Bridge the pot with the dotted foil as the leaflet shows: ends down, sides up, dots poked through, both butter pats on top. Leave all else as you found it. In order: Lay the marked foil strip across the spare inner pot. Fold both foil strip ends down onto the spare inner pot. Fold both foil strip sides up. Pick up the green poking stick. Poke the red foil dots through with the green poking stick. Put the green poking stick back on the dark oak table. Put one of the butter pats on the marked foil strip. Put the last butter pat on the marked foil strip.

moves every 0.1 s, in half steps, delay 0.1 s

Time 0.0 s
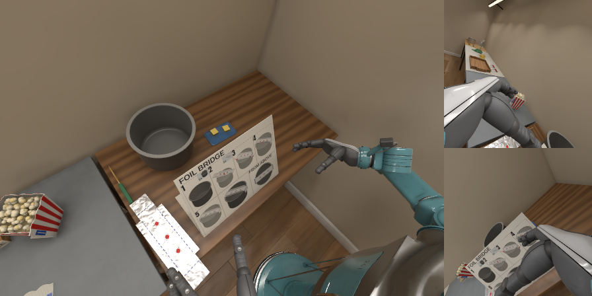C559 R580627322408521468479542589096t515488623i521606624m504606625e675656340 L506595255459534585590500544096t515512623i521394624m504394625e538576155

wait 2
L497504499502500495500
L497508497506498489500
L493512494509496481500e501506491
L491518493515496474500e502508488
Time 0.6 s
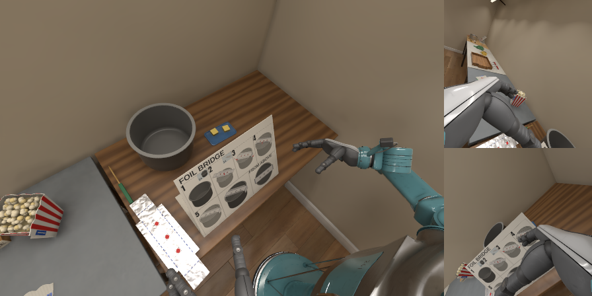C559 R580627322408522468479542589096t515488623i521606624m504606625e675656340 L505596254460533585589494545096t515512623i521394624m504394625e537577155

L490522491518496466500e499514483
L490526491524494458500e495520483
L492530492529492451500e494524481
L495532493533490443500e493526479
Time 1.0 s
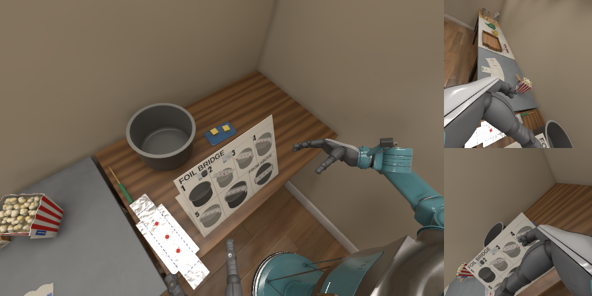C559 R580627322408522468479542589096t515488623i521606624m504606625e675656340 L503601253465530589582464545096t515512623i521394624m504394625e537580151

L496530495538490436500e493530479
L500528500544488430500e491534478
L504524505549486421500e489538479
L508518508553484415500e487542479
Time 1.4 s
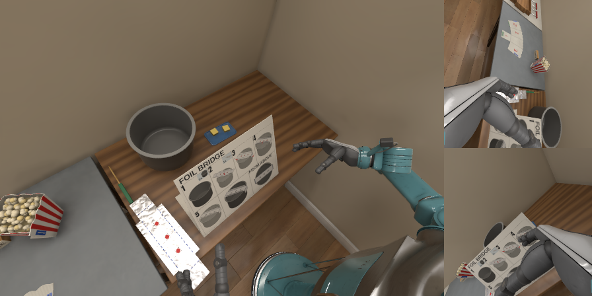C559 R580627322408522468479542589096t515488623i521606624m504606625e675656340 L503607252469519593550419532096t515512623i521394624m504394625e536586147

L509508511556482410500e485544480
L509498516559482402500e482548484
L506486519560482395500e481550486
L501474519562482390500e479554491
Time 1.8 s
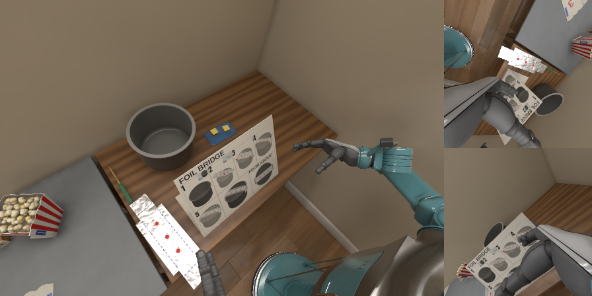C559 R580627322408521468479542589096t515488623i521606624m504606625e675656340 L505607255463501593483402495096t515512623i521394624m504394625e532596143

L492464518562480383500e476554495
L481456517561482377500e474554500
L468452516560484373500e472556505
L452452514558484368500e470554512
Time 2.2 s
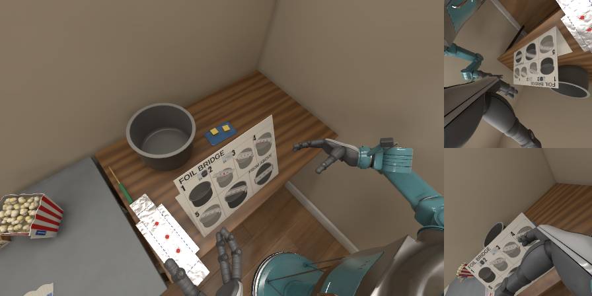C559 R580627322408521468479542589096t515488623i521606624m504606625e675656340 L501599258449499586421460453096t515512623i521394624m504394625e528607142

L438458513554488365500e470550517
L427466511551490362500e470546521
L417480513548492361500e468546526
L408496519544494360500e466540534
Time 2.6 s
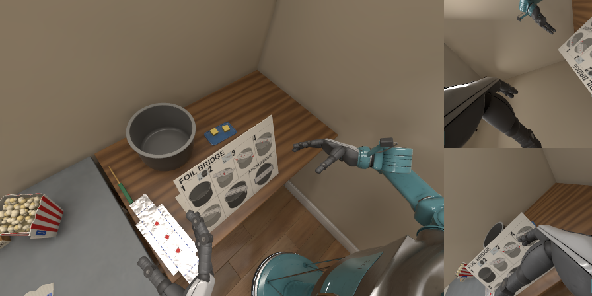C559 R580627322408522468479542589096t515488623i521606624m504606625e675656340 L488592261450519584437559449096t515512623i521394624m504394625e522617145

L406512524539498360500
L408530530536498362500
L414546538530498364500
L423562545524498366500e468518548
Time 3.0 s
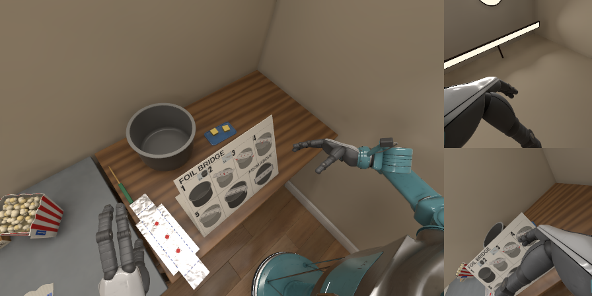C559 R580627322408522468479542589096t515488623i521606624m504606625e675656340 L470597266477534591523593471096t515512623i521394624m504394625e515624153

L436570548520498370500e472508546
L449576549516496376500e474502548
L463584552512494382500e475494549
L478586552507494387500e479490548
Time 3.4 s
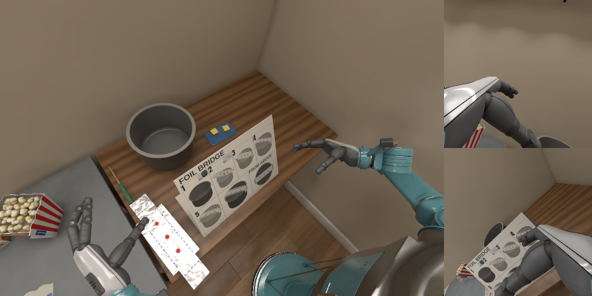C559 R580627322408522469480542589096t515488623i521606624m504606625e675656340 L458612277506529596590539482096t515512623i521394624m504394625e509627163

L493580546501492393500e484490544
L504580542495490400500e485486543
L509588531489486407500e489484537
L502612510478480412500e490488534
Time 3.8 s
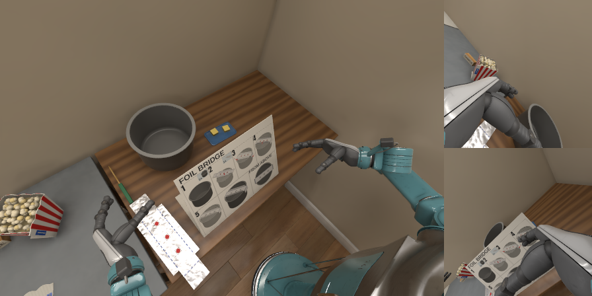C559 R580627322408521468479542589096t515488623i521606624m504606625e675656340 L458629286518519597593465489096t515512623i521394624m504394625e505624172

L495638478464478420500e495494524
L493646451456478432500e496500517
L498636438455480443500e498502512
L507620434458484452500e498506510
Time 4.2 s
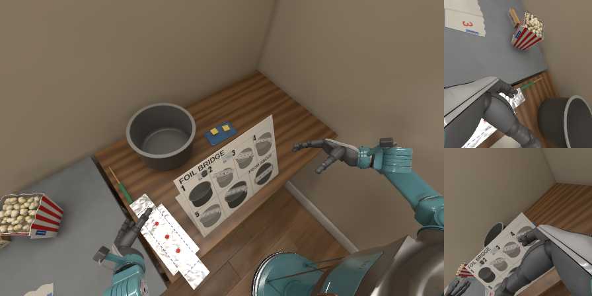C559 R580627322408522468479542589096t515488623i521606624m504606625e675656340 L457658280516533593560422517096t515512623i521394624m504394625e504623178

L512598436463486457500e498506510
L517580441467488462500e498506510
L518562449472490468500e499504507
L517548458476490473500e498502510
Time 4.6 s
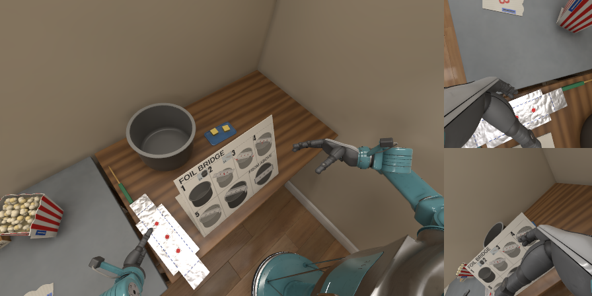C559 R580627322408522468479542589096t515488623i521606624m504606625e675656340 L460678267520550584532416543096t515512623i521394624m504394625e503624180

L514536466483492479500e497504508
L512526476487496484500e500502504
L506516482492498490500
L503506492496498495500
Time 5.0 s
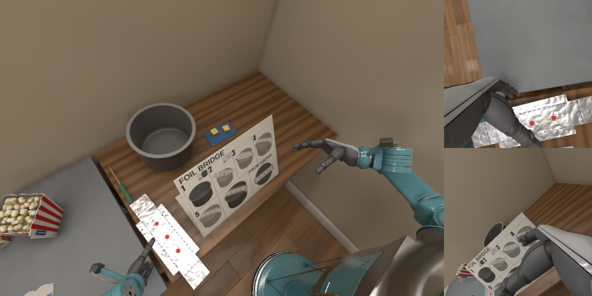C559 R580627322408522468479542589096t515488623i521606624m504606625e675657340 L463685260524557579518418554096t515512623i521394624m504394625e503625181

hold
hold
hold
Lt500495501i500505501m500506500
Lt500489501i500511501m500511500
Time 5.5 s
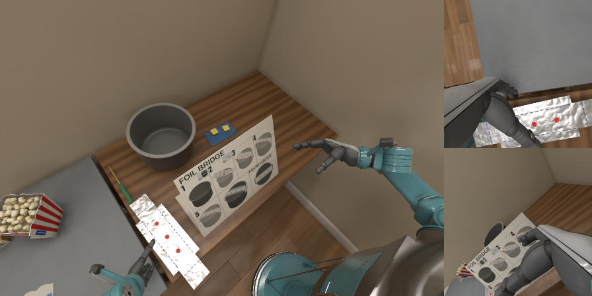C559 R580627322408521468479542589096t515488623i521606624m504606625e675657340 L463686260524557578516418555096t515512623i521395624m504394625e503625181

Lt500489501i500512501m500512500
Lt500488500i500512500m500512500
Lt500488500i500511500m500512500
Lt500488500i500511500m500512500
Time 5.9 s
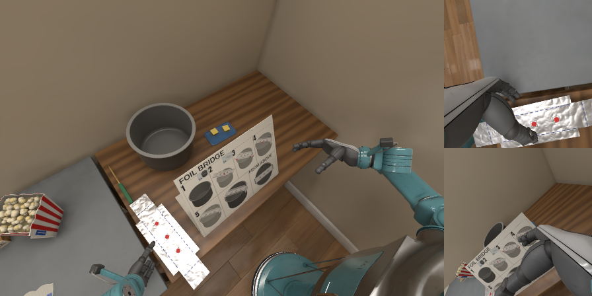C559 R580627322408522468479542589096t515488623i521606624m504606625e675657340 L463686260524557578517418555073t515498624i521410626m504409625e503625181

Lt500487500i500511500m500512500
Lt500489500i500511500m500512500
Lt500490500i500512500m500512500
Lt500491500i500513500m500512500
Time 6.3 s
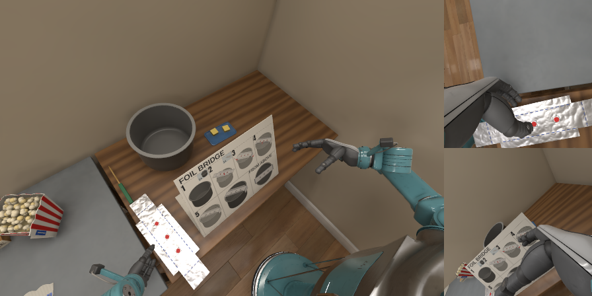C559 R580627322408522468479542589096t515488623i521606624m504606625e675657340 L463686260524557578517418555044t515483624i521424626m504424625e503625181

Lt500491500i500506500m500505500
Lt500495500i500505500m500505500
Lt500496500
Lt500497499i500504499m500502499
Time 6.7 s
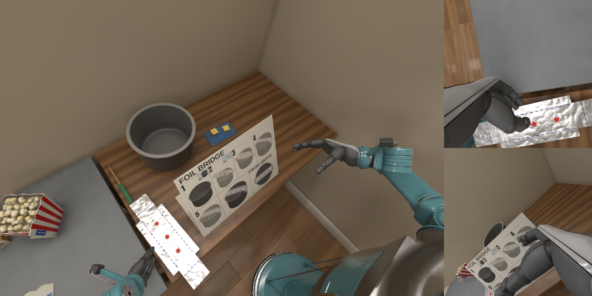C559 R580627322408522468479542589096t515488623i521606624m504606625e675657340 L463686260524557578517418555026t515475625i521433626m504433625e503625181

Lt501485496i500510497m500505498
Lt500497499i500502499m500501499
Lt501491498i500505499m500503500
Lt499506502i500494502m500498501
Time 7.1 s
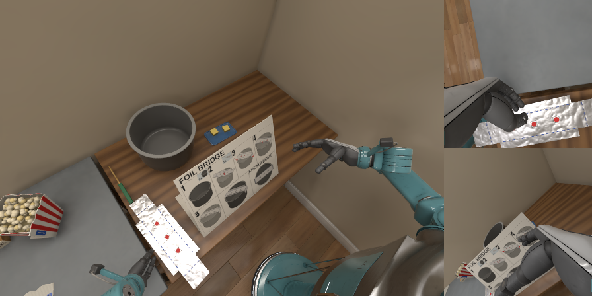C559 R580627322408522468479542589096t515488623i521606624m504606625e675657340 L463686260524557578517418555013t516466623i521440624m504436624e503625181

hold
Li500495501
hold
L500502500
L499516503
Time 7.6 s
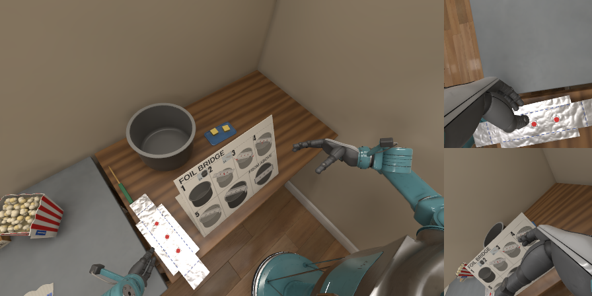C559 R580627322408522468479542589096t515488623i521606624m504606625e675657340 L463686260524557578517418555021t515471624i521435625m504435625e503625181

L497532503
L497538503
L499534503
L502528504
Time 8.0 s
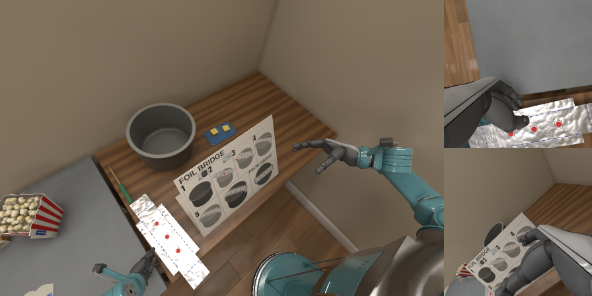C559 R580627322408522468479542589096t515488623i521606624m504606625e675657340 L463691260524557578516418555021t515471624i521435625m504435625e503627183

L503524507
L503516512
L505506517
L506502519
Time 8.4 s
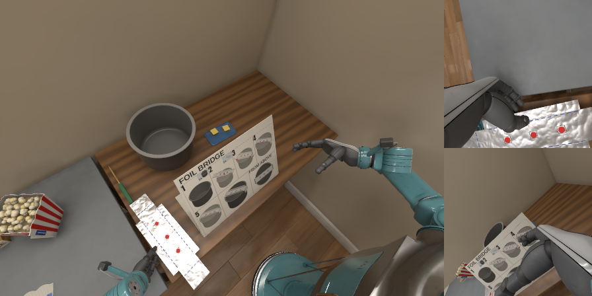C559 R580627322408522468479542589096t515488623i521606624m504606625e675657340 L463696262524557578517418555021t515471624i521435625m504436625e502629184

L507502521m500499501
L508502525m500498501
L507504521
L505504513
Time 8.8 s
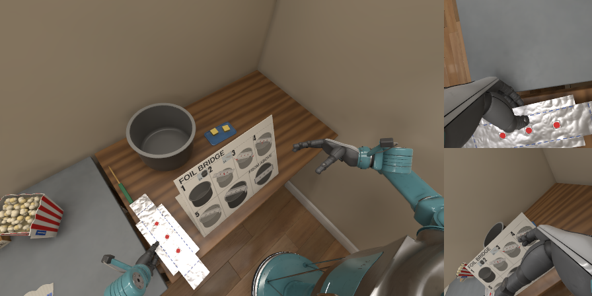C559 R580627322408521468479542589096t515488623i521606624m504606625e675657340 L464696266524558578517418555020t515471624i521435625m504437625e502629187

Lm499496501
hold
Lt500497500i500503500m500500501
Lt500495500i500505500m500503501
Li500505500m500504501
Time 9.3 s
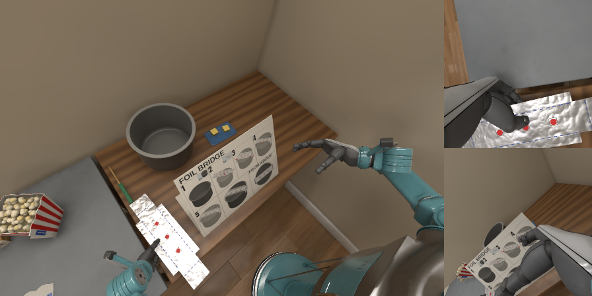C559 R580627322408521468479542589096t515488623i521606624m504606625e675657340 L465696267524558578517418555020t515471624i521435625m504437625e502629188

Lt500495500i500505500m500505500
L500500500t500496500i500505500m500505500
Lt500496500i500505500m500506500
Lt500496500i500506500m500505500
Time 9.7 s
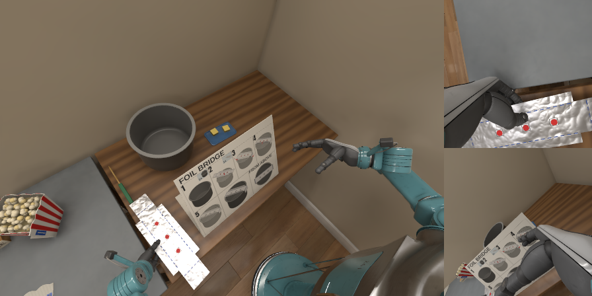C559 R580627322408522468479542589096t515488623i521606624m504606625e675657340 L465696268524557578517418555008t515465624i521441626m504442625e502629188

Lt500495500i500506500m500506500
L500498500t500495500i500505500
L500494500506502498500t500497499i500502499m500501499
L499488498512502497500t501494497i500503498m500501498
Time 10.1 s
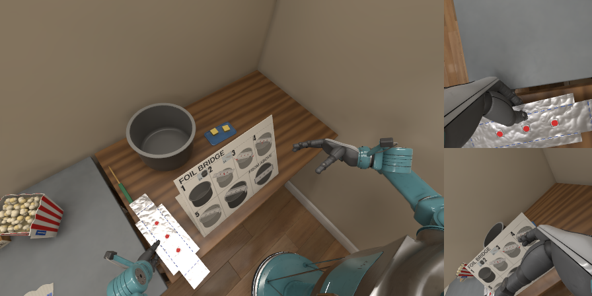C559 R580627322408522468479542589096t515488623i521606624m504606625e675657340 L465696267524557578517418555001t515463625i521447626m504447626e502629188

L498482496519500494500i500501498
L499474498525500492500t501492498i500504499m500506498
L499472498527500491500
L499472498527500493500
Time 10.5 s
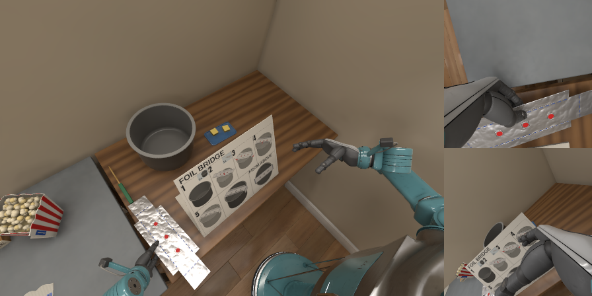C559 R580627322408521468479542589096t515488623i521606624m504606625e675657340 L465692267527546585513411544000t515461624i521448625m504447625e502630184

L499468498523500493500
L499468498519500494500t500493498m501502499
L499470498516500496500
L499476498512500497500
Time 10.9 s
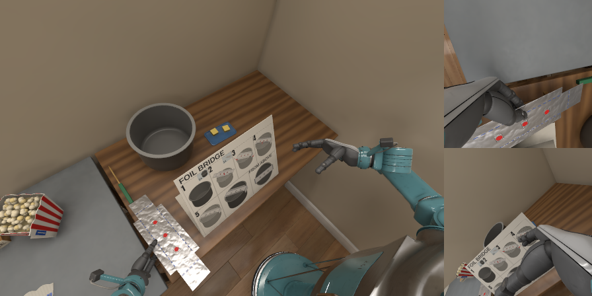C559 R580627322408522468479542589096t515488623i521606624m504606625e675657340 L465685267528530591509405528000t515461625i522448626m504449625e503631179

L499486498507500497500
hold
hold
hold
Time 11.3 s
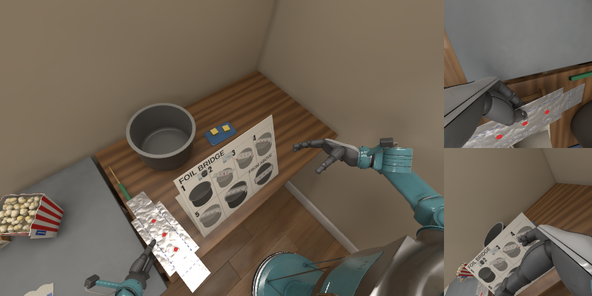C559 R580627322408522468479542589096t515488623i521606624m504606625e675657340 L465681267529524593507403523000t515461625i522448626m504449625e504631177

R497482503t500505501i500495501m500494500 L503482492
R496464506t500511501i500489501m500489500 L506462482e507480475
R497448503t500511501i500488501m500488500 L510440472
R500442500497500499500t500512500i500488500m500488500 L513426464
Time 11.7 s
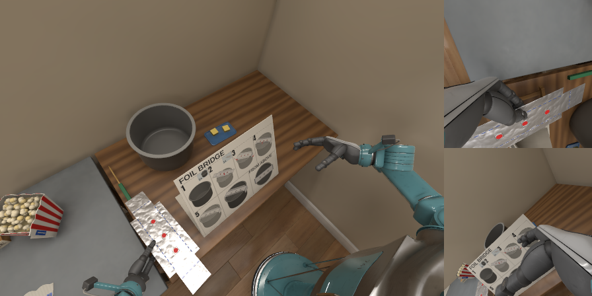C559 R580623323408522468480542589092t515493624i521600626m504601625e673654341 L465678265529524593507403523000t515461625i522448626m504449626e504629175

R503446497500500500500t500512500i500489500m500488500 L515414457500498500500
R504458494t500512500i500489500m500488500 L514410455
R502478495t500513500i500489500m500488500 L516408454
Rt500511500i500489500m500488500 L515408457500500500500
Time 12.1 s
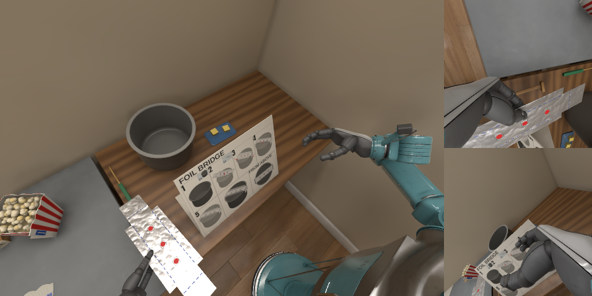C559 R580613322408522468480542589062t515508624i521585626m504586625e668646344 L468660257527524593507403523000t515461625i522448626m504449626e508625165

Rt500510500i500488500m500488500 L515408457500498500500
Rt500509500i500487500m500488500 L516408456
Rt500509500i500494500m500495500 L516408454
Rt500505500i500495500m500495500 L515408457499500498500
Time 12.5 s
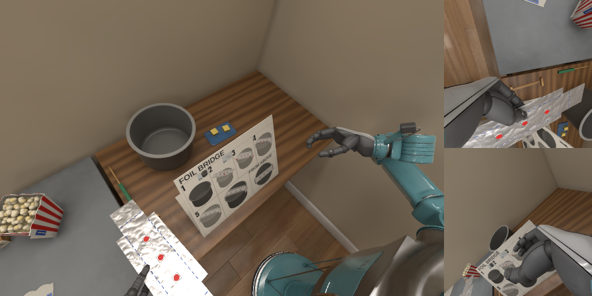C559 R580612322408522468479542589035t515520625i521570626m504571625e667645344 L471641248526524593507403523000t515461625i522448626m504449626e511624159

Rt500504500 L514414460
Rt500503499i500496499m500498499 L513424464
Rt501514496i500490497m500495498 L508442473
Rt500503499i500498499m500499499 L506460482
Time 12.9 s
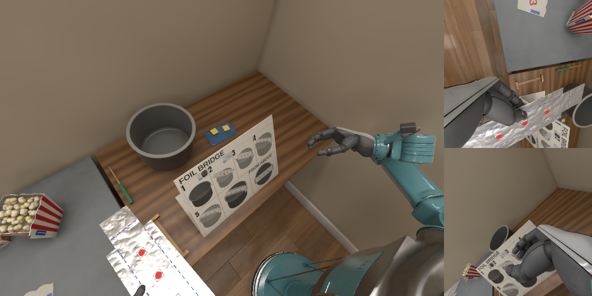C559 R580612322408522468479542589024t515527624i521565626m504566625e667645344 L474623239526524593506403524000t515461625i522448626m504449626e512621158

Rt501510498i500495499m500496500 L503480492
Rt499494502i500506501m500502501 L501492497
Ri500505501
hold
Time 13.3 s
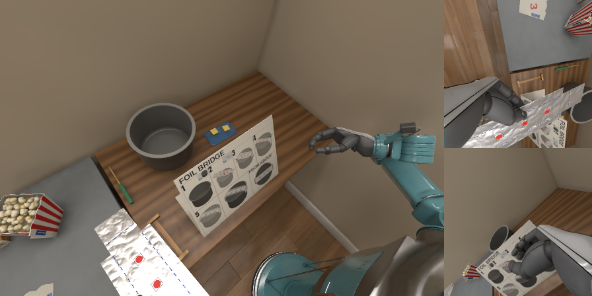C559 R580612322408522468479542589012t516535623i521560624m504563625e667645344 L475618236526524593506403524000t515461625i522448626m504449626e511620159

hold
B502501499
B509505495
B519510490
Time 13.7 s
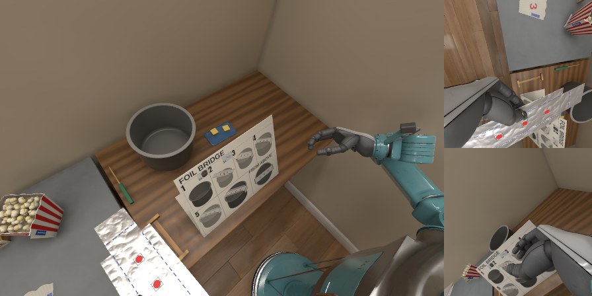C559 R580612322408522469480542589022t515528624i521565625m504566625e667645344 L475617237526524593506403523000t515461625i522448626m504449626e511620159

B529515486
R497502503 B538519481
B545523477
B551526474
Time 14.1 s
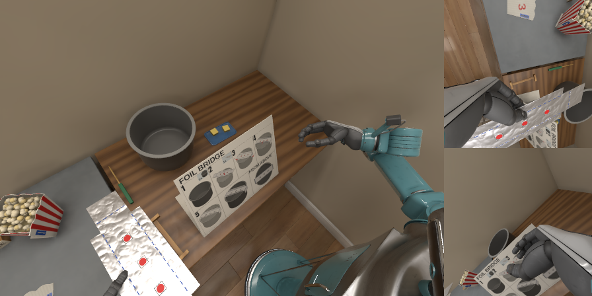C559 R573612330406522472483542589022t515528624i521565625m504566625e661645348 L464618249530524592507403523000t515461625i522448626m504449626e497620170

L498502501 B555528472
B558529471
B559529470
B558529471
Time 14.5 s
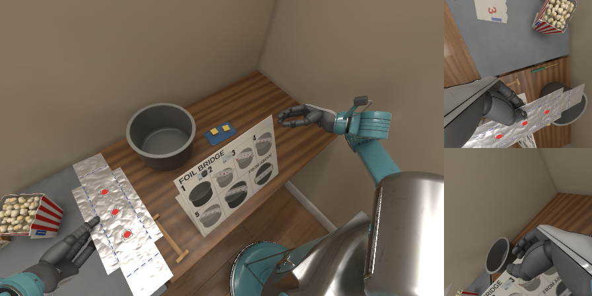C559 R559612347404522480491542590022t515528624i521565625m504566625e648645357 L444618275538524589509403522000t515461625i522448626m504449626e470620193

R500500500 B555528472
B550525474
B544522477
L503498501501498502500 B537519481
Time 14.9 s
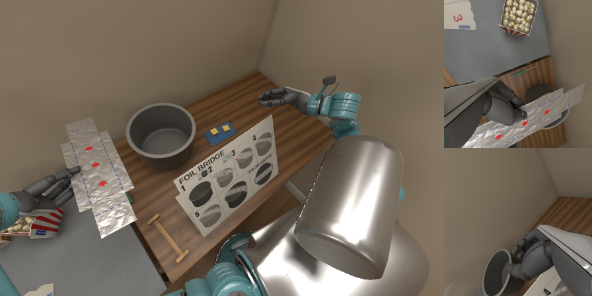C559 R546612365403522489499542591022t515528624i521565625m504566625e636645368 L425618303545524586511403522000t515461625i522448626m504449626e444620220

B529515485
B520510490
B510505495
hold
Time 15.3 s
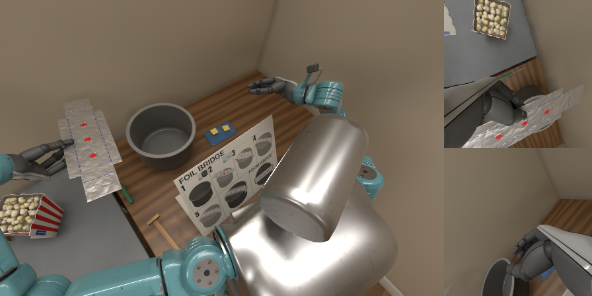C559 R539612376403522493503542591022t515528624i521565625m504566625e629645374 L416618320549524584512403521000t515461625i522448626m504449626e431620235

L502498496
hold
hold
hold
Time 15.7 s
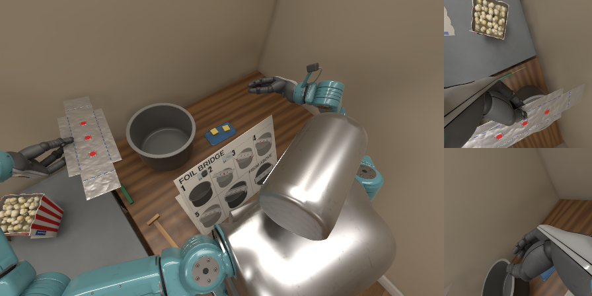C559 R539612376403522493503542591022t515528624i521565625m504566625e629645375 L416618320549524584513403521000t515461625i522448626m504449626e431620235

hold
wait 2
Lt501492498m500502500
hold
Re500500500 Le504492495
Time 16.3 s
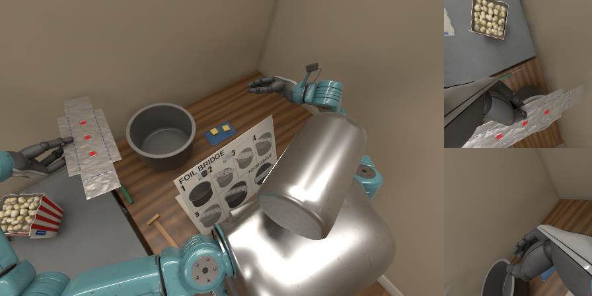C559 R539612376403522493503542591022t515528624i521565625m504566625e629645375 L416618321549524584513403521000t515461625i522448626m504448626e431620236

hold
hold
Re500500500 Le502492496
hold
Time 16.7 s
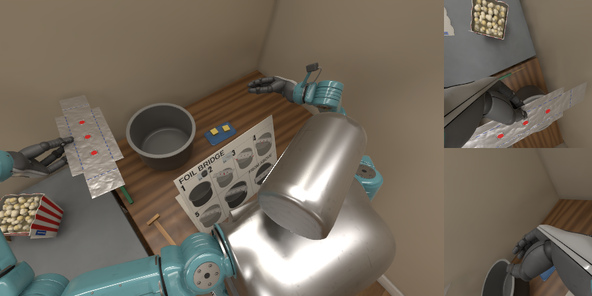C559 R539612376403522493503542591022t515528624i521565625m504566625e629645375 L416618321549524584513403521000t516461625i522448626m504448627e431619235

hold
hold
hold
hold
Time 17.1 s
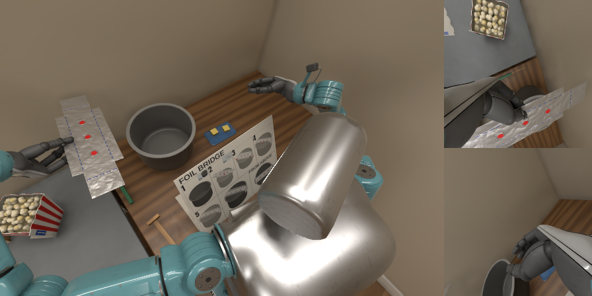C559 R539612376403522493503542591022t515528624i521565625m504566625e629645375 L416618321549524584512403521000t516461625i522448626m504448627e431618234

L517500492500504500500
L535502483500508500500
L555504473500518500500
L567506466501530502500
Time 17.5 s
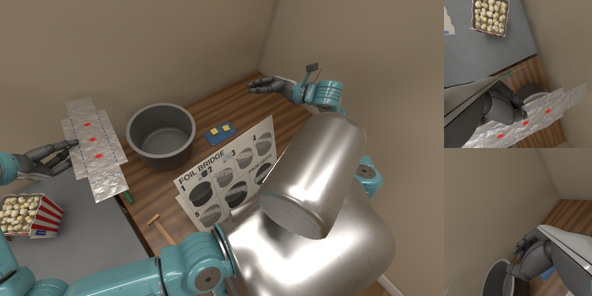C559 R539612376403522493503542591022t515528624i521565625m504566625e629645375 L421618318552524582513403520000t516461625i522448626m504448627e431620233

L570506466501538502500
L568506467500540500500
L564506471500540500500m500503498
L559506475500540500500
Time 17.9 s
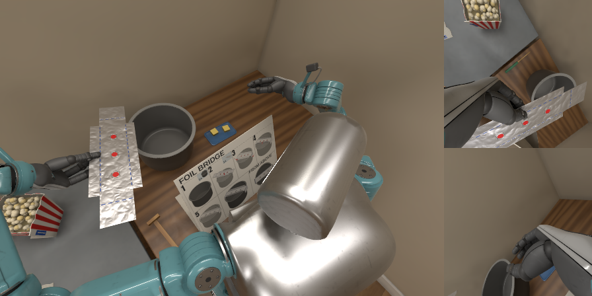C559 R539612376403522493503542591022t515528624i521565625m504566625e629645375 L436619311571524566519403515000t516461625i522448626m504448627e432623229

L553506477500540500500
L550506479500540500500
L545504483500540500500
L542504485501540502500
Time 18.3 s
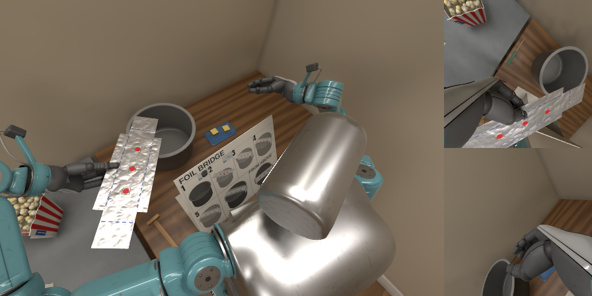C559 R539612376403522493503542591022t515528624i521565625m504566625e629645375 L447621305587524543523403509000t516461625i522448626m504448626e432624229

L539506488503540500500
L537506489502540499500
L535504490500538500500
L534504492500540500500
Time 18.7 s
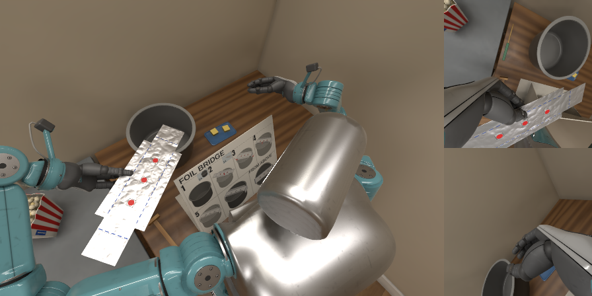C559 R539612376403522493503542591022t515528624i521565625m504566625e629645375 L456621302596524517524403501000t516461625i522448626m504448626e432621232

L531504494502540499500
L528506494502540499500
L526506495500538500500
L526504495500540500500t498493497i499505498
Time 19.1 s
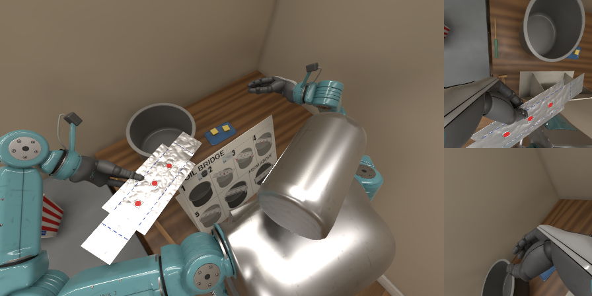C559 R539612376403522493503542591022t515528624i521565625m504566625e629645375 L462623299597524489523403493000t517460625i522447626m504449626e431618237

L525504496501540502500e499474528
L523506497503540500500e502464526
L522504499502540499500e505456526
L521504501500538500500t497494498e506458531
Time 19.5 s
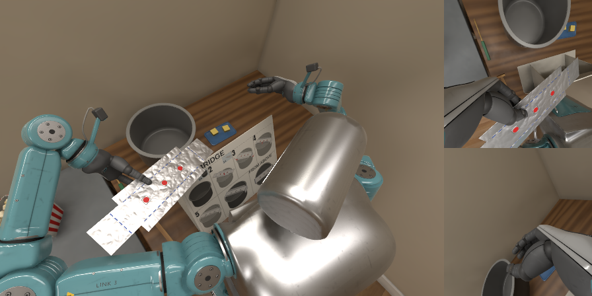C559 R539612376403522493503542591022t515528624i521565625m504566625e629645375 L467624298589524462520403486000t518459624i522446626m504449626e430613243

L520504503500538500500e507458532
L517506502502540499500e508460534
L515504503502540499500e511460537
L516506505503538500500e512462536
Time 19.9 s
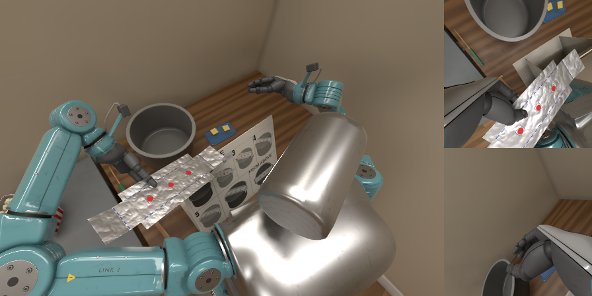C559 R539612376403522493503542591022t515528624i521565625m504566625e629645375 L471625297575524439515403481000t518460624i522445626m504450625e432604250

L515506506503538500500e513466540
L515504506502540499500e515468542
L514506505500540500500t493494498e518466539
L512506503500540500500e521466540
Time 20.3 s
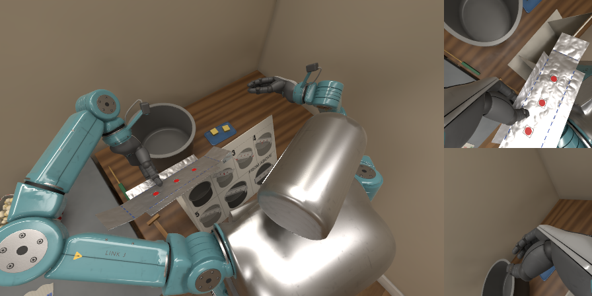C559 R539612376403522494503542591022t515528624i521565625m504566625e629645375 L473625299556524421508403477001t521461625i522441627m504448626e435596259

L512506503501542502500e521470537
L511506504503540500500t496492498m500505498e521474537
L510506510503540500500e522476539
L510506510502540499500e522478539
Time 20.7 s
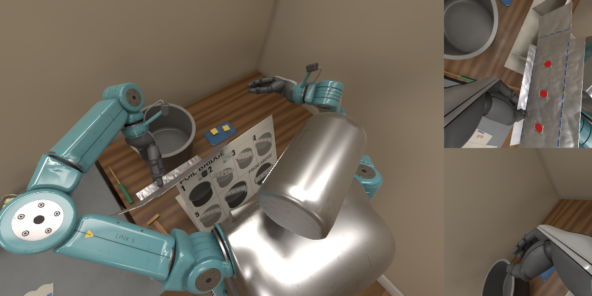C559 R539612376403522493503542591022t515528624i521565625m504566625e629645375 L475627300531524408501403475000t517460625i522444627m504451625e439590268

L510506510502540499500e524480537
L507504510502540499500e524480534
L506504511502540499500t494494498e523484533
L504504512502540499500e524484532
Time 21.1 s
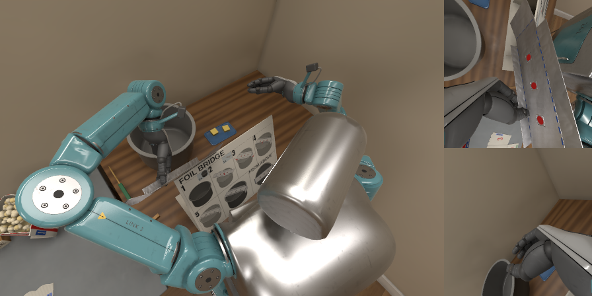C559 R539612376403522493503542591022t515528624i521565625m504566625e629645375 L475628302504524403493403476000t522460625i521444627m504452625e444586276

L504506512500540497500e523488530
L504506512500540497500e522490529
L503506510500542497500t490493498e520492525
L501504512502542499500e523486520
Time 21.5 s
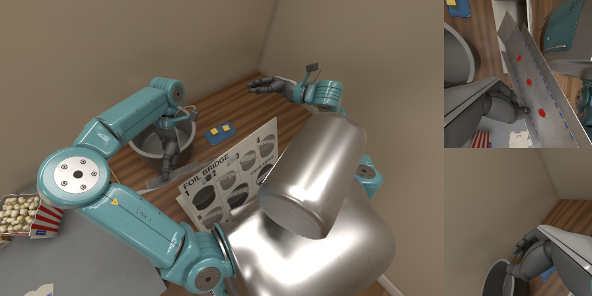C559 R539612376403522493503542591022t515528624i521565625m504566625e629645375 L476629305478523405486403480000t526460625i521445626m504452625e449583283

L501504514502542499500e523488520
L501504517502542496500e517494519
L501506517502542496500
L499506518500540497500
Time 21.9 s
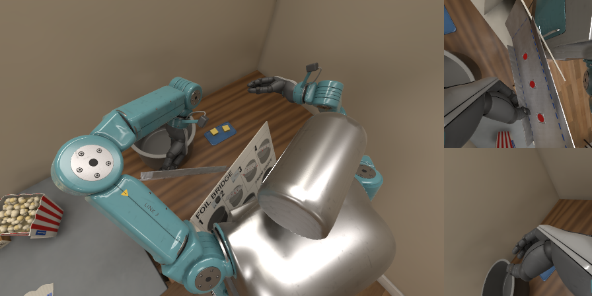C559 R539612376403522493503542591022t515528624i521565625m504566625e629645375 L475630309451524416480403484000t524460625i521446626m504452625e454581288

L499506518499540498500e518496517
L499506518499540498500e519490511
L499506518500542497500e520486507
L499506521500542497500e525482506
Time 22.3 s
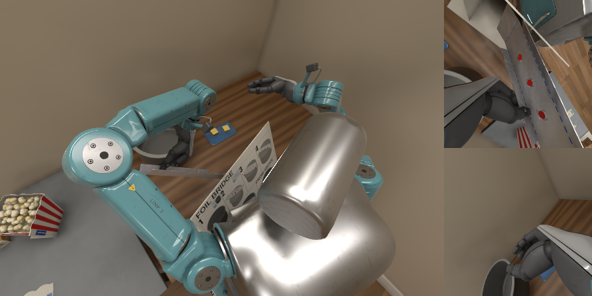C559 R539612376403522493503542591022t515528624i521565625m504566625e629645375 L474632313430523433476403491000t525460625i521446626m504452625e457580292

L497506522499540498500e520484503
L494504522499540498500
L494506522498540497500
L494506522498540497500
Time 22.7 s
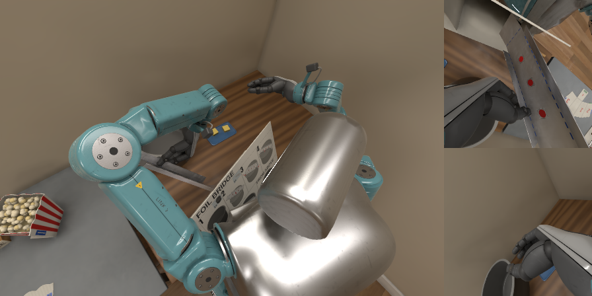C559 R539612376403522493503542591022t515528624i521565625m504566625e629645375 L472633319413524456474403499000t526461625i521446626m504452625e461577293

L494506525499540498500
L494506525499540498500
L492508526499540498500e496502498
L491508527499540498500e495500494
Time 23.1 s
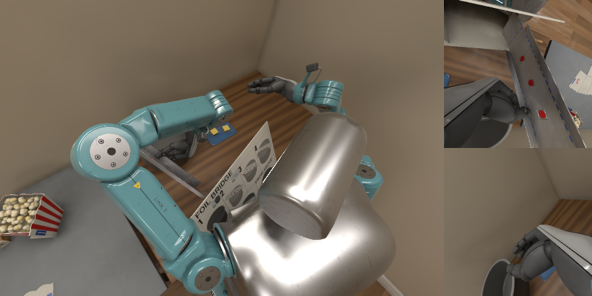C559 R539612376403522493503542591022t515528624i521565625m504566625e629645375 L470634325405524482474404508000t525461625i521446626m504452625e461578293

L491506527497540500500
L491506527497540500500
L489508529497540500500
L488508530499540498500t496494498
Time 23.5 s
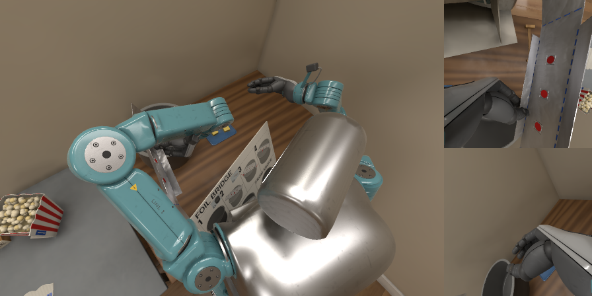C559 R539612376403522493503542591022t515528624i521565625m504566625e629645375 L468636332403524509477404515000t520460625i521447626m504451625e459579292

L489508531500540500500
L487508533498540501500
L488508534498540501500
L488510534498540501500e478508481
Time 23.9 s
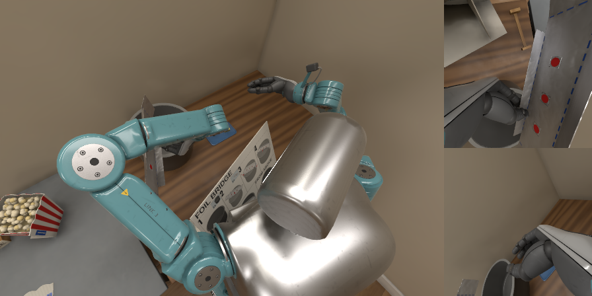C559 R539612376403522493503542591022t515528624i521565625m504566625e629645375 L466637340410524536483404522000t519460625i521447626m504450625e455582290

L488510534500540500500
L488508534500540500500e470524480
L487510535498538501500
L487512535498538501500
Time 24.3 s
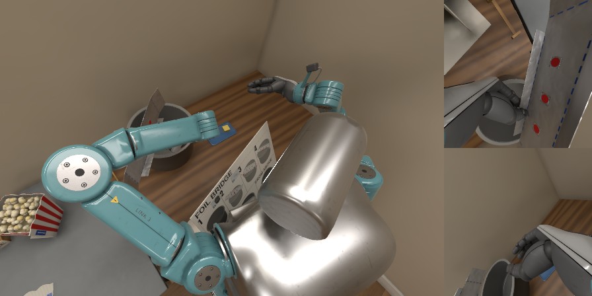C559 R539612376403522493503542591022t515528624i521565625m504566625e629645375 L464639348424524560490404527000t519460625i521447626m504450625e449585286

L489512531500536500500
L491512527500530500500
L494516525500518500500
L496520524500508500500
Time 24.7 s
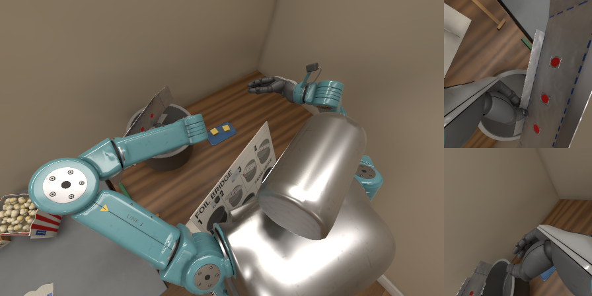C559 R539612376403522493503542591022t515528624i521565625m504566625e629645375 L463642355440524576497404529000t519460625i521447626m504450625e444590282

L497514515
hold
hold
L502500499
hold
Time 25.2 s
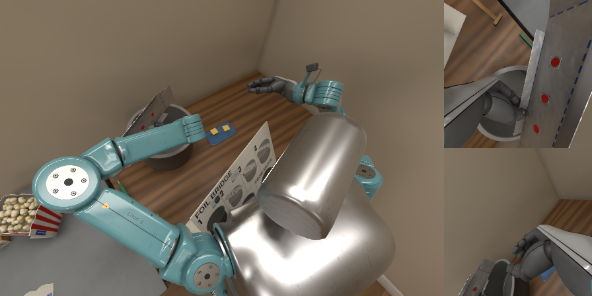C559 R539612376403522493503542591022t515528624i521565625m504566625e629645375 L462644358441524577498404529000t519460625i521447626m504450625e443592284

R490502500500498497500t500504500i500496500m500496500 L506500505502504499500
R473502501503494490500 L515500513504508495500
R450502503504490482500t500501500i500501500m500501500 L527500525506514488500
R431504505505486474500t501510497i500495498m500498499 L537500535508518484500
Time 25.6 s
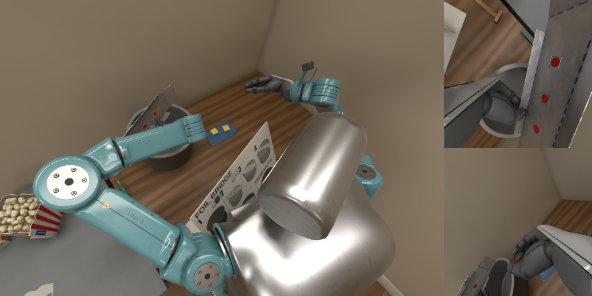C559 R536612376404526491502540591016t515531624i521562625m504562625e627644375 L465644360445524580496404527000t519460625i521447626m504450625e443592284

R416504506504484469500t500501500i500499500m500499500 L543500540511520481500
R408504505506484468500t501509498i500494499m500496499 L546500540511522481500
R405506505507482467500t502518493i499488496m500493497 L540500535509520483500
R405506505507482467500t504528487i499482493m500490496 L528500526507514487500e498508504
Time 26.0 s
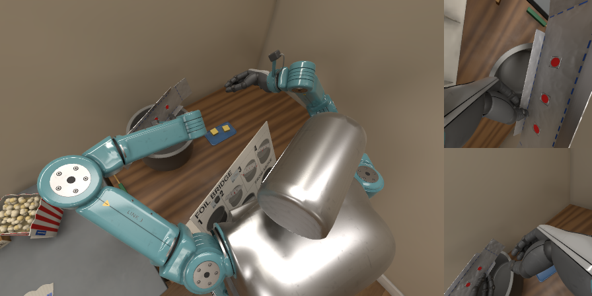C559 R518614377414547481500537593007t515537623i521559624m504561624e611634378 L474644368460525588487403522000t519460625i521447626m504450625e443595286

R405506505507482467500t499491503i500505502m500502502 L518500517504510492500e501500502
R404506503507482467500e417426478
R403508502507482467500m500506503e426412469
R406512499507484470500e421426460
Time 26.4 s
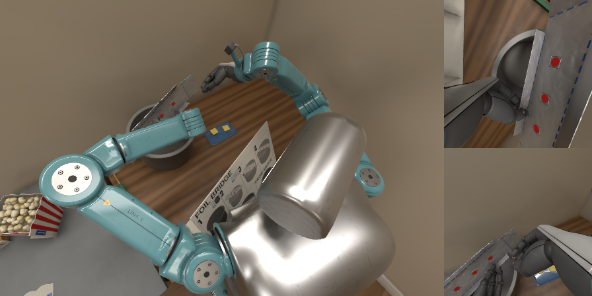C559 R499616377432568473496533594009t515536624i521560625m504560625e593621375 L478644371467524591484403520000t519460625i521447626m504450625e443596286

R418520495504488476500t500498500
R433528488503492485500
R449532483502496493500e460488475
R461538479e482492486
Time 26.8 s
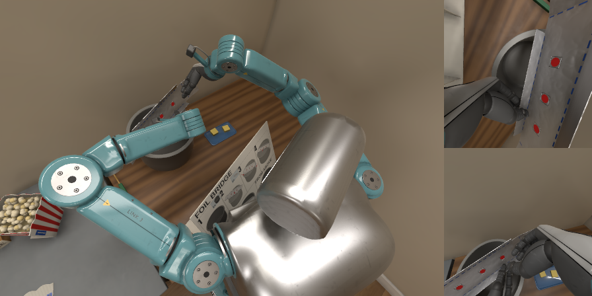C559 R484621376446579470493531595013t515532624i521561625m504561625e577611367 L477644371467524591484403520000t519460625i521447626m504450625e443596286

R469536479e491494492
R473534481e492496493
R482524486e494494495
R492510493e498492497
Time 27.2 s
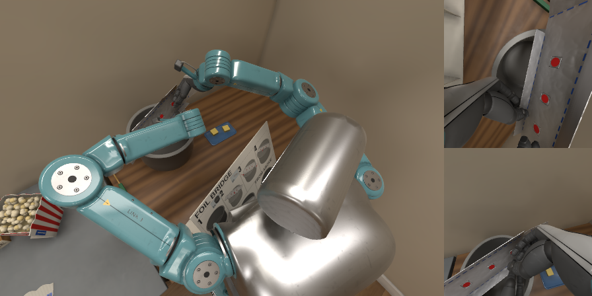C559 R477629372446579471493531595013t515532624i521561625m504561625e574609365 L477645371467525591484403520000t519460625i521447626m504450625e443596286

Re500500500
hold
hold
R492500499
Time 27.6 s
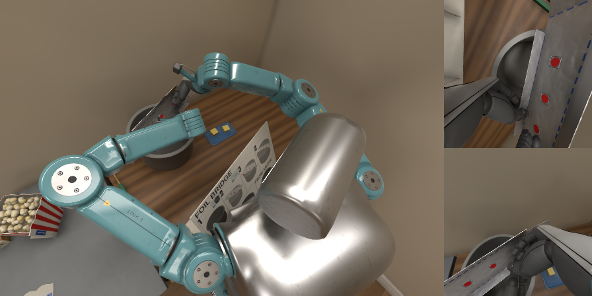C559 R477630371446579471493531595013t515532624i521561625m504561625e574609364 L477645371467525591484403520000t519460625i521447626m504450625e443596286

R484500499e489488489
R482500503e490484487
R486498508e491486489
R488500507e490492490
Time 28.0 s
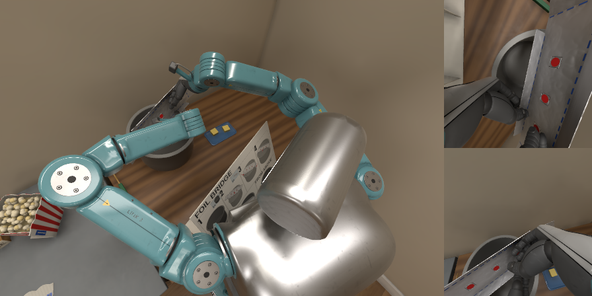C559 R474629371446579470493531595013t515532624i521561625m504561625e572607363 L477644371467524591484403520000t519460625i521447626m504450625e443596286

R488502507e493490490
R486504508e489488489
R483506511e487494487
R480510513e481496485
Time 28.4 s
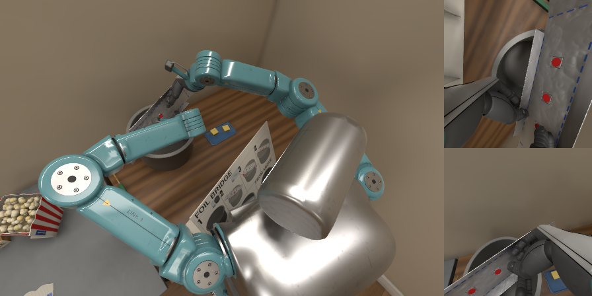C559 R471630373446579470493531595013t515532624i521561625m504561625e570605360 L477644371467524591484403520000t519460625i521447626m504451625e443595286

R477512516e478498481
R477512516e474498480
R477514513
R481518512
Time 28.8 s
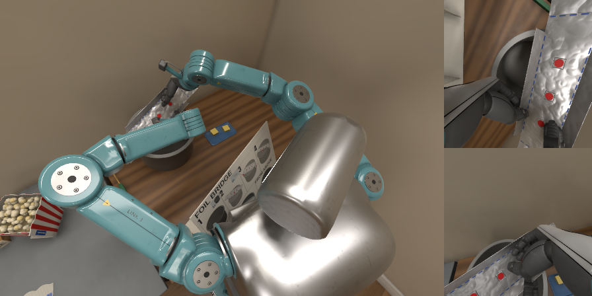C559 R466632376446579470493531595013t515532624i521561625m504561625e566604356 L477644371467524591484403520000t519460625i521447626m504451625e443596286

R483520511
R487522510
R489524509
R493524508
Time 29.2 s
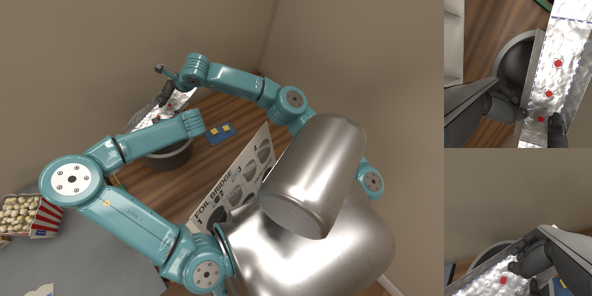C559 R463637378446579470493531595013t515532624i521561625m504561625e562607354 L477644371467524591484403520000t519460625i521447626m504451625e443596286

R495524506
R498522504
R500520503
R501516502
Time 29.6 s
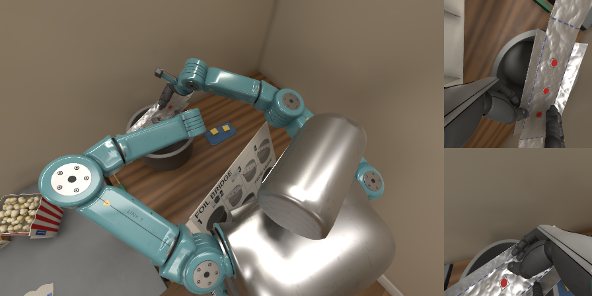C559 R462641379446579470493531595013t515532624i521561625m504561625e561610354 L477644371467524591484403520000t519460625i521447626m504451625e443596286

R501510502
R498490504
R495470509
R499458516
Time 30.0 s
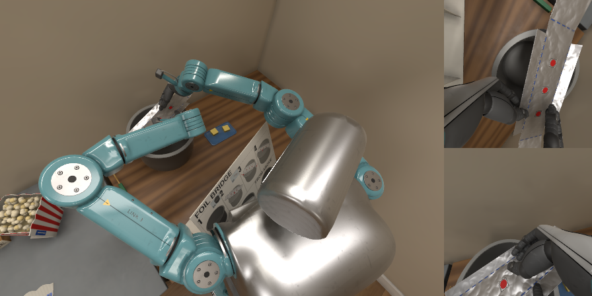C559 R462641380446579471493531595013t515532624i521561625m504561625e561610354 L478644371467524591484403520000t519460625i521447626m504451625e443596286

R510456523
R524458532
R536462540
R535470536
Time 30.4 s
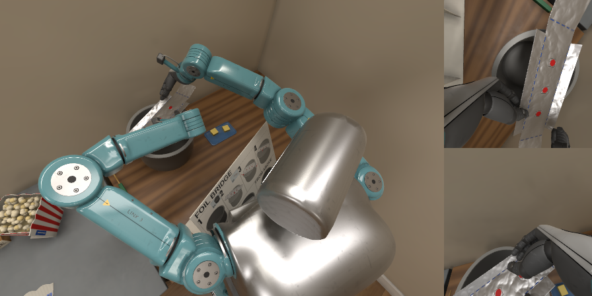C559 R465633386446579471493531595013t515532624i521561625m504561625e559607351 L477644371467524591484403520000t519460625i521447626m504451625e443596286

R527478525
R513488513
hold
hold
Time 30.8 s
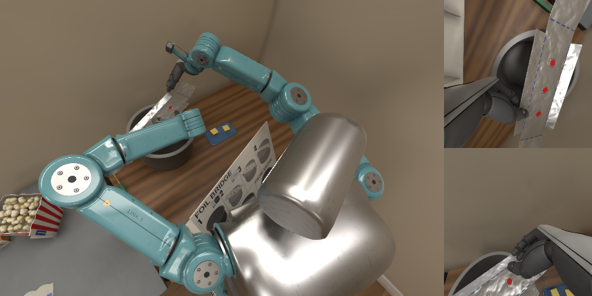C559 R470629390446579471493531595013t515532624i521561625m504561625e563604354 L478644371467524591484403520000t519460625i521447626m504451625e443596286

hold
hold
R517502512 L500502500498500507500
R535502526 L498504501495502514500
R548502539 L500506503495504519500
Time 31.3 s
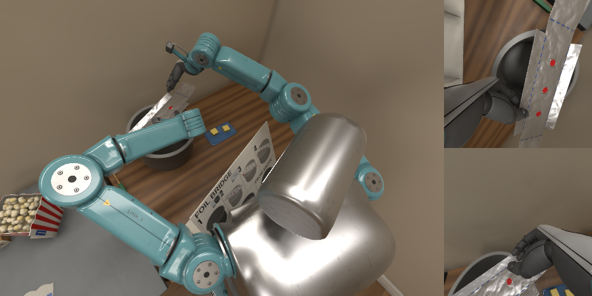C559 R471629391446579471493531595013t515532624i521561625m504561625e564604355 L477645371466524591485403520000t519460625i521447626m504451625e443595287

R552502541 L500506503492506519500
R553504542 L497512500490504510500
R553504542 L498518501490502500500
R545502536 L498524501491500492500
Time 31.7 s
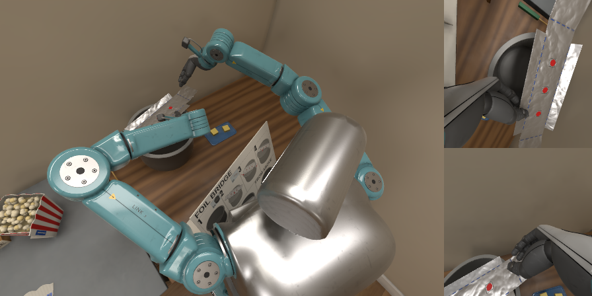C559 R481629399446579471493531595013t515532624i521561625m504561625e575605364 L477646371467526591497404526000t519460625i521447626m504451625e445594290

R535502526 L498526501490500487500
R518500514 L498524501488500484500
R505500504 L498522501484500479500
L498524501482500476500
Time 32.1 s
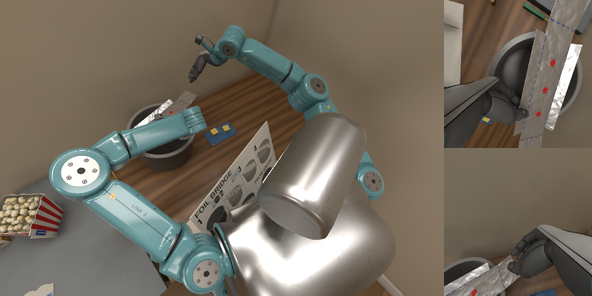C559 R489630405446579471493531595013t515532624i521561625m504561625e581606368 L477652372469535588489406533000t519460625i521447626m504451625e444597290

R500500500 L498524501479500473500
L498522501479500473500
L497520502480500475500t499494498m501503498
L497516502482500483500
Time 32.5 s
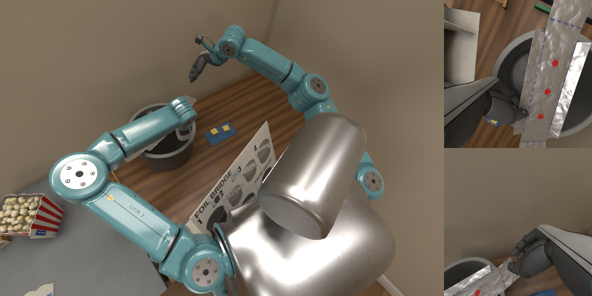C559 R489630405446579471493531595013t515532624i521561625m504561625e581606368 L477657372477552582473416546000t519460625i521447626m504450626e442601290

L498512501485500491500
L500506500492500496500
L500502500
hold
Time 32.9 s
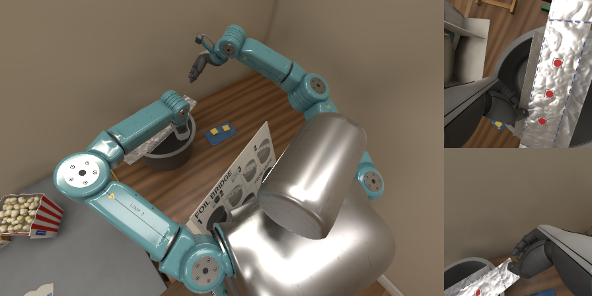C559 R489630405446579471493531595013t515532624i521561625m504561625e581606368 L477660372482562576466423554000t520460625i521447626m505450625e442604292

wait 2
Lt499497499i500503499m500502499
Lt499500500i500501500m500501500
Lt500501500i500499500m500499500
Lt500502500i500498500m500498500
Lt500502500i500497500m500497500
Lt500503500i500497500m500497500
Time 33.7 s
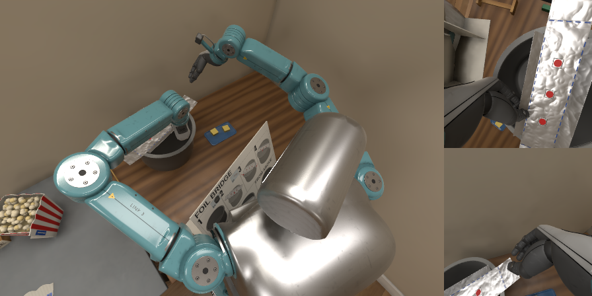C559 R489630405446579471493531595013t515532624i521561625m504561625e581606368 L477660372482562576466423554000t520462625i522446626m505449625e442604292

Lt498506500i500493500m500491500
Lt497505500
hold
Lt497501499
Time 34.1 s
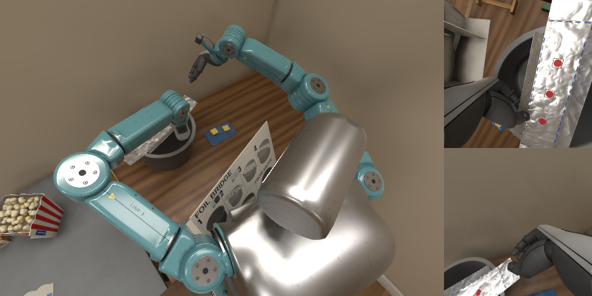C559 R489630405446579471493531595013t515532624i521561625m504561625e581606368 L477660372482562576466423554011t518467625i522440626m505441625e442604292

hold
hold
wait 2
L500500503494502505500e510490510
L501500504487506510500e520486523
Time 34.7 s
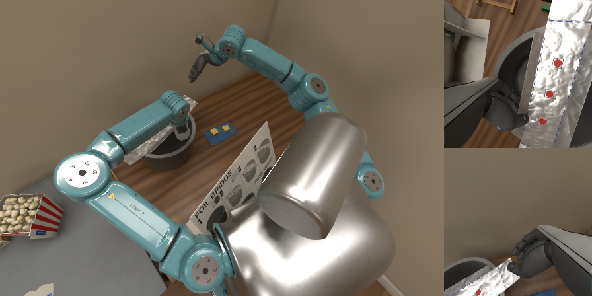C559 R489630405446579471493531595013t515532624i521561625m504561625e581606368 L477660372482562576466423554014t515468624i522438626m505439625e442604292

L502498506483508513500
L504500505478508514500
L504500502477506510500
L508498497478504504500
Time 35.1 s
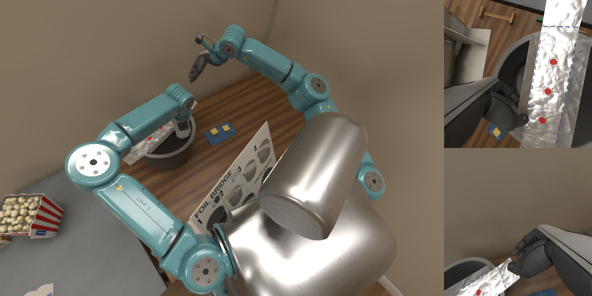C559 R489630405446579471493531595013t515532624i521561625m504561625e581606368 L477660372480569569475428565014t515468624i522438626m505439625e447601298

L510492493478502497500
L510490490478500494500
L510486490484500495500
L510482493490500497500
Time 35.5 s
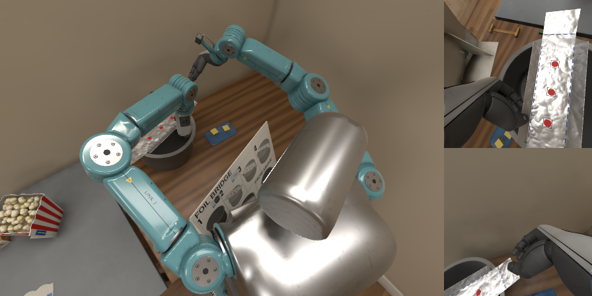C559 R489630405446579471493531595013t515532624i521561625m504561625e581606368 L479659371482580558476440576014t515468624i522438626m505439625e451601302

L508476494493500498500
L505472494e510480500
L505462494496500498500
R499500498500498500500 L505452491
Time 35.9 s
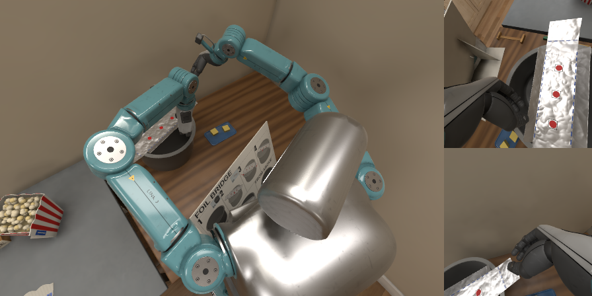C559 R489630405446579471493531595013t515532624i521561625m504561625e581606368 L481655369483583553475445579014t515468624i522438626m505439625e453599303

R490508493503492498500 L505452486
R478518484506486498500 L497456482500498497500
R473522481508478497500 L475468471503494490500
R474520482508472497500 L451480457507490482500e447502435
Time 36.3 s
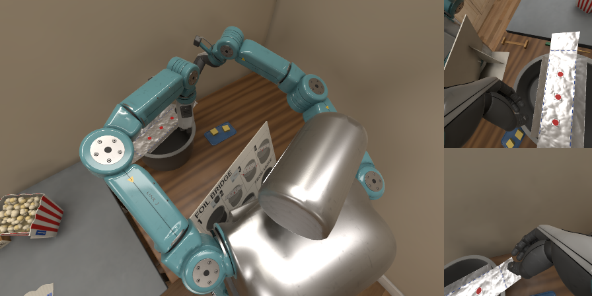C559 R487631404448580469489529595013t515532624i521561625m504561625e580606367 L481645366484584552474446580014t515468624i522438626m505439625e453595301

R475518487510468497500 L431490440510488477500
R479514489512466499500 L416498431513488475500
R485512494513466500500e486504495 L411504430512484473500
R489510499513466500500 L409508431509480473500
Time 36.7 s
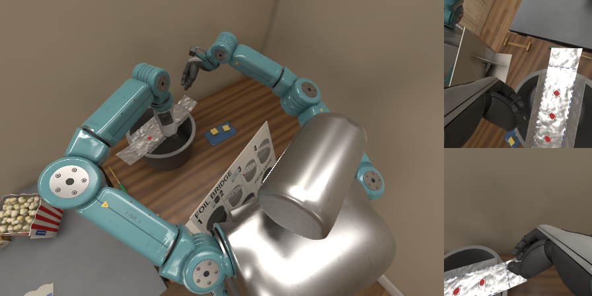C559 R482635401457583465468523592013t515532624i521561625m504561625e575609365 L468642355492582557460445573014t515468624i522438626m505439625e440598283

R494508502513466500500 L407510438508476474500e461544397
R496508501513466500500 L405514442509476475500e472542405
R497510502514468499500 L407520451507476477500
R501512504514468499500 L415526459505480481500
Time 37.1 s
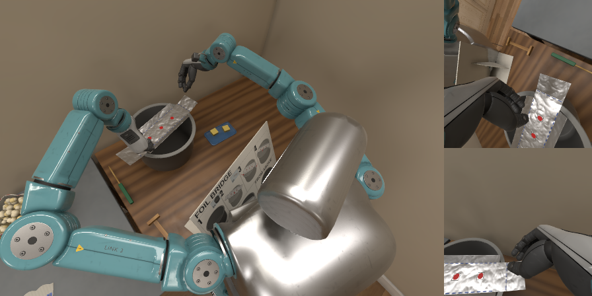C559 R481637400466586463446515583013t515532624i521561625m504561625e573611364 L449644342498578562439450561014t515468624i522438626m505439625e431608262

R506520505516468501500 L438532475
R512528503516468501500 L461532489500496497500
R514540502516470501500 L483520498
R512550499514472502500
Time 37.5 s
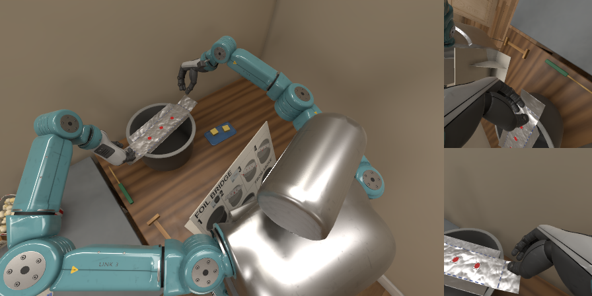C559 R482642401474591466428506570013t515532624i521561625m504561625e573614365 L436650336500577564429455554014t515468624i522438626m505439625e429615253

R509550498510478503500
R506540498504486502500
R502524499
hold
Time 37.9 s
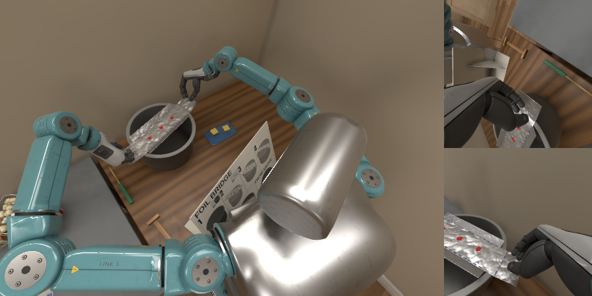C559 R484651401478593469418500557013t515532624i521561625m504561625e577620368 L435651336500577564429455554014t515468624i522438626m505439625e429615253

hold
hold
R501514502 L503516500
R502528503 L503530500
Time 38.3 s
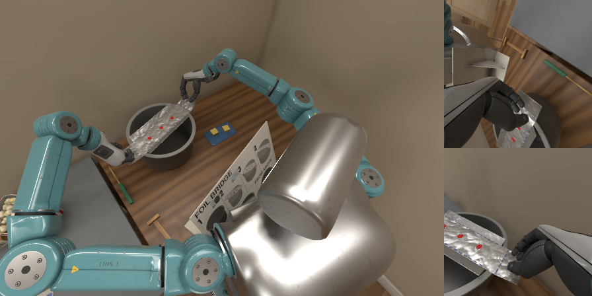C559 R484652401479593469418500557013t515532624i521561625m504561625e577621368 L435651336499577564429455554014t515468624i522438626m505439625e429615253

R502532503 L501532502
R500524500 L500524500
R501522504 L499520496
R503520508 L496518495
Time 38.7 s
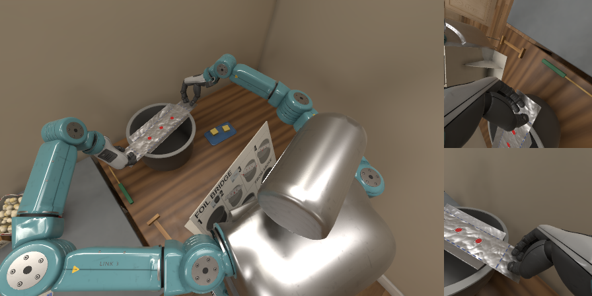C559 R484658401479593469418500557013t515532624i521561625m504561625e578624369 L435657336500577564429455554014t515468624i522439626m505439625e429617252

R503520508 L495520496
R502520506 L496522495
R502520506 L496522495
R501518502 L495520496
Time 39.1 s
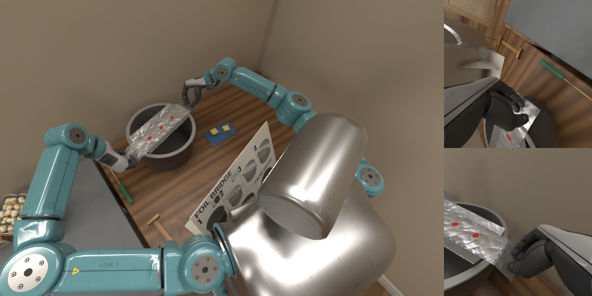C559 R485663403479593469418500557013t515532624i521561625m504561625e578626369 L435662335500577564429455554014t515468624i522439626m505439625e429618251

R500518500 L497520500
R499518498 L501518502
R498516494 L504516505m499499500
R497514492 L505516506
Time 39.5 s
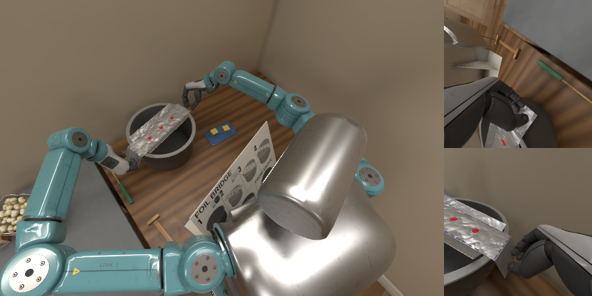C559 R485666403479592469418500557013t515532624i521561625m504561625e578628369 L434666335499577564429455554014t515468624i522439626m505439625e428620251

R495514491 L507516510e499494506
R494512489 L507512510
R494508489 L506508508
R495506494 L505506506
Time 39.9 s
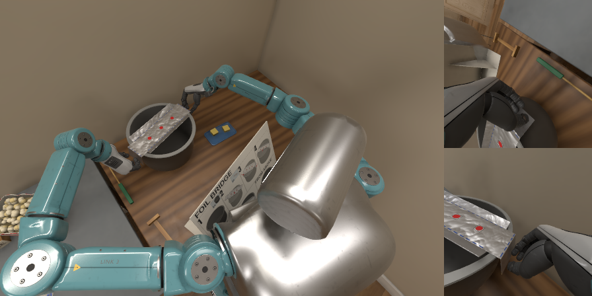C559 R484669401479593469418500557013t515532624i521561625m504561625e579630370 L436668337500577564429455554014t515468624i522439626m504439625e428619252

R496504495500498500500 L504504505
R498502497 L502502503
hold
R499500498 L501500502
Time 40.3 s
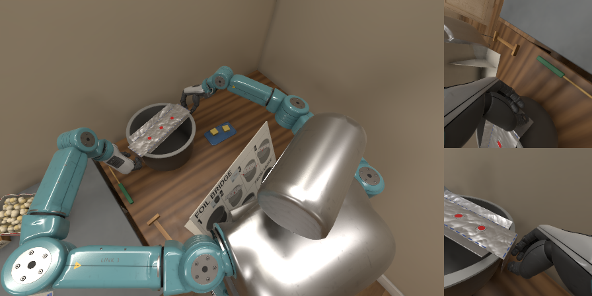C559 R483670400479593469417500556013t515532624i521561625m504561625e578630369 L436669337500577564429455554014t515468624i522439626m504439625e428619253

hold
hold
hold
R509498511 L490498487
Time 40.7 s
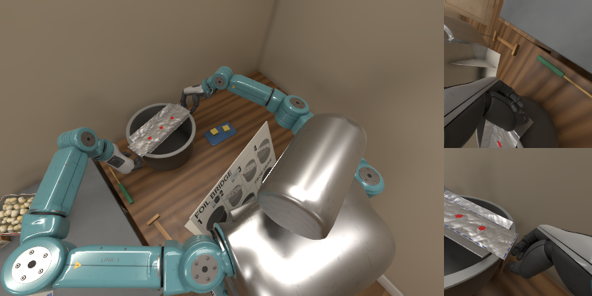C559 R483670400479593469417500556013t515532624i521561625m504561625e578630369 L436669338500577564429455554014t515468624i522439626m504438625e428619253

R516496523 L483494475
R518488527 L481482472
R514478522 L484468477
R513462517 L488448484
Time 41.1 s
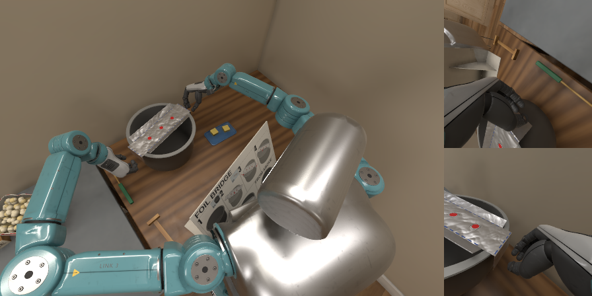C559 R486668404479593469417500556013t515532624i521561625m504561625e579630370 L433667333500577564429455554014t515468624i522439626m504438625e428620250

R509448511 L493434490t500503500i500497499m501497500
R506452508 L506432501t500508500i500492499m501492500
R502464503 L518436514t500512500i500488500m500488500
R502482503 L539444538497498500500e505466539
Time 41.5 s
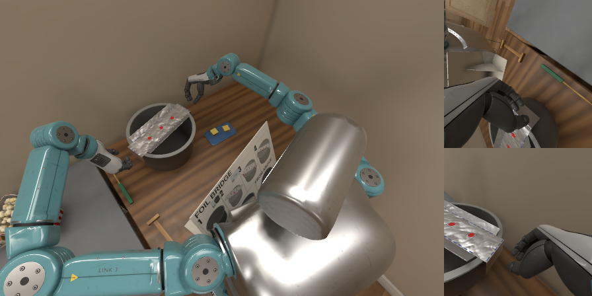C559 R488659406479593469417500556013t515532624i521561625m504561625e578625369 L433654332500577564429455554024t515473624i522434625m504433625e429617249

L558452559493496500500
L572470573485496497500
L575490578478494494500
L581508576476490498500e528470605
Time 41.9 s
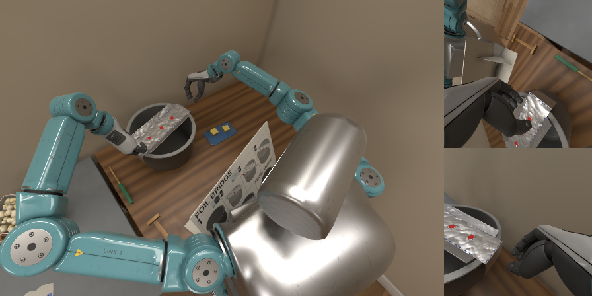C559 R488657406479593469417500556013t515532624i521561625m504561625e578624369 L445645344499582558427460555039t515480624i522426626m504426625e430610262

L585516571478488504500e536468596
L586520560485488514500e539468583
L579520550489486519500
L562520535491488517500
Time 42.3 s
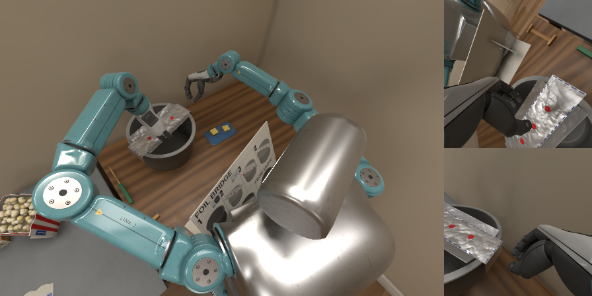C559 R488657406479593469417500556013t515532624i521561625m504561625e578624369 L463649358490589545424464554039t515480624i522426626m504426625e437603282

R499498498 L543522523493492510500
L520514510
L505504504
R500500500 L500500500500500500500
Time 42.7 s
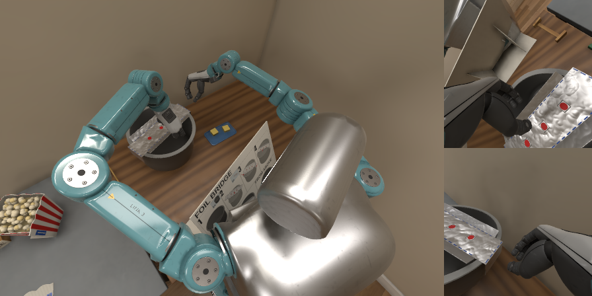C559 R488657406479593469417500556013t515532624i521561625m504561625e578623369 L470652362481590540424461552039t515480624i522426626m504426625e443601291

hold
hold
L497512500504500505500
L496522498506500508500
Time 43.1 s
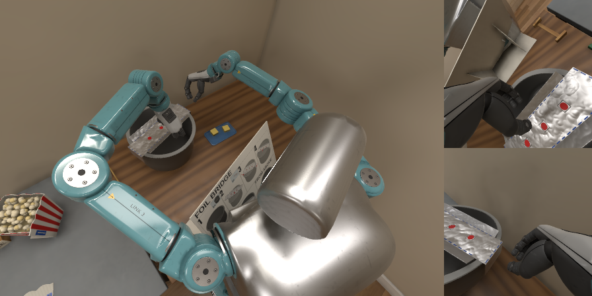C559 R488657406479593469417500556013t515532624i521561625m504561625e578623369 L470653362481589540424460552039t515480624i522426626m504426625e443601291

L499530498505500506500
L499530498504500505500
L500530500e497506500
L500526500e499502498
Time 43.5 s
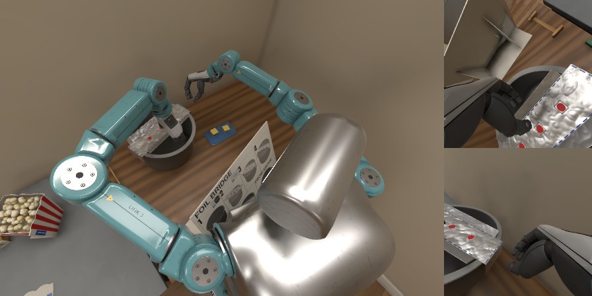C559 R488657406479593469417500556013t515532624i521561625m504561625e578623369 L469659362477587543426455551039t515480624i522426626m504426625e441603290

L500516500
Lt500498500i500504500m500503500
L497500502502500503500t500495500i500506500m500505500
L495500504506500508500m500505500
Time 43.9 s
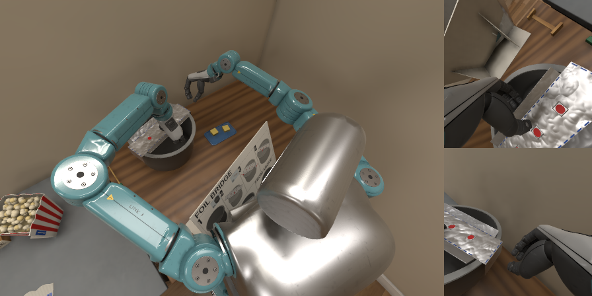C559 R488657406479593469417500556013t515532624i521561625m504561625e578623369 L469662362476587544426455550036t515480624i522428626m504427625e441603290

L494502505508500514500t500496500m500504500
L494502505509500515500t500499500i499502500m500501500
L494502505510502513500t500495499i499504499m500502499
L494500502506500508500t500501500i500501500m500501500
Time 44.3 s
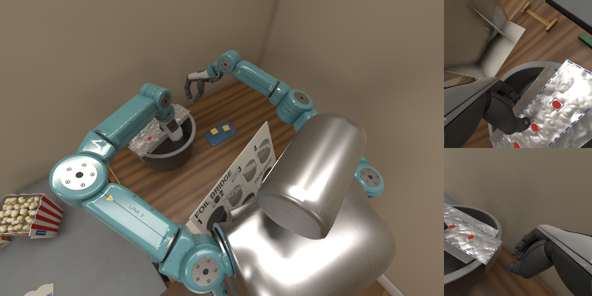C559 R488657406479593469417500556013t515532624i521561625m504561625e578623369 L468662363469581549431445547028t515475624i521433626m504432625e441602290

L497500502504500505500t500497500i500502500m500502500
L500500500500500500500t500501501
L500498500496500495500t500497501m500503500
L498496501491500489500t500498500i500503500m500501500
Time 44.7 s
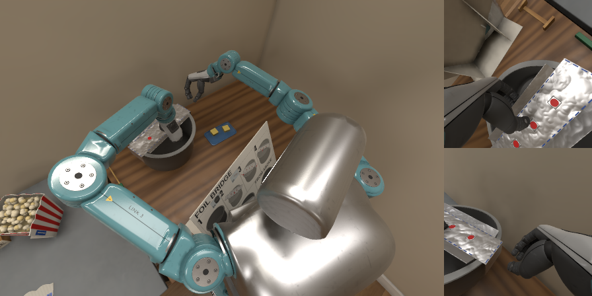C559 R488657406479593469417500556013t515532624i521561625m504561625e578623369 L467662363467580550433443547024t515474624i521435625m504434625e441602289

L497496502488500481500i500501500m500501500
L497496502483500475500t500497499i500503499m500501500
L495494504481500472500t500493499i500504499m500502500
L495494504480500470500t499500500i501500500m500501500
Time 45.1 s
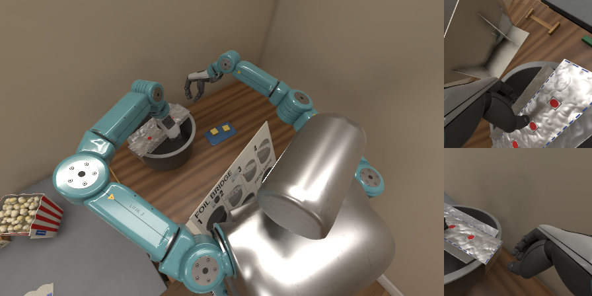C559 R488657406479593469417500556013t515532624i521561625m504561625e578623369 L467661363479588542425458552019t516470624i521438625m504435625e441604291

L495494504480500470500t500498500i500501500e512514526
L495494504480500470500t500495499i500504499m500502499
L495494504480500470500
L494496505481500472500m500503499
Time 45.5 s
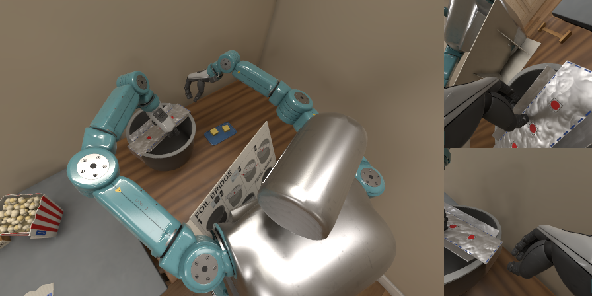C559 R488657406479593469417500556013t515532624i521561625m504561625e578623369 L467660363500596528419483556013t515467624i521440625m504437625e444608297

L492496506480500475500i500503499
L494496505483500478500t501498499m500502500
L495498504487500483500t501498500i500502500
L497500502492500486500
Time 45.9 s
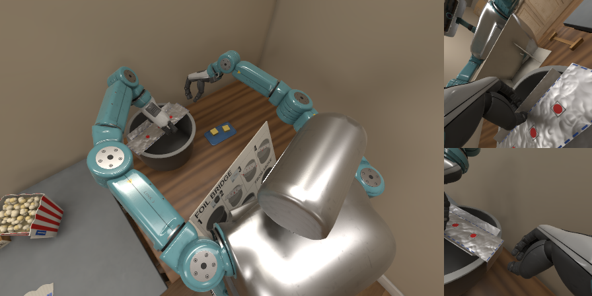C559 R488657406479593469417500556013t515532624i521561625m504561625e578623369 L466659364517597515418506557006t516463622i521443624m504439624e448614304

L498500501t500505502i500496502m500499501
L500500500499500498500t500500501i500499500m500501500
Lt499505502i500496501m500500501
Lt499505501
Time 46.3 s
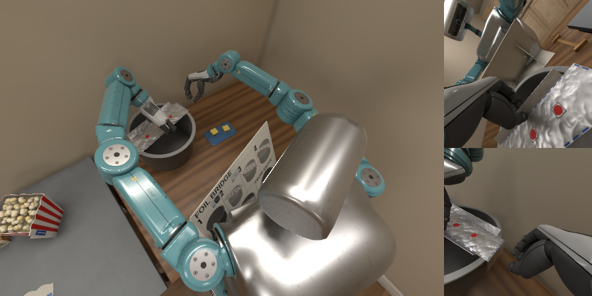C559 R488657406479593469417500556013t515532624i521561625m504561625e578623369 L466659364522597513418511557007t516463624i521442625m504440625e451616307

Lt499506501
hold
Lt500504501
hold
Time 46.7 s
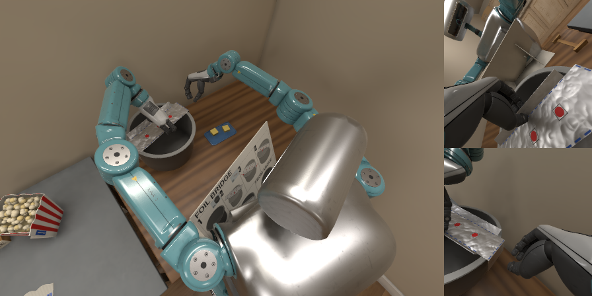C559 R488657406479593469417500556013t515532624i521561625m504561625e578623369 L466658364522597513418511557012t514467624i521440625m504439626e451616307

L500500500t501503501
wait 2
Lt501502500
hold
Lt501503500i500498500m500499500
L498498501500494500500t501508500i500493500m500493500
L496494505500486503500t501515500i500488500m500488500
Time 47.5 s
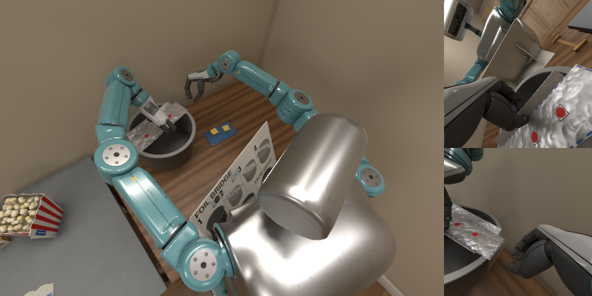C559 R488657406479593469417500556013t515532624i521561625m504561625e578623369 L466658364521597513418511556016t515470624i521439625m504439626e450615307

L496488508501476504500t501514499i500489500m500489500
L496484508501468504500t500506500m500493500
L496486505501462504500t499500500
L496486508501460504500t499497500
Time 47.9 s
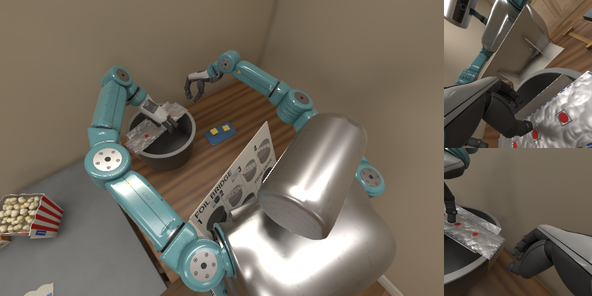C559 R488657406479593469417500556013t515532624i521561625m504561625e578623369 L465656366516597516409508540041t516483624i521427625m504427626e447614303

L496488508498462504500
L495488506498462504500
L495490504498462504500
L495492504498460504500
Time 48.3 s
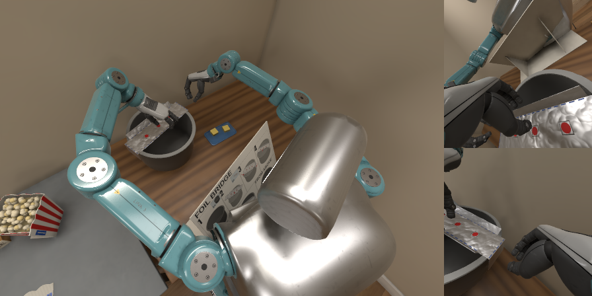C559 R488657406479593469417500556013t515532624i521561625m504561625e578623369 L464653367507598519401505512039t515480624i521426625m504426626e443612296

L495492506497462502500
L493492508497462502500
L494494505497462502500
L492494503495462504500
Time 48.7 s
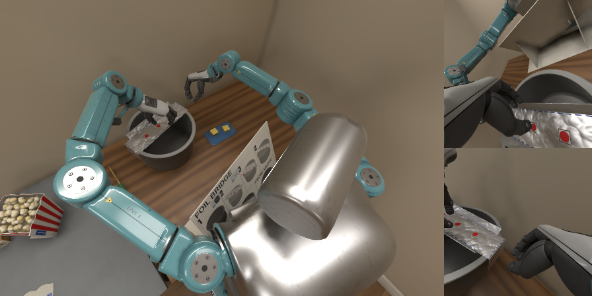C559 R488657406479593469417500556013t515532624i521561625m504561625e578623369 L462652368500598517401502484039t515480624i521426625m504426626e439610290

L494494505494462502500
L495494506493462500500
Re500500500 L494494505493462500500e498480484
L491494505494460502500e501474484
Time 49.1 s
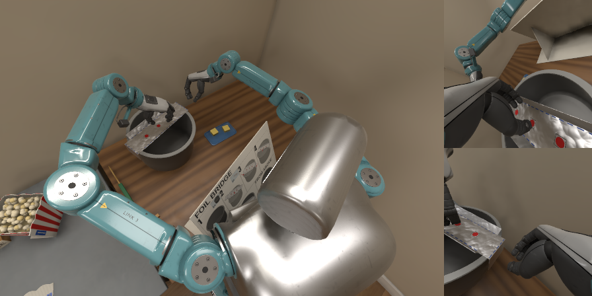C559 R488657406479593469417500556013t515532624i521561625m504561625e578623369 L461651369494599512409500458039t515480624i521426625m504426626e438608286

L491496505494462502500
L494496505491462502500
L492496506491462502500
L492496506491462502500
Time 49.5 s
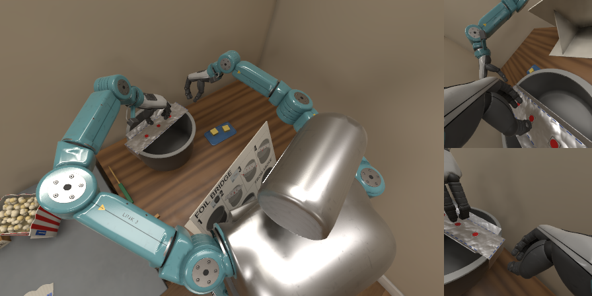C559 R488657406479593469417500556013t515532624i521561625m504561625e578623369 L459650370490599504425495434039t515480624i521426625m504426626e438603284

L491496505491462502500
L491496505490462500500
L494498505490462500500e513474500
L492498506491462502500
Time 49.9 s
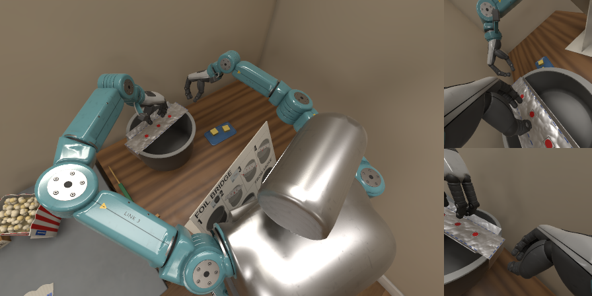C559 R488657406479593469417500556013t515532624i521561625m504561625e578623369 L457649370490599494446490417039t515480624i521426625m504426626e440599284

L492498506491462502500
L492498506490462500500
L490498507490464500500
L489498506490464500500e511492511
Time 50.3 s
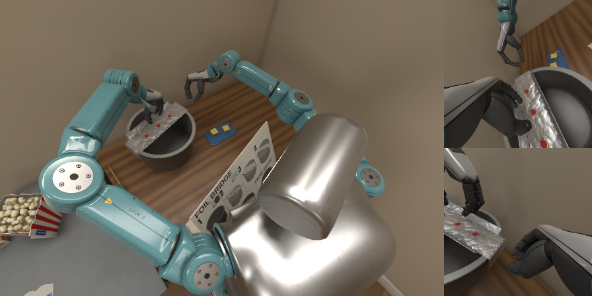C559 R488657406479593469417500556013t515532624i521561625m504561625e578623369 L455649371492599485471483406039t515480624i521426625m504426626e443594285

L491498505491462502500e511492511
L492500506491462502500e512494516
L492500506493462500500e509498515
L491500505492462499500e509500515
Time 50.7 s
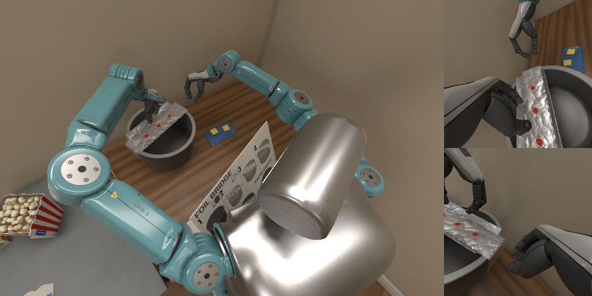C559 R488657406479593469417500556013t515532624i521561625m504561625e578623369 L454648372497597477497477403039t515480624i521426625m504426626e445593288

L489500506492462499500e511500517
L492500506492462499500e509504518
L492500506494462499500
L492502506494462499500
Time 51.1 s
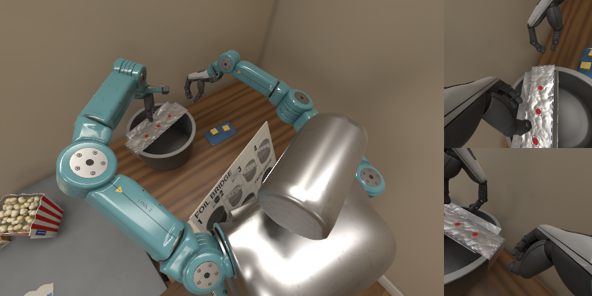C559 R488657406479593469417500556013t515532624i521561625m504561625e578623369 L452648373505596471523471407039t515480624i521426625m504426626e447593292

L492502506493462498500
L494504505493462498500
L494504505495462496500
L494504505498462497500e505508514
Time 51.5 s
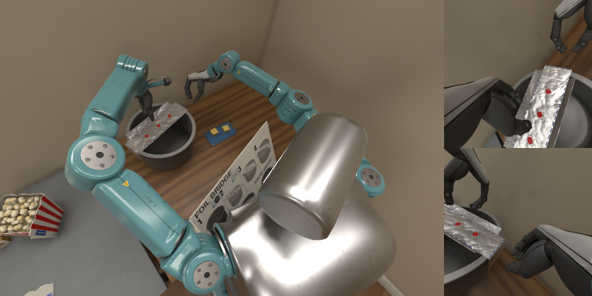C559 R488657406479593469417500556013t515532624i521561625m504561625e578623369 L451649374515594470548466419039t515480624i521426625m504426626e450593295

L494506505498460497500e504512515
L494506505496462495500e507510515
L495506504496464495500e511500511
L497510502499468496500
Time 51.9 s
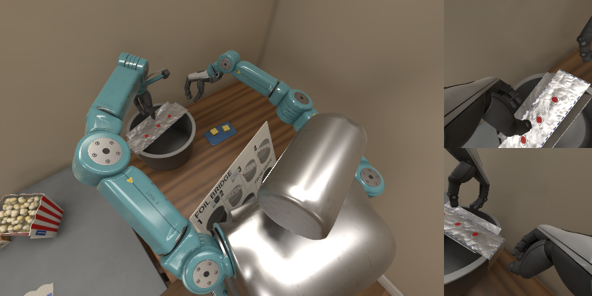C559 R488657406479593469417500556013t515532624i521561625m504561625e578623369 L450650376526593474567463436039t515480624i521426625m504426626e451594299

L497512502500476497500
L498514501499486498500
L500510503499492498500
hold
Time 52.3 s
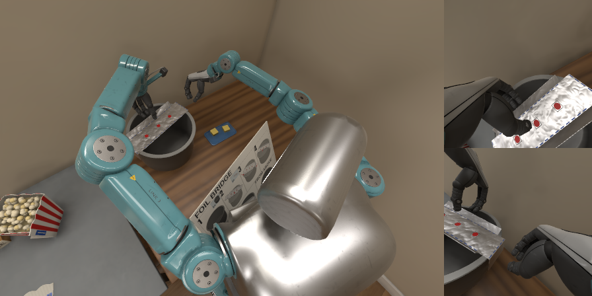C559 R488657406479593469417500556013t515532624i521561625m504561625e578623369 L450652376532592477575461447039t515480624i521426625m504426626e452595300

L500500500
hold
hold
L492510506499502498500
L484522512496504495500
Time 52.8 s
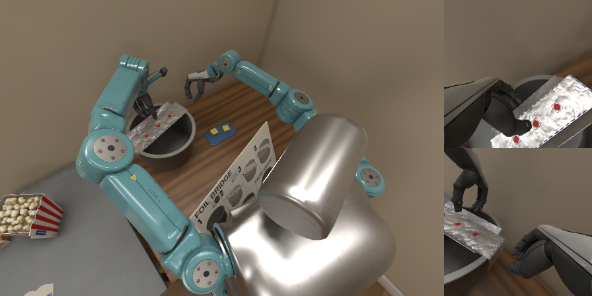C559 R488657406479593469417500556013t515532624i521561625m504561625e578623369 L450652376532592478576461448039t515480624i521426625m504426626e452595300

L487530513496504495500
L492532509
L498528504
L498526501500502500500
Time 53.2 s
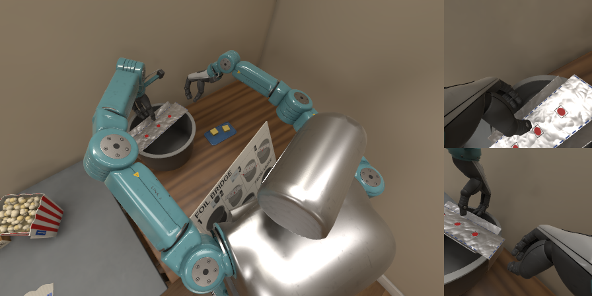C559 R488657406479593469417500556013t515532624i521561625m504561625e578623369 L447658378534591475574458447039t515480624i521426625m504426626e453600304

L500516500
L500506500t500498500i500503500m500503500
L502504499496500495500t500495500i500505500m500505500
L503504498493500490500
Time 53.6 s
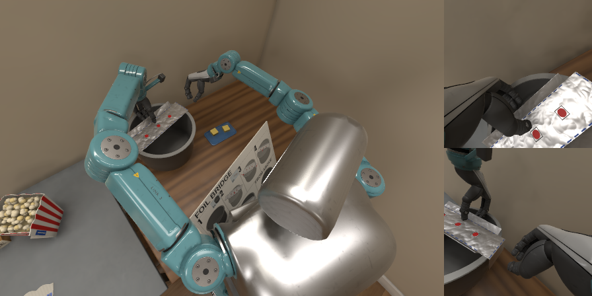C559 R488657406479593469417500556013t515532624i521561625m504561625e578623369 L447661378534591475573458446037t515480624i521427625m504428625e452601304

L506502495492500486500t500496500i500504500
L508502494492500486500t500499500i500501500
L506500495491500489500t500495499i500504499m500502499
L505502496493500490500t500501500i500501500m501500500
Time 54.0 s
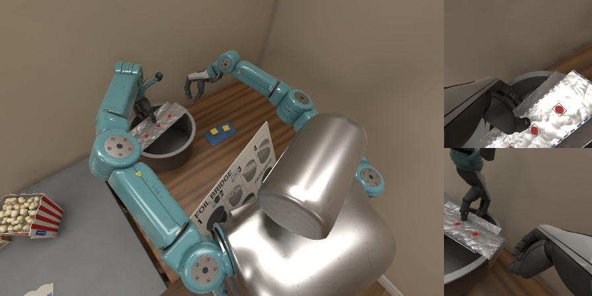C559 R488657406479593469417500556013t515532624i521561625m504561625e578623369 L449661377541586470569449449028t515475624i521432625m504433625e453604306

Lt500497500i500503500m500501500
L502500499t500500501i500500501m500501501
L502498499502500506500m499500500
L502498499507500512500t500495499i500503499m500502499
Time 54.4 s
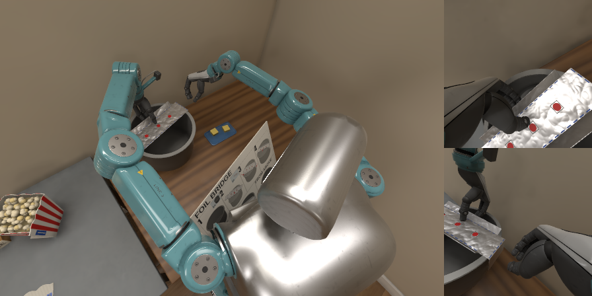C559 R488657406479593469417500556013t515532624i521561625m504561625e578623369 L449661377545583468567445451024t515473624i521434625m504434625e454605307

L502496499513500517500t500498500i500502500m500501500
L503494498517500522500t500495499i500504499m500502500
L503492498520500525500t500499500i500501500
L505494496521498527500m501500500
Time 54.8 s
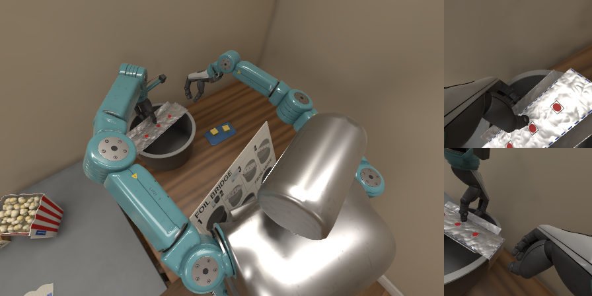C559 R488657406479593469417500556013t515532624i521561625m504561625e578623369 L450661377534590475573457447019t515470624i521436625m504435625e451601302

L505494496521498527500t500496499i500502499m500501499e486480468
L505494496519500528500t500498500i500502500m500503500
L505494496519500528500i500501500m500501500e490492480
L506494495519500528500t500495499i500503500m500501500e488498481
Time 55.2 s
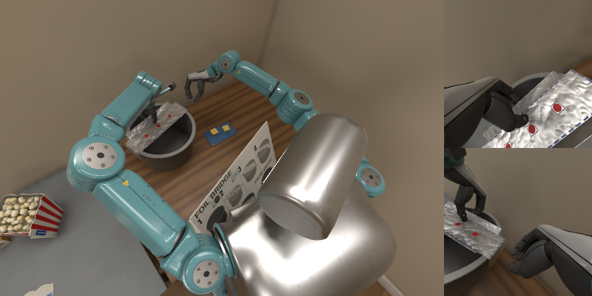C559 R488657406479593469417500556013t515532624i521561625m504561625e578623369 L450660376515598489580481443015t515468624i521438625m504437625e449596296

L508496494520500525500i500503499e489498483
L508496497517500522500t500494499i500504499m500502500
L505498496513500517500
L503498498509500511500i500502500m500502500e497504500
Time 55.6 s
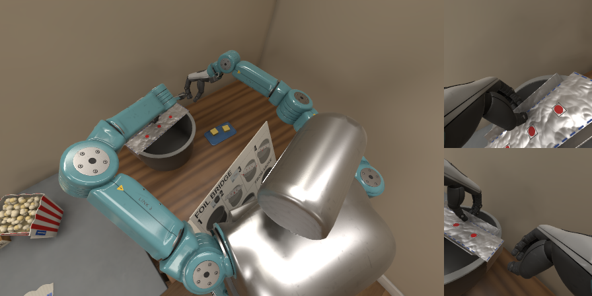C559 R488657406479593469417500556013t515532624i521561625m504561625e578623369 L450659376497600503581504441009t515464623i521441624m504438625e447595293

L502500499505500506500t500498500i500502500m500502500
Lt500505501i500497501m500500501
Li500497501
Lt500506501m500499500
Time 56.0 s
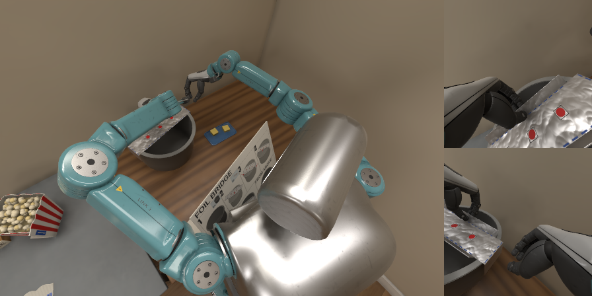C559 R488657406479593469417500556013t515532624i521561625m504561625e578623369 L451659376491599507580511442005t515462623i521442624m504440625e446595292

Lt500503501
hold
L500500500t500505501i500497500m500497500
L497496500499500496500t500511501i500491500m500492500
L494490499497500490500t500518500i500487500m500488500
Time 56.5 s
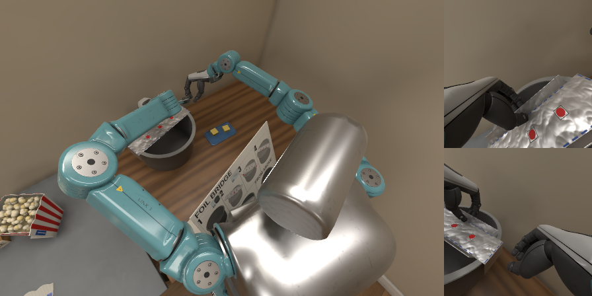C559 R488657406479593469417500556013t515532624i521561625m504561625e578623369 L451658376491599507580511442012t515467624i521439625m504439625e446595292

L490484503497498482500t500514500m500490500
L486480505496496475500t500506499
L485482507495494471500t500499500
L483486508494496466500t500498500
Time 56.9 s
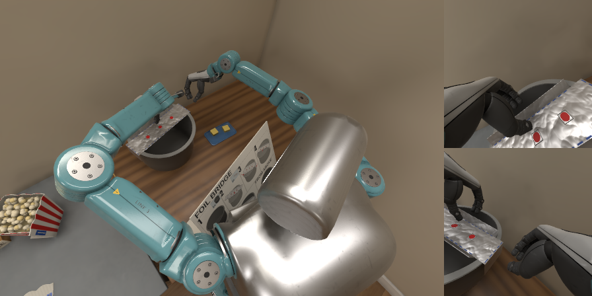C559 R488657406479593469417500556013t515532624i521561625m504561625e578623369 L449656376503600505582500443040t515482624i521427625m504427625e445596291

L485488507493498465500
L486488505493500465500
L489490506493502468500
L494494505492502470500
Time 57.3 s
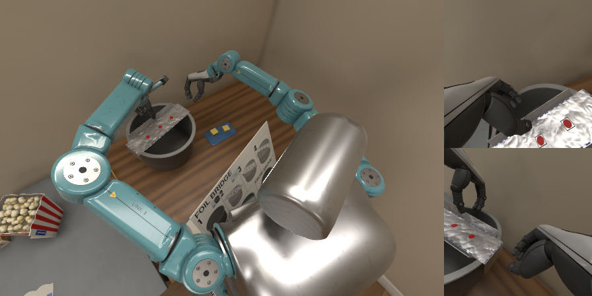C559 R488657406479593469417500556013t515532624i521561625m504561625e578623369 L447653377527596500580477445039t515481624i521426625m504426625e443599291

L498498504494500476500
L498502501496500485500
hold
L500502500499500498500
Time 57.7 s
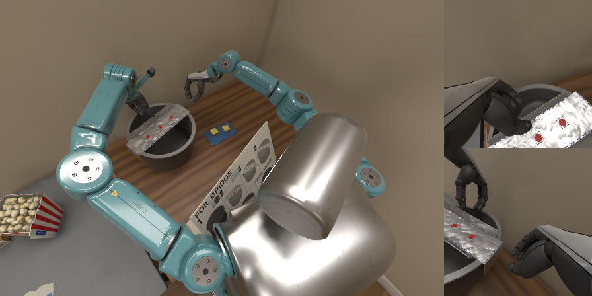C559 R488657406479593469417500556013t515532624i521561625m504561625e578623369 L447652378544590496574461446039t515481624i521426625m504426625e443603293

L500500500
hold
hold
L506512498498502497500
L509522495494504492500
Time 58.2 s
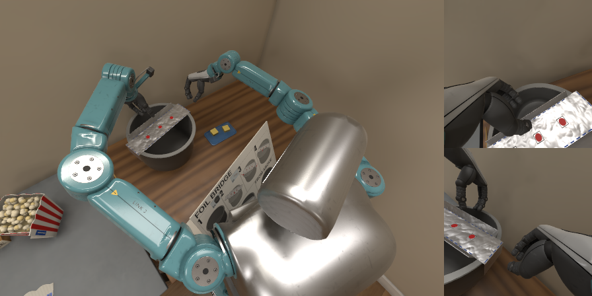C559 R488657406479593469417500556013t515532624i521561625m504561625e578623369 L447652378544590495574461446039t515481624i521426625m504426625e443603293

L509530495494502492500
L506532498496502495500e498508501
L503532498
L502526499
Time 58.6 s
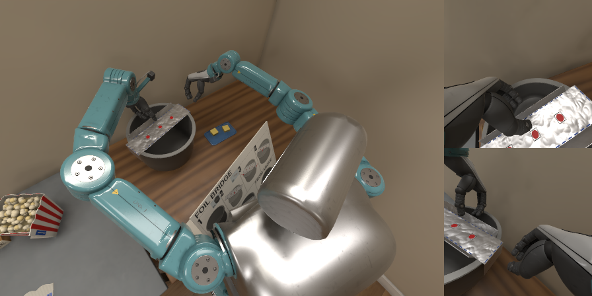C559 R488657406479593469417500556013t515532624i521561625m504561625e578623369 L449657377548587491571455446039t515481624i521426625m504426625e443605294

L500516500
L500506500t500497500i500502500m500503500
L502502499498500497500t500495500i500505500m500505500
L505500496495500491500
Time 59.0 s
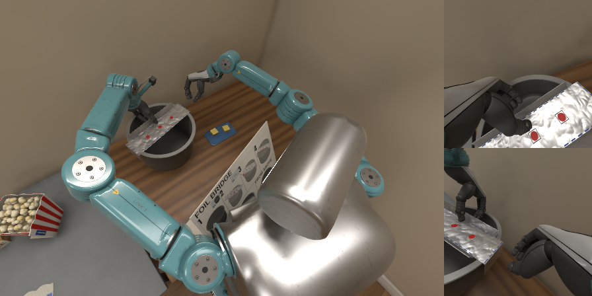C559 R488657406479593469417500556013t515532624i521561625m504561625e578623369 L449661377548587491571455446038t515480624i521426625m504427625e442606294

L506502495490500487500t500499500i500502500m500501500
L506502495489500486500t500496500i500502500m500501500
L506502495490500487500t500499500m500502500
L505500496493500490500t500498500m500501500
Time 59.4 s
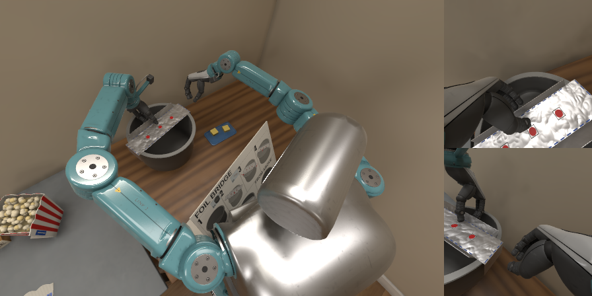C559 R488657406479593469417500556013t515532624i521561625m504561625e578623369 L450661376555582486567446449030t516476624i521431625m504430625e443608296

Lt500494498i500504499m500503499
L502500499500500500500t500498500i500501500m500501500
L502500499504500505500t500495499i500503500m500502500
L502498499509500511500t499502501i500499501m500500501
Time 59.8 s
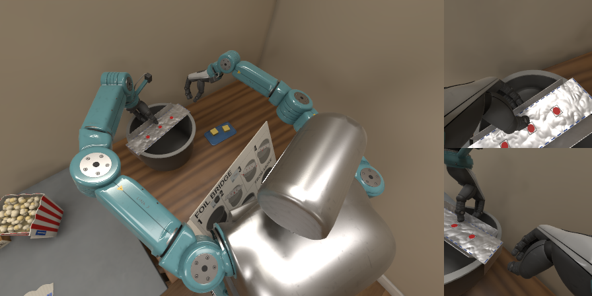C559 R488657406479593469417500556013t515532624i521561625m504561625e578623369 L451661375558580484565442450022t516471623i521434625m504433625e444609297

L502496499513500517500t500498500i500502500m500501500
L503494498518500524500t500501501m500502500
L503492498521500527500i500501500m500501500
L505492496522500529500t500496499i500503499m500502499e492470466
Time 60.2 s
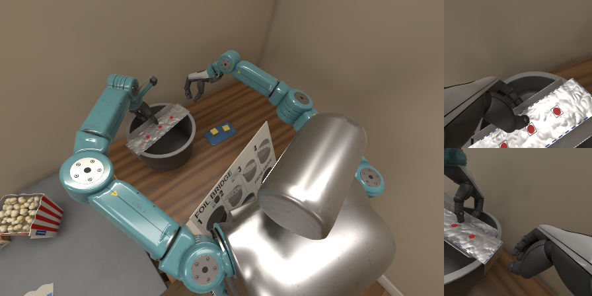C559 R488657406479593469417500556013t515532624i521561625m504561625e578623369 L451661375548587491571455446021t515471624i521435625m504434625e441606292

L505492496522500529500t500498500i500502500m500502500e494472469
L506494495522500529500i500501500m500501500
L506496495522500529500t500496499i500502500m500501500
L506492495522500529500t500498500m500503500
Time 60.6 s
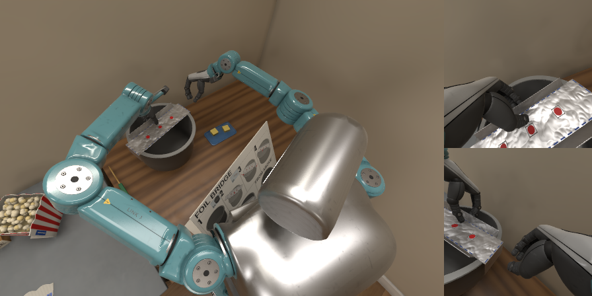C559 R488657406479593469417500556013t515532624i521561625m504561625e578623369 L451660375529595506578480440017t516469624i521437625m504436625e440601286

L506494495520500525500t500497500m500501500
L506496495517500522500t500495498i500503499m500502499
L505498496513500517500t500494498i500504499m500502499
L503498498510500513500t500502500i500498500m500499500
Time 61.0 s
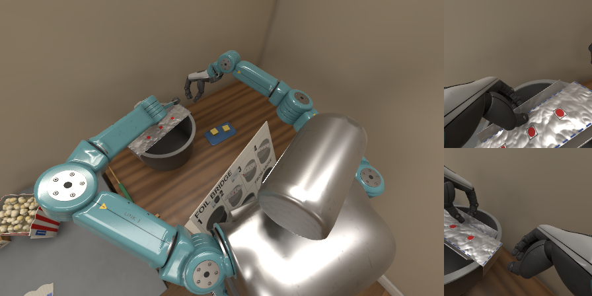C559 R488657406479593469417500556013t515532624i521561625m504561625e578623369 L452659374511597520579504439012t516466624i521439625m504438625e439599283

L502498499t500500501i500499500m500500501
Lt500497500i500501500m500501500
hold
Li500503500
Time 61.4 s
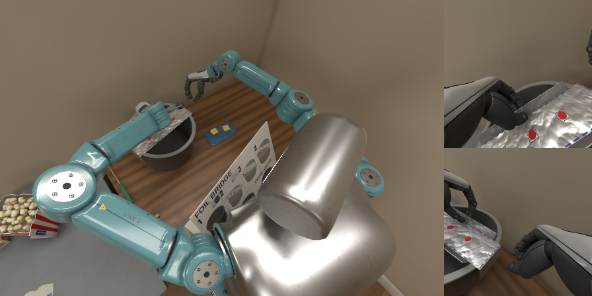C559 R488657406479593469417500556013t515532624i521561625m504561625e578623369 L452658374505597524579511439009t516463623i521440624m504439625e439599282

Lt499505501i500497501m500499501
Lt499506502i500498501m500500501
hold
L497500502498500497500t500505501i500497500m500498500
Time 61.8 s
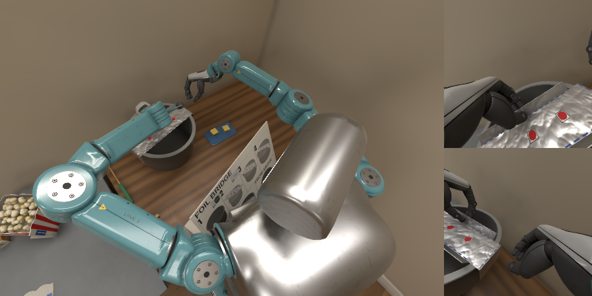C559 R488657406479593469417500556013t515532624i521561625m504561625e578623369 L452658374506597524579511439010t515464624i521440625m504439625e439599282

L494498505494500492500
L490494507491500489500t500503500i500498500
L490490507491500489500
L494480505494500492500e506488501
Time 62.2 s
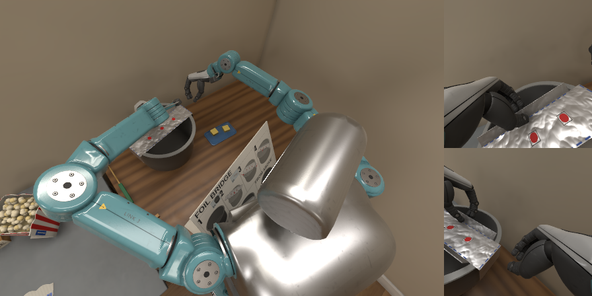C559 R488657406479593469417500556013t515532624i521561625m504561625e578623369 L451658375510597521579505439017t515469625i521437625m504437625e439599283

L498464501e508480497
L503458498t500505500i500495500m500495500
L505464491502500499500t500510500i500489500m500489500
L517478482505500496500t500515500i500485500m500484500
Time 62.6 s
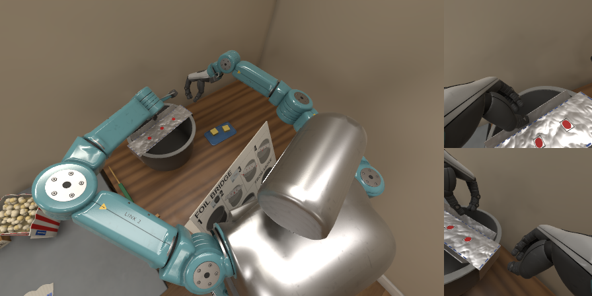C559 R488657406479593469417500556013t515532624i521561625m504561625e578623369 L451651375514597518579500439019t515471625i521436625m504436625e440596282

L534488469508504497500t500518500i500483500m500483500
L544498466506504498500t500519500i500482500m500482500
L539510472503502498500t500519500i500482500m500482500
L526514485t501518499i500482500m500482500
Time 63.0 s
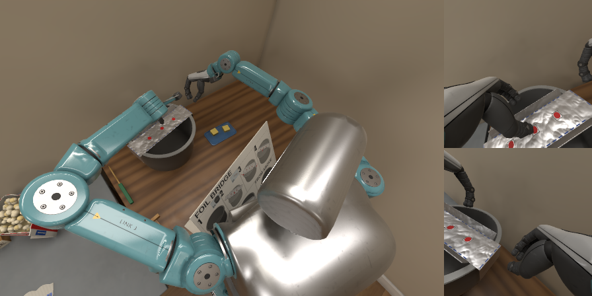C559 R488657406479593469417500556013t515532624i521561625m504561625e578623369 L457648370516596522578501438058t515490625i521416625m504416625e439596277

Lt501514499i500490501m500487500
L503502498i500493499
hold
hold
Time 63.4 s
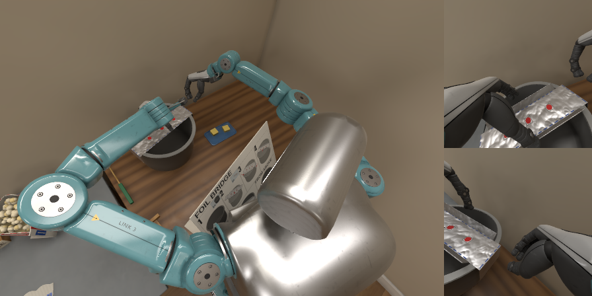C559 R488657406479593469417500556013t515532624i521561625m504561625e578623369 L460650368517596522578501438095t515509624i521399626m504398626e438596277

L500516500
L500530500i500496499e498506504
L500536500e498506504
L500528500
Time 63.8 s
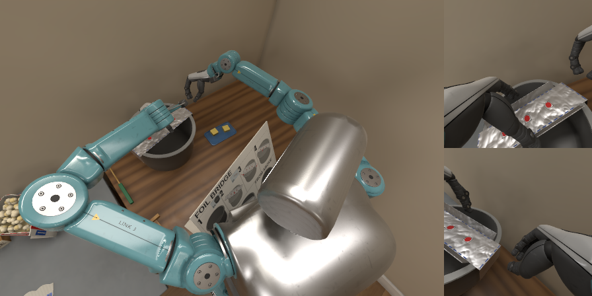C559 R488657406479593469417500556013t515532624i521561625m504561625e578623369 L461653368517596522578501438096t516510624i521400626m504397626e438597277

L500518500
L500506500
hold
Lt500496501i500501501m500502500
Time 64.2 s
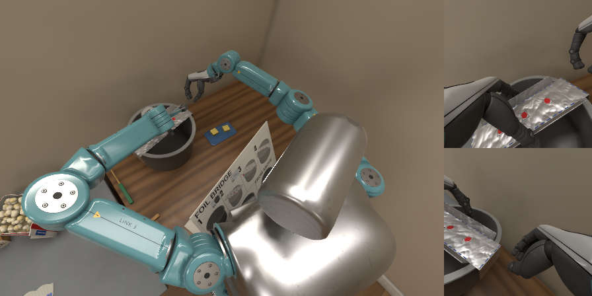C559 R488657406479593469417500556013t515532624i521561625m504561625e578623369 L461657368517596522578501438096t516510624i521397625m504397626e438598278

Lt500494501i500507501m500508500
Li500510500m500510500
Lt499501500i500500499m500504500
Lt499500500i500498500m500499500
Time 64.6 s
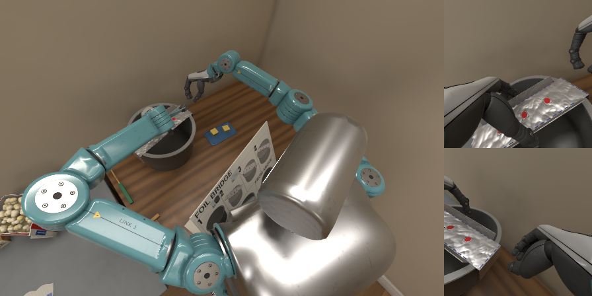C559 R488657406479593469417500556013t515532624i521561625m504561625e578623369 L461657368517596522578501438085t516505625i521404626m504405625e438598278

Lt500495501i500500501m500499500
Lt500489501i500507501m500503500
Lt500500499i500502500m500502500
Lt500502500i500498500m500499500
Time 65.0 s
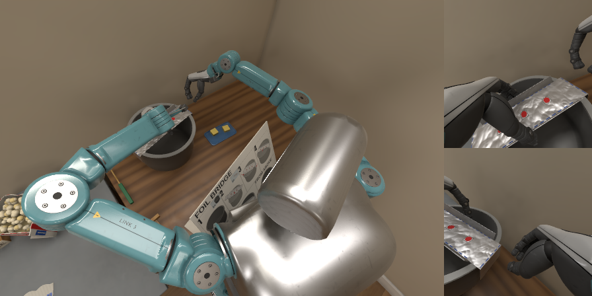C559 R488657406479593469417500556013t515532624i521561625m504561625e578623369 L461657368517596522578501438080t515501625i521405626m504405626e438598278

Lt500500501i500499501m500500499
Lt500492501i500505501m500504500
Li500506500m500504500
hold
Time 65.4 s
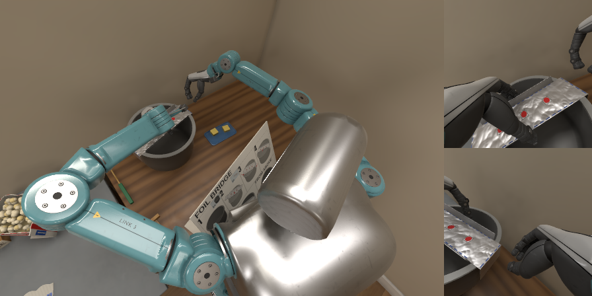C559 R488657406479593469417500556013t515532624i521561625m504561625e578623369 L461657368517596522578501438077t515499626i521406627m504407625e438598278

Lm500502500
Lt500498500i500502500m500503500
hold
Lt500498500
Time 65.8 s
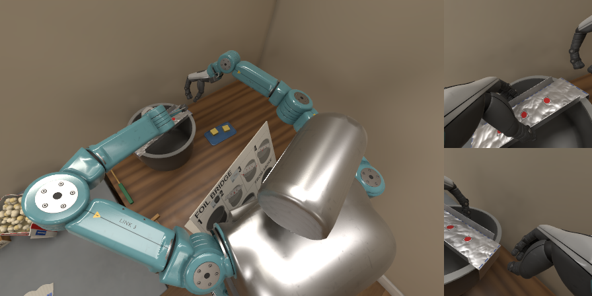C559 R488657406479593469417500556013t515532624i521561625m504561625e578623369 L461657368517596522578501438072t515496626i521408626m504409625e438598278

Lt500497500m500502500
Li500502500
Lm500502500
Lm500503500
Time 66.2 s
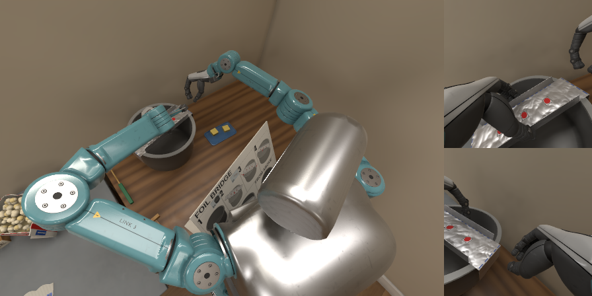C559 R488657406479593469417500556013t515532624i521561625m504561625e578623369 L461657368517596522578501438070t515495626i521410626m504410625e438598278

Lt500497500
hold
Li500502500
Lm500503500
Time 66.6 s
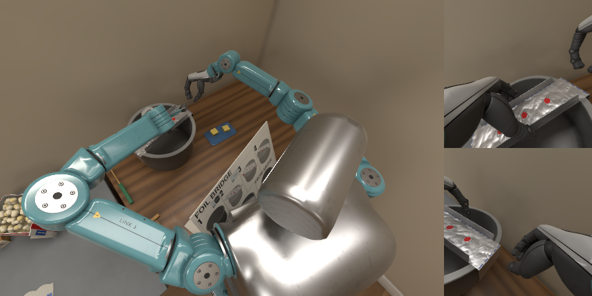C559 R488657406479593469417500556013t515532624i521561625m504561625e578623369 L461657368517596522578501438068t516494626i521410626m504411625e438598278

hold
Lt500497500
Li500501500
Lt499498499
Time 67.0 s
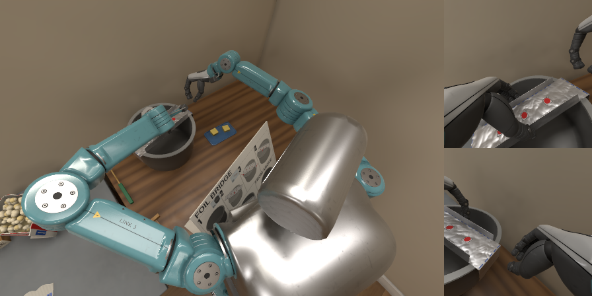C559 R488657406479593469417500556013t515532624i521561625m504561625e578623369 L461657368517596522578501438066t516493626i521412626m504412626e438598278

Lt499500499i500500499m500501499
Lt499501499
R502498499 Lm500502500
R510486493 Lt500499500i500500501m500501500
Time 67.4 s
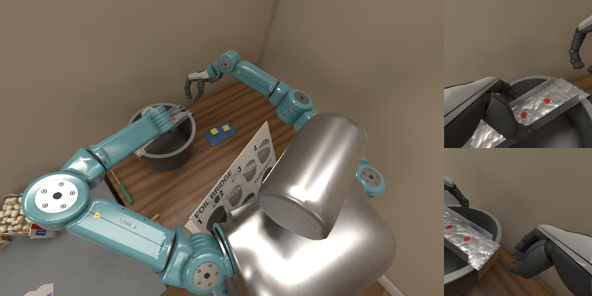C559 R488657406479593469417500556013t515532624i521561625m504561625e578623369 L461657368517596522578501438066t515494624i521412625m504413625e438598278

R520470487 L500498500i500500501m500499501
R532456483503500498500 Lt500500501i500499501m500498501
R539450478506498495500 L500496500t500502500i500498500m500497500
R534450472502498499500 L500484500t500503500i500497500m500496500
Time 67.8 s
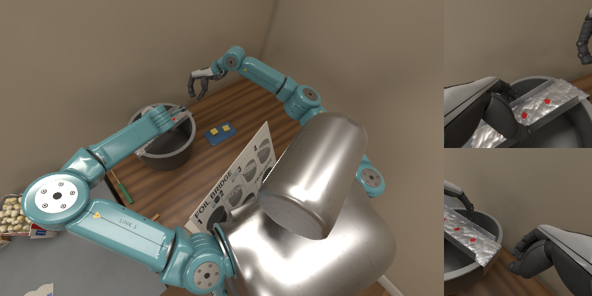C559 R493650403480593470417500556013t515532624i521561625m504561625e584621372 L461657368517596522578501438068t515494625i521411626m504411626e438598278

R523458464494500502500 L500470500t500509500i500490500m500490500
R515466463 L500462500t500509500m500491500
R510472467 L500464500t500507500i500495499
R504482479498500501500 L498476501
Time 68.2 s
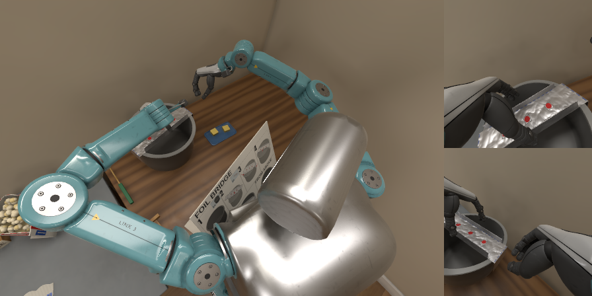C559 R497642396479593469417501556013t515532624i521561625m504561625e593617375 L461651368517596522578501438086t515503625i521401626m504402626e438596277

L500490500t500502500i500500499
hold
R500502500500500500500 Li500499500
Li500499500
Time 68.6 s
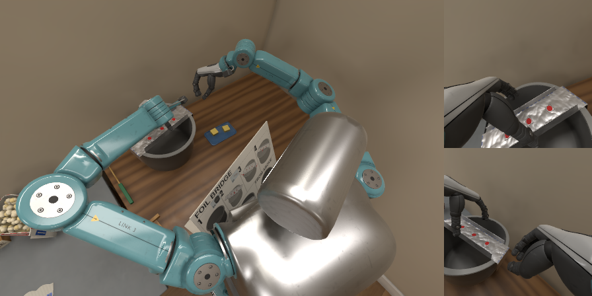C559 R497640395479592468417500556013t515532624i521561625m504561625e594616375 L461649368517596522578501438089t515506625i521402625m504401626e438595276

hold
B499500504
B494499516
B487498534
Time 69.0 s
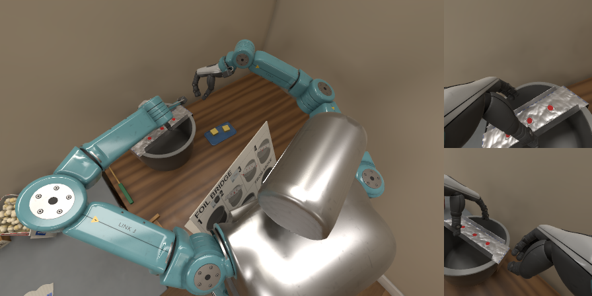C559 R496641394479592468417500556013t515532624i521561625m504561625e594616375 L460649367516596522579501438090t515506625i521401626m504401626e438595276

B481497549
B478496558
B477496560
R501500502 B479496555
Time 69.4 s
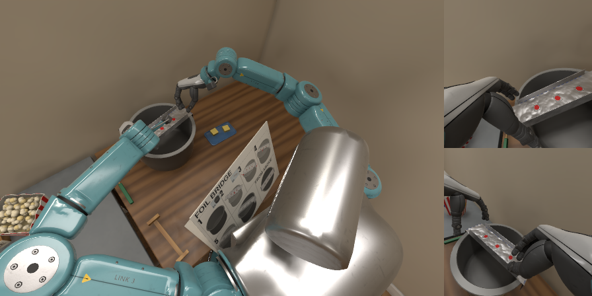C559 R481640374484593466409500542013t515532624i521561625m504561625e582616371 L449649342513596525587501451090t515506625i521401626m504401626e441595252

B484497542
B491498524
hold
hold
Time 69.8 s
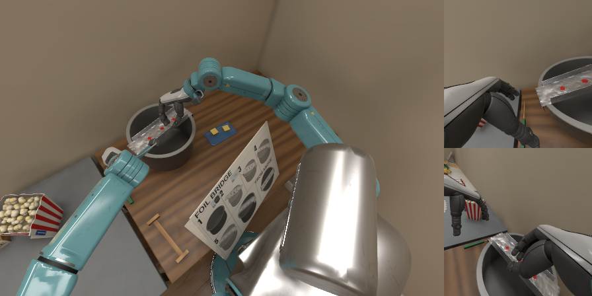C559 R473640358488593464405500532013t515532624i521561625m504561625e571616366 L444648323510596526592501461090t515506625i521401626m504401626e447595229

hold
hold
hold
hold
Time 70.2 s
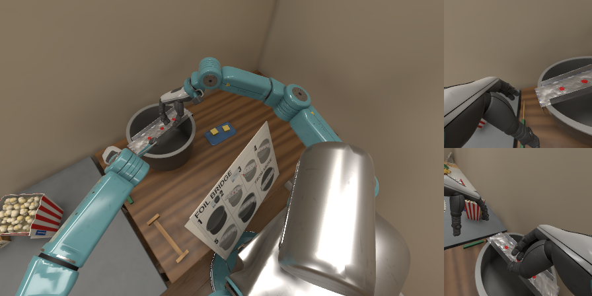C559 R473640359488593464406500533013t515532624i521561625m504561625e572616366 L444649324510596526592501461090t515506625i521401626m504401626e447595230

L482502503499508503500i500502500m500502500
L464504506500516504500t501494500i500507500m500507500
L450508510500524504500t501490500i500511500m500511500
L447510509499530507500i500511500m500511500
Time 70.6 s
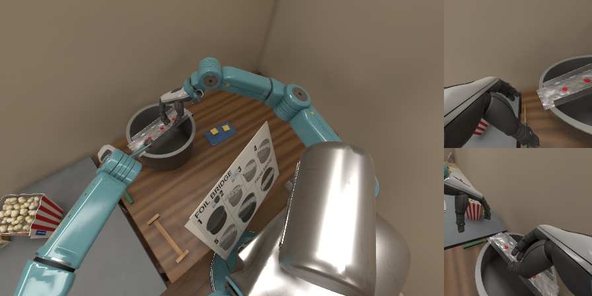C559 R473640359488593464405500533013t515532624i521561625m504561625e572616366 L439649325510596525589502454082t515503625i521406626m504405626e446597229

L448510506497536508500t500492499i500511500m500512500
L454512504497538508500t499491500i500511500m500512500
L461514501499538507500t499490500i500511500m500512500
L467518498499538509500t500490500i500511500m500507500
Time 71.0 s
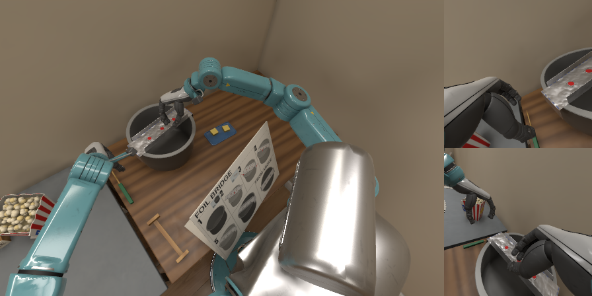C559 R473640359488593464405500533013t515532624i521561625m504561625e572616366 L429652326511597519574505432056t515491625i521420626m504420626e444602227

L474520495497538510500t500491500i500506500m500506500e495516493
L480522493497538508500t500495500i500501500m500501500
L484522492497538508500t501493499i500507499m500506499
L487524490497538508500t500499500i500501500m500502500
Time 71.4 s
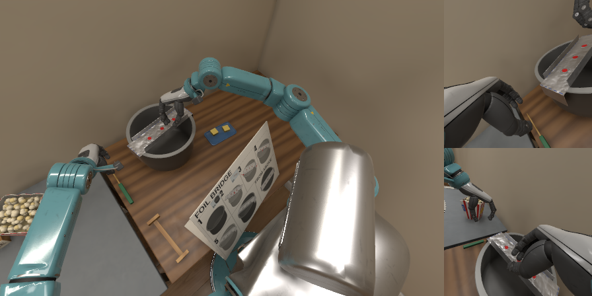C559 R473640359488593464406500533013t515532624i521561625m504561625e571616366 L424656325511598515552507415040t515482625i521427626m504427626e443606225

L492524490497538508500t500496499i500503499m500502499
L494526490499538507500t500498500i500498500m500499500
L496526491499538509500t500498500
L498526490499540509500
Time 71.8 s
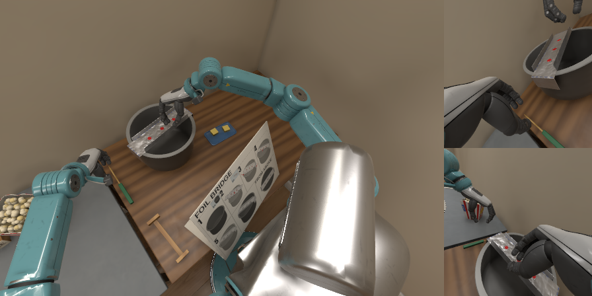C559 R473640359488593464405500533013t515532624i521561625m504561625e571616366 L422661323509599511527508404033t515478624i521430625m504429625e441612224

L500526489499540509500
L501528491499538509500
L501528491499538509500
L503528492501538508500e498514512
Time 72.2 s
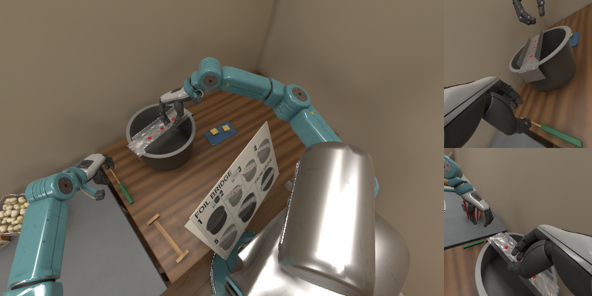C559 R473640359488593464406500533013t515532624i521561625m504561625e571616366 L422667320505600508499508400033t515478624i521429625m504429625e441617225

L503528492502538510500e498514512
L504528494500538511500
L504530494500538511500
L505530496502538510500
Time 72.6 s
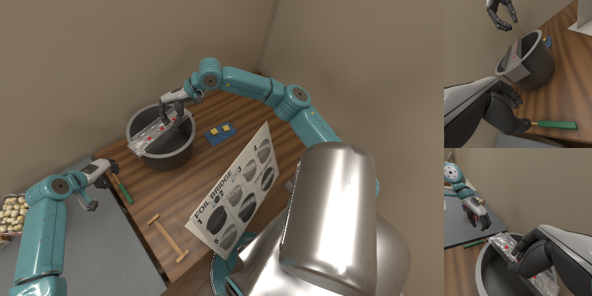C559 R473640359488593464406500533013t515532624i521561625m504561625e572616366 L423673319501600508471508405033t515478624i521429625m504429625e440621227

L505530496502538510500
L504530498499538509500
L503532501497536510500
L503532501500536511500
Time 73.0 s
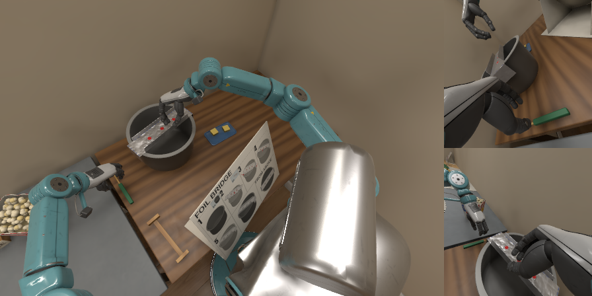C559 R473640359488593464405500533013t515532624i521561625m504561625e572616366 L423679318496599509446506416033t515478624i521429625m504429625e440626231

L503530501500536511500
L501528502499532509500
L502524504499524507500
L501518502500516504500
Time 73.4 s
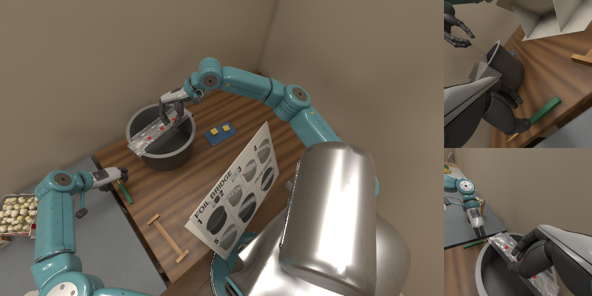C559 R473640359488593464405500533013t515532624i521561625m504561625e572616366 L423685319492599511427501432033t515478624i521429625m504429625e441629238

L500508500499510503500
hold
L500500500500500500500
Le499492498
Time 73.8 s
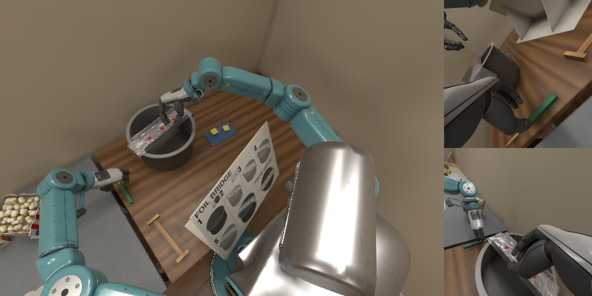C559 R473640359488593464405500533013t515532624i521561625m504561625e572616366 L424687319491599511423500437033t515478624i521429625m504429625e441630241

hold
hold
hold
L499516503
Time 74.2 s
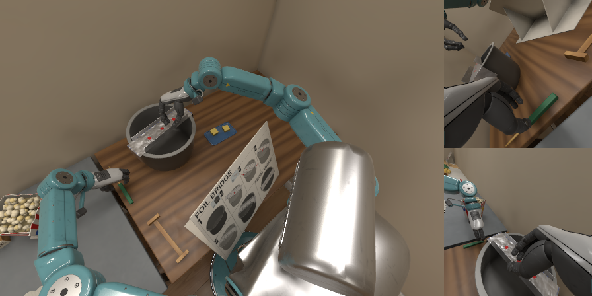C559 R473640359488593464405500533013t515532624i521561625m504561625e571616366 L424687319491599511423500436033t515478624i521429625m504429625e441629240

L500532504
L500538504
L499534503
L498528501
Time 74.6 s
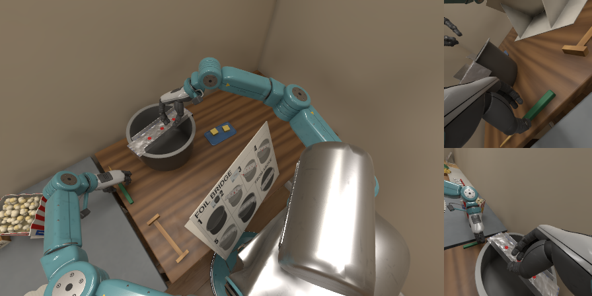C559 R473640359488593464405500533013t515532624i521561625m504561625e571616366 L424693320491599511423500436033t515478624i521429625m504429625e442632242

L500526500
L500524500
L500522500
L500514500
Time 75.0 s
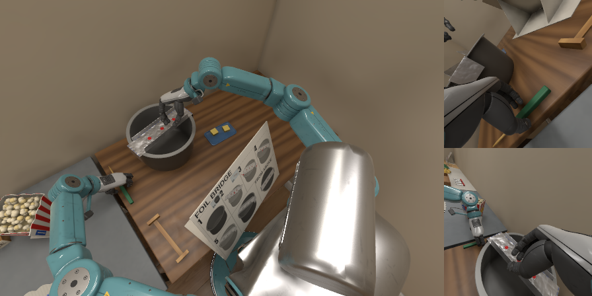C559 R473640359488593464405500533013t515532624i521561625m504561625e572616366 L423698320491599511423500436033t515478624i521429625m504429625e442635243

hold
hold
Lt500497500i500502500m500502500
Lt500495500i500505500m500505500
hold
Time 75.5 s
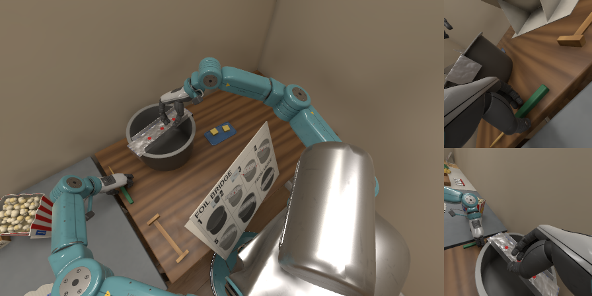C559 R473640359488593464405500533013t515532624i521561625m504561625e572616366 L423699320491599511423500436031t515476624i521430625m504430625e442636243

Lt500496500i500505500m500505500
Lt500496500i500505500m500505500
Lt500496500i500505500m500505500
Lt500496500i500505500m500505500
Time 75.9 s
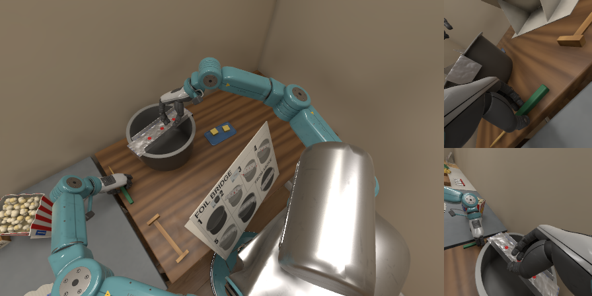C559 R473640359488593464405500533013t515532624i521561625m504561625e572616366 L423699320491599511423500436019t516471624i521436625m504436625e442636243

Lt500496500i500505500m500505500
Lt499496500i500505500m500505500
Lt499500500m500505500
Lt500497499i500502499m500501499
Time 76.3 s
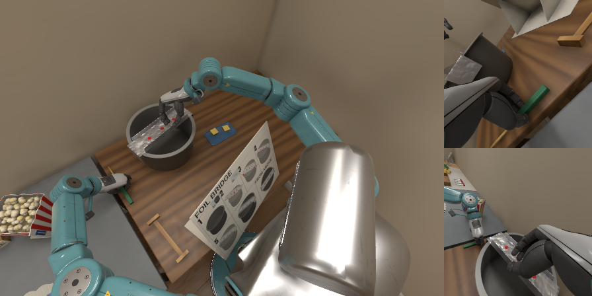C559 R473640359488593464405500533013t515532624i521561625m504561625e572616366 L423699320491599511423500436012t515468625i521441626m504441626e442636243

Lt501491497i500504498m500501498
Lt501485495i499507497m500502498
hold
L500498500i499508497m500504498
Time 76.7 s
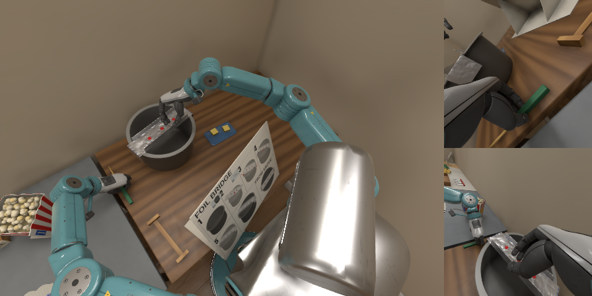C559 R473640359488593464405500533013t515532624i521561625m504561625e571616366 L423699320491599511423500436010t515467624i521441625m504441625e442636243

L500486500
L500470500
L500460500
L501458502
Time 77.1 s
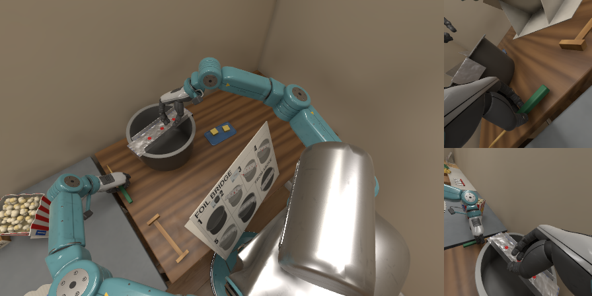C559 R473640359488593464405500533013t515532624i521561625m504561625e571616366 L423695320491599511423500436010t515467624i521442625m504441625e442635243

L500464500e497476499
L500470500
L500482500
hold
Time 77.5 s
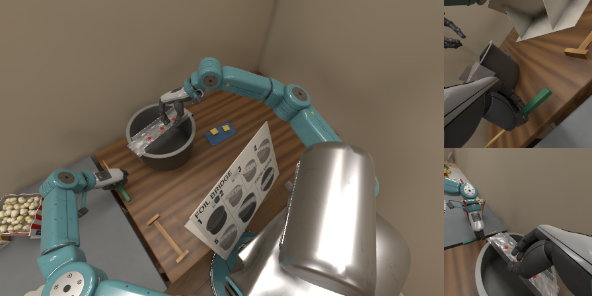C559 R473640359488593464405500533013t515532624i521561625m504561625e572616366 L423688320491599511423500436010t515467624i521442625m504441625e442630242

hold
L500500500
hold
R509494496 L504490498499498498500
R525486492 L509470496498496494500
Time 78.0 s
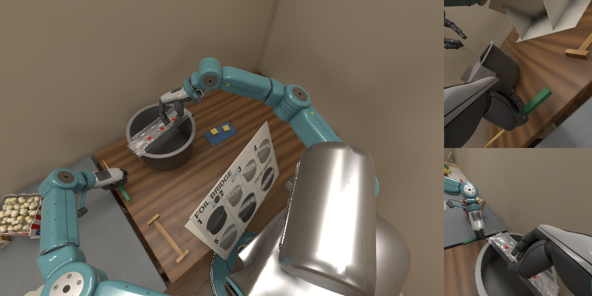C559 R473640359488593464405500533013t515532624i521561625m504561625e572616366 L424688320491599511423500436010t515467624i521442625m504441625e442630242

R545474484 L518444492498494490500
R564466478 L526422489498490484500
R576458473 L530408488497484477500
R581454471 L531402487497480471500e498466473
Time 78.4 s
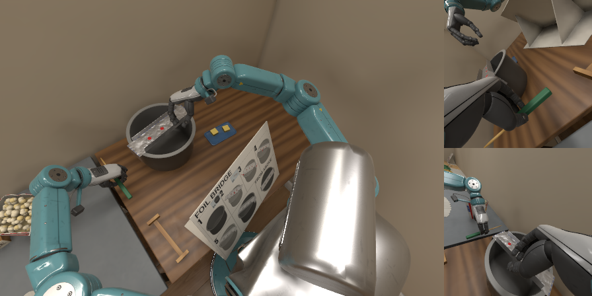C559 R483635356488593464406500533013t515532624i521561625m504561625e580614370 L428675318500600509427506432010t515467624i521442625m504441625e441626238

R581456471 L530406488498478468500e498470473
R576460473 L527414493500476468500e498476475
R562466477 L524422496500476468500e499484477
R547472483 L522428500500478468500e500484485
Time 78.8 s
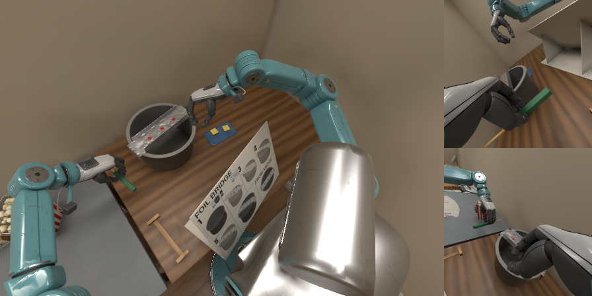C559 R499626350487593465406500533013t515532624i521561625m504561625e593610374 L435656316520598510443520420010t515467624i521442625m504441625e440620232

R530484488 L517438504500478468500
L515444509500478468500
R502500499 L513448512499478466500e498508494
L513452516499480466500e498518501
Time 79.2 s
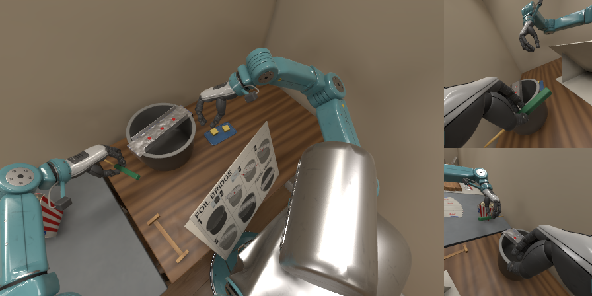C559 R505623348488593464406500533013t515532624i521561625m504561625e599608374 L439642317540590514462530413010t515467624i521442625m504441625e441618229

L512456519499480466500e498522505
L511458521497480467500e499518507
L508464525496482465500e500518511
L506466530494482466500e501520517
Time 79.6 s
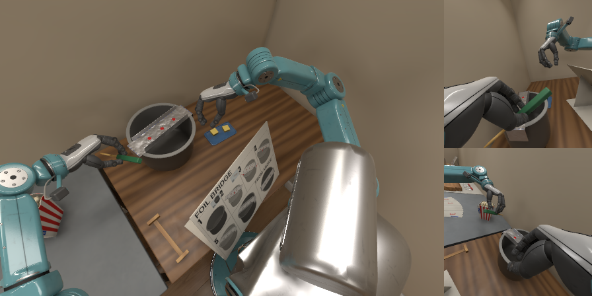C559 R505623348488593464405500533013t515532624i521561625m504561625e598608374 L443633321559579520483535408010t515467624i521442625m504441625e440621230

L507466532494482466500e501520519
L509470533494482466500e501516517
L508474536493484466500e502518521
L507474538492484464500
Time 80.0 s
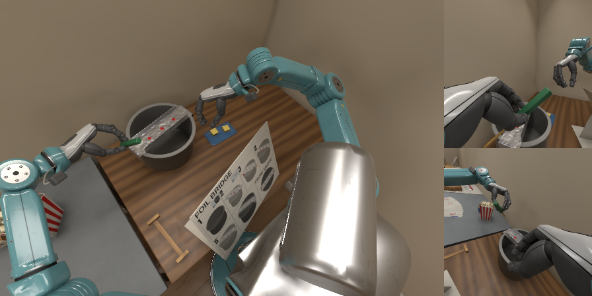C559 R505623348488593464406500533013t515532624i521561625m504561625e598608374 L445625329574563525504533406010t515467624i521442625m504441625e440625234

L506474541492484464500
L507476543493482466500e503512523
L508480546491482467500e505514522
L509484548491482467500
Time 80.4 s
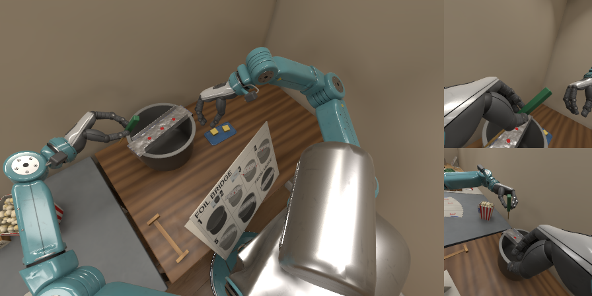C559 R505623348488593464405500533013t515532624i521561625m504561625e598608374 L446620338584545531523523405010t515467624i521442625m504441625e441627239

L508488551491482467500
L509498553491482467500
L508510551493482468500e506524519
L507526544494482470500
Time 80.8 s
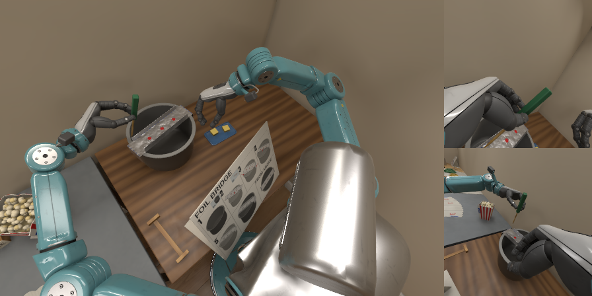C559 R505623348488593464405500533013t515532624i521561625m504561625e598608374 L448617349588526540539509408010t515467624i521442625m504441625e442629244

L505536533495484476500
L503540518497490486500
L501532508500496494500
hold
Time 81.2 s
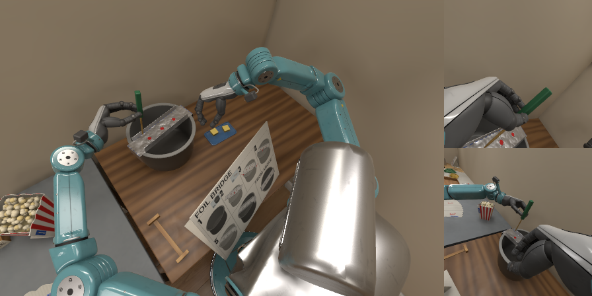C559 R505623348488593464405500533013t515532624i521561625m504561625e598608374 L449624355587515547548500412010t515467624i521442625m504441625e443635245

hold
L499500498500498500500
hold
hold
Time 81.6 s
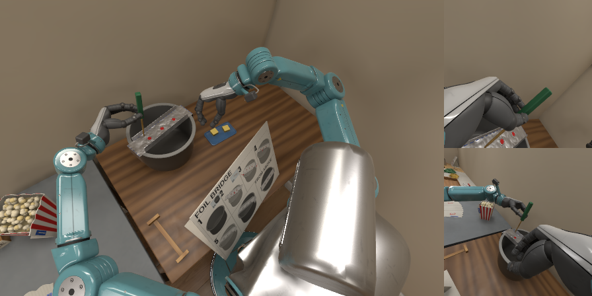C559 R505623348488593464405500533013t515532624i521561625m504561625e598608374 L449625355587514548548500412010t515467624i521442625m504441625e443636245

L498510501504502494500
L496520500507502486500
L496528500510500483500e510550504
L495526498511500485500e514554503
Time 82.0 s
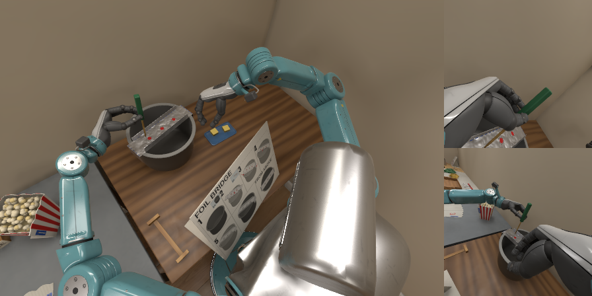C559 R505623348488593464406500533013t515532624i521561625m504561625e598608374 L449627355588507548548500412010t515467624i521442625m504441625e443640245

L497524499506500489500e513544505
L498522501e509528505
L497518503498500496500
L493516505496500495500
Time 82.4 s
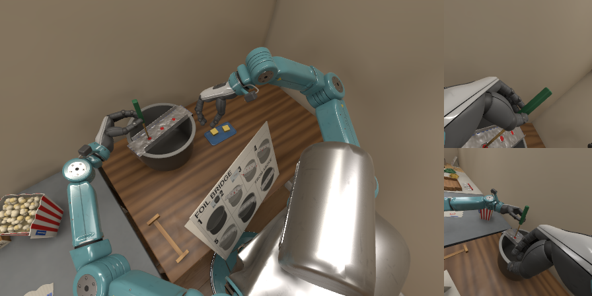C559 R505623348488593464406500533013t515532624i521561625m504561625e598608374 L448632355588499548548500412010t515467624i521442625m504441625e446648246

L490516508495500493500
L490514508494500492500t502488497i500509497m500504499
L490514508492500492500
L490514508492500490500
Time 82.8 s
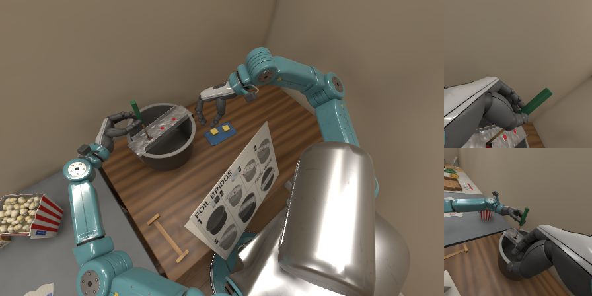C559 R505623348488593464406500533013t515532624i521561625m504561625e598608374 L446635356588496548548495412010t515467624i521442625m504441625e447649248

L490514508492500490500
L493510505492498492500
L502496499500498500500
L508480492508500508500
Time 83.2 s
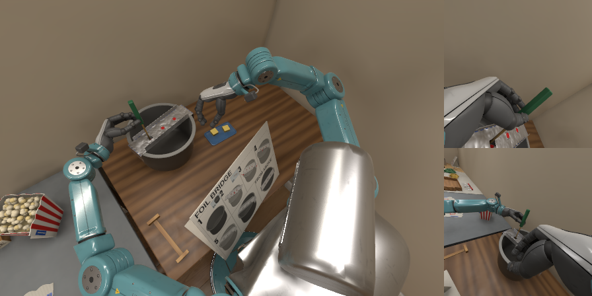C559 R505623348488593464405500533013t515532624i521561625m504561625e598608374 L445637358587494549548487413010t515467624i521442625m504441625e447649250

L513470488510502513500
L514466488511500515500
L513464490509500511500
L511466495507500506500
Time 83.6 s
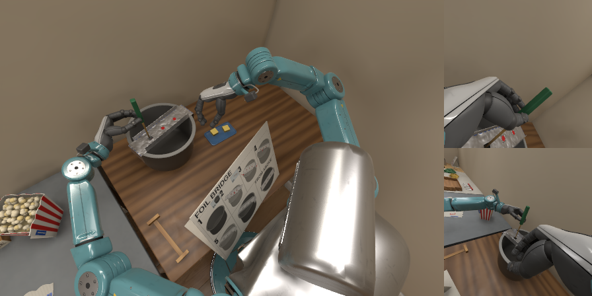C559 R505623348488593464405500533013t515532624i521561625m504561625e598608374 L447631356588499548548498412010t515467624i521442625m504441625e446648247

L515474509503500503500
L523484523
L533494538e508490529
L539500547e510492535
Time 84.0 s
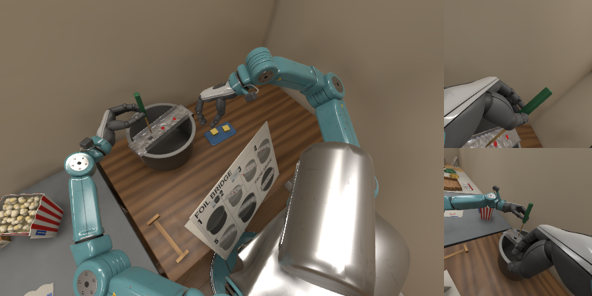C559 R505623348488593464405500533013t515532624i521561625m504561625e598608374 L451627358588499548548501412010t515467624i521442625m504441625e446647248

L537504543
L527506534
L514502518
L507500506
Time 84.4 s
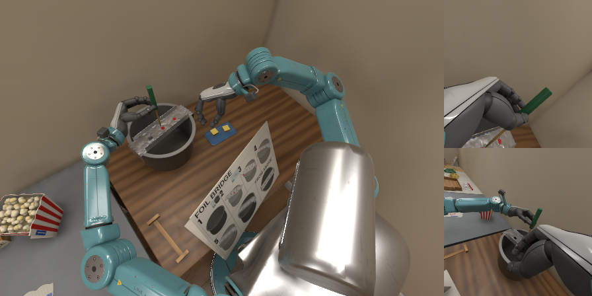C559 R505623348488593464406500533013t515532624i521561625m504561625e598608374 L458627367588499548548501412010t515467624i521442625m504441625e448646255

hold
hold
hold
L503510501499500503500
L506522504497500503500
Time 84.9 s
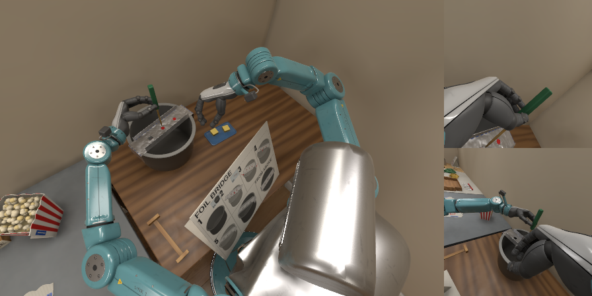C559 R505623348488593464405500533013t515532624i521561625m504561625e598608374 L458627367588500548548501412010t515467624i521442625m504441625e448646255

L504526505
L502520504
L497516503497500497500
L492516506494500496500
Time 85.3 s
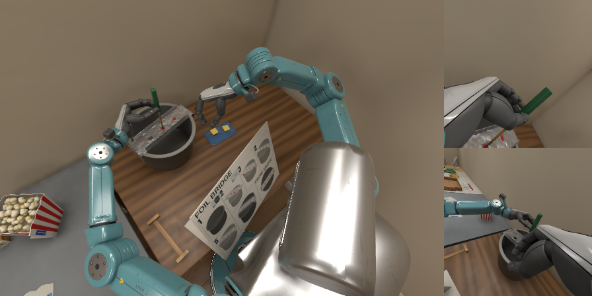C559 R505623348488593464405500533013t515532624i521561625m504561625e598608374 L459632368588501548548500412010t516467624i521442625m504441625e449648256

L488516507493500494500
L490514508494500492500
L490514508494500490500
L490514508492500490500
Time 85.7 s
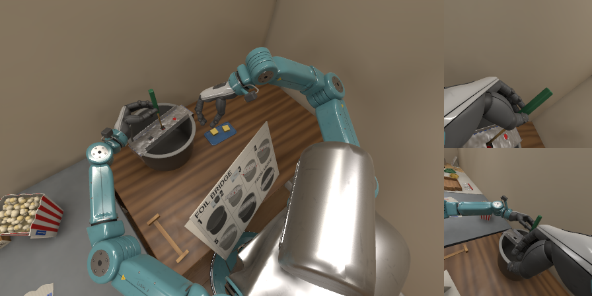C559 R505623348488593464406500533013t515532624i521561625m504561625e598608374 L457635369588499548548494413010t515467624i521442625m504441625e450648257

L492512506492500490500
L493510505495500493500
L500496500500500500500
L508482494506500508500
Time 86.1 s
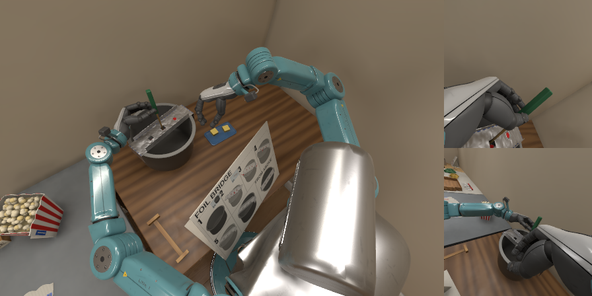C559 R505623348488593464405500533013t515532624i521561625m504561625e598608374 L455637370588496548547487413010t515467624i521442625m504441625e451648259

L514470488510500513500
L514466488512500514500
L511464491509500511500
L511466495506500508500e491482493
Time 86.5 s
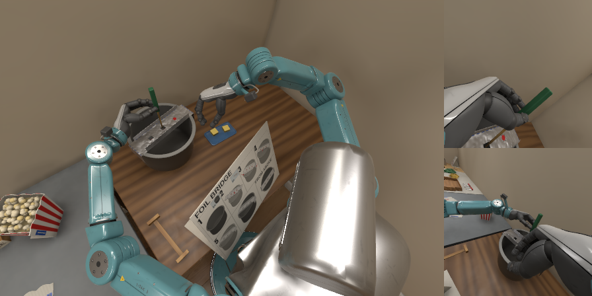C559 R505623348488593464405500533013t515532624i521561625m504561625e598608374 L458631368588500548548497412010t515467624i521442625m504441625e450647257

L514474507503500503500e497482503
L522484521
L533494538
L539500547
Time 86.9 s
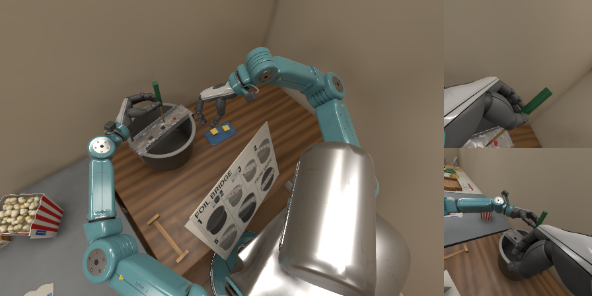C559 R505623348488593464406500533013t515532624i521561625m504561625e598608374 L461627371588501548548500412010t515467624i521442625m504441625e449644258

L535504544
L526504532
L514502518
hold
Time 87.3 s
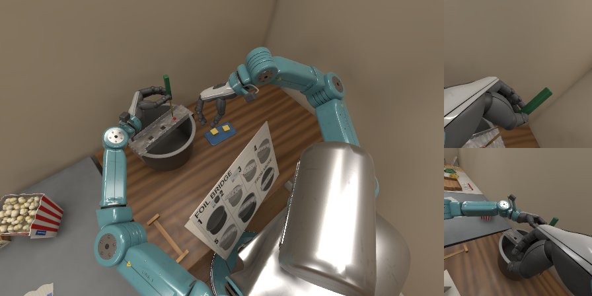C559 R505623348488593464405500533013t515532624i521561625m504561625e598608374 L468627379588501548548500412010t515467624i521442625m504441625e453644265

hold
hold
L503512503
L505524507
L505528507
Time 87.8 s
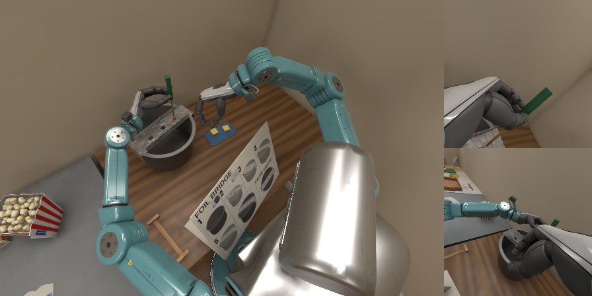C559 R505623348488593464405500533013t515532624i521561625m504561625e598608374 L469629380588501548548500412010t515467624i521442625m504441625e454644266

L502522504497500499500
L495516504497500497500
L492516506496500495500
L490516508495500493500
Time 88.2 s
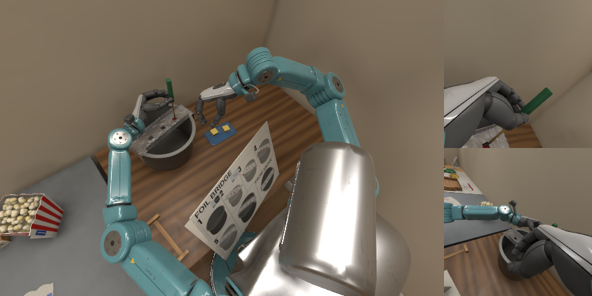C559 R505623348488593464405500533013t515532624i521561625m504561625e598608374 L468633381588501548548498412010t515467624i521442625m504441625e455646267

L490514508494500492500
L490514508492500490500
L490514506492500490500
L492514506492498490500
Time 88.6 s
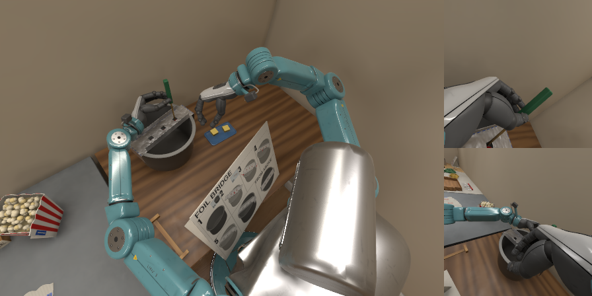C559 R505623348488593464406500533013t515532624i521561625m504561625e598608374 L466636382588498548548491413010t515467624i521442625m504441625e457647269

L493512505492498492500
L495508504
L499502503
hold
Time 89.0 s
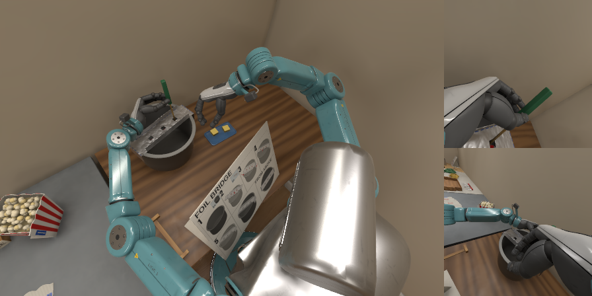C559 R505623348488593464405500533013t515532624i521561625m504561625e598608374 L465638383587496549548485413010t515467624i521442625m504441625e458646270

hold
hold
L505488496504500505500
L510476492508502510500
L514468488512502514500e486490486
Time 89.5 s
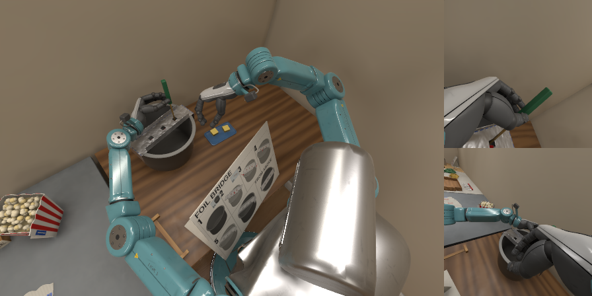C559 R505623348488593464405500533013t515532624i521561625m504561625e598608374 L466637383587496549548487413010t515467624i521442625m504441625e457646270

L514464488512500514500
L511462491509500511500
L508458494505500507500
L505446496
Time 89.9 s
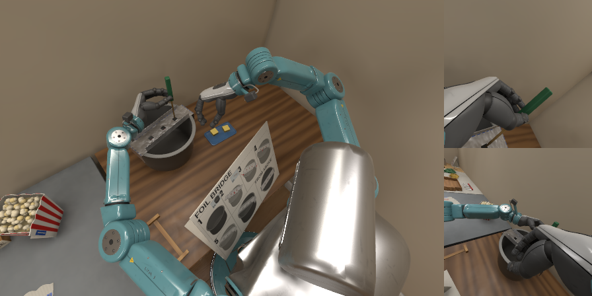C559 R505623348488593464405500533013t515532624i521561625m504561625e598608374 L468630381588501548548498412010t515467624i521442625m504441625e455644267

L502438495501500502500
L497436486503502512500
L488442475504504524500
L476458458505506533500
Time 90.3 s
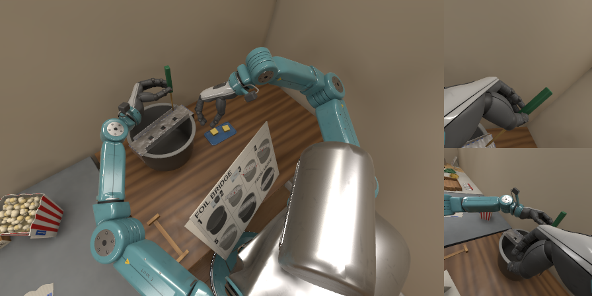C559 R505623348488593464405500533013t515532624i521561625m504561625e598608374 L469618379588504548548501412010t515467624i521442625m504441625e453637267

L469476446506508534500
L464494439506510536500
L462504438508512536500e480488463
L462512438508512536500
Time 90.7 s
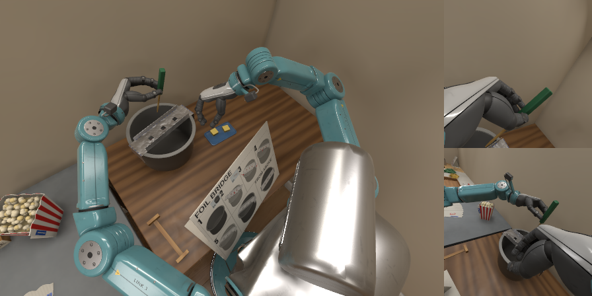C559 R505623348488593464405500533013t515532624i521561625m504561625e598608374 L463613369587524544541516410010t515467624i521442625m504441625e449632261

L462518440508512536500
L463526442506514536500
L464530444506514536500
L465532445506514536500
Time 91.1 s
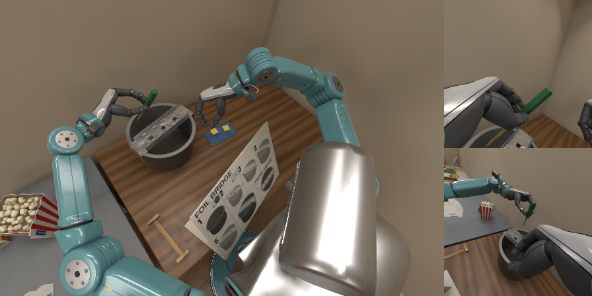C559 R505623348488593464405500533013t515532624i521561625m504561625e598608374 L455618356581544538527530408010t515467624i521442625m504441625e445632253

L464534450507514534500
L465538452506516534500
L468540453506516534500
L471540456506516534500
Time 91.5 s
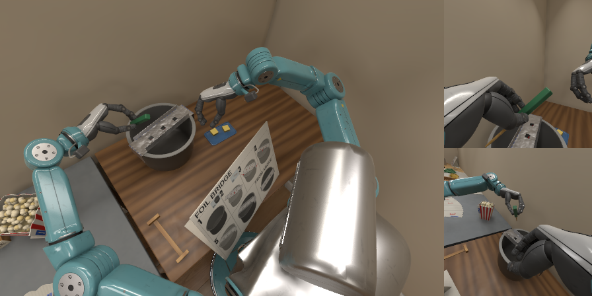C559 R505623348488593464405500533013t515532624i521561625m504561625e598608374 L447626345571562533508539408010t515467624i521442625m504441625e444633248

L470544458506516534500
L471546460504516535500
L471548462502516536500e495496483
L473548466502516536500e495494483
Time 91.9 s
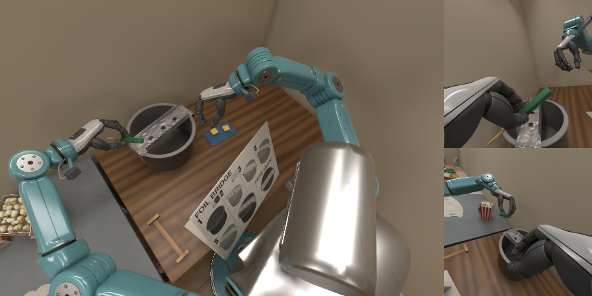C559 R505623348488593464405500533013t515532624i521561625m504561625e598608374 L440635335557577528487543410010t515467624i521442625m504441625e443634245

L474550468499516535500
L475554471497516536500
L476556473497518534500
L477558477494518533500
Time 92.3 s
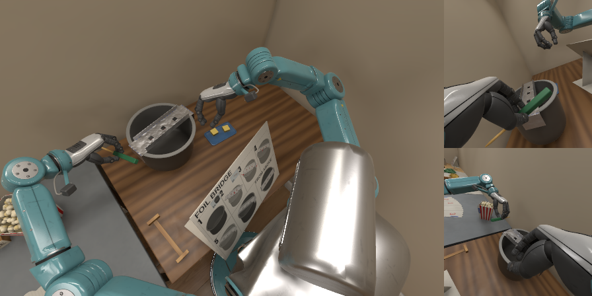C559 R505623348488593464405500533013t515532624i521561625m504561625e598608374 L434646328539589523467537413010t515467624i521442625m504441625e442633241

L478562479494518533500
L482564482493520531500
L482568483491524530500
L482572488490526528500
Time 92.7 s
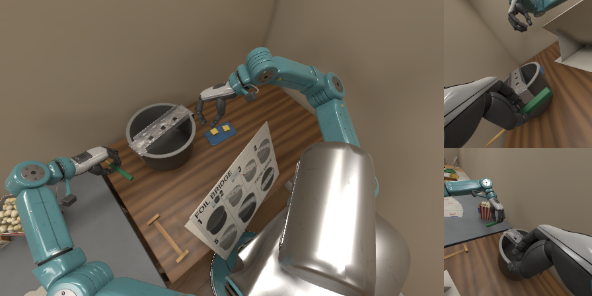C559 R505623348488593464405500533013t515532624i521561625m504561625e598608374 L428660323519597515448523418010t515467624i521442625m504441625e442635241

L485578489489526526500
L487580490489526522500
L491578493492526518500
L494564496494520511500e508510520
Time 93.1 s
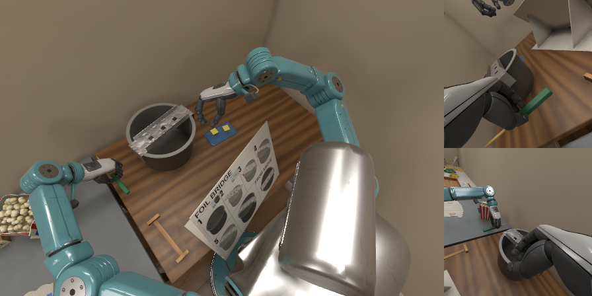C559 R505623348488593464406500533013t515532624i521561625m504561625e598608374 L424676320503600506430506429010t515467624i521442625m504441625e443638246

L499548498496512506500
L500524500499506503500
hold
hold
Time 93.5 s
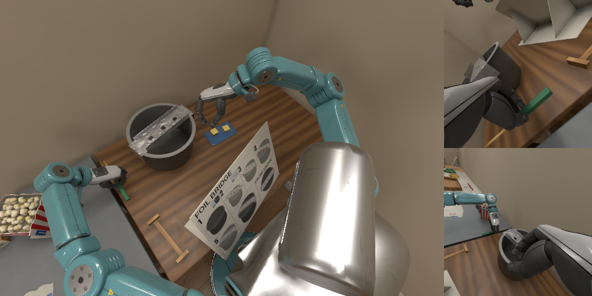C559 R505623348488593464406500533013t515532624i521561625m504561625e598608374 L424686320498600503423500436010t515467624i521442625m504441625e445640249

hold
hold
L500514500
L500530500
L500540500
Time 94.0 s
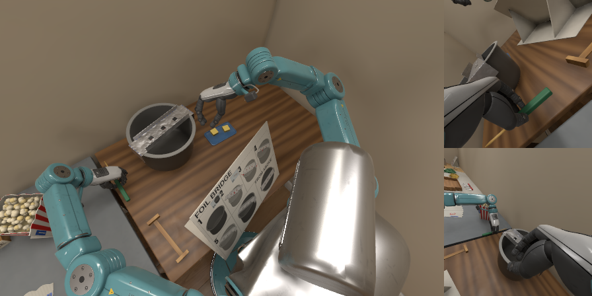C559 R505623348488593464405500533013t515532624i521561625m504561625e598608374 L424688320498600503423500436010t515467624i521442625m504441625e445640249

L500540500
L500534500
L500526500
L500520500
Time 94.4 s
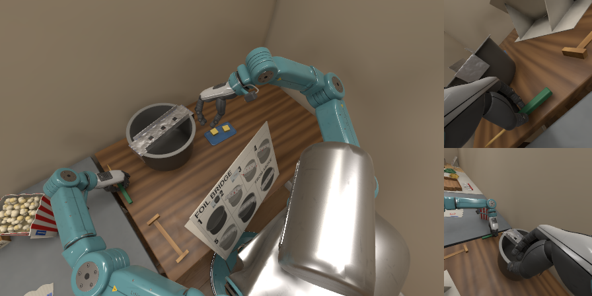C559 R505623348488593464405500533013t515532624i521561625m504561625e598608374 L424696320498600503423500436010t515467624i521442625m504441625e446644250

L500516500t502490497i499506498m501503499
L500510500t501497499i500502499m500501499
Lt500501500i500499500m500499500
Lt500501500i500499500
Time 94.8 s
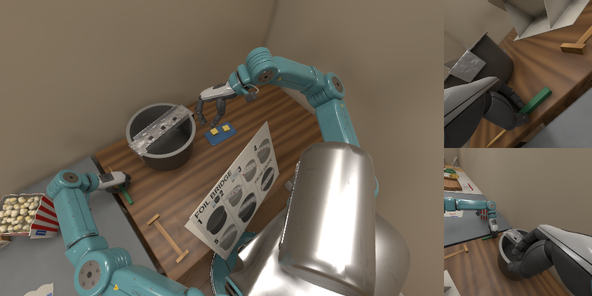C559 R505623348488593464405500533013t515532624i521561625m504561625e598608374 L424699320498600503423501436012t516468624i521441625m504441625e446645250

Lt500502500i500498500m500498500
Lt500502500i500498500m500497500
Lt500506500i500494500m500494500
Li500493500m500493500
Li500494500
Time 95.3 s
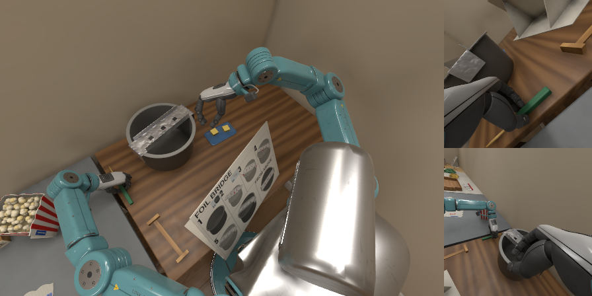C559 R505623348488593464405500533013t515532624i521561625m504561625e598608374 L424699320498600503423500436018t515471624i521438625m504437625e446645250

hold
hold
hold
hold
L500486500
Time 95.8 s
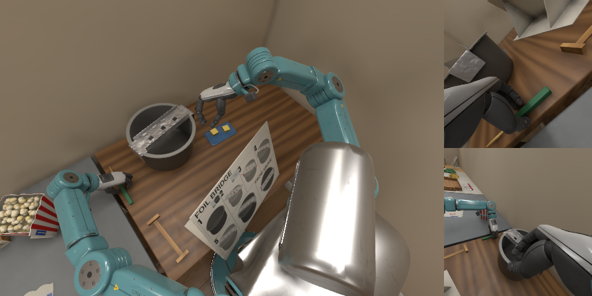C559 R505623348488593464405500533013t515532624i521561625m504561625e598608374 L424699320498600503423500436027t515475624i521432625m504432625e446645250

L500472500
L500460500
L501456502
L501462502
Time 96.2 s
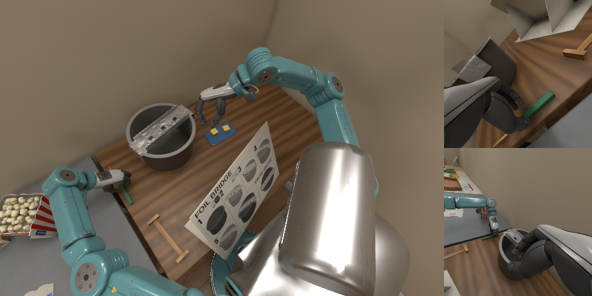C559 R505623348488593464405500533013t515532624i521561625m504561625e598608374 L423693320498600503423500436027t515475624i521432625m504432625e446644250

L500472500
L497484499
hold
L500500500
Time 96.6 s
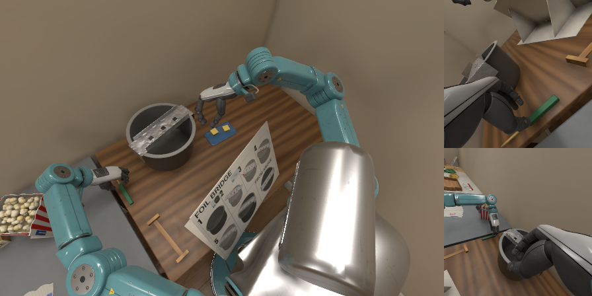C559 R505623348488593464405500533013t515532624i521561625m504561625e598608374 L423688320498600503423500436027t515475624i521432625m504432625e445641249

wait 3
R500500496496500500500
R499500487487500501500e504498500
R499500481478502500500e507502501 Le498494496
R500498474470504500500e505506502
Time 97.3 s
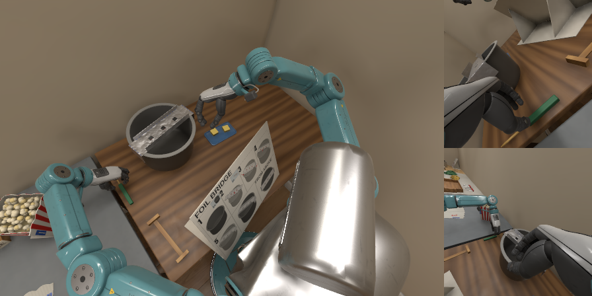C559 R505623347488591461405502533013t515532624i521561625m504561625e599608374 L423688320498600503423500436027t515475624i521432625m504432625e445641249

R499496466461506499500e508510503
R499492461452506498500e508510503
R497484460443508498500e512510504
R495476461433512495500e512510504
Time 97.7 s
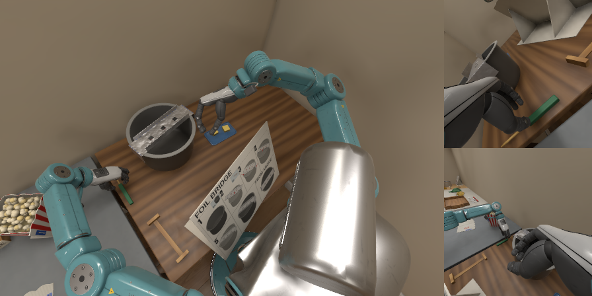C559 R504621339487577438407511534013t515532624i521561625m504561625e600610375 L423688320498600503423500436027t515475624i521432625m504432625e445640249

R494466466424516494500e515514505
R492458475416520491500e519516505
R489450489409522488500e515518505
R484446509403526484500e517516504
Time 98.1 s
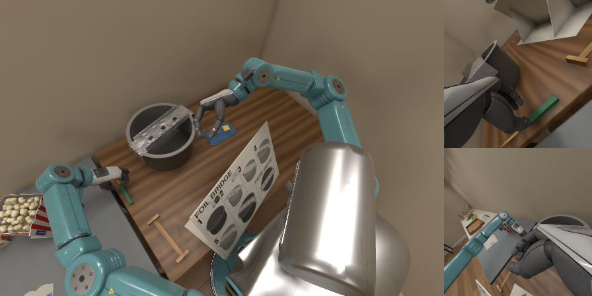C559 R503613331480536409412534532013t515532624i521561625m504561625e603612376 L423688320498600503423500436027t515475624i521432625m504432625e445640249

R480444530397530480500e521518504
R476448551392532475500e523516503
R473460576387534473500e519516503
R471476598385536472500e525518503
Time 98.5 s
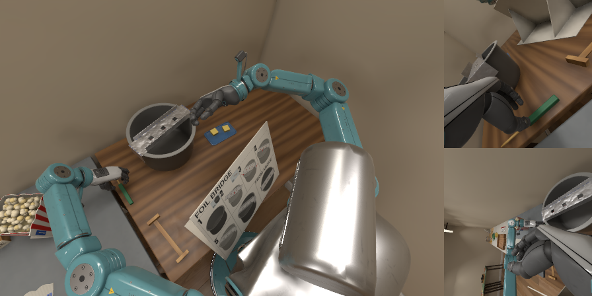C559 R498599336461471413424564513013t515532624i521561625m504561625e607616376 L423688320498600503423500436027t515475624i521432625m504432625e445640249

R474500616381538469500e525522503
R478524630380538465500e522518502
R485552638379540463500e524518501
R495580636381542463500e526516500
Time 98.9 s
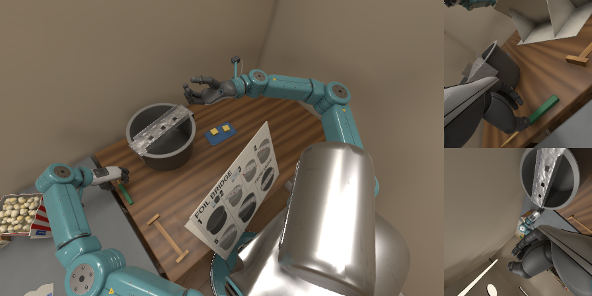C559 R491597362432432473438573470013t515532624i521561625m504561625e611619377 L423688320498600503423500436027t515475624i521432625m504432625e445640249

R507606627383542464500e522514500
R519624613385540463500
R530640594390540463500
R542646571395540465500
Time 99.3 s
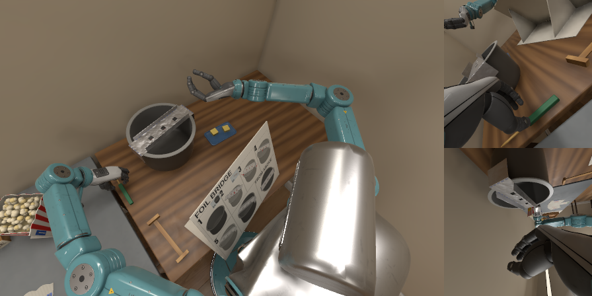C559 R492619392420462546441547435013t515532624i521561625m504561625e616622377 L423688320498600503423500436027t515475624i521432625m504432625e445640249

R553646550399540466500
R568638539408542464500
R580628527416542465500
R586616514424540467500
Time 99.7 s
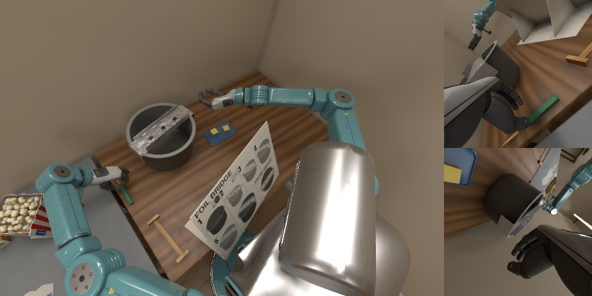C559 R503652405437527573427513432013t515532624i521561625m504561625e621626376 L423688320498600503423500436027t515475624i521432625m504432625e445640249

R584600498431536470500
R575582489441532472500e524498495
R567566483450526477500e522498495
R553550482458522483500e516500496
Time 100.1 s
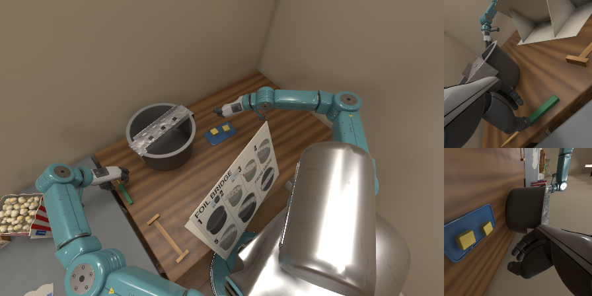C559 R522675405467572560413501451013t515532624i521561625m504561625e627627375 L423688320498600503423500436027t515475624i521432625m504432625e445640249

R543538483468516485500
R529526486478512489500
R516514491487506495500
R506506498495502498500
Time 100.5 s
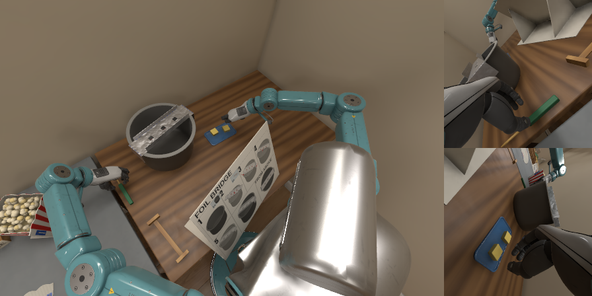C559 R532684401482588544407500463013t515532624i521561625m504561625e630627374 L423688320498600503423500436027t515475624i521432625m504432625e445640249

hold
R500500500
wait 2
L500490500
L500480500
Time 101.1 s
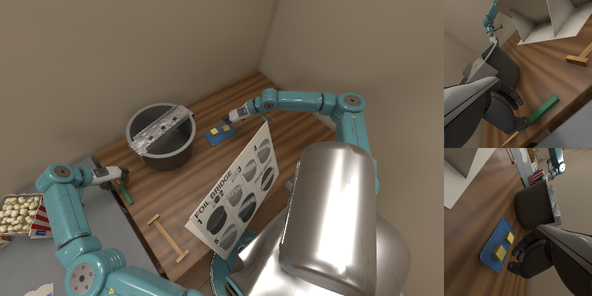C559 R533685401483589542407500463013t515532624i521561625m504561625e630627374 L423688320498600503423500436027t515475624i521432625m504432625e445640249

L500474500
L500478500
L500488500
L500496500
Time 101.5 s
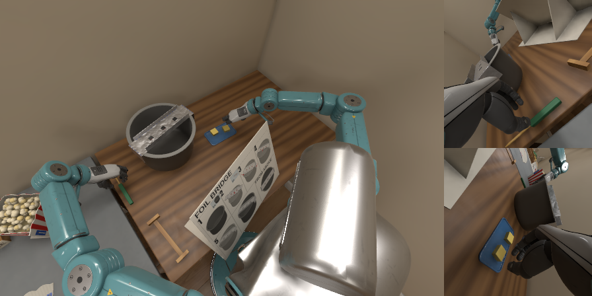C559 R533685401483589542407500463013t515532624i521561625m504561625e630627374 L423683320498600503423500436027t515475624i521432625m504432625e445638249

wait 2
Rt500494500i500506500m500506500
Rt500489500i500511500m500511500
Rt500485500i500515500m500515500
hold
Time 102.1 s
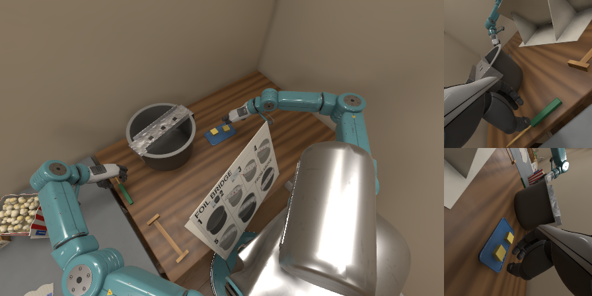C559 R533685401483589542407500463023t515528624i521566625m504566625e630627374 L423683320498600503423500436027t515475624i521432625m504432625e445638249

hold
hold
hold
hold
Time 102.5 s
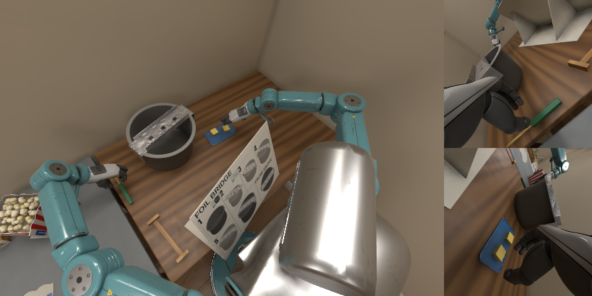C559 R533685401483589542407500463045t515517624i521577625m504577625e630627374 L423683320498600503423500436027t515475624i521432625m504432625e445638249

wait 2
R490514496500496500500
R479528491500492500500
R477536490500492500500 L500500500
R480536493500492500500
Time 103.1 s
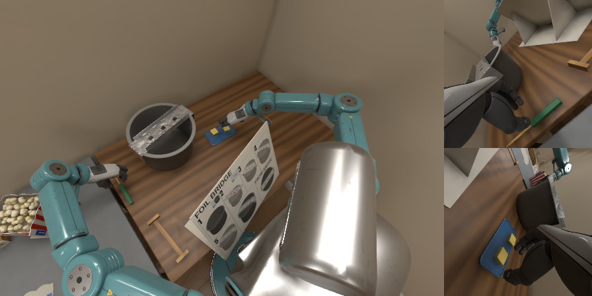C559 R530689399482589541408500460045t515516624i521577625m504577625e628629375 L423683320498600503423500436027t515475624i521432625m504432625e445638249

R490534496
R495528498
R499526498
R499524498
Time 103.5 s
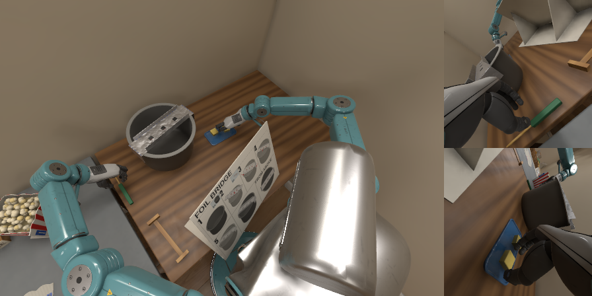C559 R528695399481589541409500458045t515516624i521577625m504577625e625632375 L423683320498600503423500436027t515475624i521432625m504432625e444638249

R500516500
hold
hold
Rt500503500i500497500m500497500
Rt500509500i500492500m500491500
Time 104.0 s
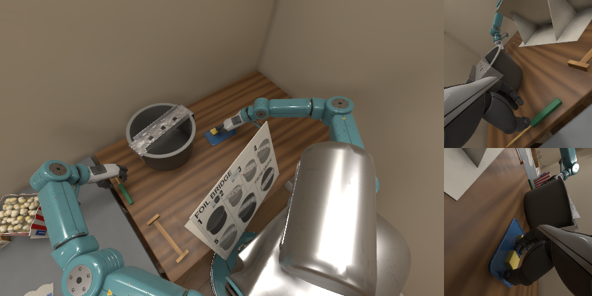C559 R528698398480589541409499458045t515517624i521577625m504577625e625633375 L423683320498600503423500436027t515475624i521432625m504432625e444638249

Rt500512500i500488500m500488500
Rt500511500i500488500m500488500
Rt500502500i500498500m500499500
Rt500502499m500500499
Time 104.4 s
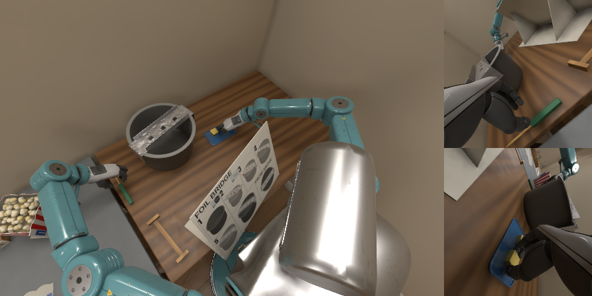C559 R528698398480589541409499458027t515525625i521567626m504567626e625633375 L423683320498600503423500436027t515475624i521432625m504432625e444638249

R501500502
R500488500t500506499i500497499m500496499
R500476500e501482502
R500464500
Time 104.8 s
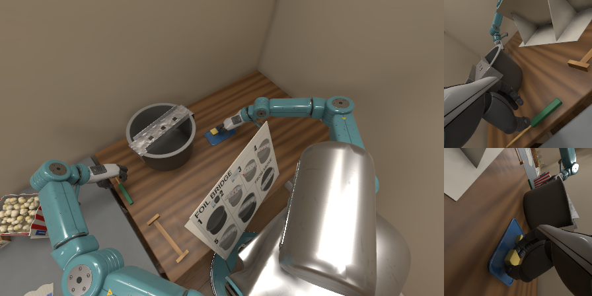C559 R528696399480589541409500458027t515526624i521568625m504568626e625633375 L423683320498600503423500436027t515475624i521432625m504432625e444638249

R500462500
R500466500
R500474500
R500484500
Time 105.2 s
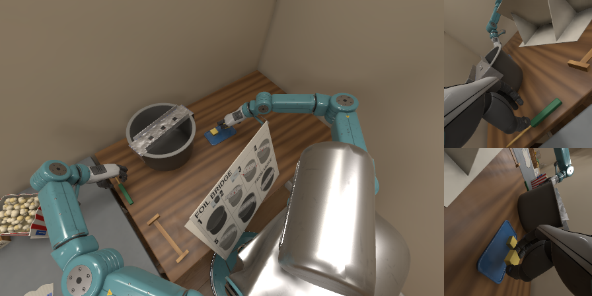C559 R528689399481589541409500458026t515526624i521568625m504567626e626629375 L423683320498600503423500436027t515475624i521432625m504432625e444638249

hold
hold
hold
R487482499500498500500
R474462495502496499500
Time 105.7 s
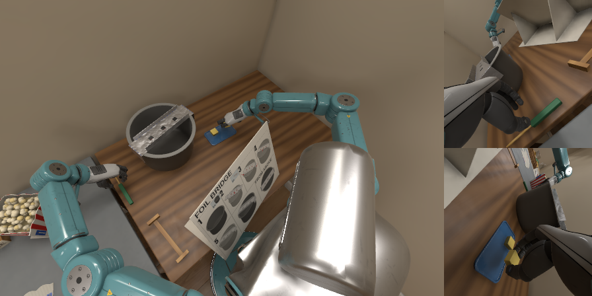C559 R528688399480589541409500458026t515526624i521568625m504567626e626629375 L423683320498600503423500436027t515475624i521432625m504432625e444638249

R460438493502494499500
R451420492504490498500
R449406491508480499500
R450402488510474498500e453460502
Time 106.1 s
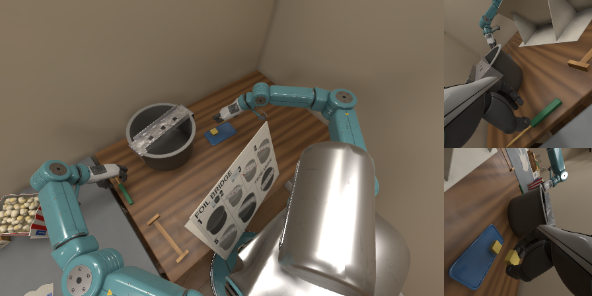C559 R521676397479589541411501453026t515526624i521568625m504567626e620625376 L423683320498600503423500436027t515475624i521432625m504432625e444638249

R451400486510472498500e448456500
R450400484508476499500e443456498
R443408476500490500500
R431418468492504501500
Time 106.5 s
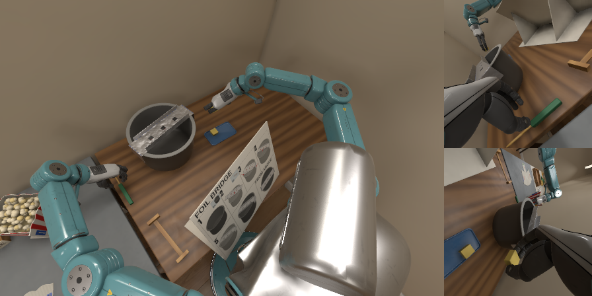C559 R510655395472586543422506438026t515526624i521568625m504567626e609616376 L424683320498600503423500436027t515475624i521432625m504432625e444638249

R419440460487510501500
R407462454489508500500
R400484452494504500500e404480472
R399500453e406492467
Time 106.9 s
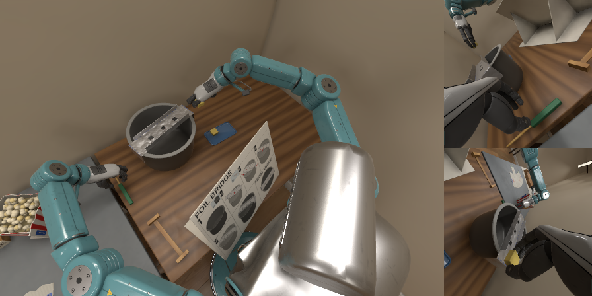C559 R493642386474589537420501441026t515526624i521568625m504567626e593610373 L423683320498600503423500436027t515475624i521432625m504432625e444638249

R402514456e411502463
R412524460e418510463
R437528472501500502500e441516472
R461528484e463514483
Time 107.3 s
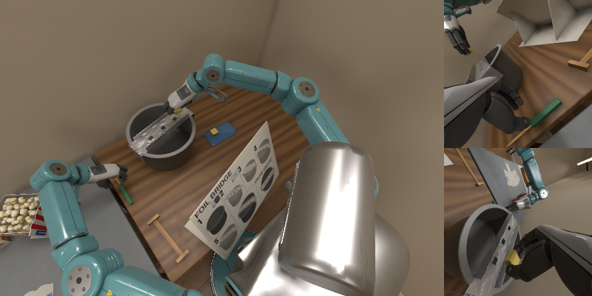C559 R473644377474589537419501441026t515526624i521568625m504567626e573609366 L423683320498600503423500436027t515475624i521432625m504432625e444638249

R482520492
hold
hold
hold
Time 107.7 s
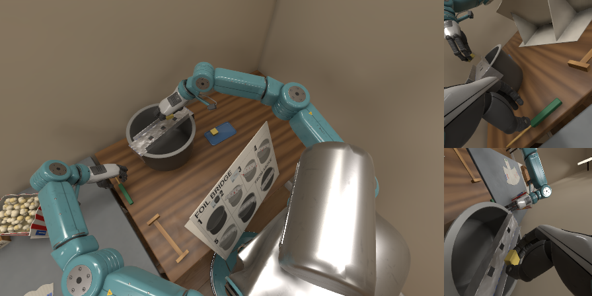C559 R468648375473589537419500441026t515526624i521568625m504567626e568612363 L423683320498600503423500436027t515475624i521432625m504432625e444638249

R501512502
R500526500
R500532500
R498526501
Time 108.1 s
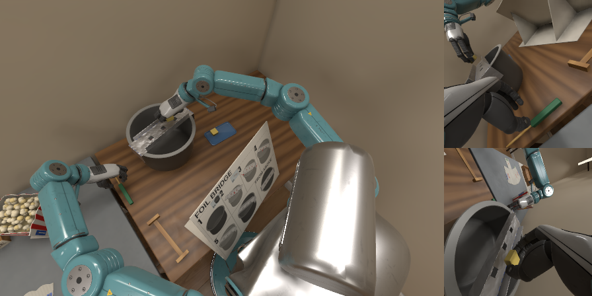C559 R468652375473589537419500441026t515526624i521568625m504567626e569613364 L423683320498600503423500436027t515475624i521432625m504432625e444638249

R498522501
R500520500
R503520501
R501516502t499504499i500498500
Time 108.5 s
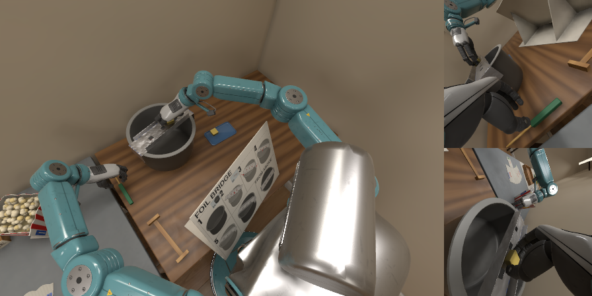C559 R468656375473589537419500441026t515526624i521568625m504567626e569616364 L423683320498600503423500436027t515475624i521432625m504432625e444638249

R500510500t500501500i500499500m500499500
Rt500499500i500501500m500501500
Rt500499500i500502500m500502500
Rt500498500i500503500m500502500
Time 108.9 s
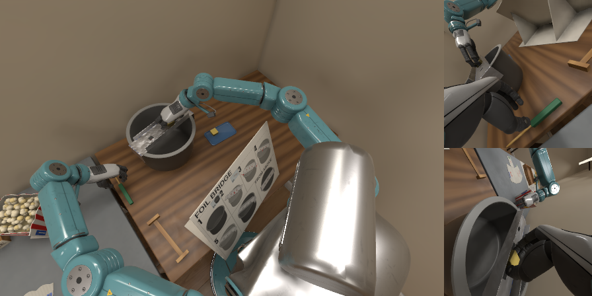C559 R468658375473589537419500441028t515524625i520568625m504568626e569617365 L423683320498600503423500436027t515475624i521432625m504432625e444638249

Rt500498500i500503500m500503500
Rt500496500i500505500m500504500
Ri500505500
Ri500505500
Rm500502500
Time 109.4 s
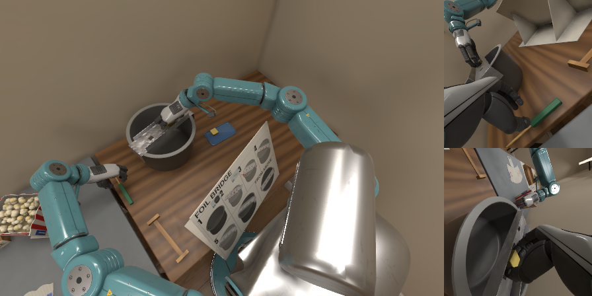C559 R468658375473589537419500441036t514521625i520572625m504572626e569617365 L423683320498600503423500436027t515475624i521432625m504432625e444638249

Ri500499500
hold
hold
R500480500
R500458500t501498500i501503501m500502500
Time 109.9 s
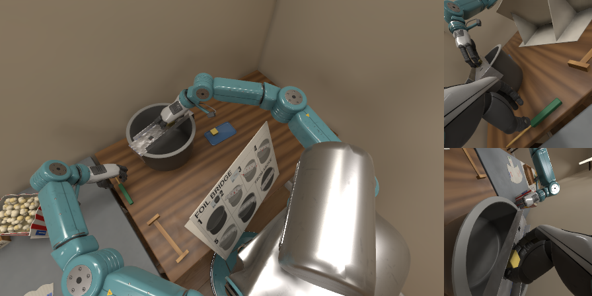C559 R468658375473589537419500441038t514520625i520573625m504574626e569617365 L423683320498600503423500436027t515475624i521432625m504432625e444638249

R500442500t501496500i501504501m500503500
R505440502m500503499e501468493
R523446508496498502500i500502500e518470506
R545458514495496504500t500499500
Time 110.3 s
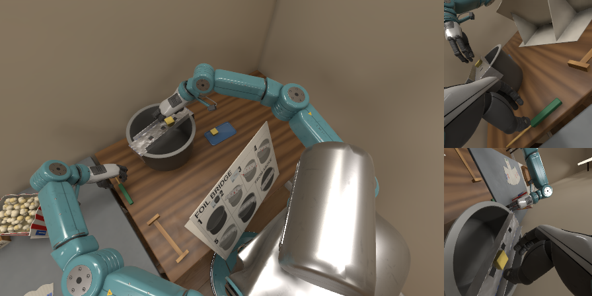C559 R468648375473589537419500441044t515517625i521576626m504576626e569612364 L423683320498600503423500436027t515475624i521432625m504432625e444638249

R575478523495492509500
R598494529495488513500
R611510532495490515500
R611522532498492512500e627532534
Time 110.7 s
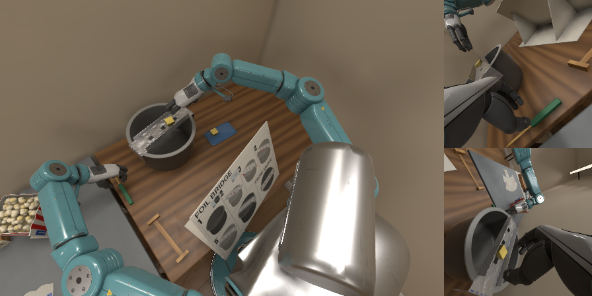C559 R482642379466588532423493437046t515516625i521577626m504577625e584612372 L423683320498600503423501436027t515475624i521432625m504432625e444638249

R602536534499500503500e603522520
R595550537499506492500e588520509
R582568536501510487500e569520504
R568582535502510484500
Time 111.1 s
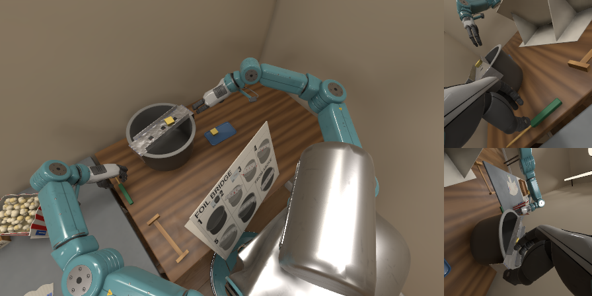C559 R503649386463587531423490436046t515516625i521577626m504577625e607617377 L423683320498600503423501436027t515475624i521432625m504432625e444638249

R552594533504508488500
R540602529505506491500
R525602524
R516594517e506532500
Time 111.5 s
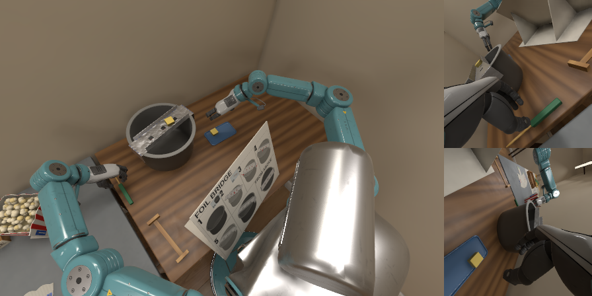C559 R516668393472589536419499441046t515516625i521577626m504577625e616624377 L423683320498600503423500436027t515475624i521432625m504432625e444638249

R508576510
R502552504502500499500
R500528500
R500508500
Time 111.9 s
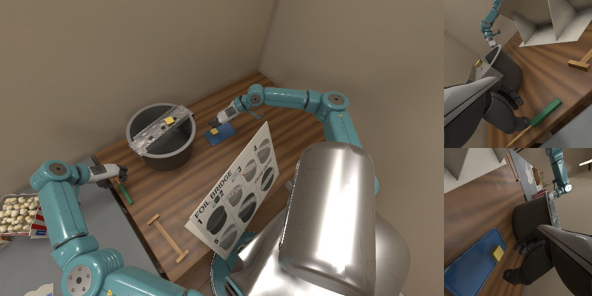C559 R518684396473589537419500441046t515516625i521577626m504577625e617630377 L423683320498600503423500436027t515475624i521432625m504432625e444638249

hold
hold
R491514495500496500500
R484528487500492500500
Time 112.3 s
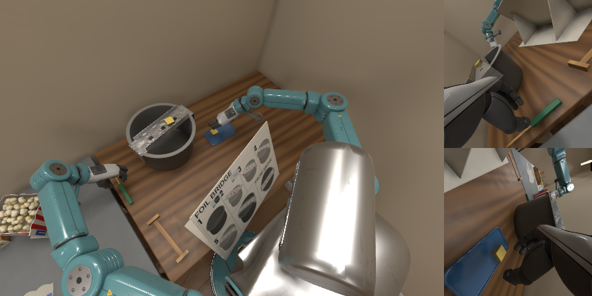C559 R518685396473589537419500441046t515516625i521577626m504577625e617631377 L423683320498600503423500436027t515475624i521432625m504432625e444638249

R482538483500490500500
R488536486500490500500
R492532492
R497528497
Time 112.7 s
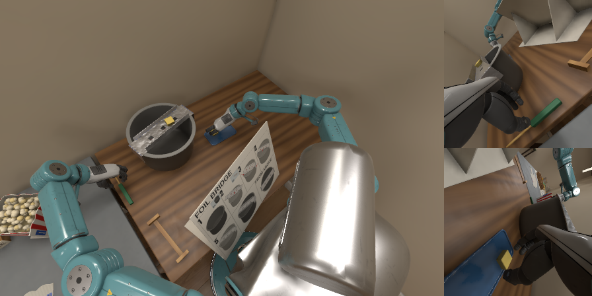C559 R515693393471589535423500436046t515516625i521577626m504577625e613635377 L423683320498600503423500436027t515475624i521432625m504432625e444638249

R499526498
R500524500
R500514500
hold
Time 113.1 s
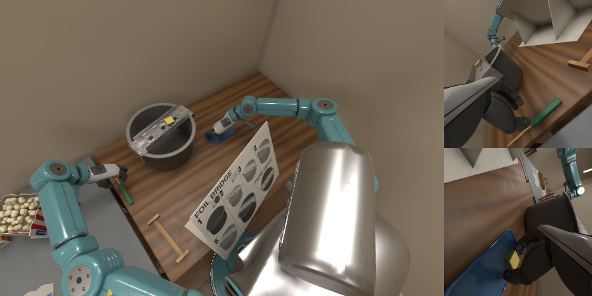C559 R514698392471589535423500436046t515516625i521577626m504577625e612637376 L423683320498600503423500436027t515475624i521432625m504432625e444638249

hold
Rt500503500i500496500m500498501
Rt500509500i500490500m500492501
Rt500512500i500487500m500488500
Rt500512500i500491500m500487500
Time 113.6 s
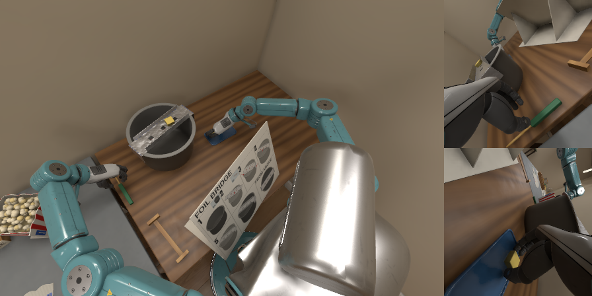C559 R514698392471589535423500436036t515521625i521572626m504573626e612638376 L423683320498600503423500436027t515475624i521432625m504432625e444638249

Rt500504500i500493500m500494500
Rt500502499i500496499m500499499
R501502502t500504498i500495498
R501490502
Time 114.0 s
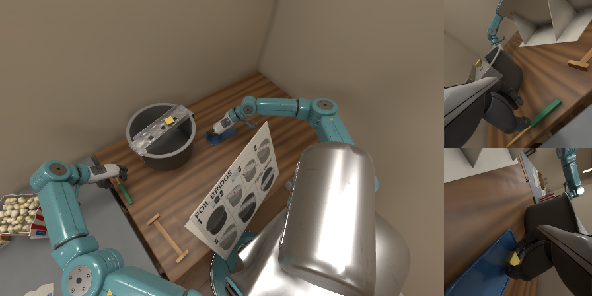C559 R514698392471589535423500436027t515524625i521566626m504566626e612638376 L423683320498600503423500436027t515475624i521432625m504432625e444638249

R501476502
R500464500i500497500
R500462500e503476503
R498466501
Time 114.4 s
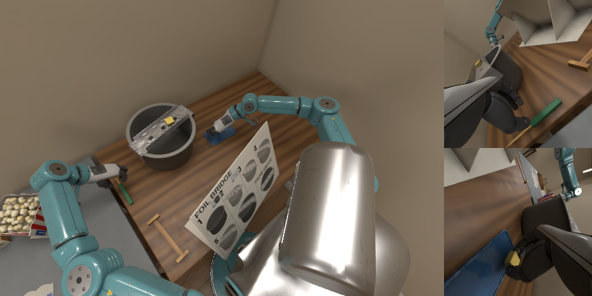C559 R515693392471589535423500436027t515525624i521566626m504567625e613636377 L423683320498600503423500436027t515475624i521432625m504432625e444638249

R498472501
R500484500
R500494500
hold
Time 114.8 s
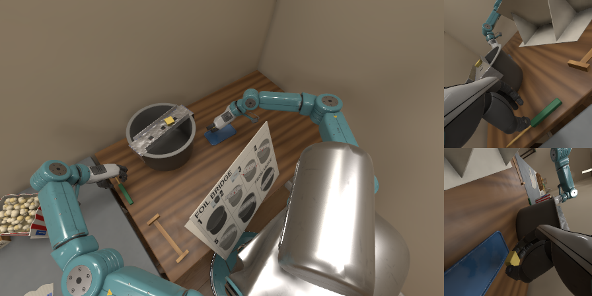C559 R514688392471589535423500436027t515525624i521566626m504567625e613633377 L423683320498600503423500436027t515475624i521432625m504432625e444638249

hold
R500478500
R499454498500498500500
R497426497500496504500
R492408492500492506500e504466500
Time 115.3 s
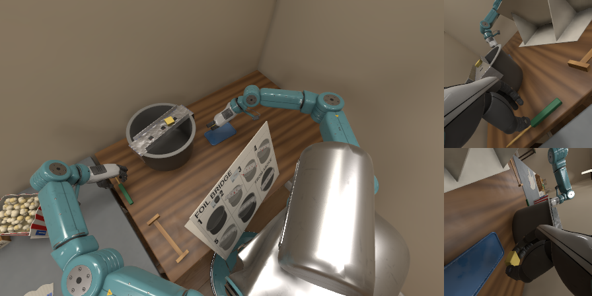C559 R514682392470589535424500435027t515525624i521566626m504567625e614631377 L423683320498600503423500436027t515475624i521432625m504432625e444638249

R486398486500484511500e500466500
R474398478500478515500
R462410470501472519500
R450422462502470521500
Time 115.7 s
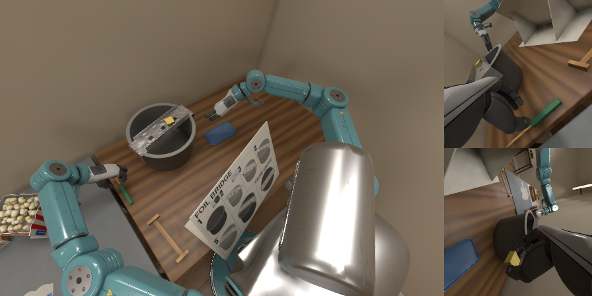C559 R510661389458586530433494426027t515525624i521566626m504567625e613625377 L423683320498600503423500436027t515475624i521432625m504432625e444638249

R434436456501474519500
R423444449500484515500e436484496
R413454447500496504500e425468490
R408460445498508496500e415456483
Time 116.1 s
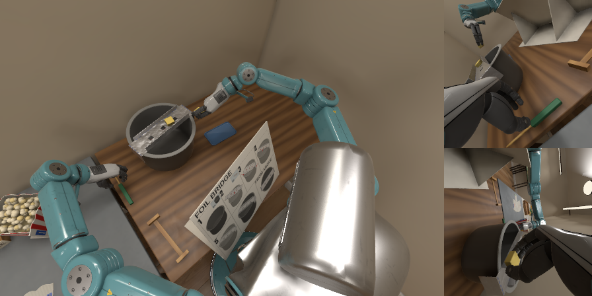C559 R495647379444580523446487417027t515525624i521566626m504567625e603623377 L423683320498600503423500436027t515475624i521432625m504432625e444638249

R403470447500520489500
R401474450500530485500t502504500i500496499
R400482452499534481500
R402492456499532481500
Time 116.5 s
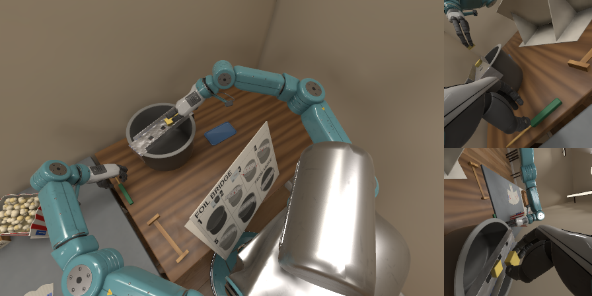C559 R475641368456585530433492426027t515525624i521566626m504567625e583613371 L423683320498600503423500436027t515475624i521432625m504432625e444638249

R410508466499528483500e394472427
R422524474499524487500e408490430
R448534485500514494500
R474538495501506497500
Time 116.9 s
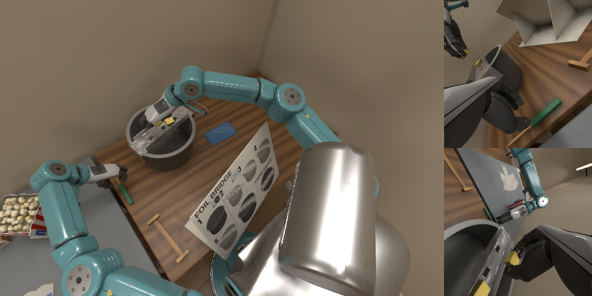C559 R458644361472589536420500439027t516525625i521566626m504567625e561607357 L423683320498600503423500436027t515475624i521432625m504432625e444638249

R492526501
hold
hold
hold
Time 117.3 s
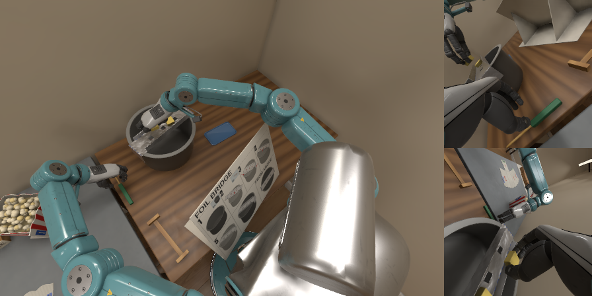C559 R456648361473589537420500440027t516525625i521566626m504567625e558610354 L423683320498600503423500436027t515475624i521432625m504432625e444638249

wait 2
R501514502
R501526502
R501532502
R500526500t500504499
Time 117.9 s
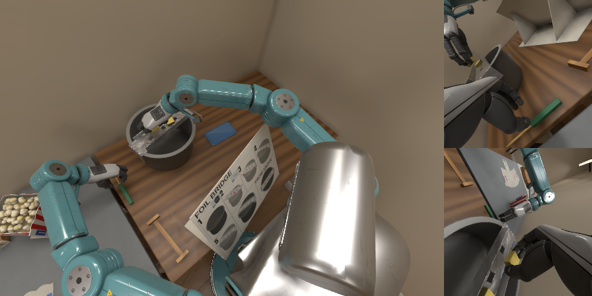C559 R456651361473589537420500440027t516525625i521566626m504567625e558611355 L423683320498600503423500436027t515475624i521432625m504432625e444638249

R500522500
R500520500
R500520500
R500518500t500503499i500497499
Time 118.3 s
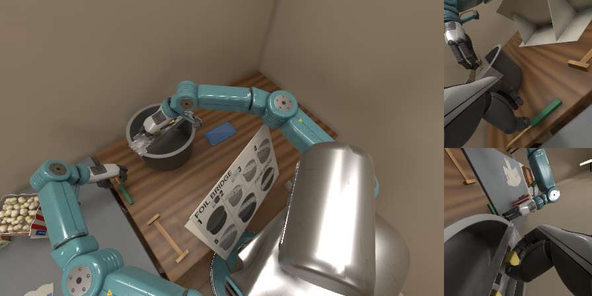C559 R456656361473589537420500440027t516524624i521566626m504567625e558614356 L423683320498600503423500436027t515475624i521432625m504432625e444638249

Rt500501500i500499500
Rt500499500i500501500m500501500
Rt500499500i500502500m500502500
Rt500498500i500502500m500503500
Rt500498500i500503500m500503500
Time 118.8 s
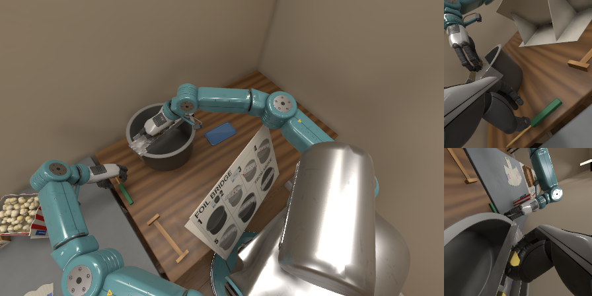C559 R456658361473589537420500440029t515523625i521567626m504568625e558615356 L423683320498600503423500436027t515475624i521432625m504432625e444638249

Rt500495500i500506500m500505500
Rt500498500
hold
hold
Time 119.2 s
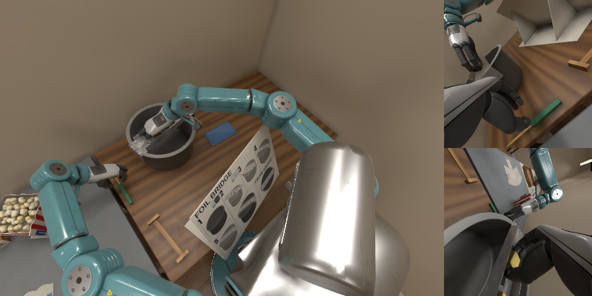C559 R456658361473589537420500440038t515520624i521573626m504573625e558615356 L423683320498600503423500436027t515475624i521432625m504432625e444638249

hold
Ri500500499
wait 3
R500484500 L505486485503502501500t500502500i500497500m500497500
R500464500 L512468467504506500500t500506500i500494500m500494500
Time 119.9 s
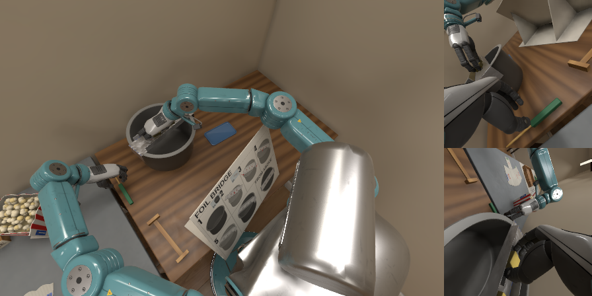C559 R456658361473589537420500440038t515520624i521574625m504573625e558615356 L424682320498600503423500437028t515475624i521432625m504432625e444638249

R499450498e498472490 L517452446510514498500i500494500
R501448497 L522446437517522493500
R513444499 L523450434519528488500
R524438495499502498500t500497500i500503500m501503500 L526456437519530483500
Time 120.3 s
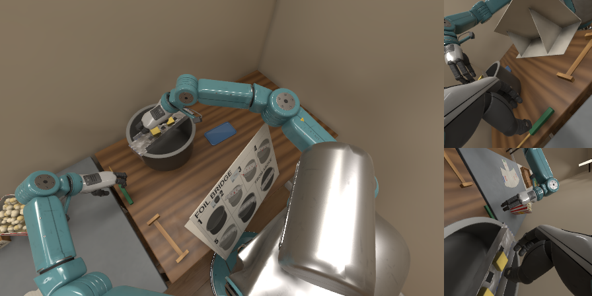C559 R457648361473589537420500440038t515520624i521574625m504573625e558610355 L427673309501599512416508446039t515480624i521426625m504426625e441638236

R536426494500504489500t500491500i500508500m501509500 L530464442519528479500
R543418489501504482500t500486500i500513500m500514500 L534472445519526477500
R547412487500500489500t500483500i500516500m500517500e523442493 L539482447519526477500e503508455
R547412487499498503500t500482500i500517500m500517500e544446508 L546488449521526478500e504508451
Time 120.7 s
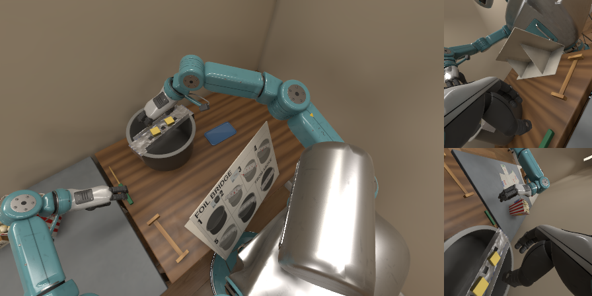C559 R465632359481591538419507442059t515510625i521584625m504584625e561601354 L435665297518595525410526466039t515481624i521426625m504426625e441639226

R547418489500498511500t500483499i500515500m500516500 L553492450523524482500
R542428487498498512500i500510500 L556494453526524485500
R531444487499498509500i500505500 L561498453527524487500
R522462491 L565500452528526489500
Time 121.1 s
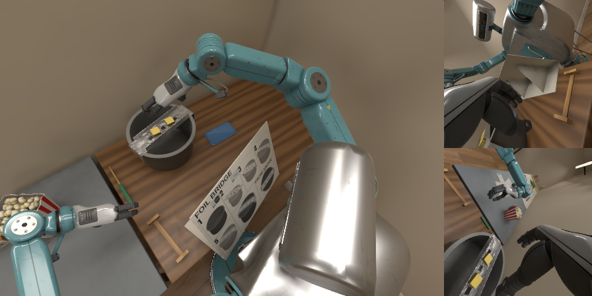C559 R474615356474589537419501441096t515491624i521602625m504602625e571592357 L446663287535587536410541488039t515481624i521426625m504426625e442641214

R511480495 L571502451529526490500
L575506452527526493500
L584508452527526491500
R500500500 L591508452527526491500
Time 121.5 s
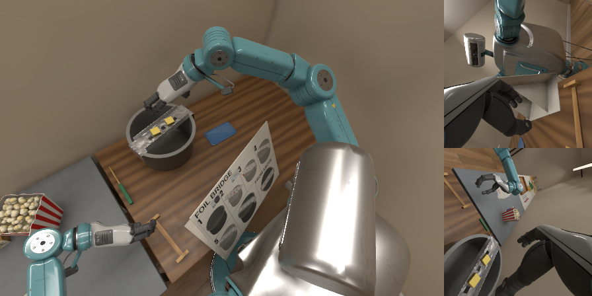C559 R476612355473589537420500440096t515490624i521603625m504603625e574590357 L462663277547576545412546514039t515481624i521426625m504426625e446642201

L597510452525526492500
L598512453520524492500
L600516459517522489500
L600520465515522489500
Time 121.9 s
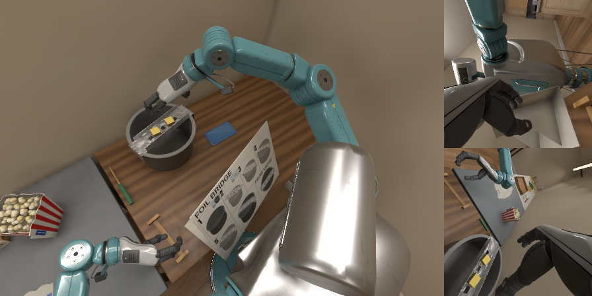C559 R476612355473589537420500440096t515490624i521603625m504603625e574590357 L483665268560565548420547536039t515481624i521426625m504426625e450637190

L597524473511520491500
L588526483507516491500e499512503
L568524496504510494500
L543520504503504497500
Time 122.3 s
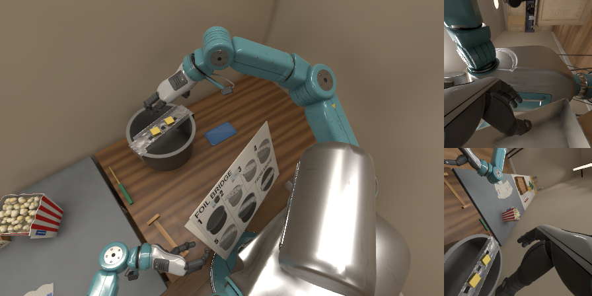C559 R476612355473589537420500441096t515490624i521603625m504603625e574590357 L503670263570557544429549550039t515481624i521426625m504426625e451637188

L521512504
hold
hold
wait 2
L509508505t500496500i500502500m500502500
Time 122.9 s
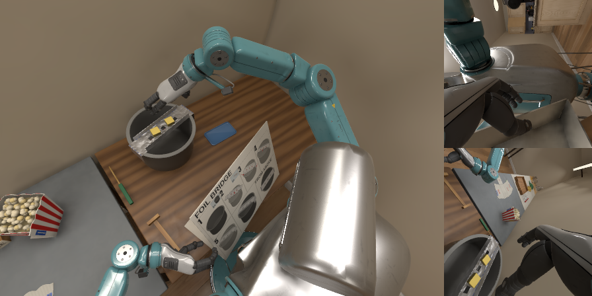C559 R476612355473589537420500441096t515490624i521603625m504603625e574590357 L507672263571556544429549551039t515481624i521426625m504426625e450640190

L519514509t500494500i500505500m500505500
L524518512t500494500
L524518512i500504500m500505500
L524518512i500501500m500501500
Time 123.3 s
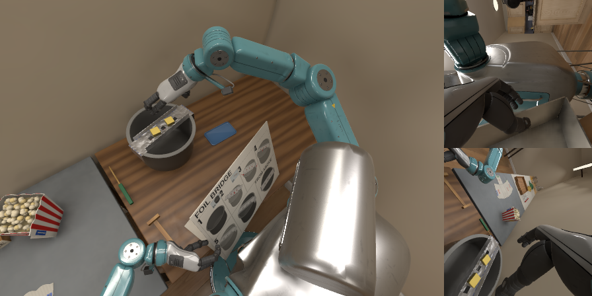C559 R476612355473589537420500441096t515490624i521603625m504603625e574590357 L511675265571556544430549551029t515475624i521430625m504430625e450643192

L522516512t500494499i500504500m500501500
L522516512t500499500i499500500
L520514511t500496499i500503499m500502499
L513508505t500502500i500500501m500501500
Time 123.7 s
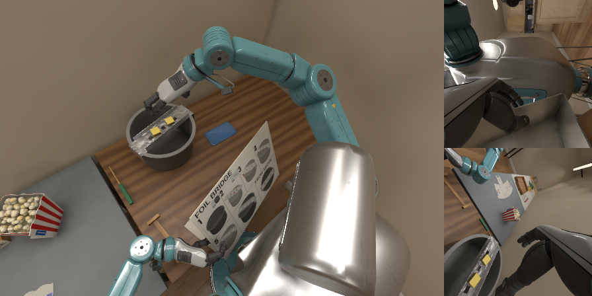C559 R476612355473589537420500441096t515490624i521603625m504603625e574590357 L516678268571556544430549551024t515472624i521432625m504432625e450648195

Li500500501
L500500500
Lt500499500i500504499m500502500
Lt500497500i500507499m500505500
hold
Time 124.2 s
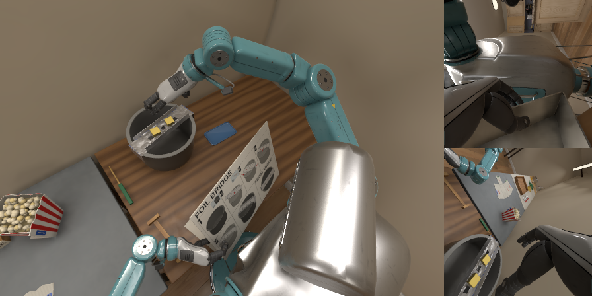C559 R476612355473589537420500441096t515490624i521603625m504603625e574590357 L517679268571556544429549551024t515473624i521433626m504433625e450650196

Lt500497500i500505500m500505500
Lt500497500i500504500m500505500
Li500504500m500505500
Lt500497500i500505500m500505500
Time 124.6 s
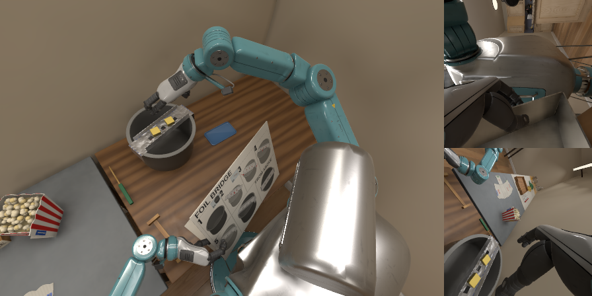C559 R476612355473589537420500441096t515490624i521603625m504603625e574590357 L517679268571556544429549551014t516469624i521440625m504439625e450650196

Lt500497500i500504500m500505500
Lt499497500i500505500m500505500
Lt499497500i500501500m500505500
Lt500496501i500499500m501500500
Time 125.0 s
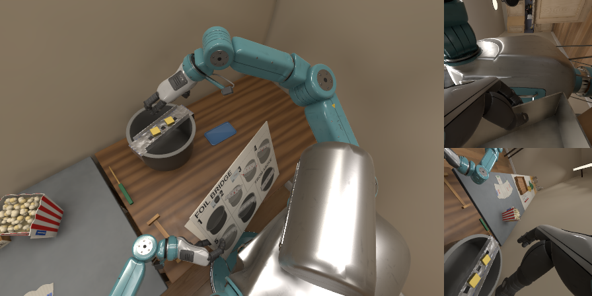C559 R476612355473589537420500441096t515490624i521603625m504603625e574590357 L517679268571556544429549551006t516466624i521445626m504445625e450650196

Li500499500
L498502501t500495500i500499500
L489500511500504500500t500494500m500499500
L480500519500508500500t500495498i500504499m500503499
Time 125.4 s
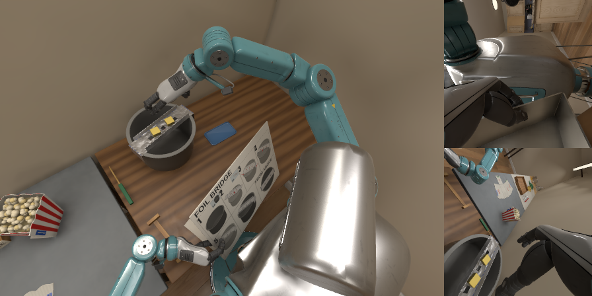C559 R476612355473589537420500441096t515490624i521603625m504603625e574590357 L517679268570556544429549551002t515462625i521444626m505445626e450650196

L474500526500510500500t501493497i500507498m500505498
L474500526500510500500t501491496i499509497m500506498
L475500528500510500500
L475500528500510500500i499506498
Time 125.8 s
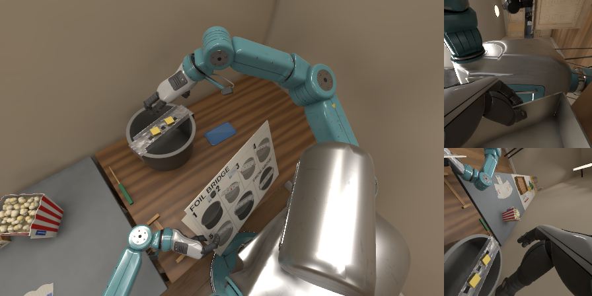C559 R476612355473589537420500441096t515490624i521603625m504603625e574590357 L512679273573556539433550555000t515460624i521446625m504446625e449654202

L477500529500508500500t501490497e493512542
L477500529501508502500
L477500529501510502500
L477500529500510500500
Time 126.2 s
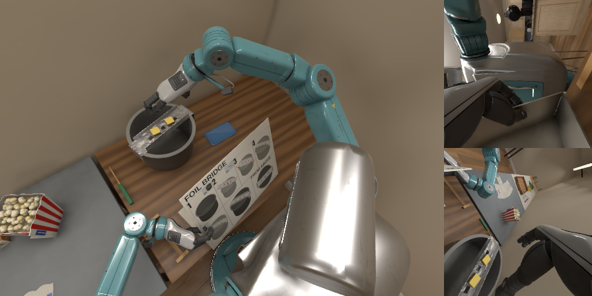C559 R476612355473589537420500441096t515490624i521603625m504603625e574590357 L507679278576556534437549560000t515460624i521446625m504446625e448657211

L477500529500508500500
L477500529500508500500
L479500528500508500500
L483500527498508501500
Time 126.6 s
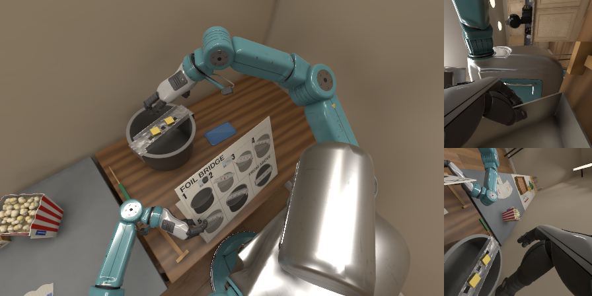C559 R476612355473589537420500441096t515490624i521603625m504603625e574590357 L502679284578556529441549564000t515460624i521446625m504446625e448660220

L490500517
L496500506500502500500
R500500500 L500500500
hold
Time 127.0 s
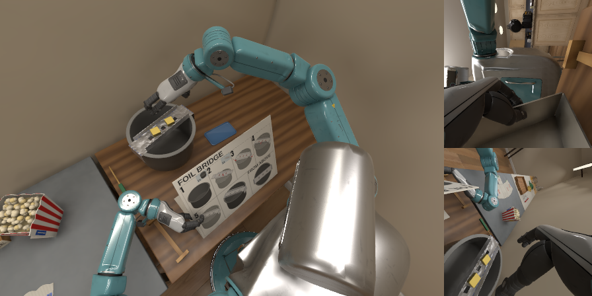C559 R476612355473589537420500441096t515490624i521603625m504603625e574590357 L500679288579556525444550566000t515460624i521446625m504446626e448661225

hold
Lt500495498i500503499m500502499
Lt500501500i500501500m500501500
Li500499500m500499500
Lt500501500i500498500m500498500
Lt500502500i500497500m500497500
Lt500503500i500497500m500497500
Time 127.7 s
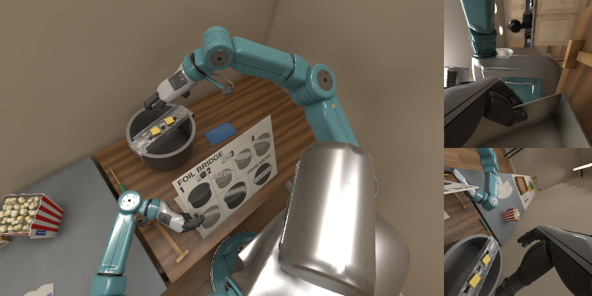C559 R476612355473589537420500441096t515490624i521603625m504603625e574590357 L500679287579556525444550566002t515462625i521445626m504445626e448661225

Lt500508500i500492500m500492500
Lt500511500i500488500m500488500
Li500490500
Lt500506500
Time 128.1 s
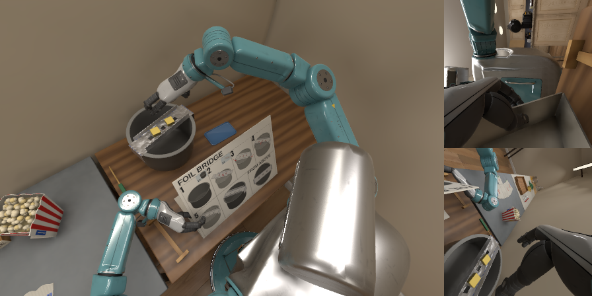C559 R476612355473589537420500441096t515490624i521603625m504603625e574590357 L500679287579556525444550566020t515471625i521435626m504435626e448661225

hold
hold
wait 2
L492496497
L480486493
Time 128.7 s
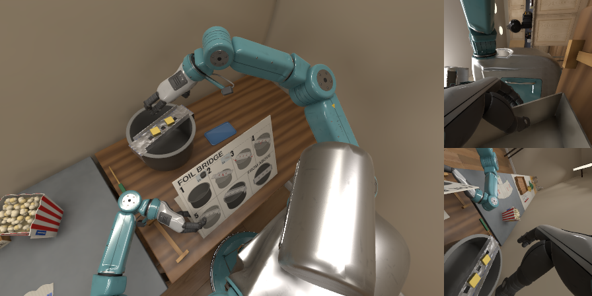C559 R476612355473589537420500441096t515490624i521603625m504603625e574590357 L500679287579556525444550566028t515474625i521432626m504431626e448661225

L468476490
L462474487e489476489
L462472487t500505500i500495500m500496500
L464470487t500510500i500490500m500490500
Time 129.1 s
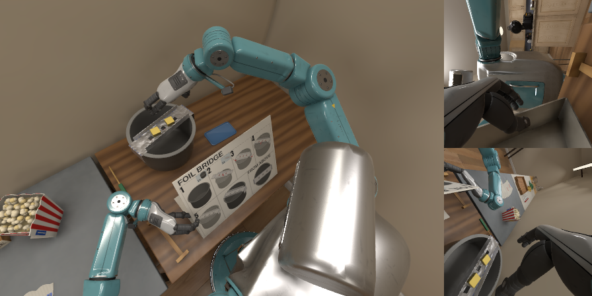C559 R476612355473589537420500441096t515490624i521603625m504603625e574590357 L493674285579556525444550566028t515475625i521432626m504431626e447658223

L463460485t500515500i500485500m500485500
L459446480t500518500i500483500m500483500
L455436475t500519500i500482500m500482500
L454432471t500519500i500482500m500482500
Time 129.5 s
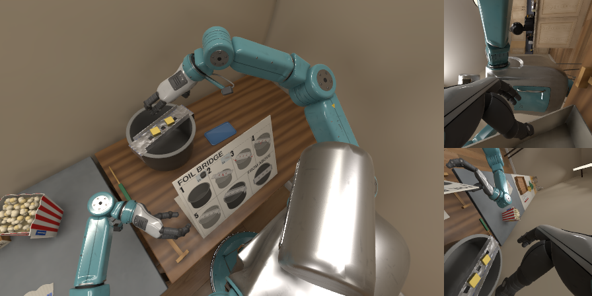C559 R476612355473589537420500441096t515490624i521603625m504603625e574590357 L485664281579556525444550566062t515492625i521414626m504414626e445653221

L457438474t500515499i500489500m500486499
L466452481i500493499e492472492
L480470489
hold
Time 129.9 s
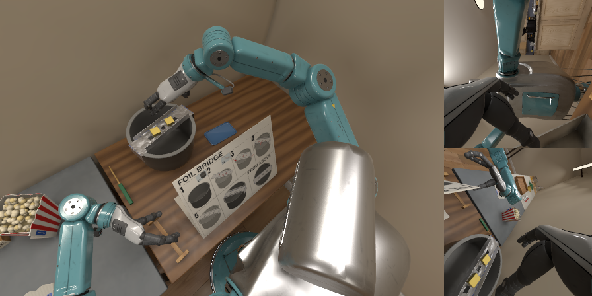C559 R476612355473589537420500441096t515490624i521603625m504603625e574590357 L477653277579556525444549566095t515509624i521399626m504398625e443647218

hold
L500500500
hold
hold
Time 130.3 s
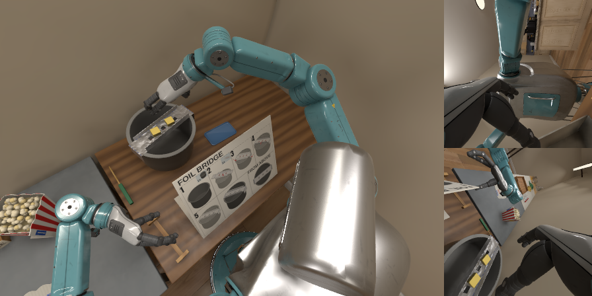C559 R476612355473589537420500441096t515490624i521603625m504603625e574590357 L476652276579556525444550566096t515510624i521397625m504397625e443646218

hold
hold
hold
hold
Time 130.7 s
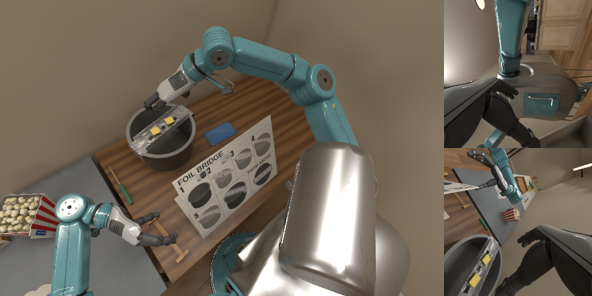C559 R476612355473589537420500441096t515490624i521603625m504603625e574590357 L476652276579556525444550566096t515510624i521397625m504397625e443646218

done
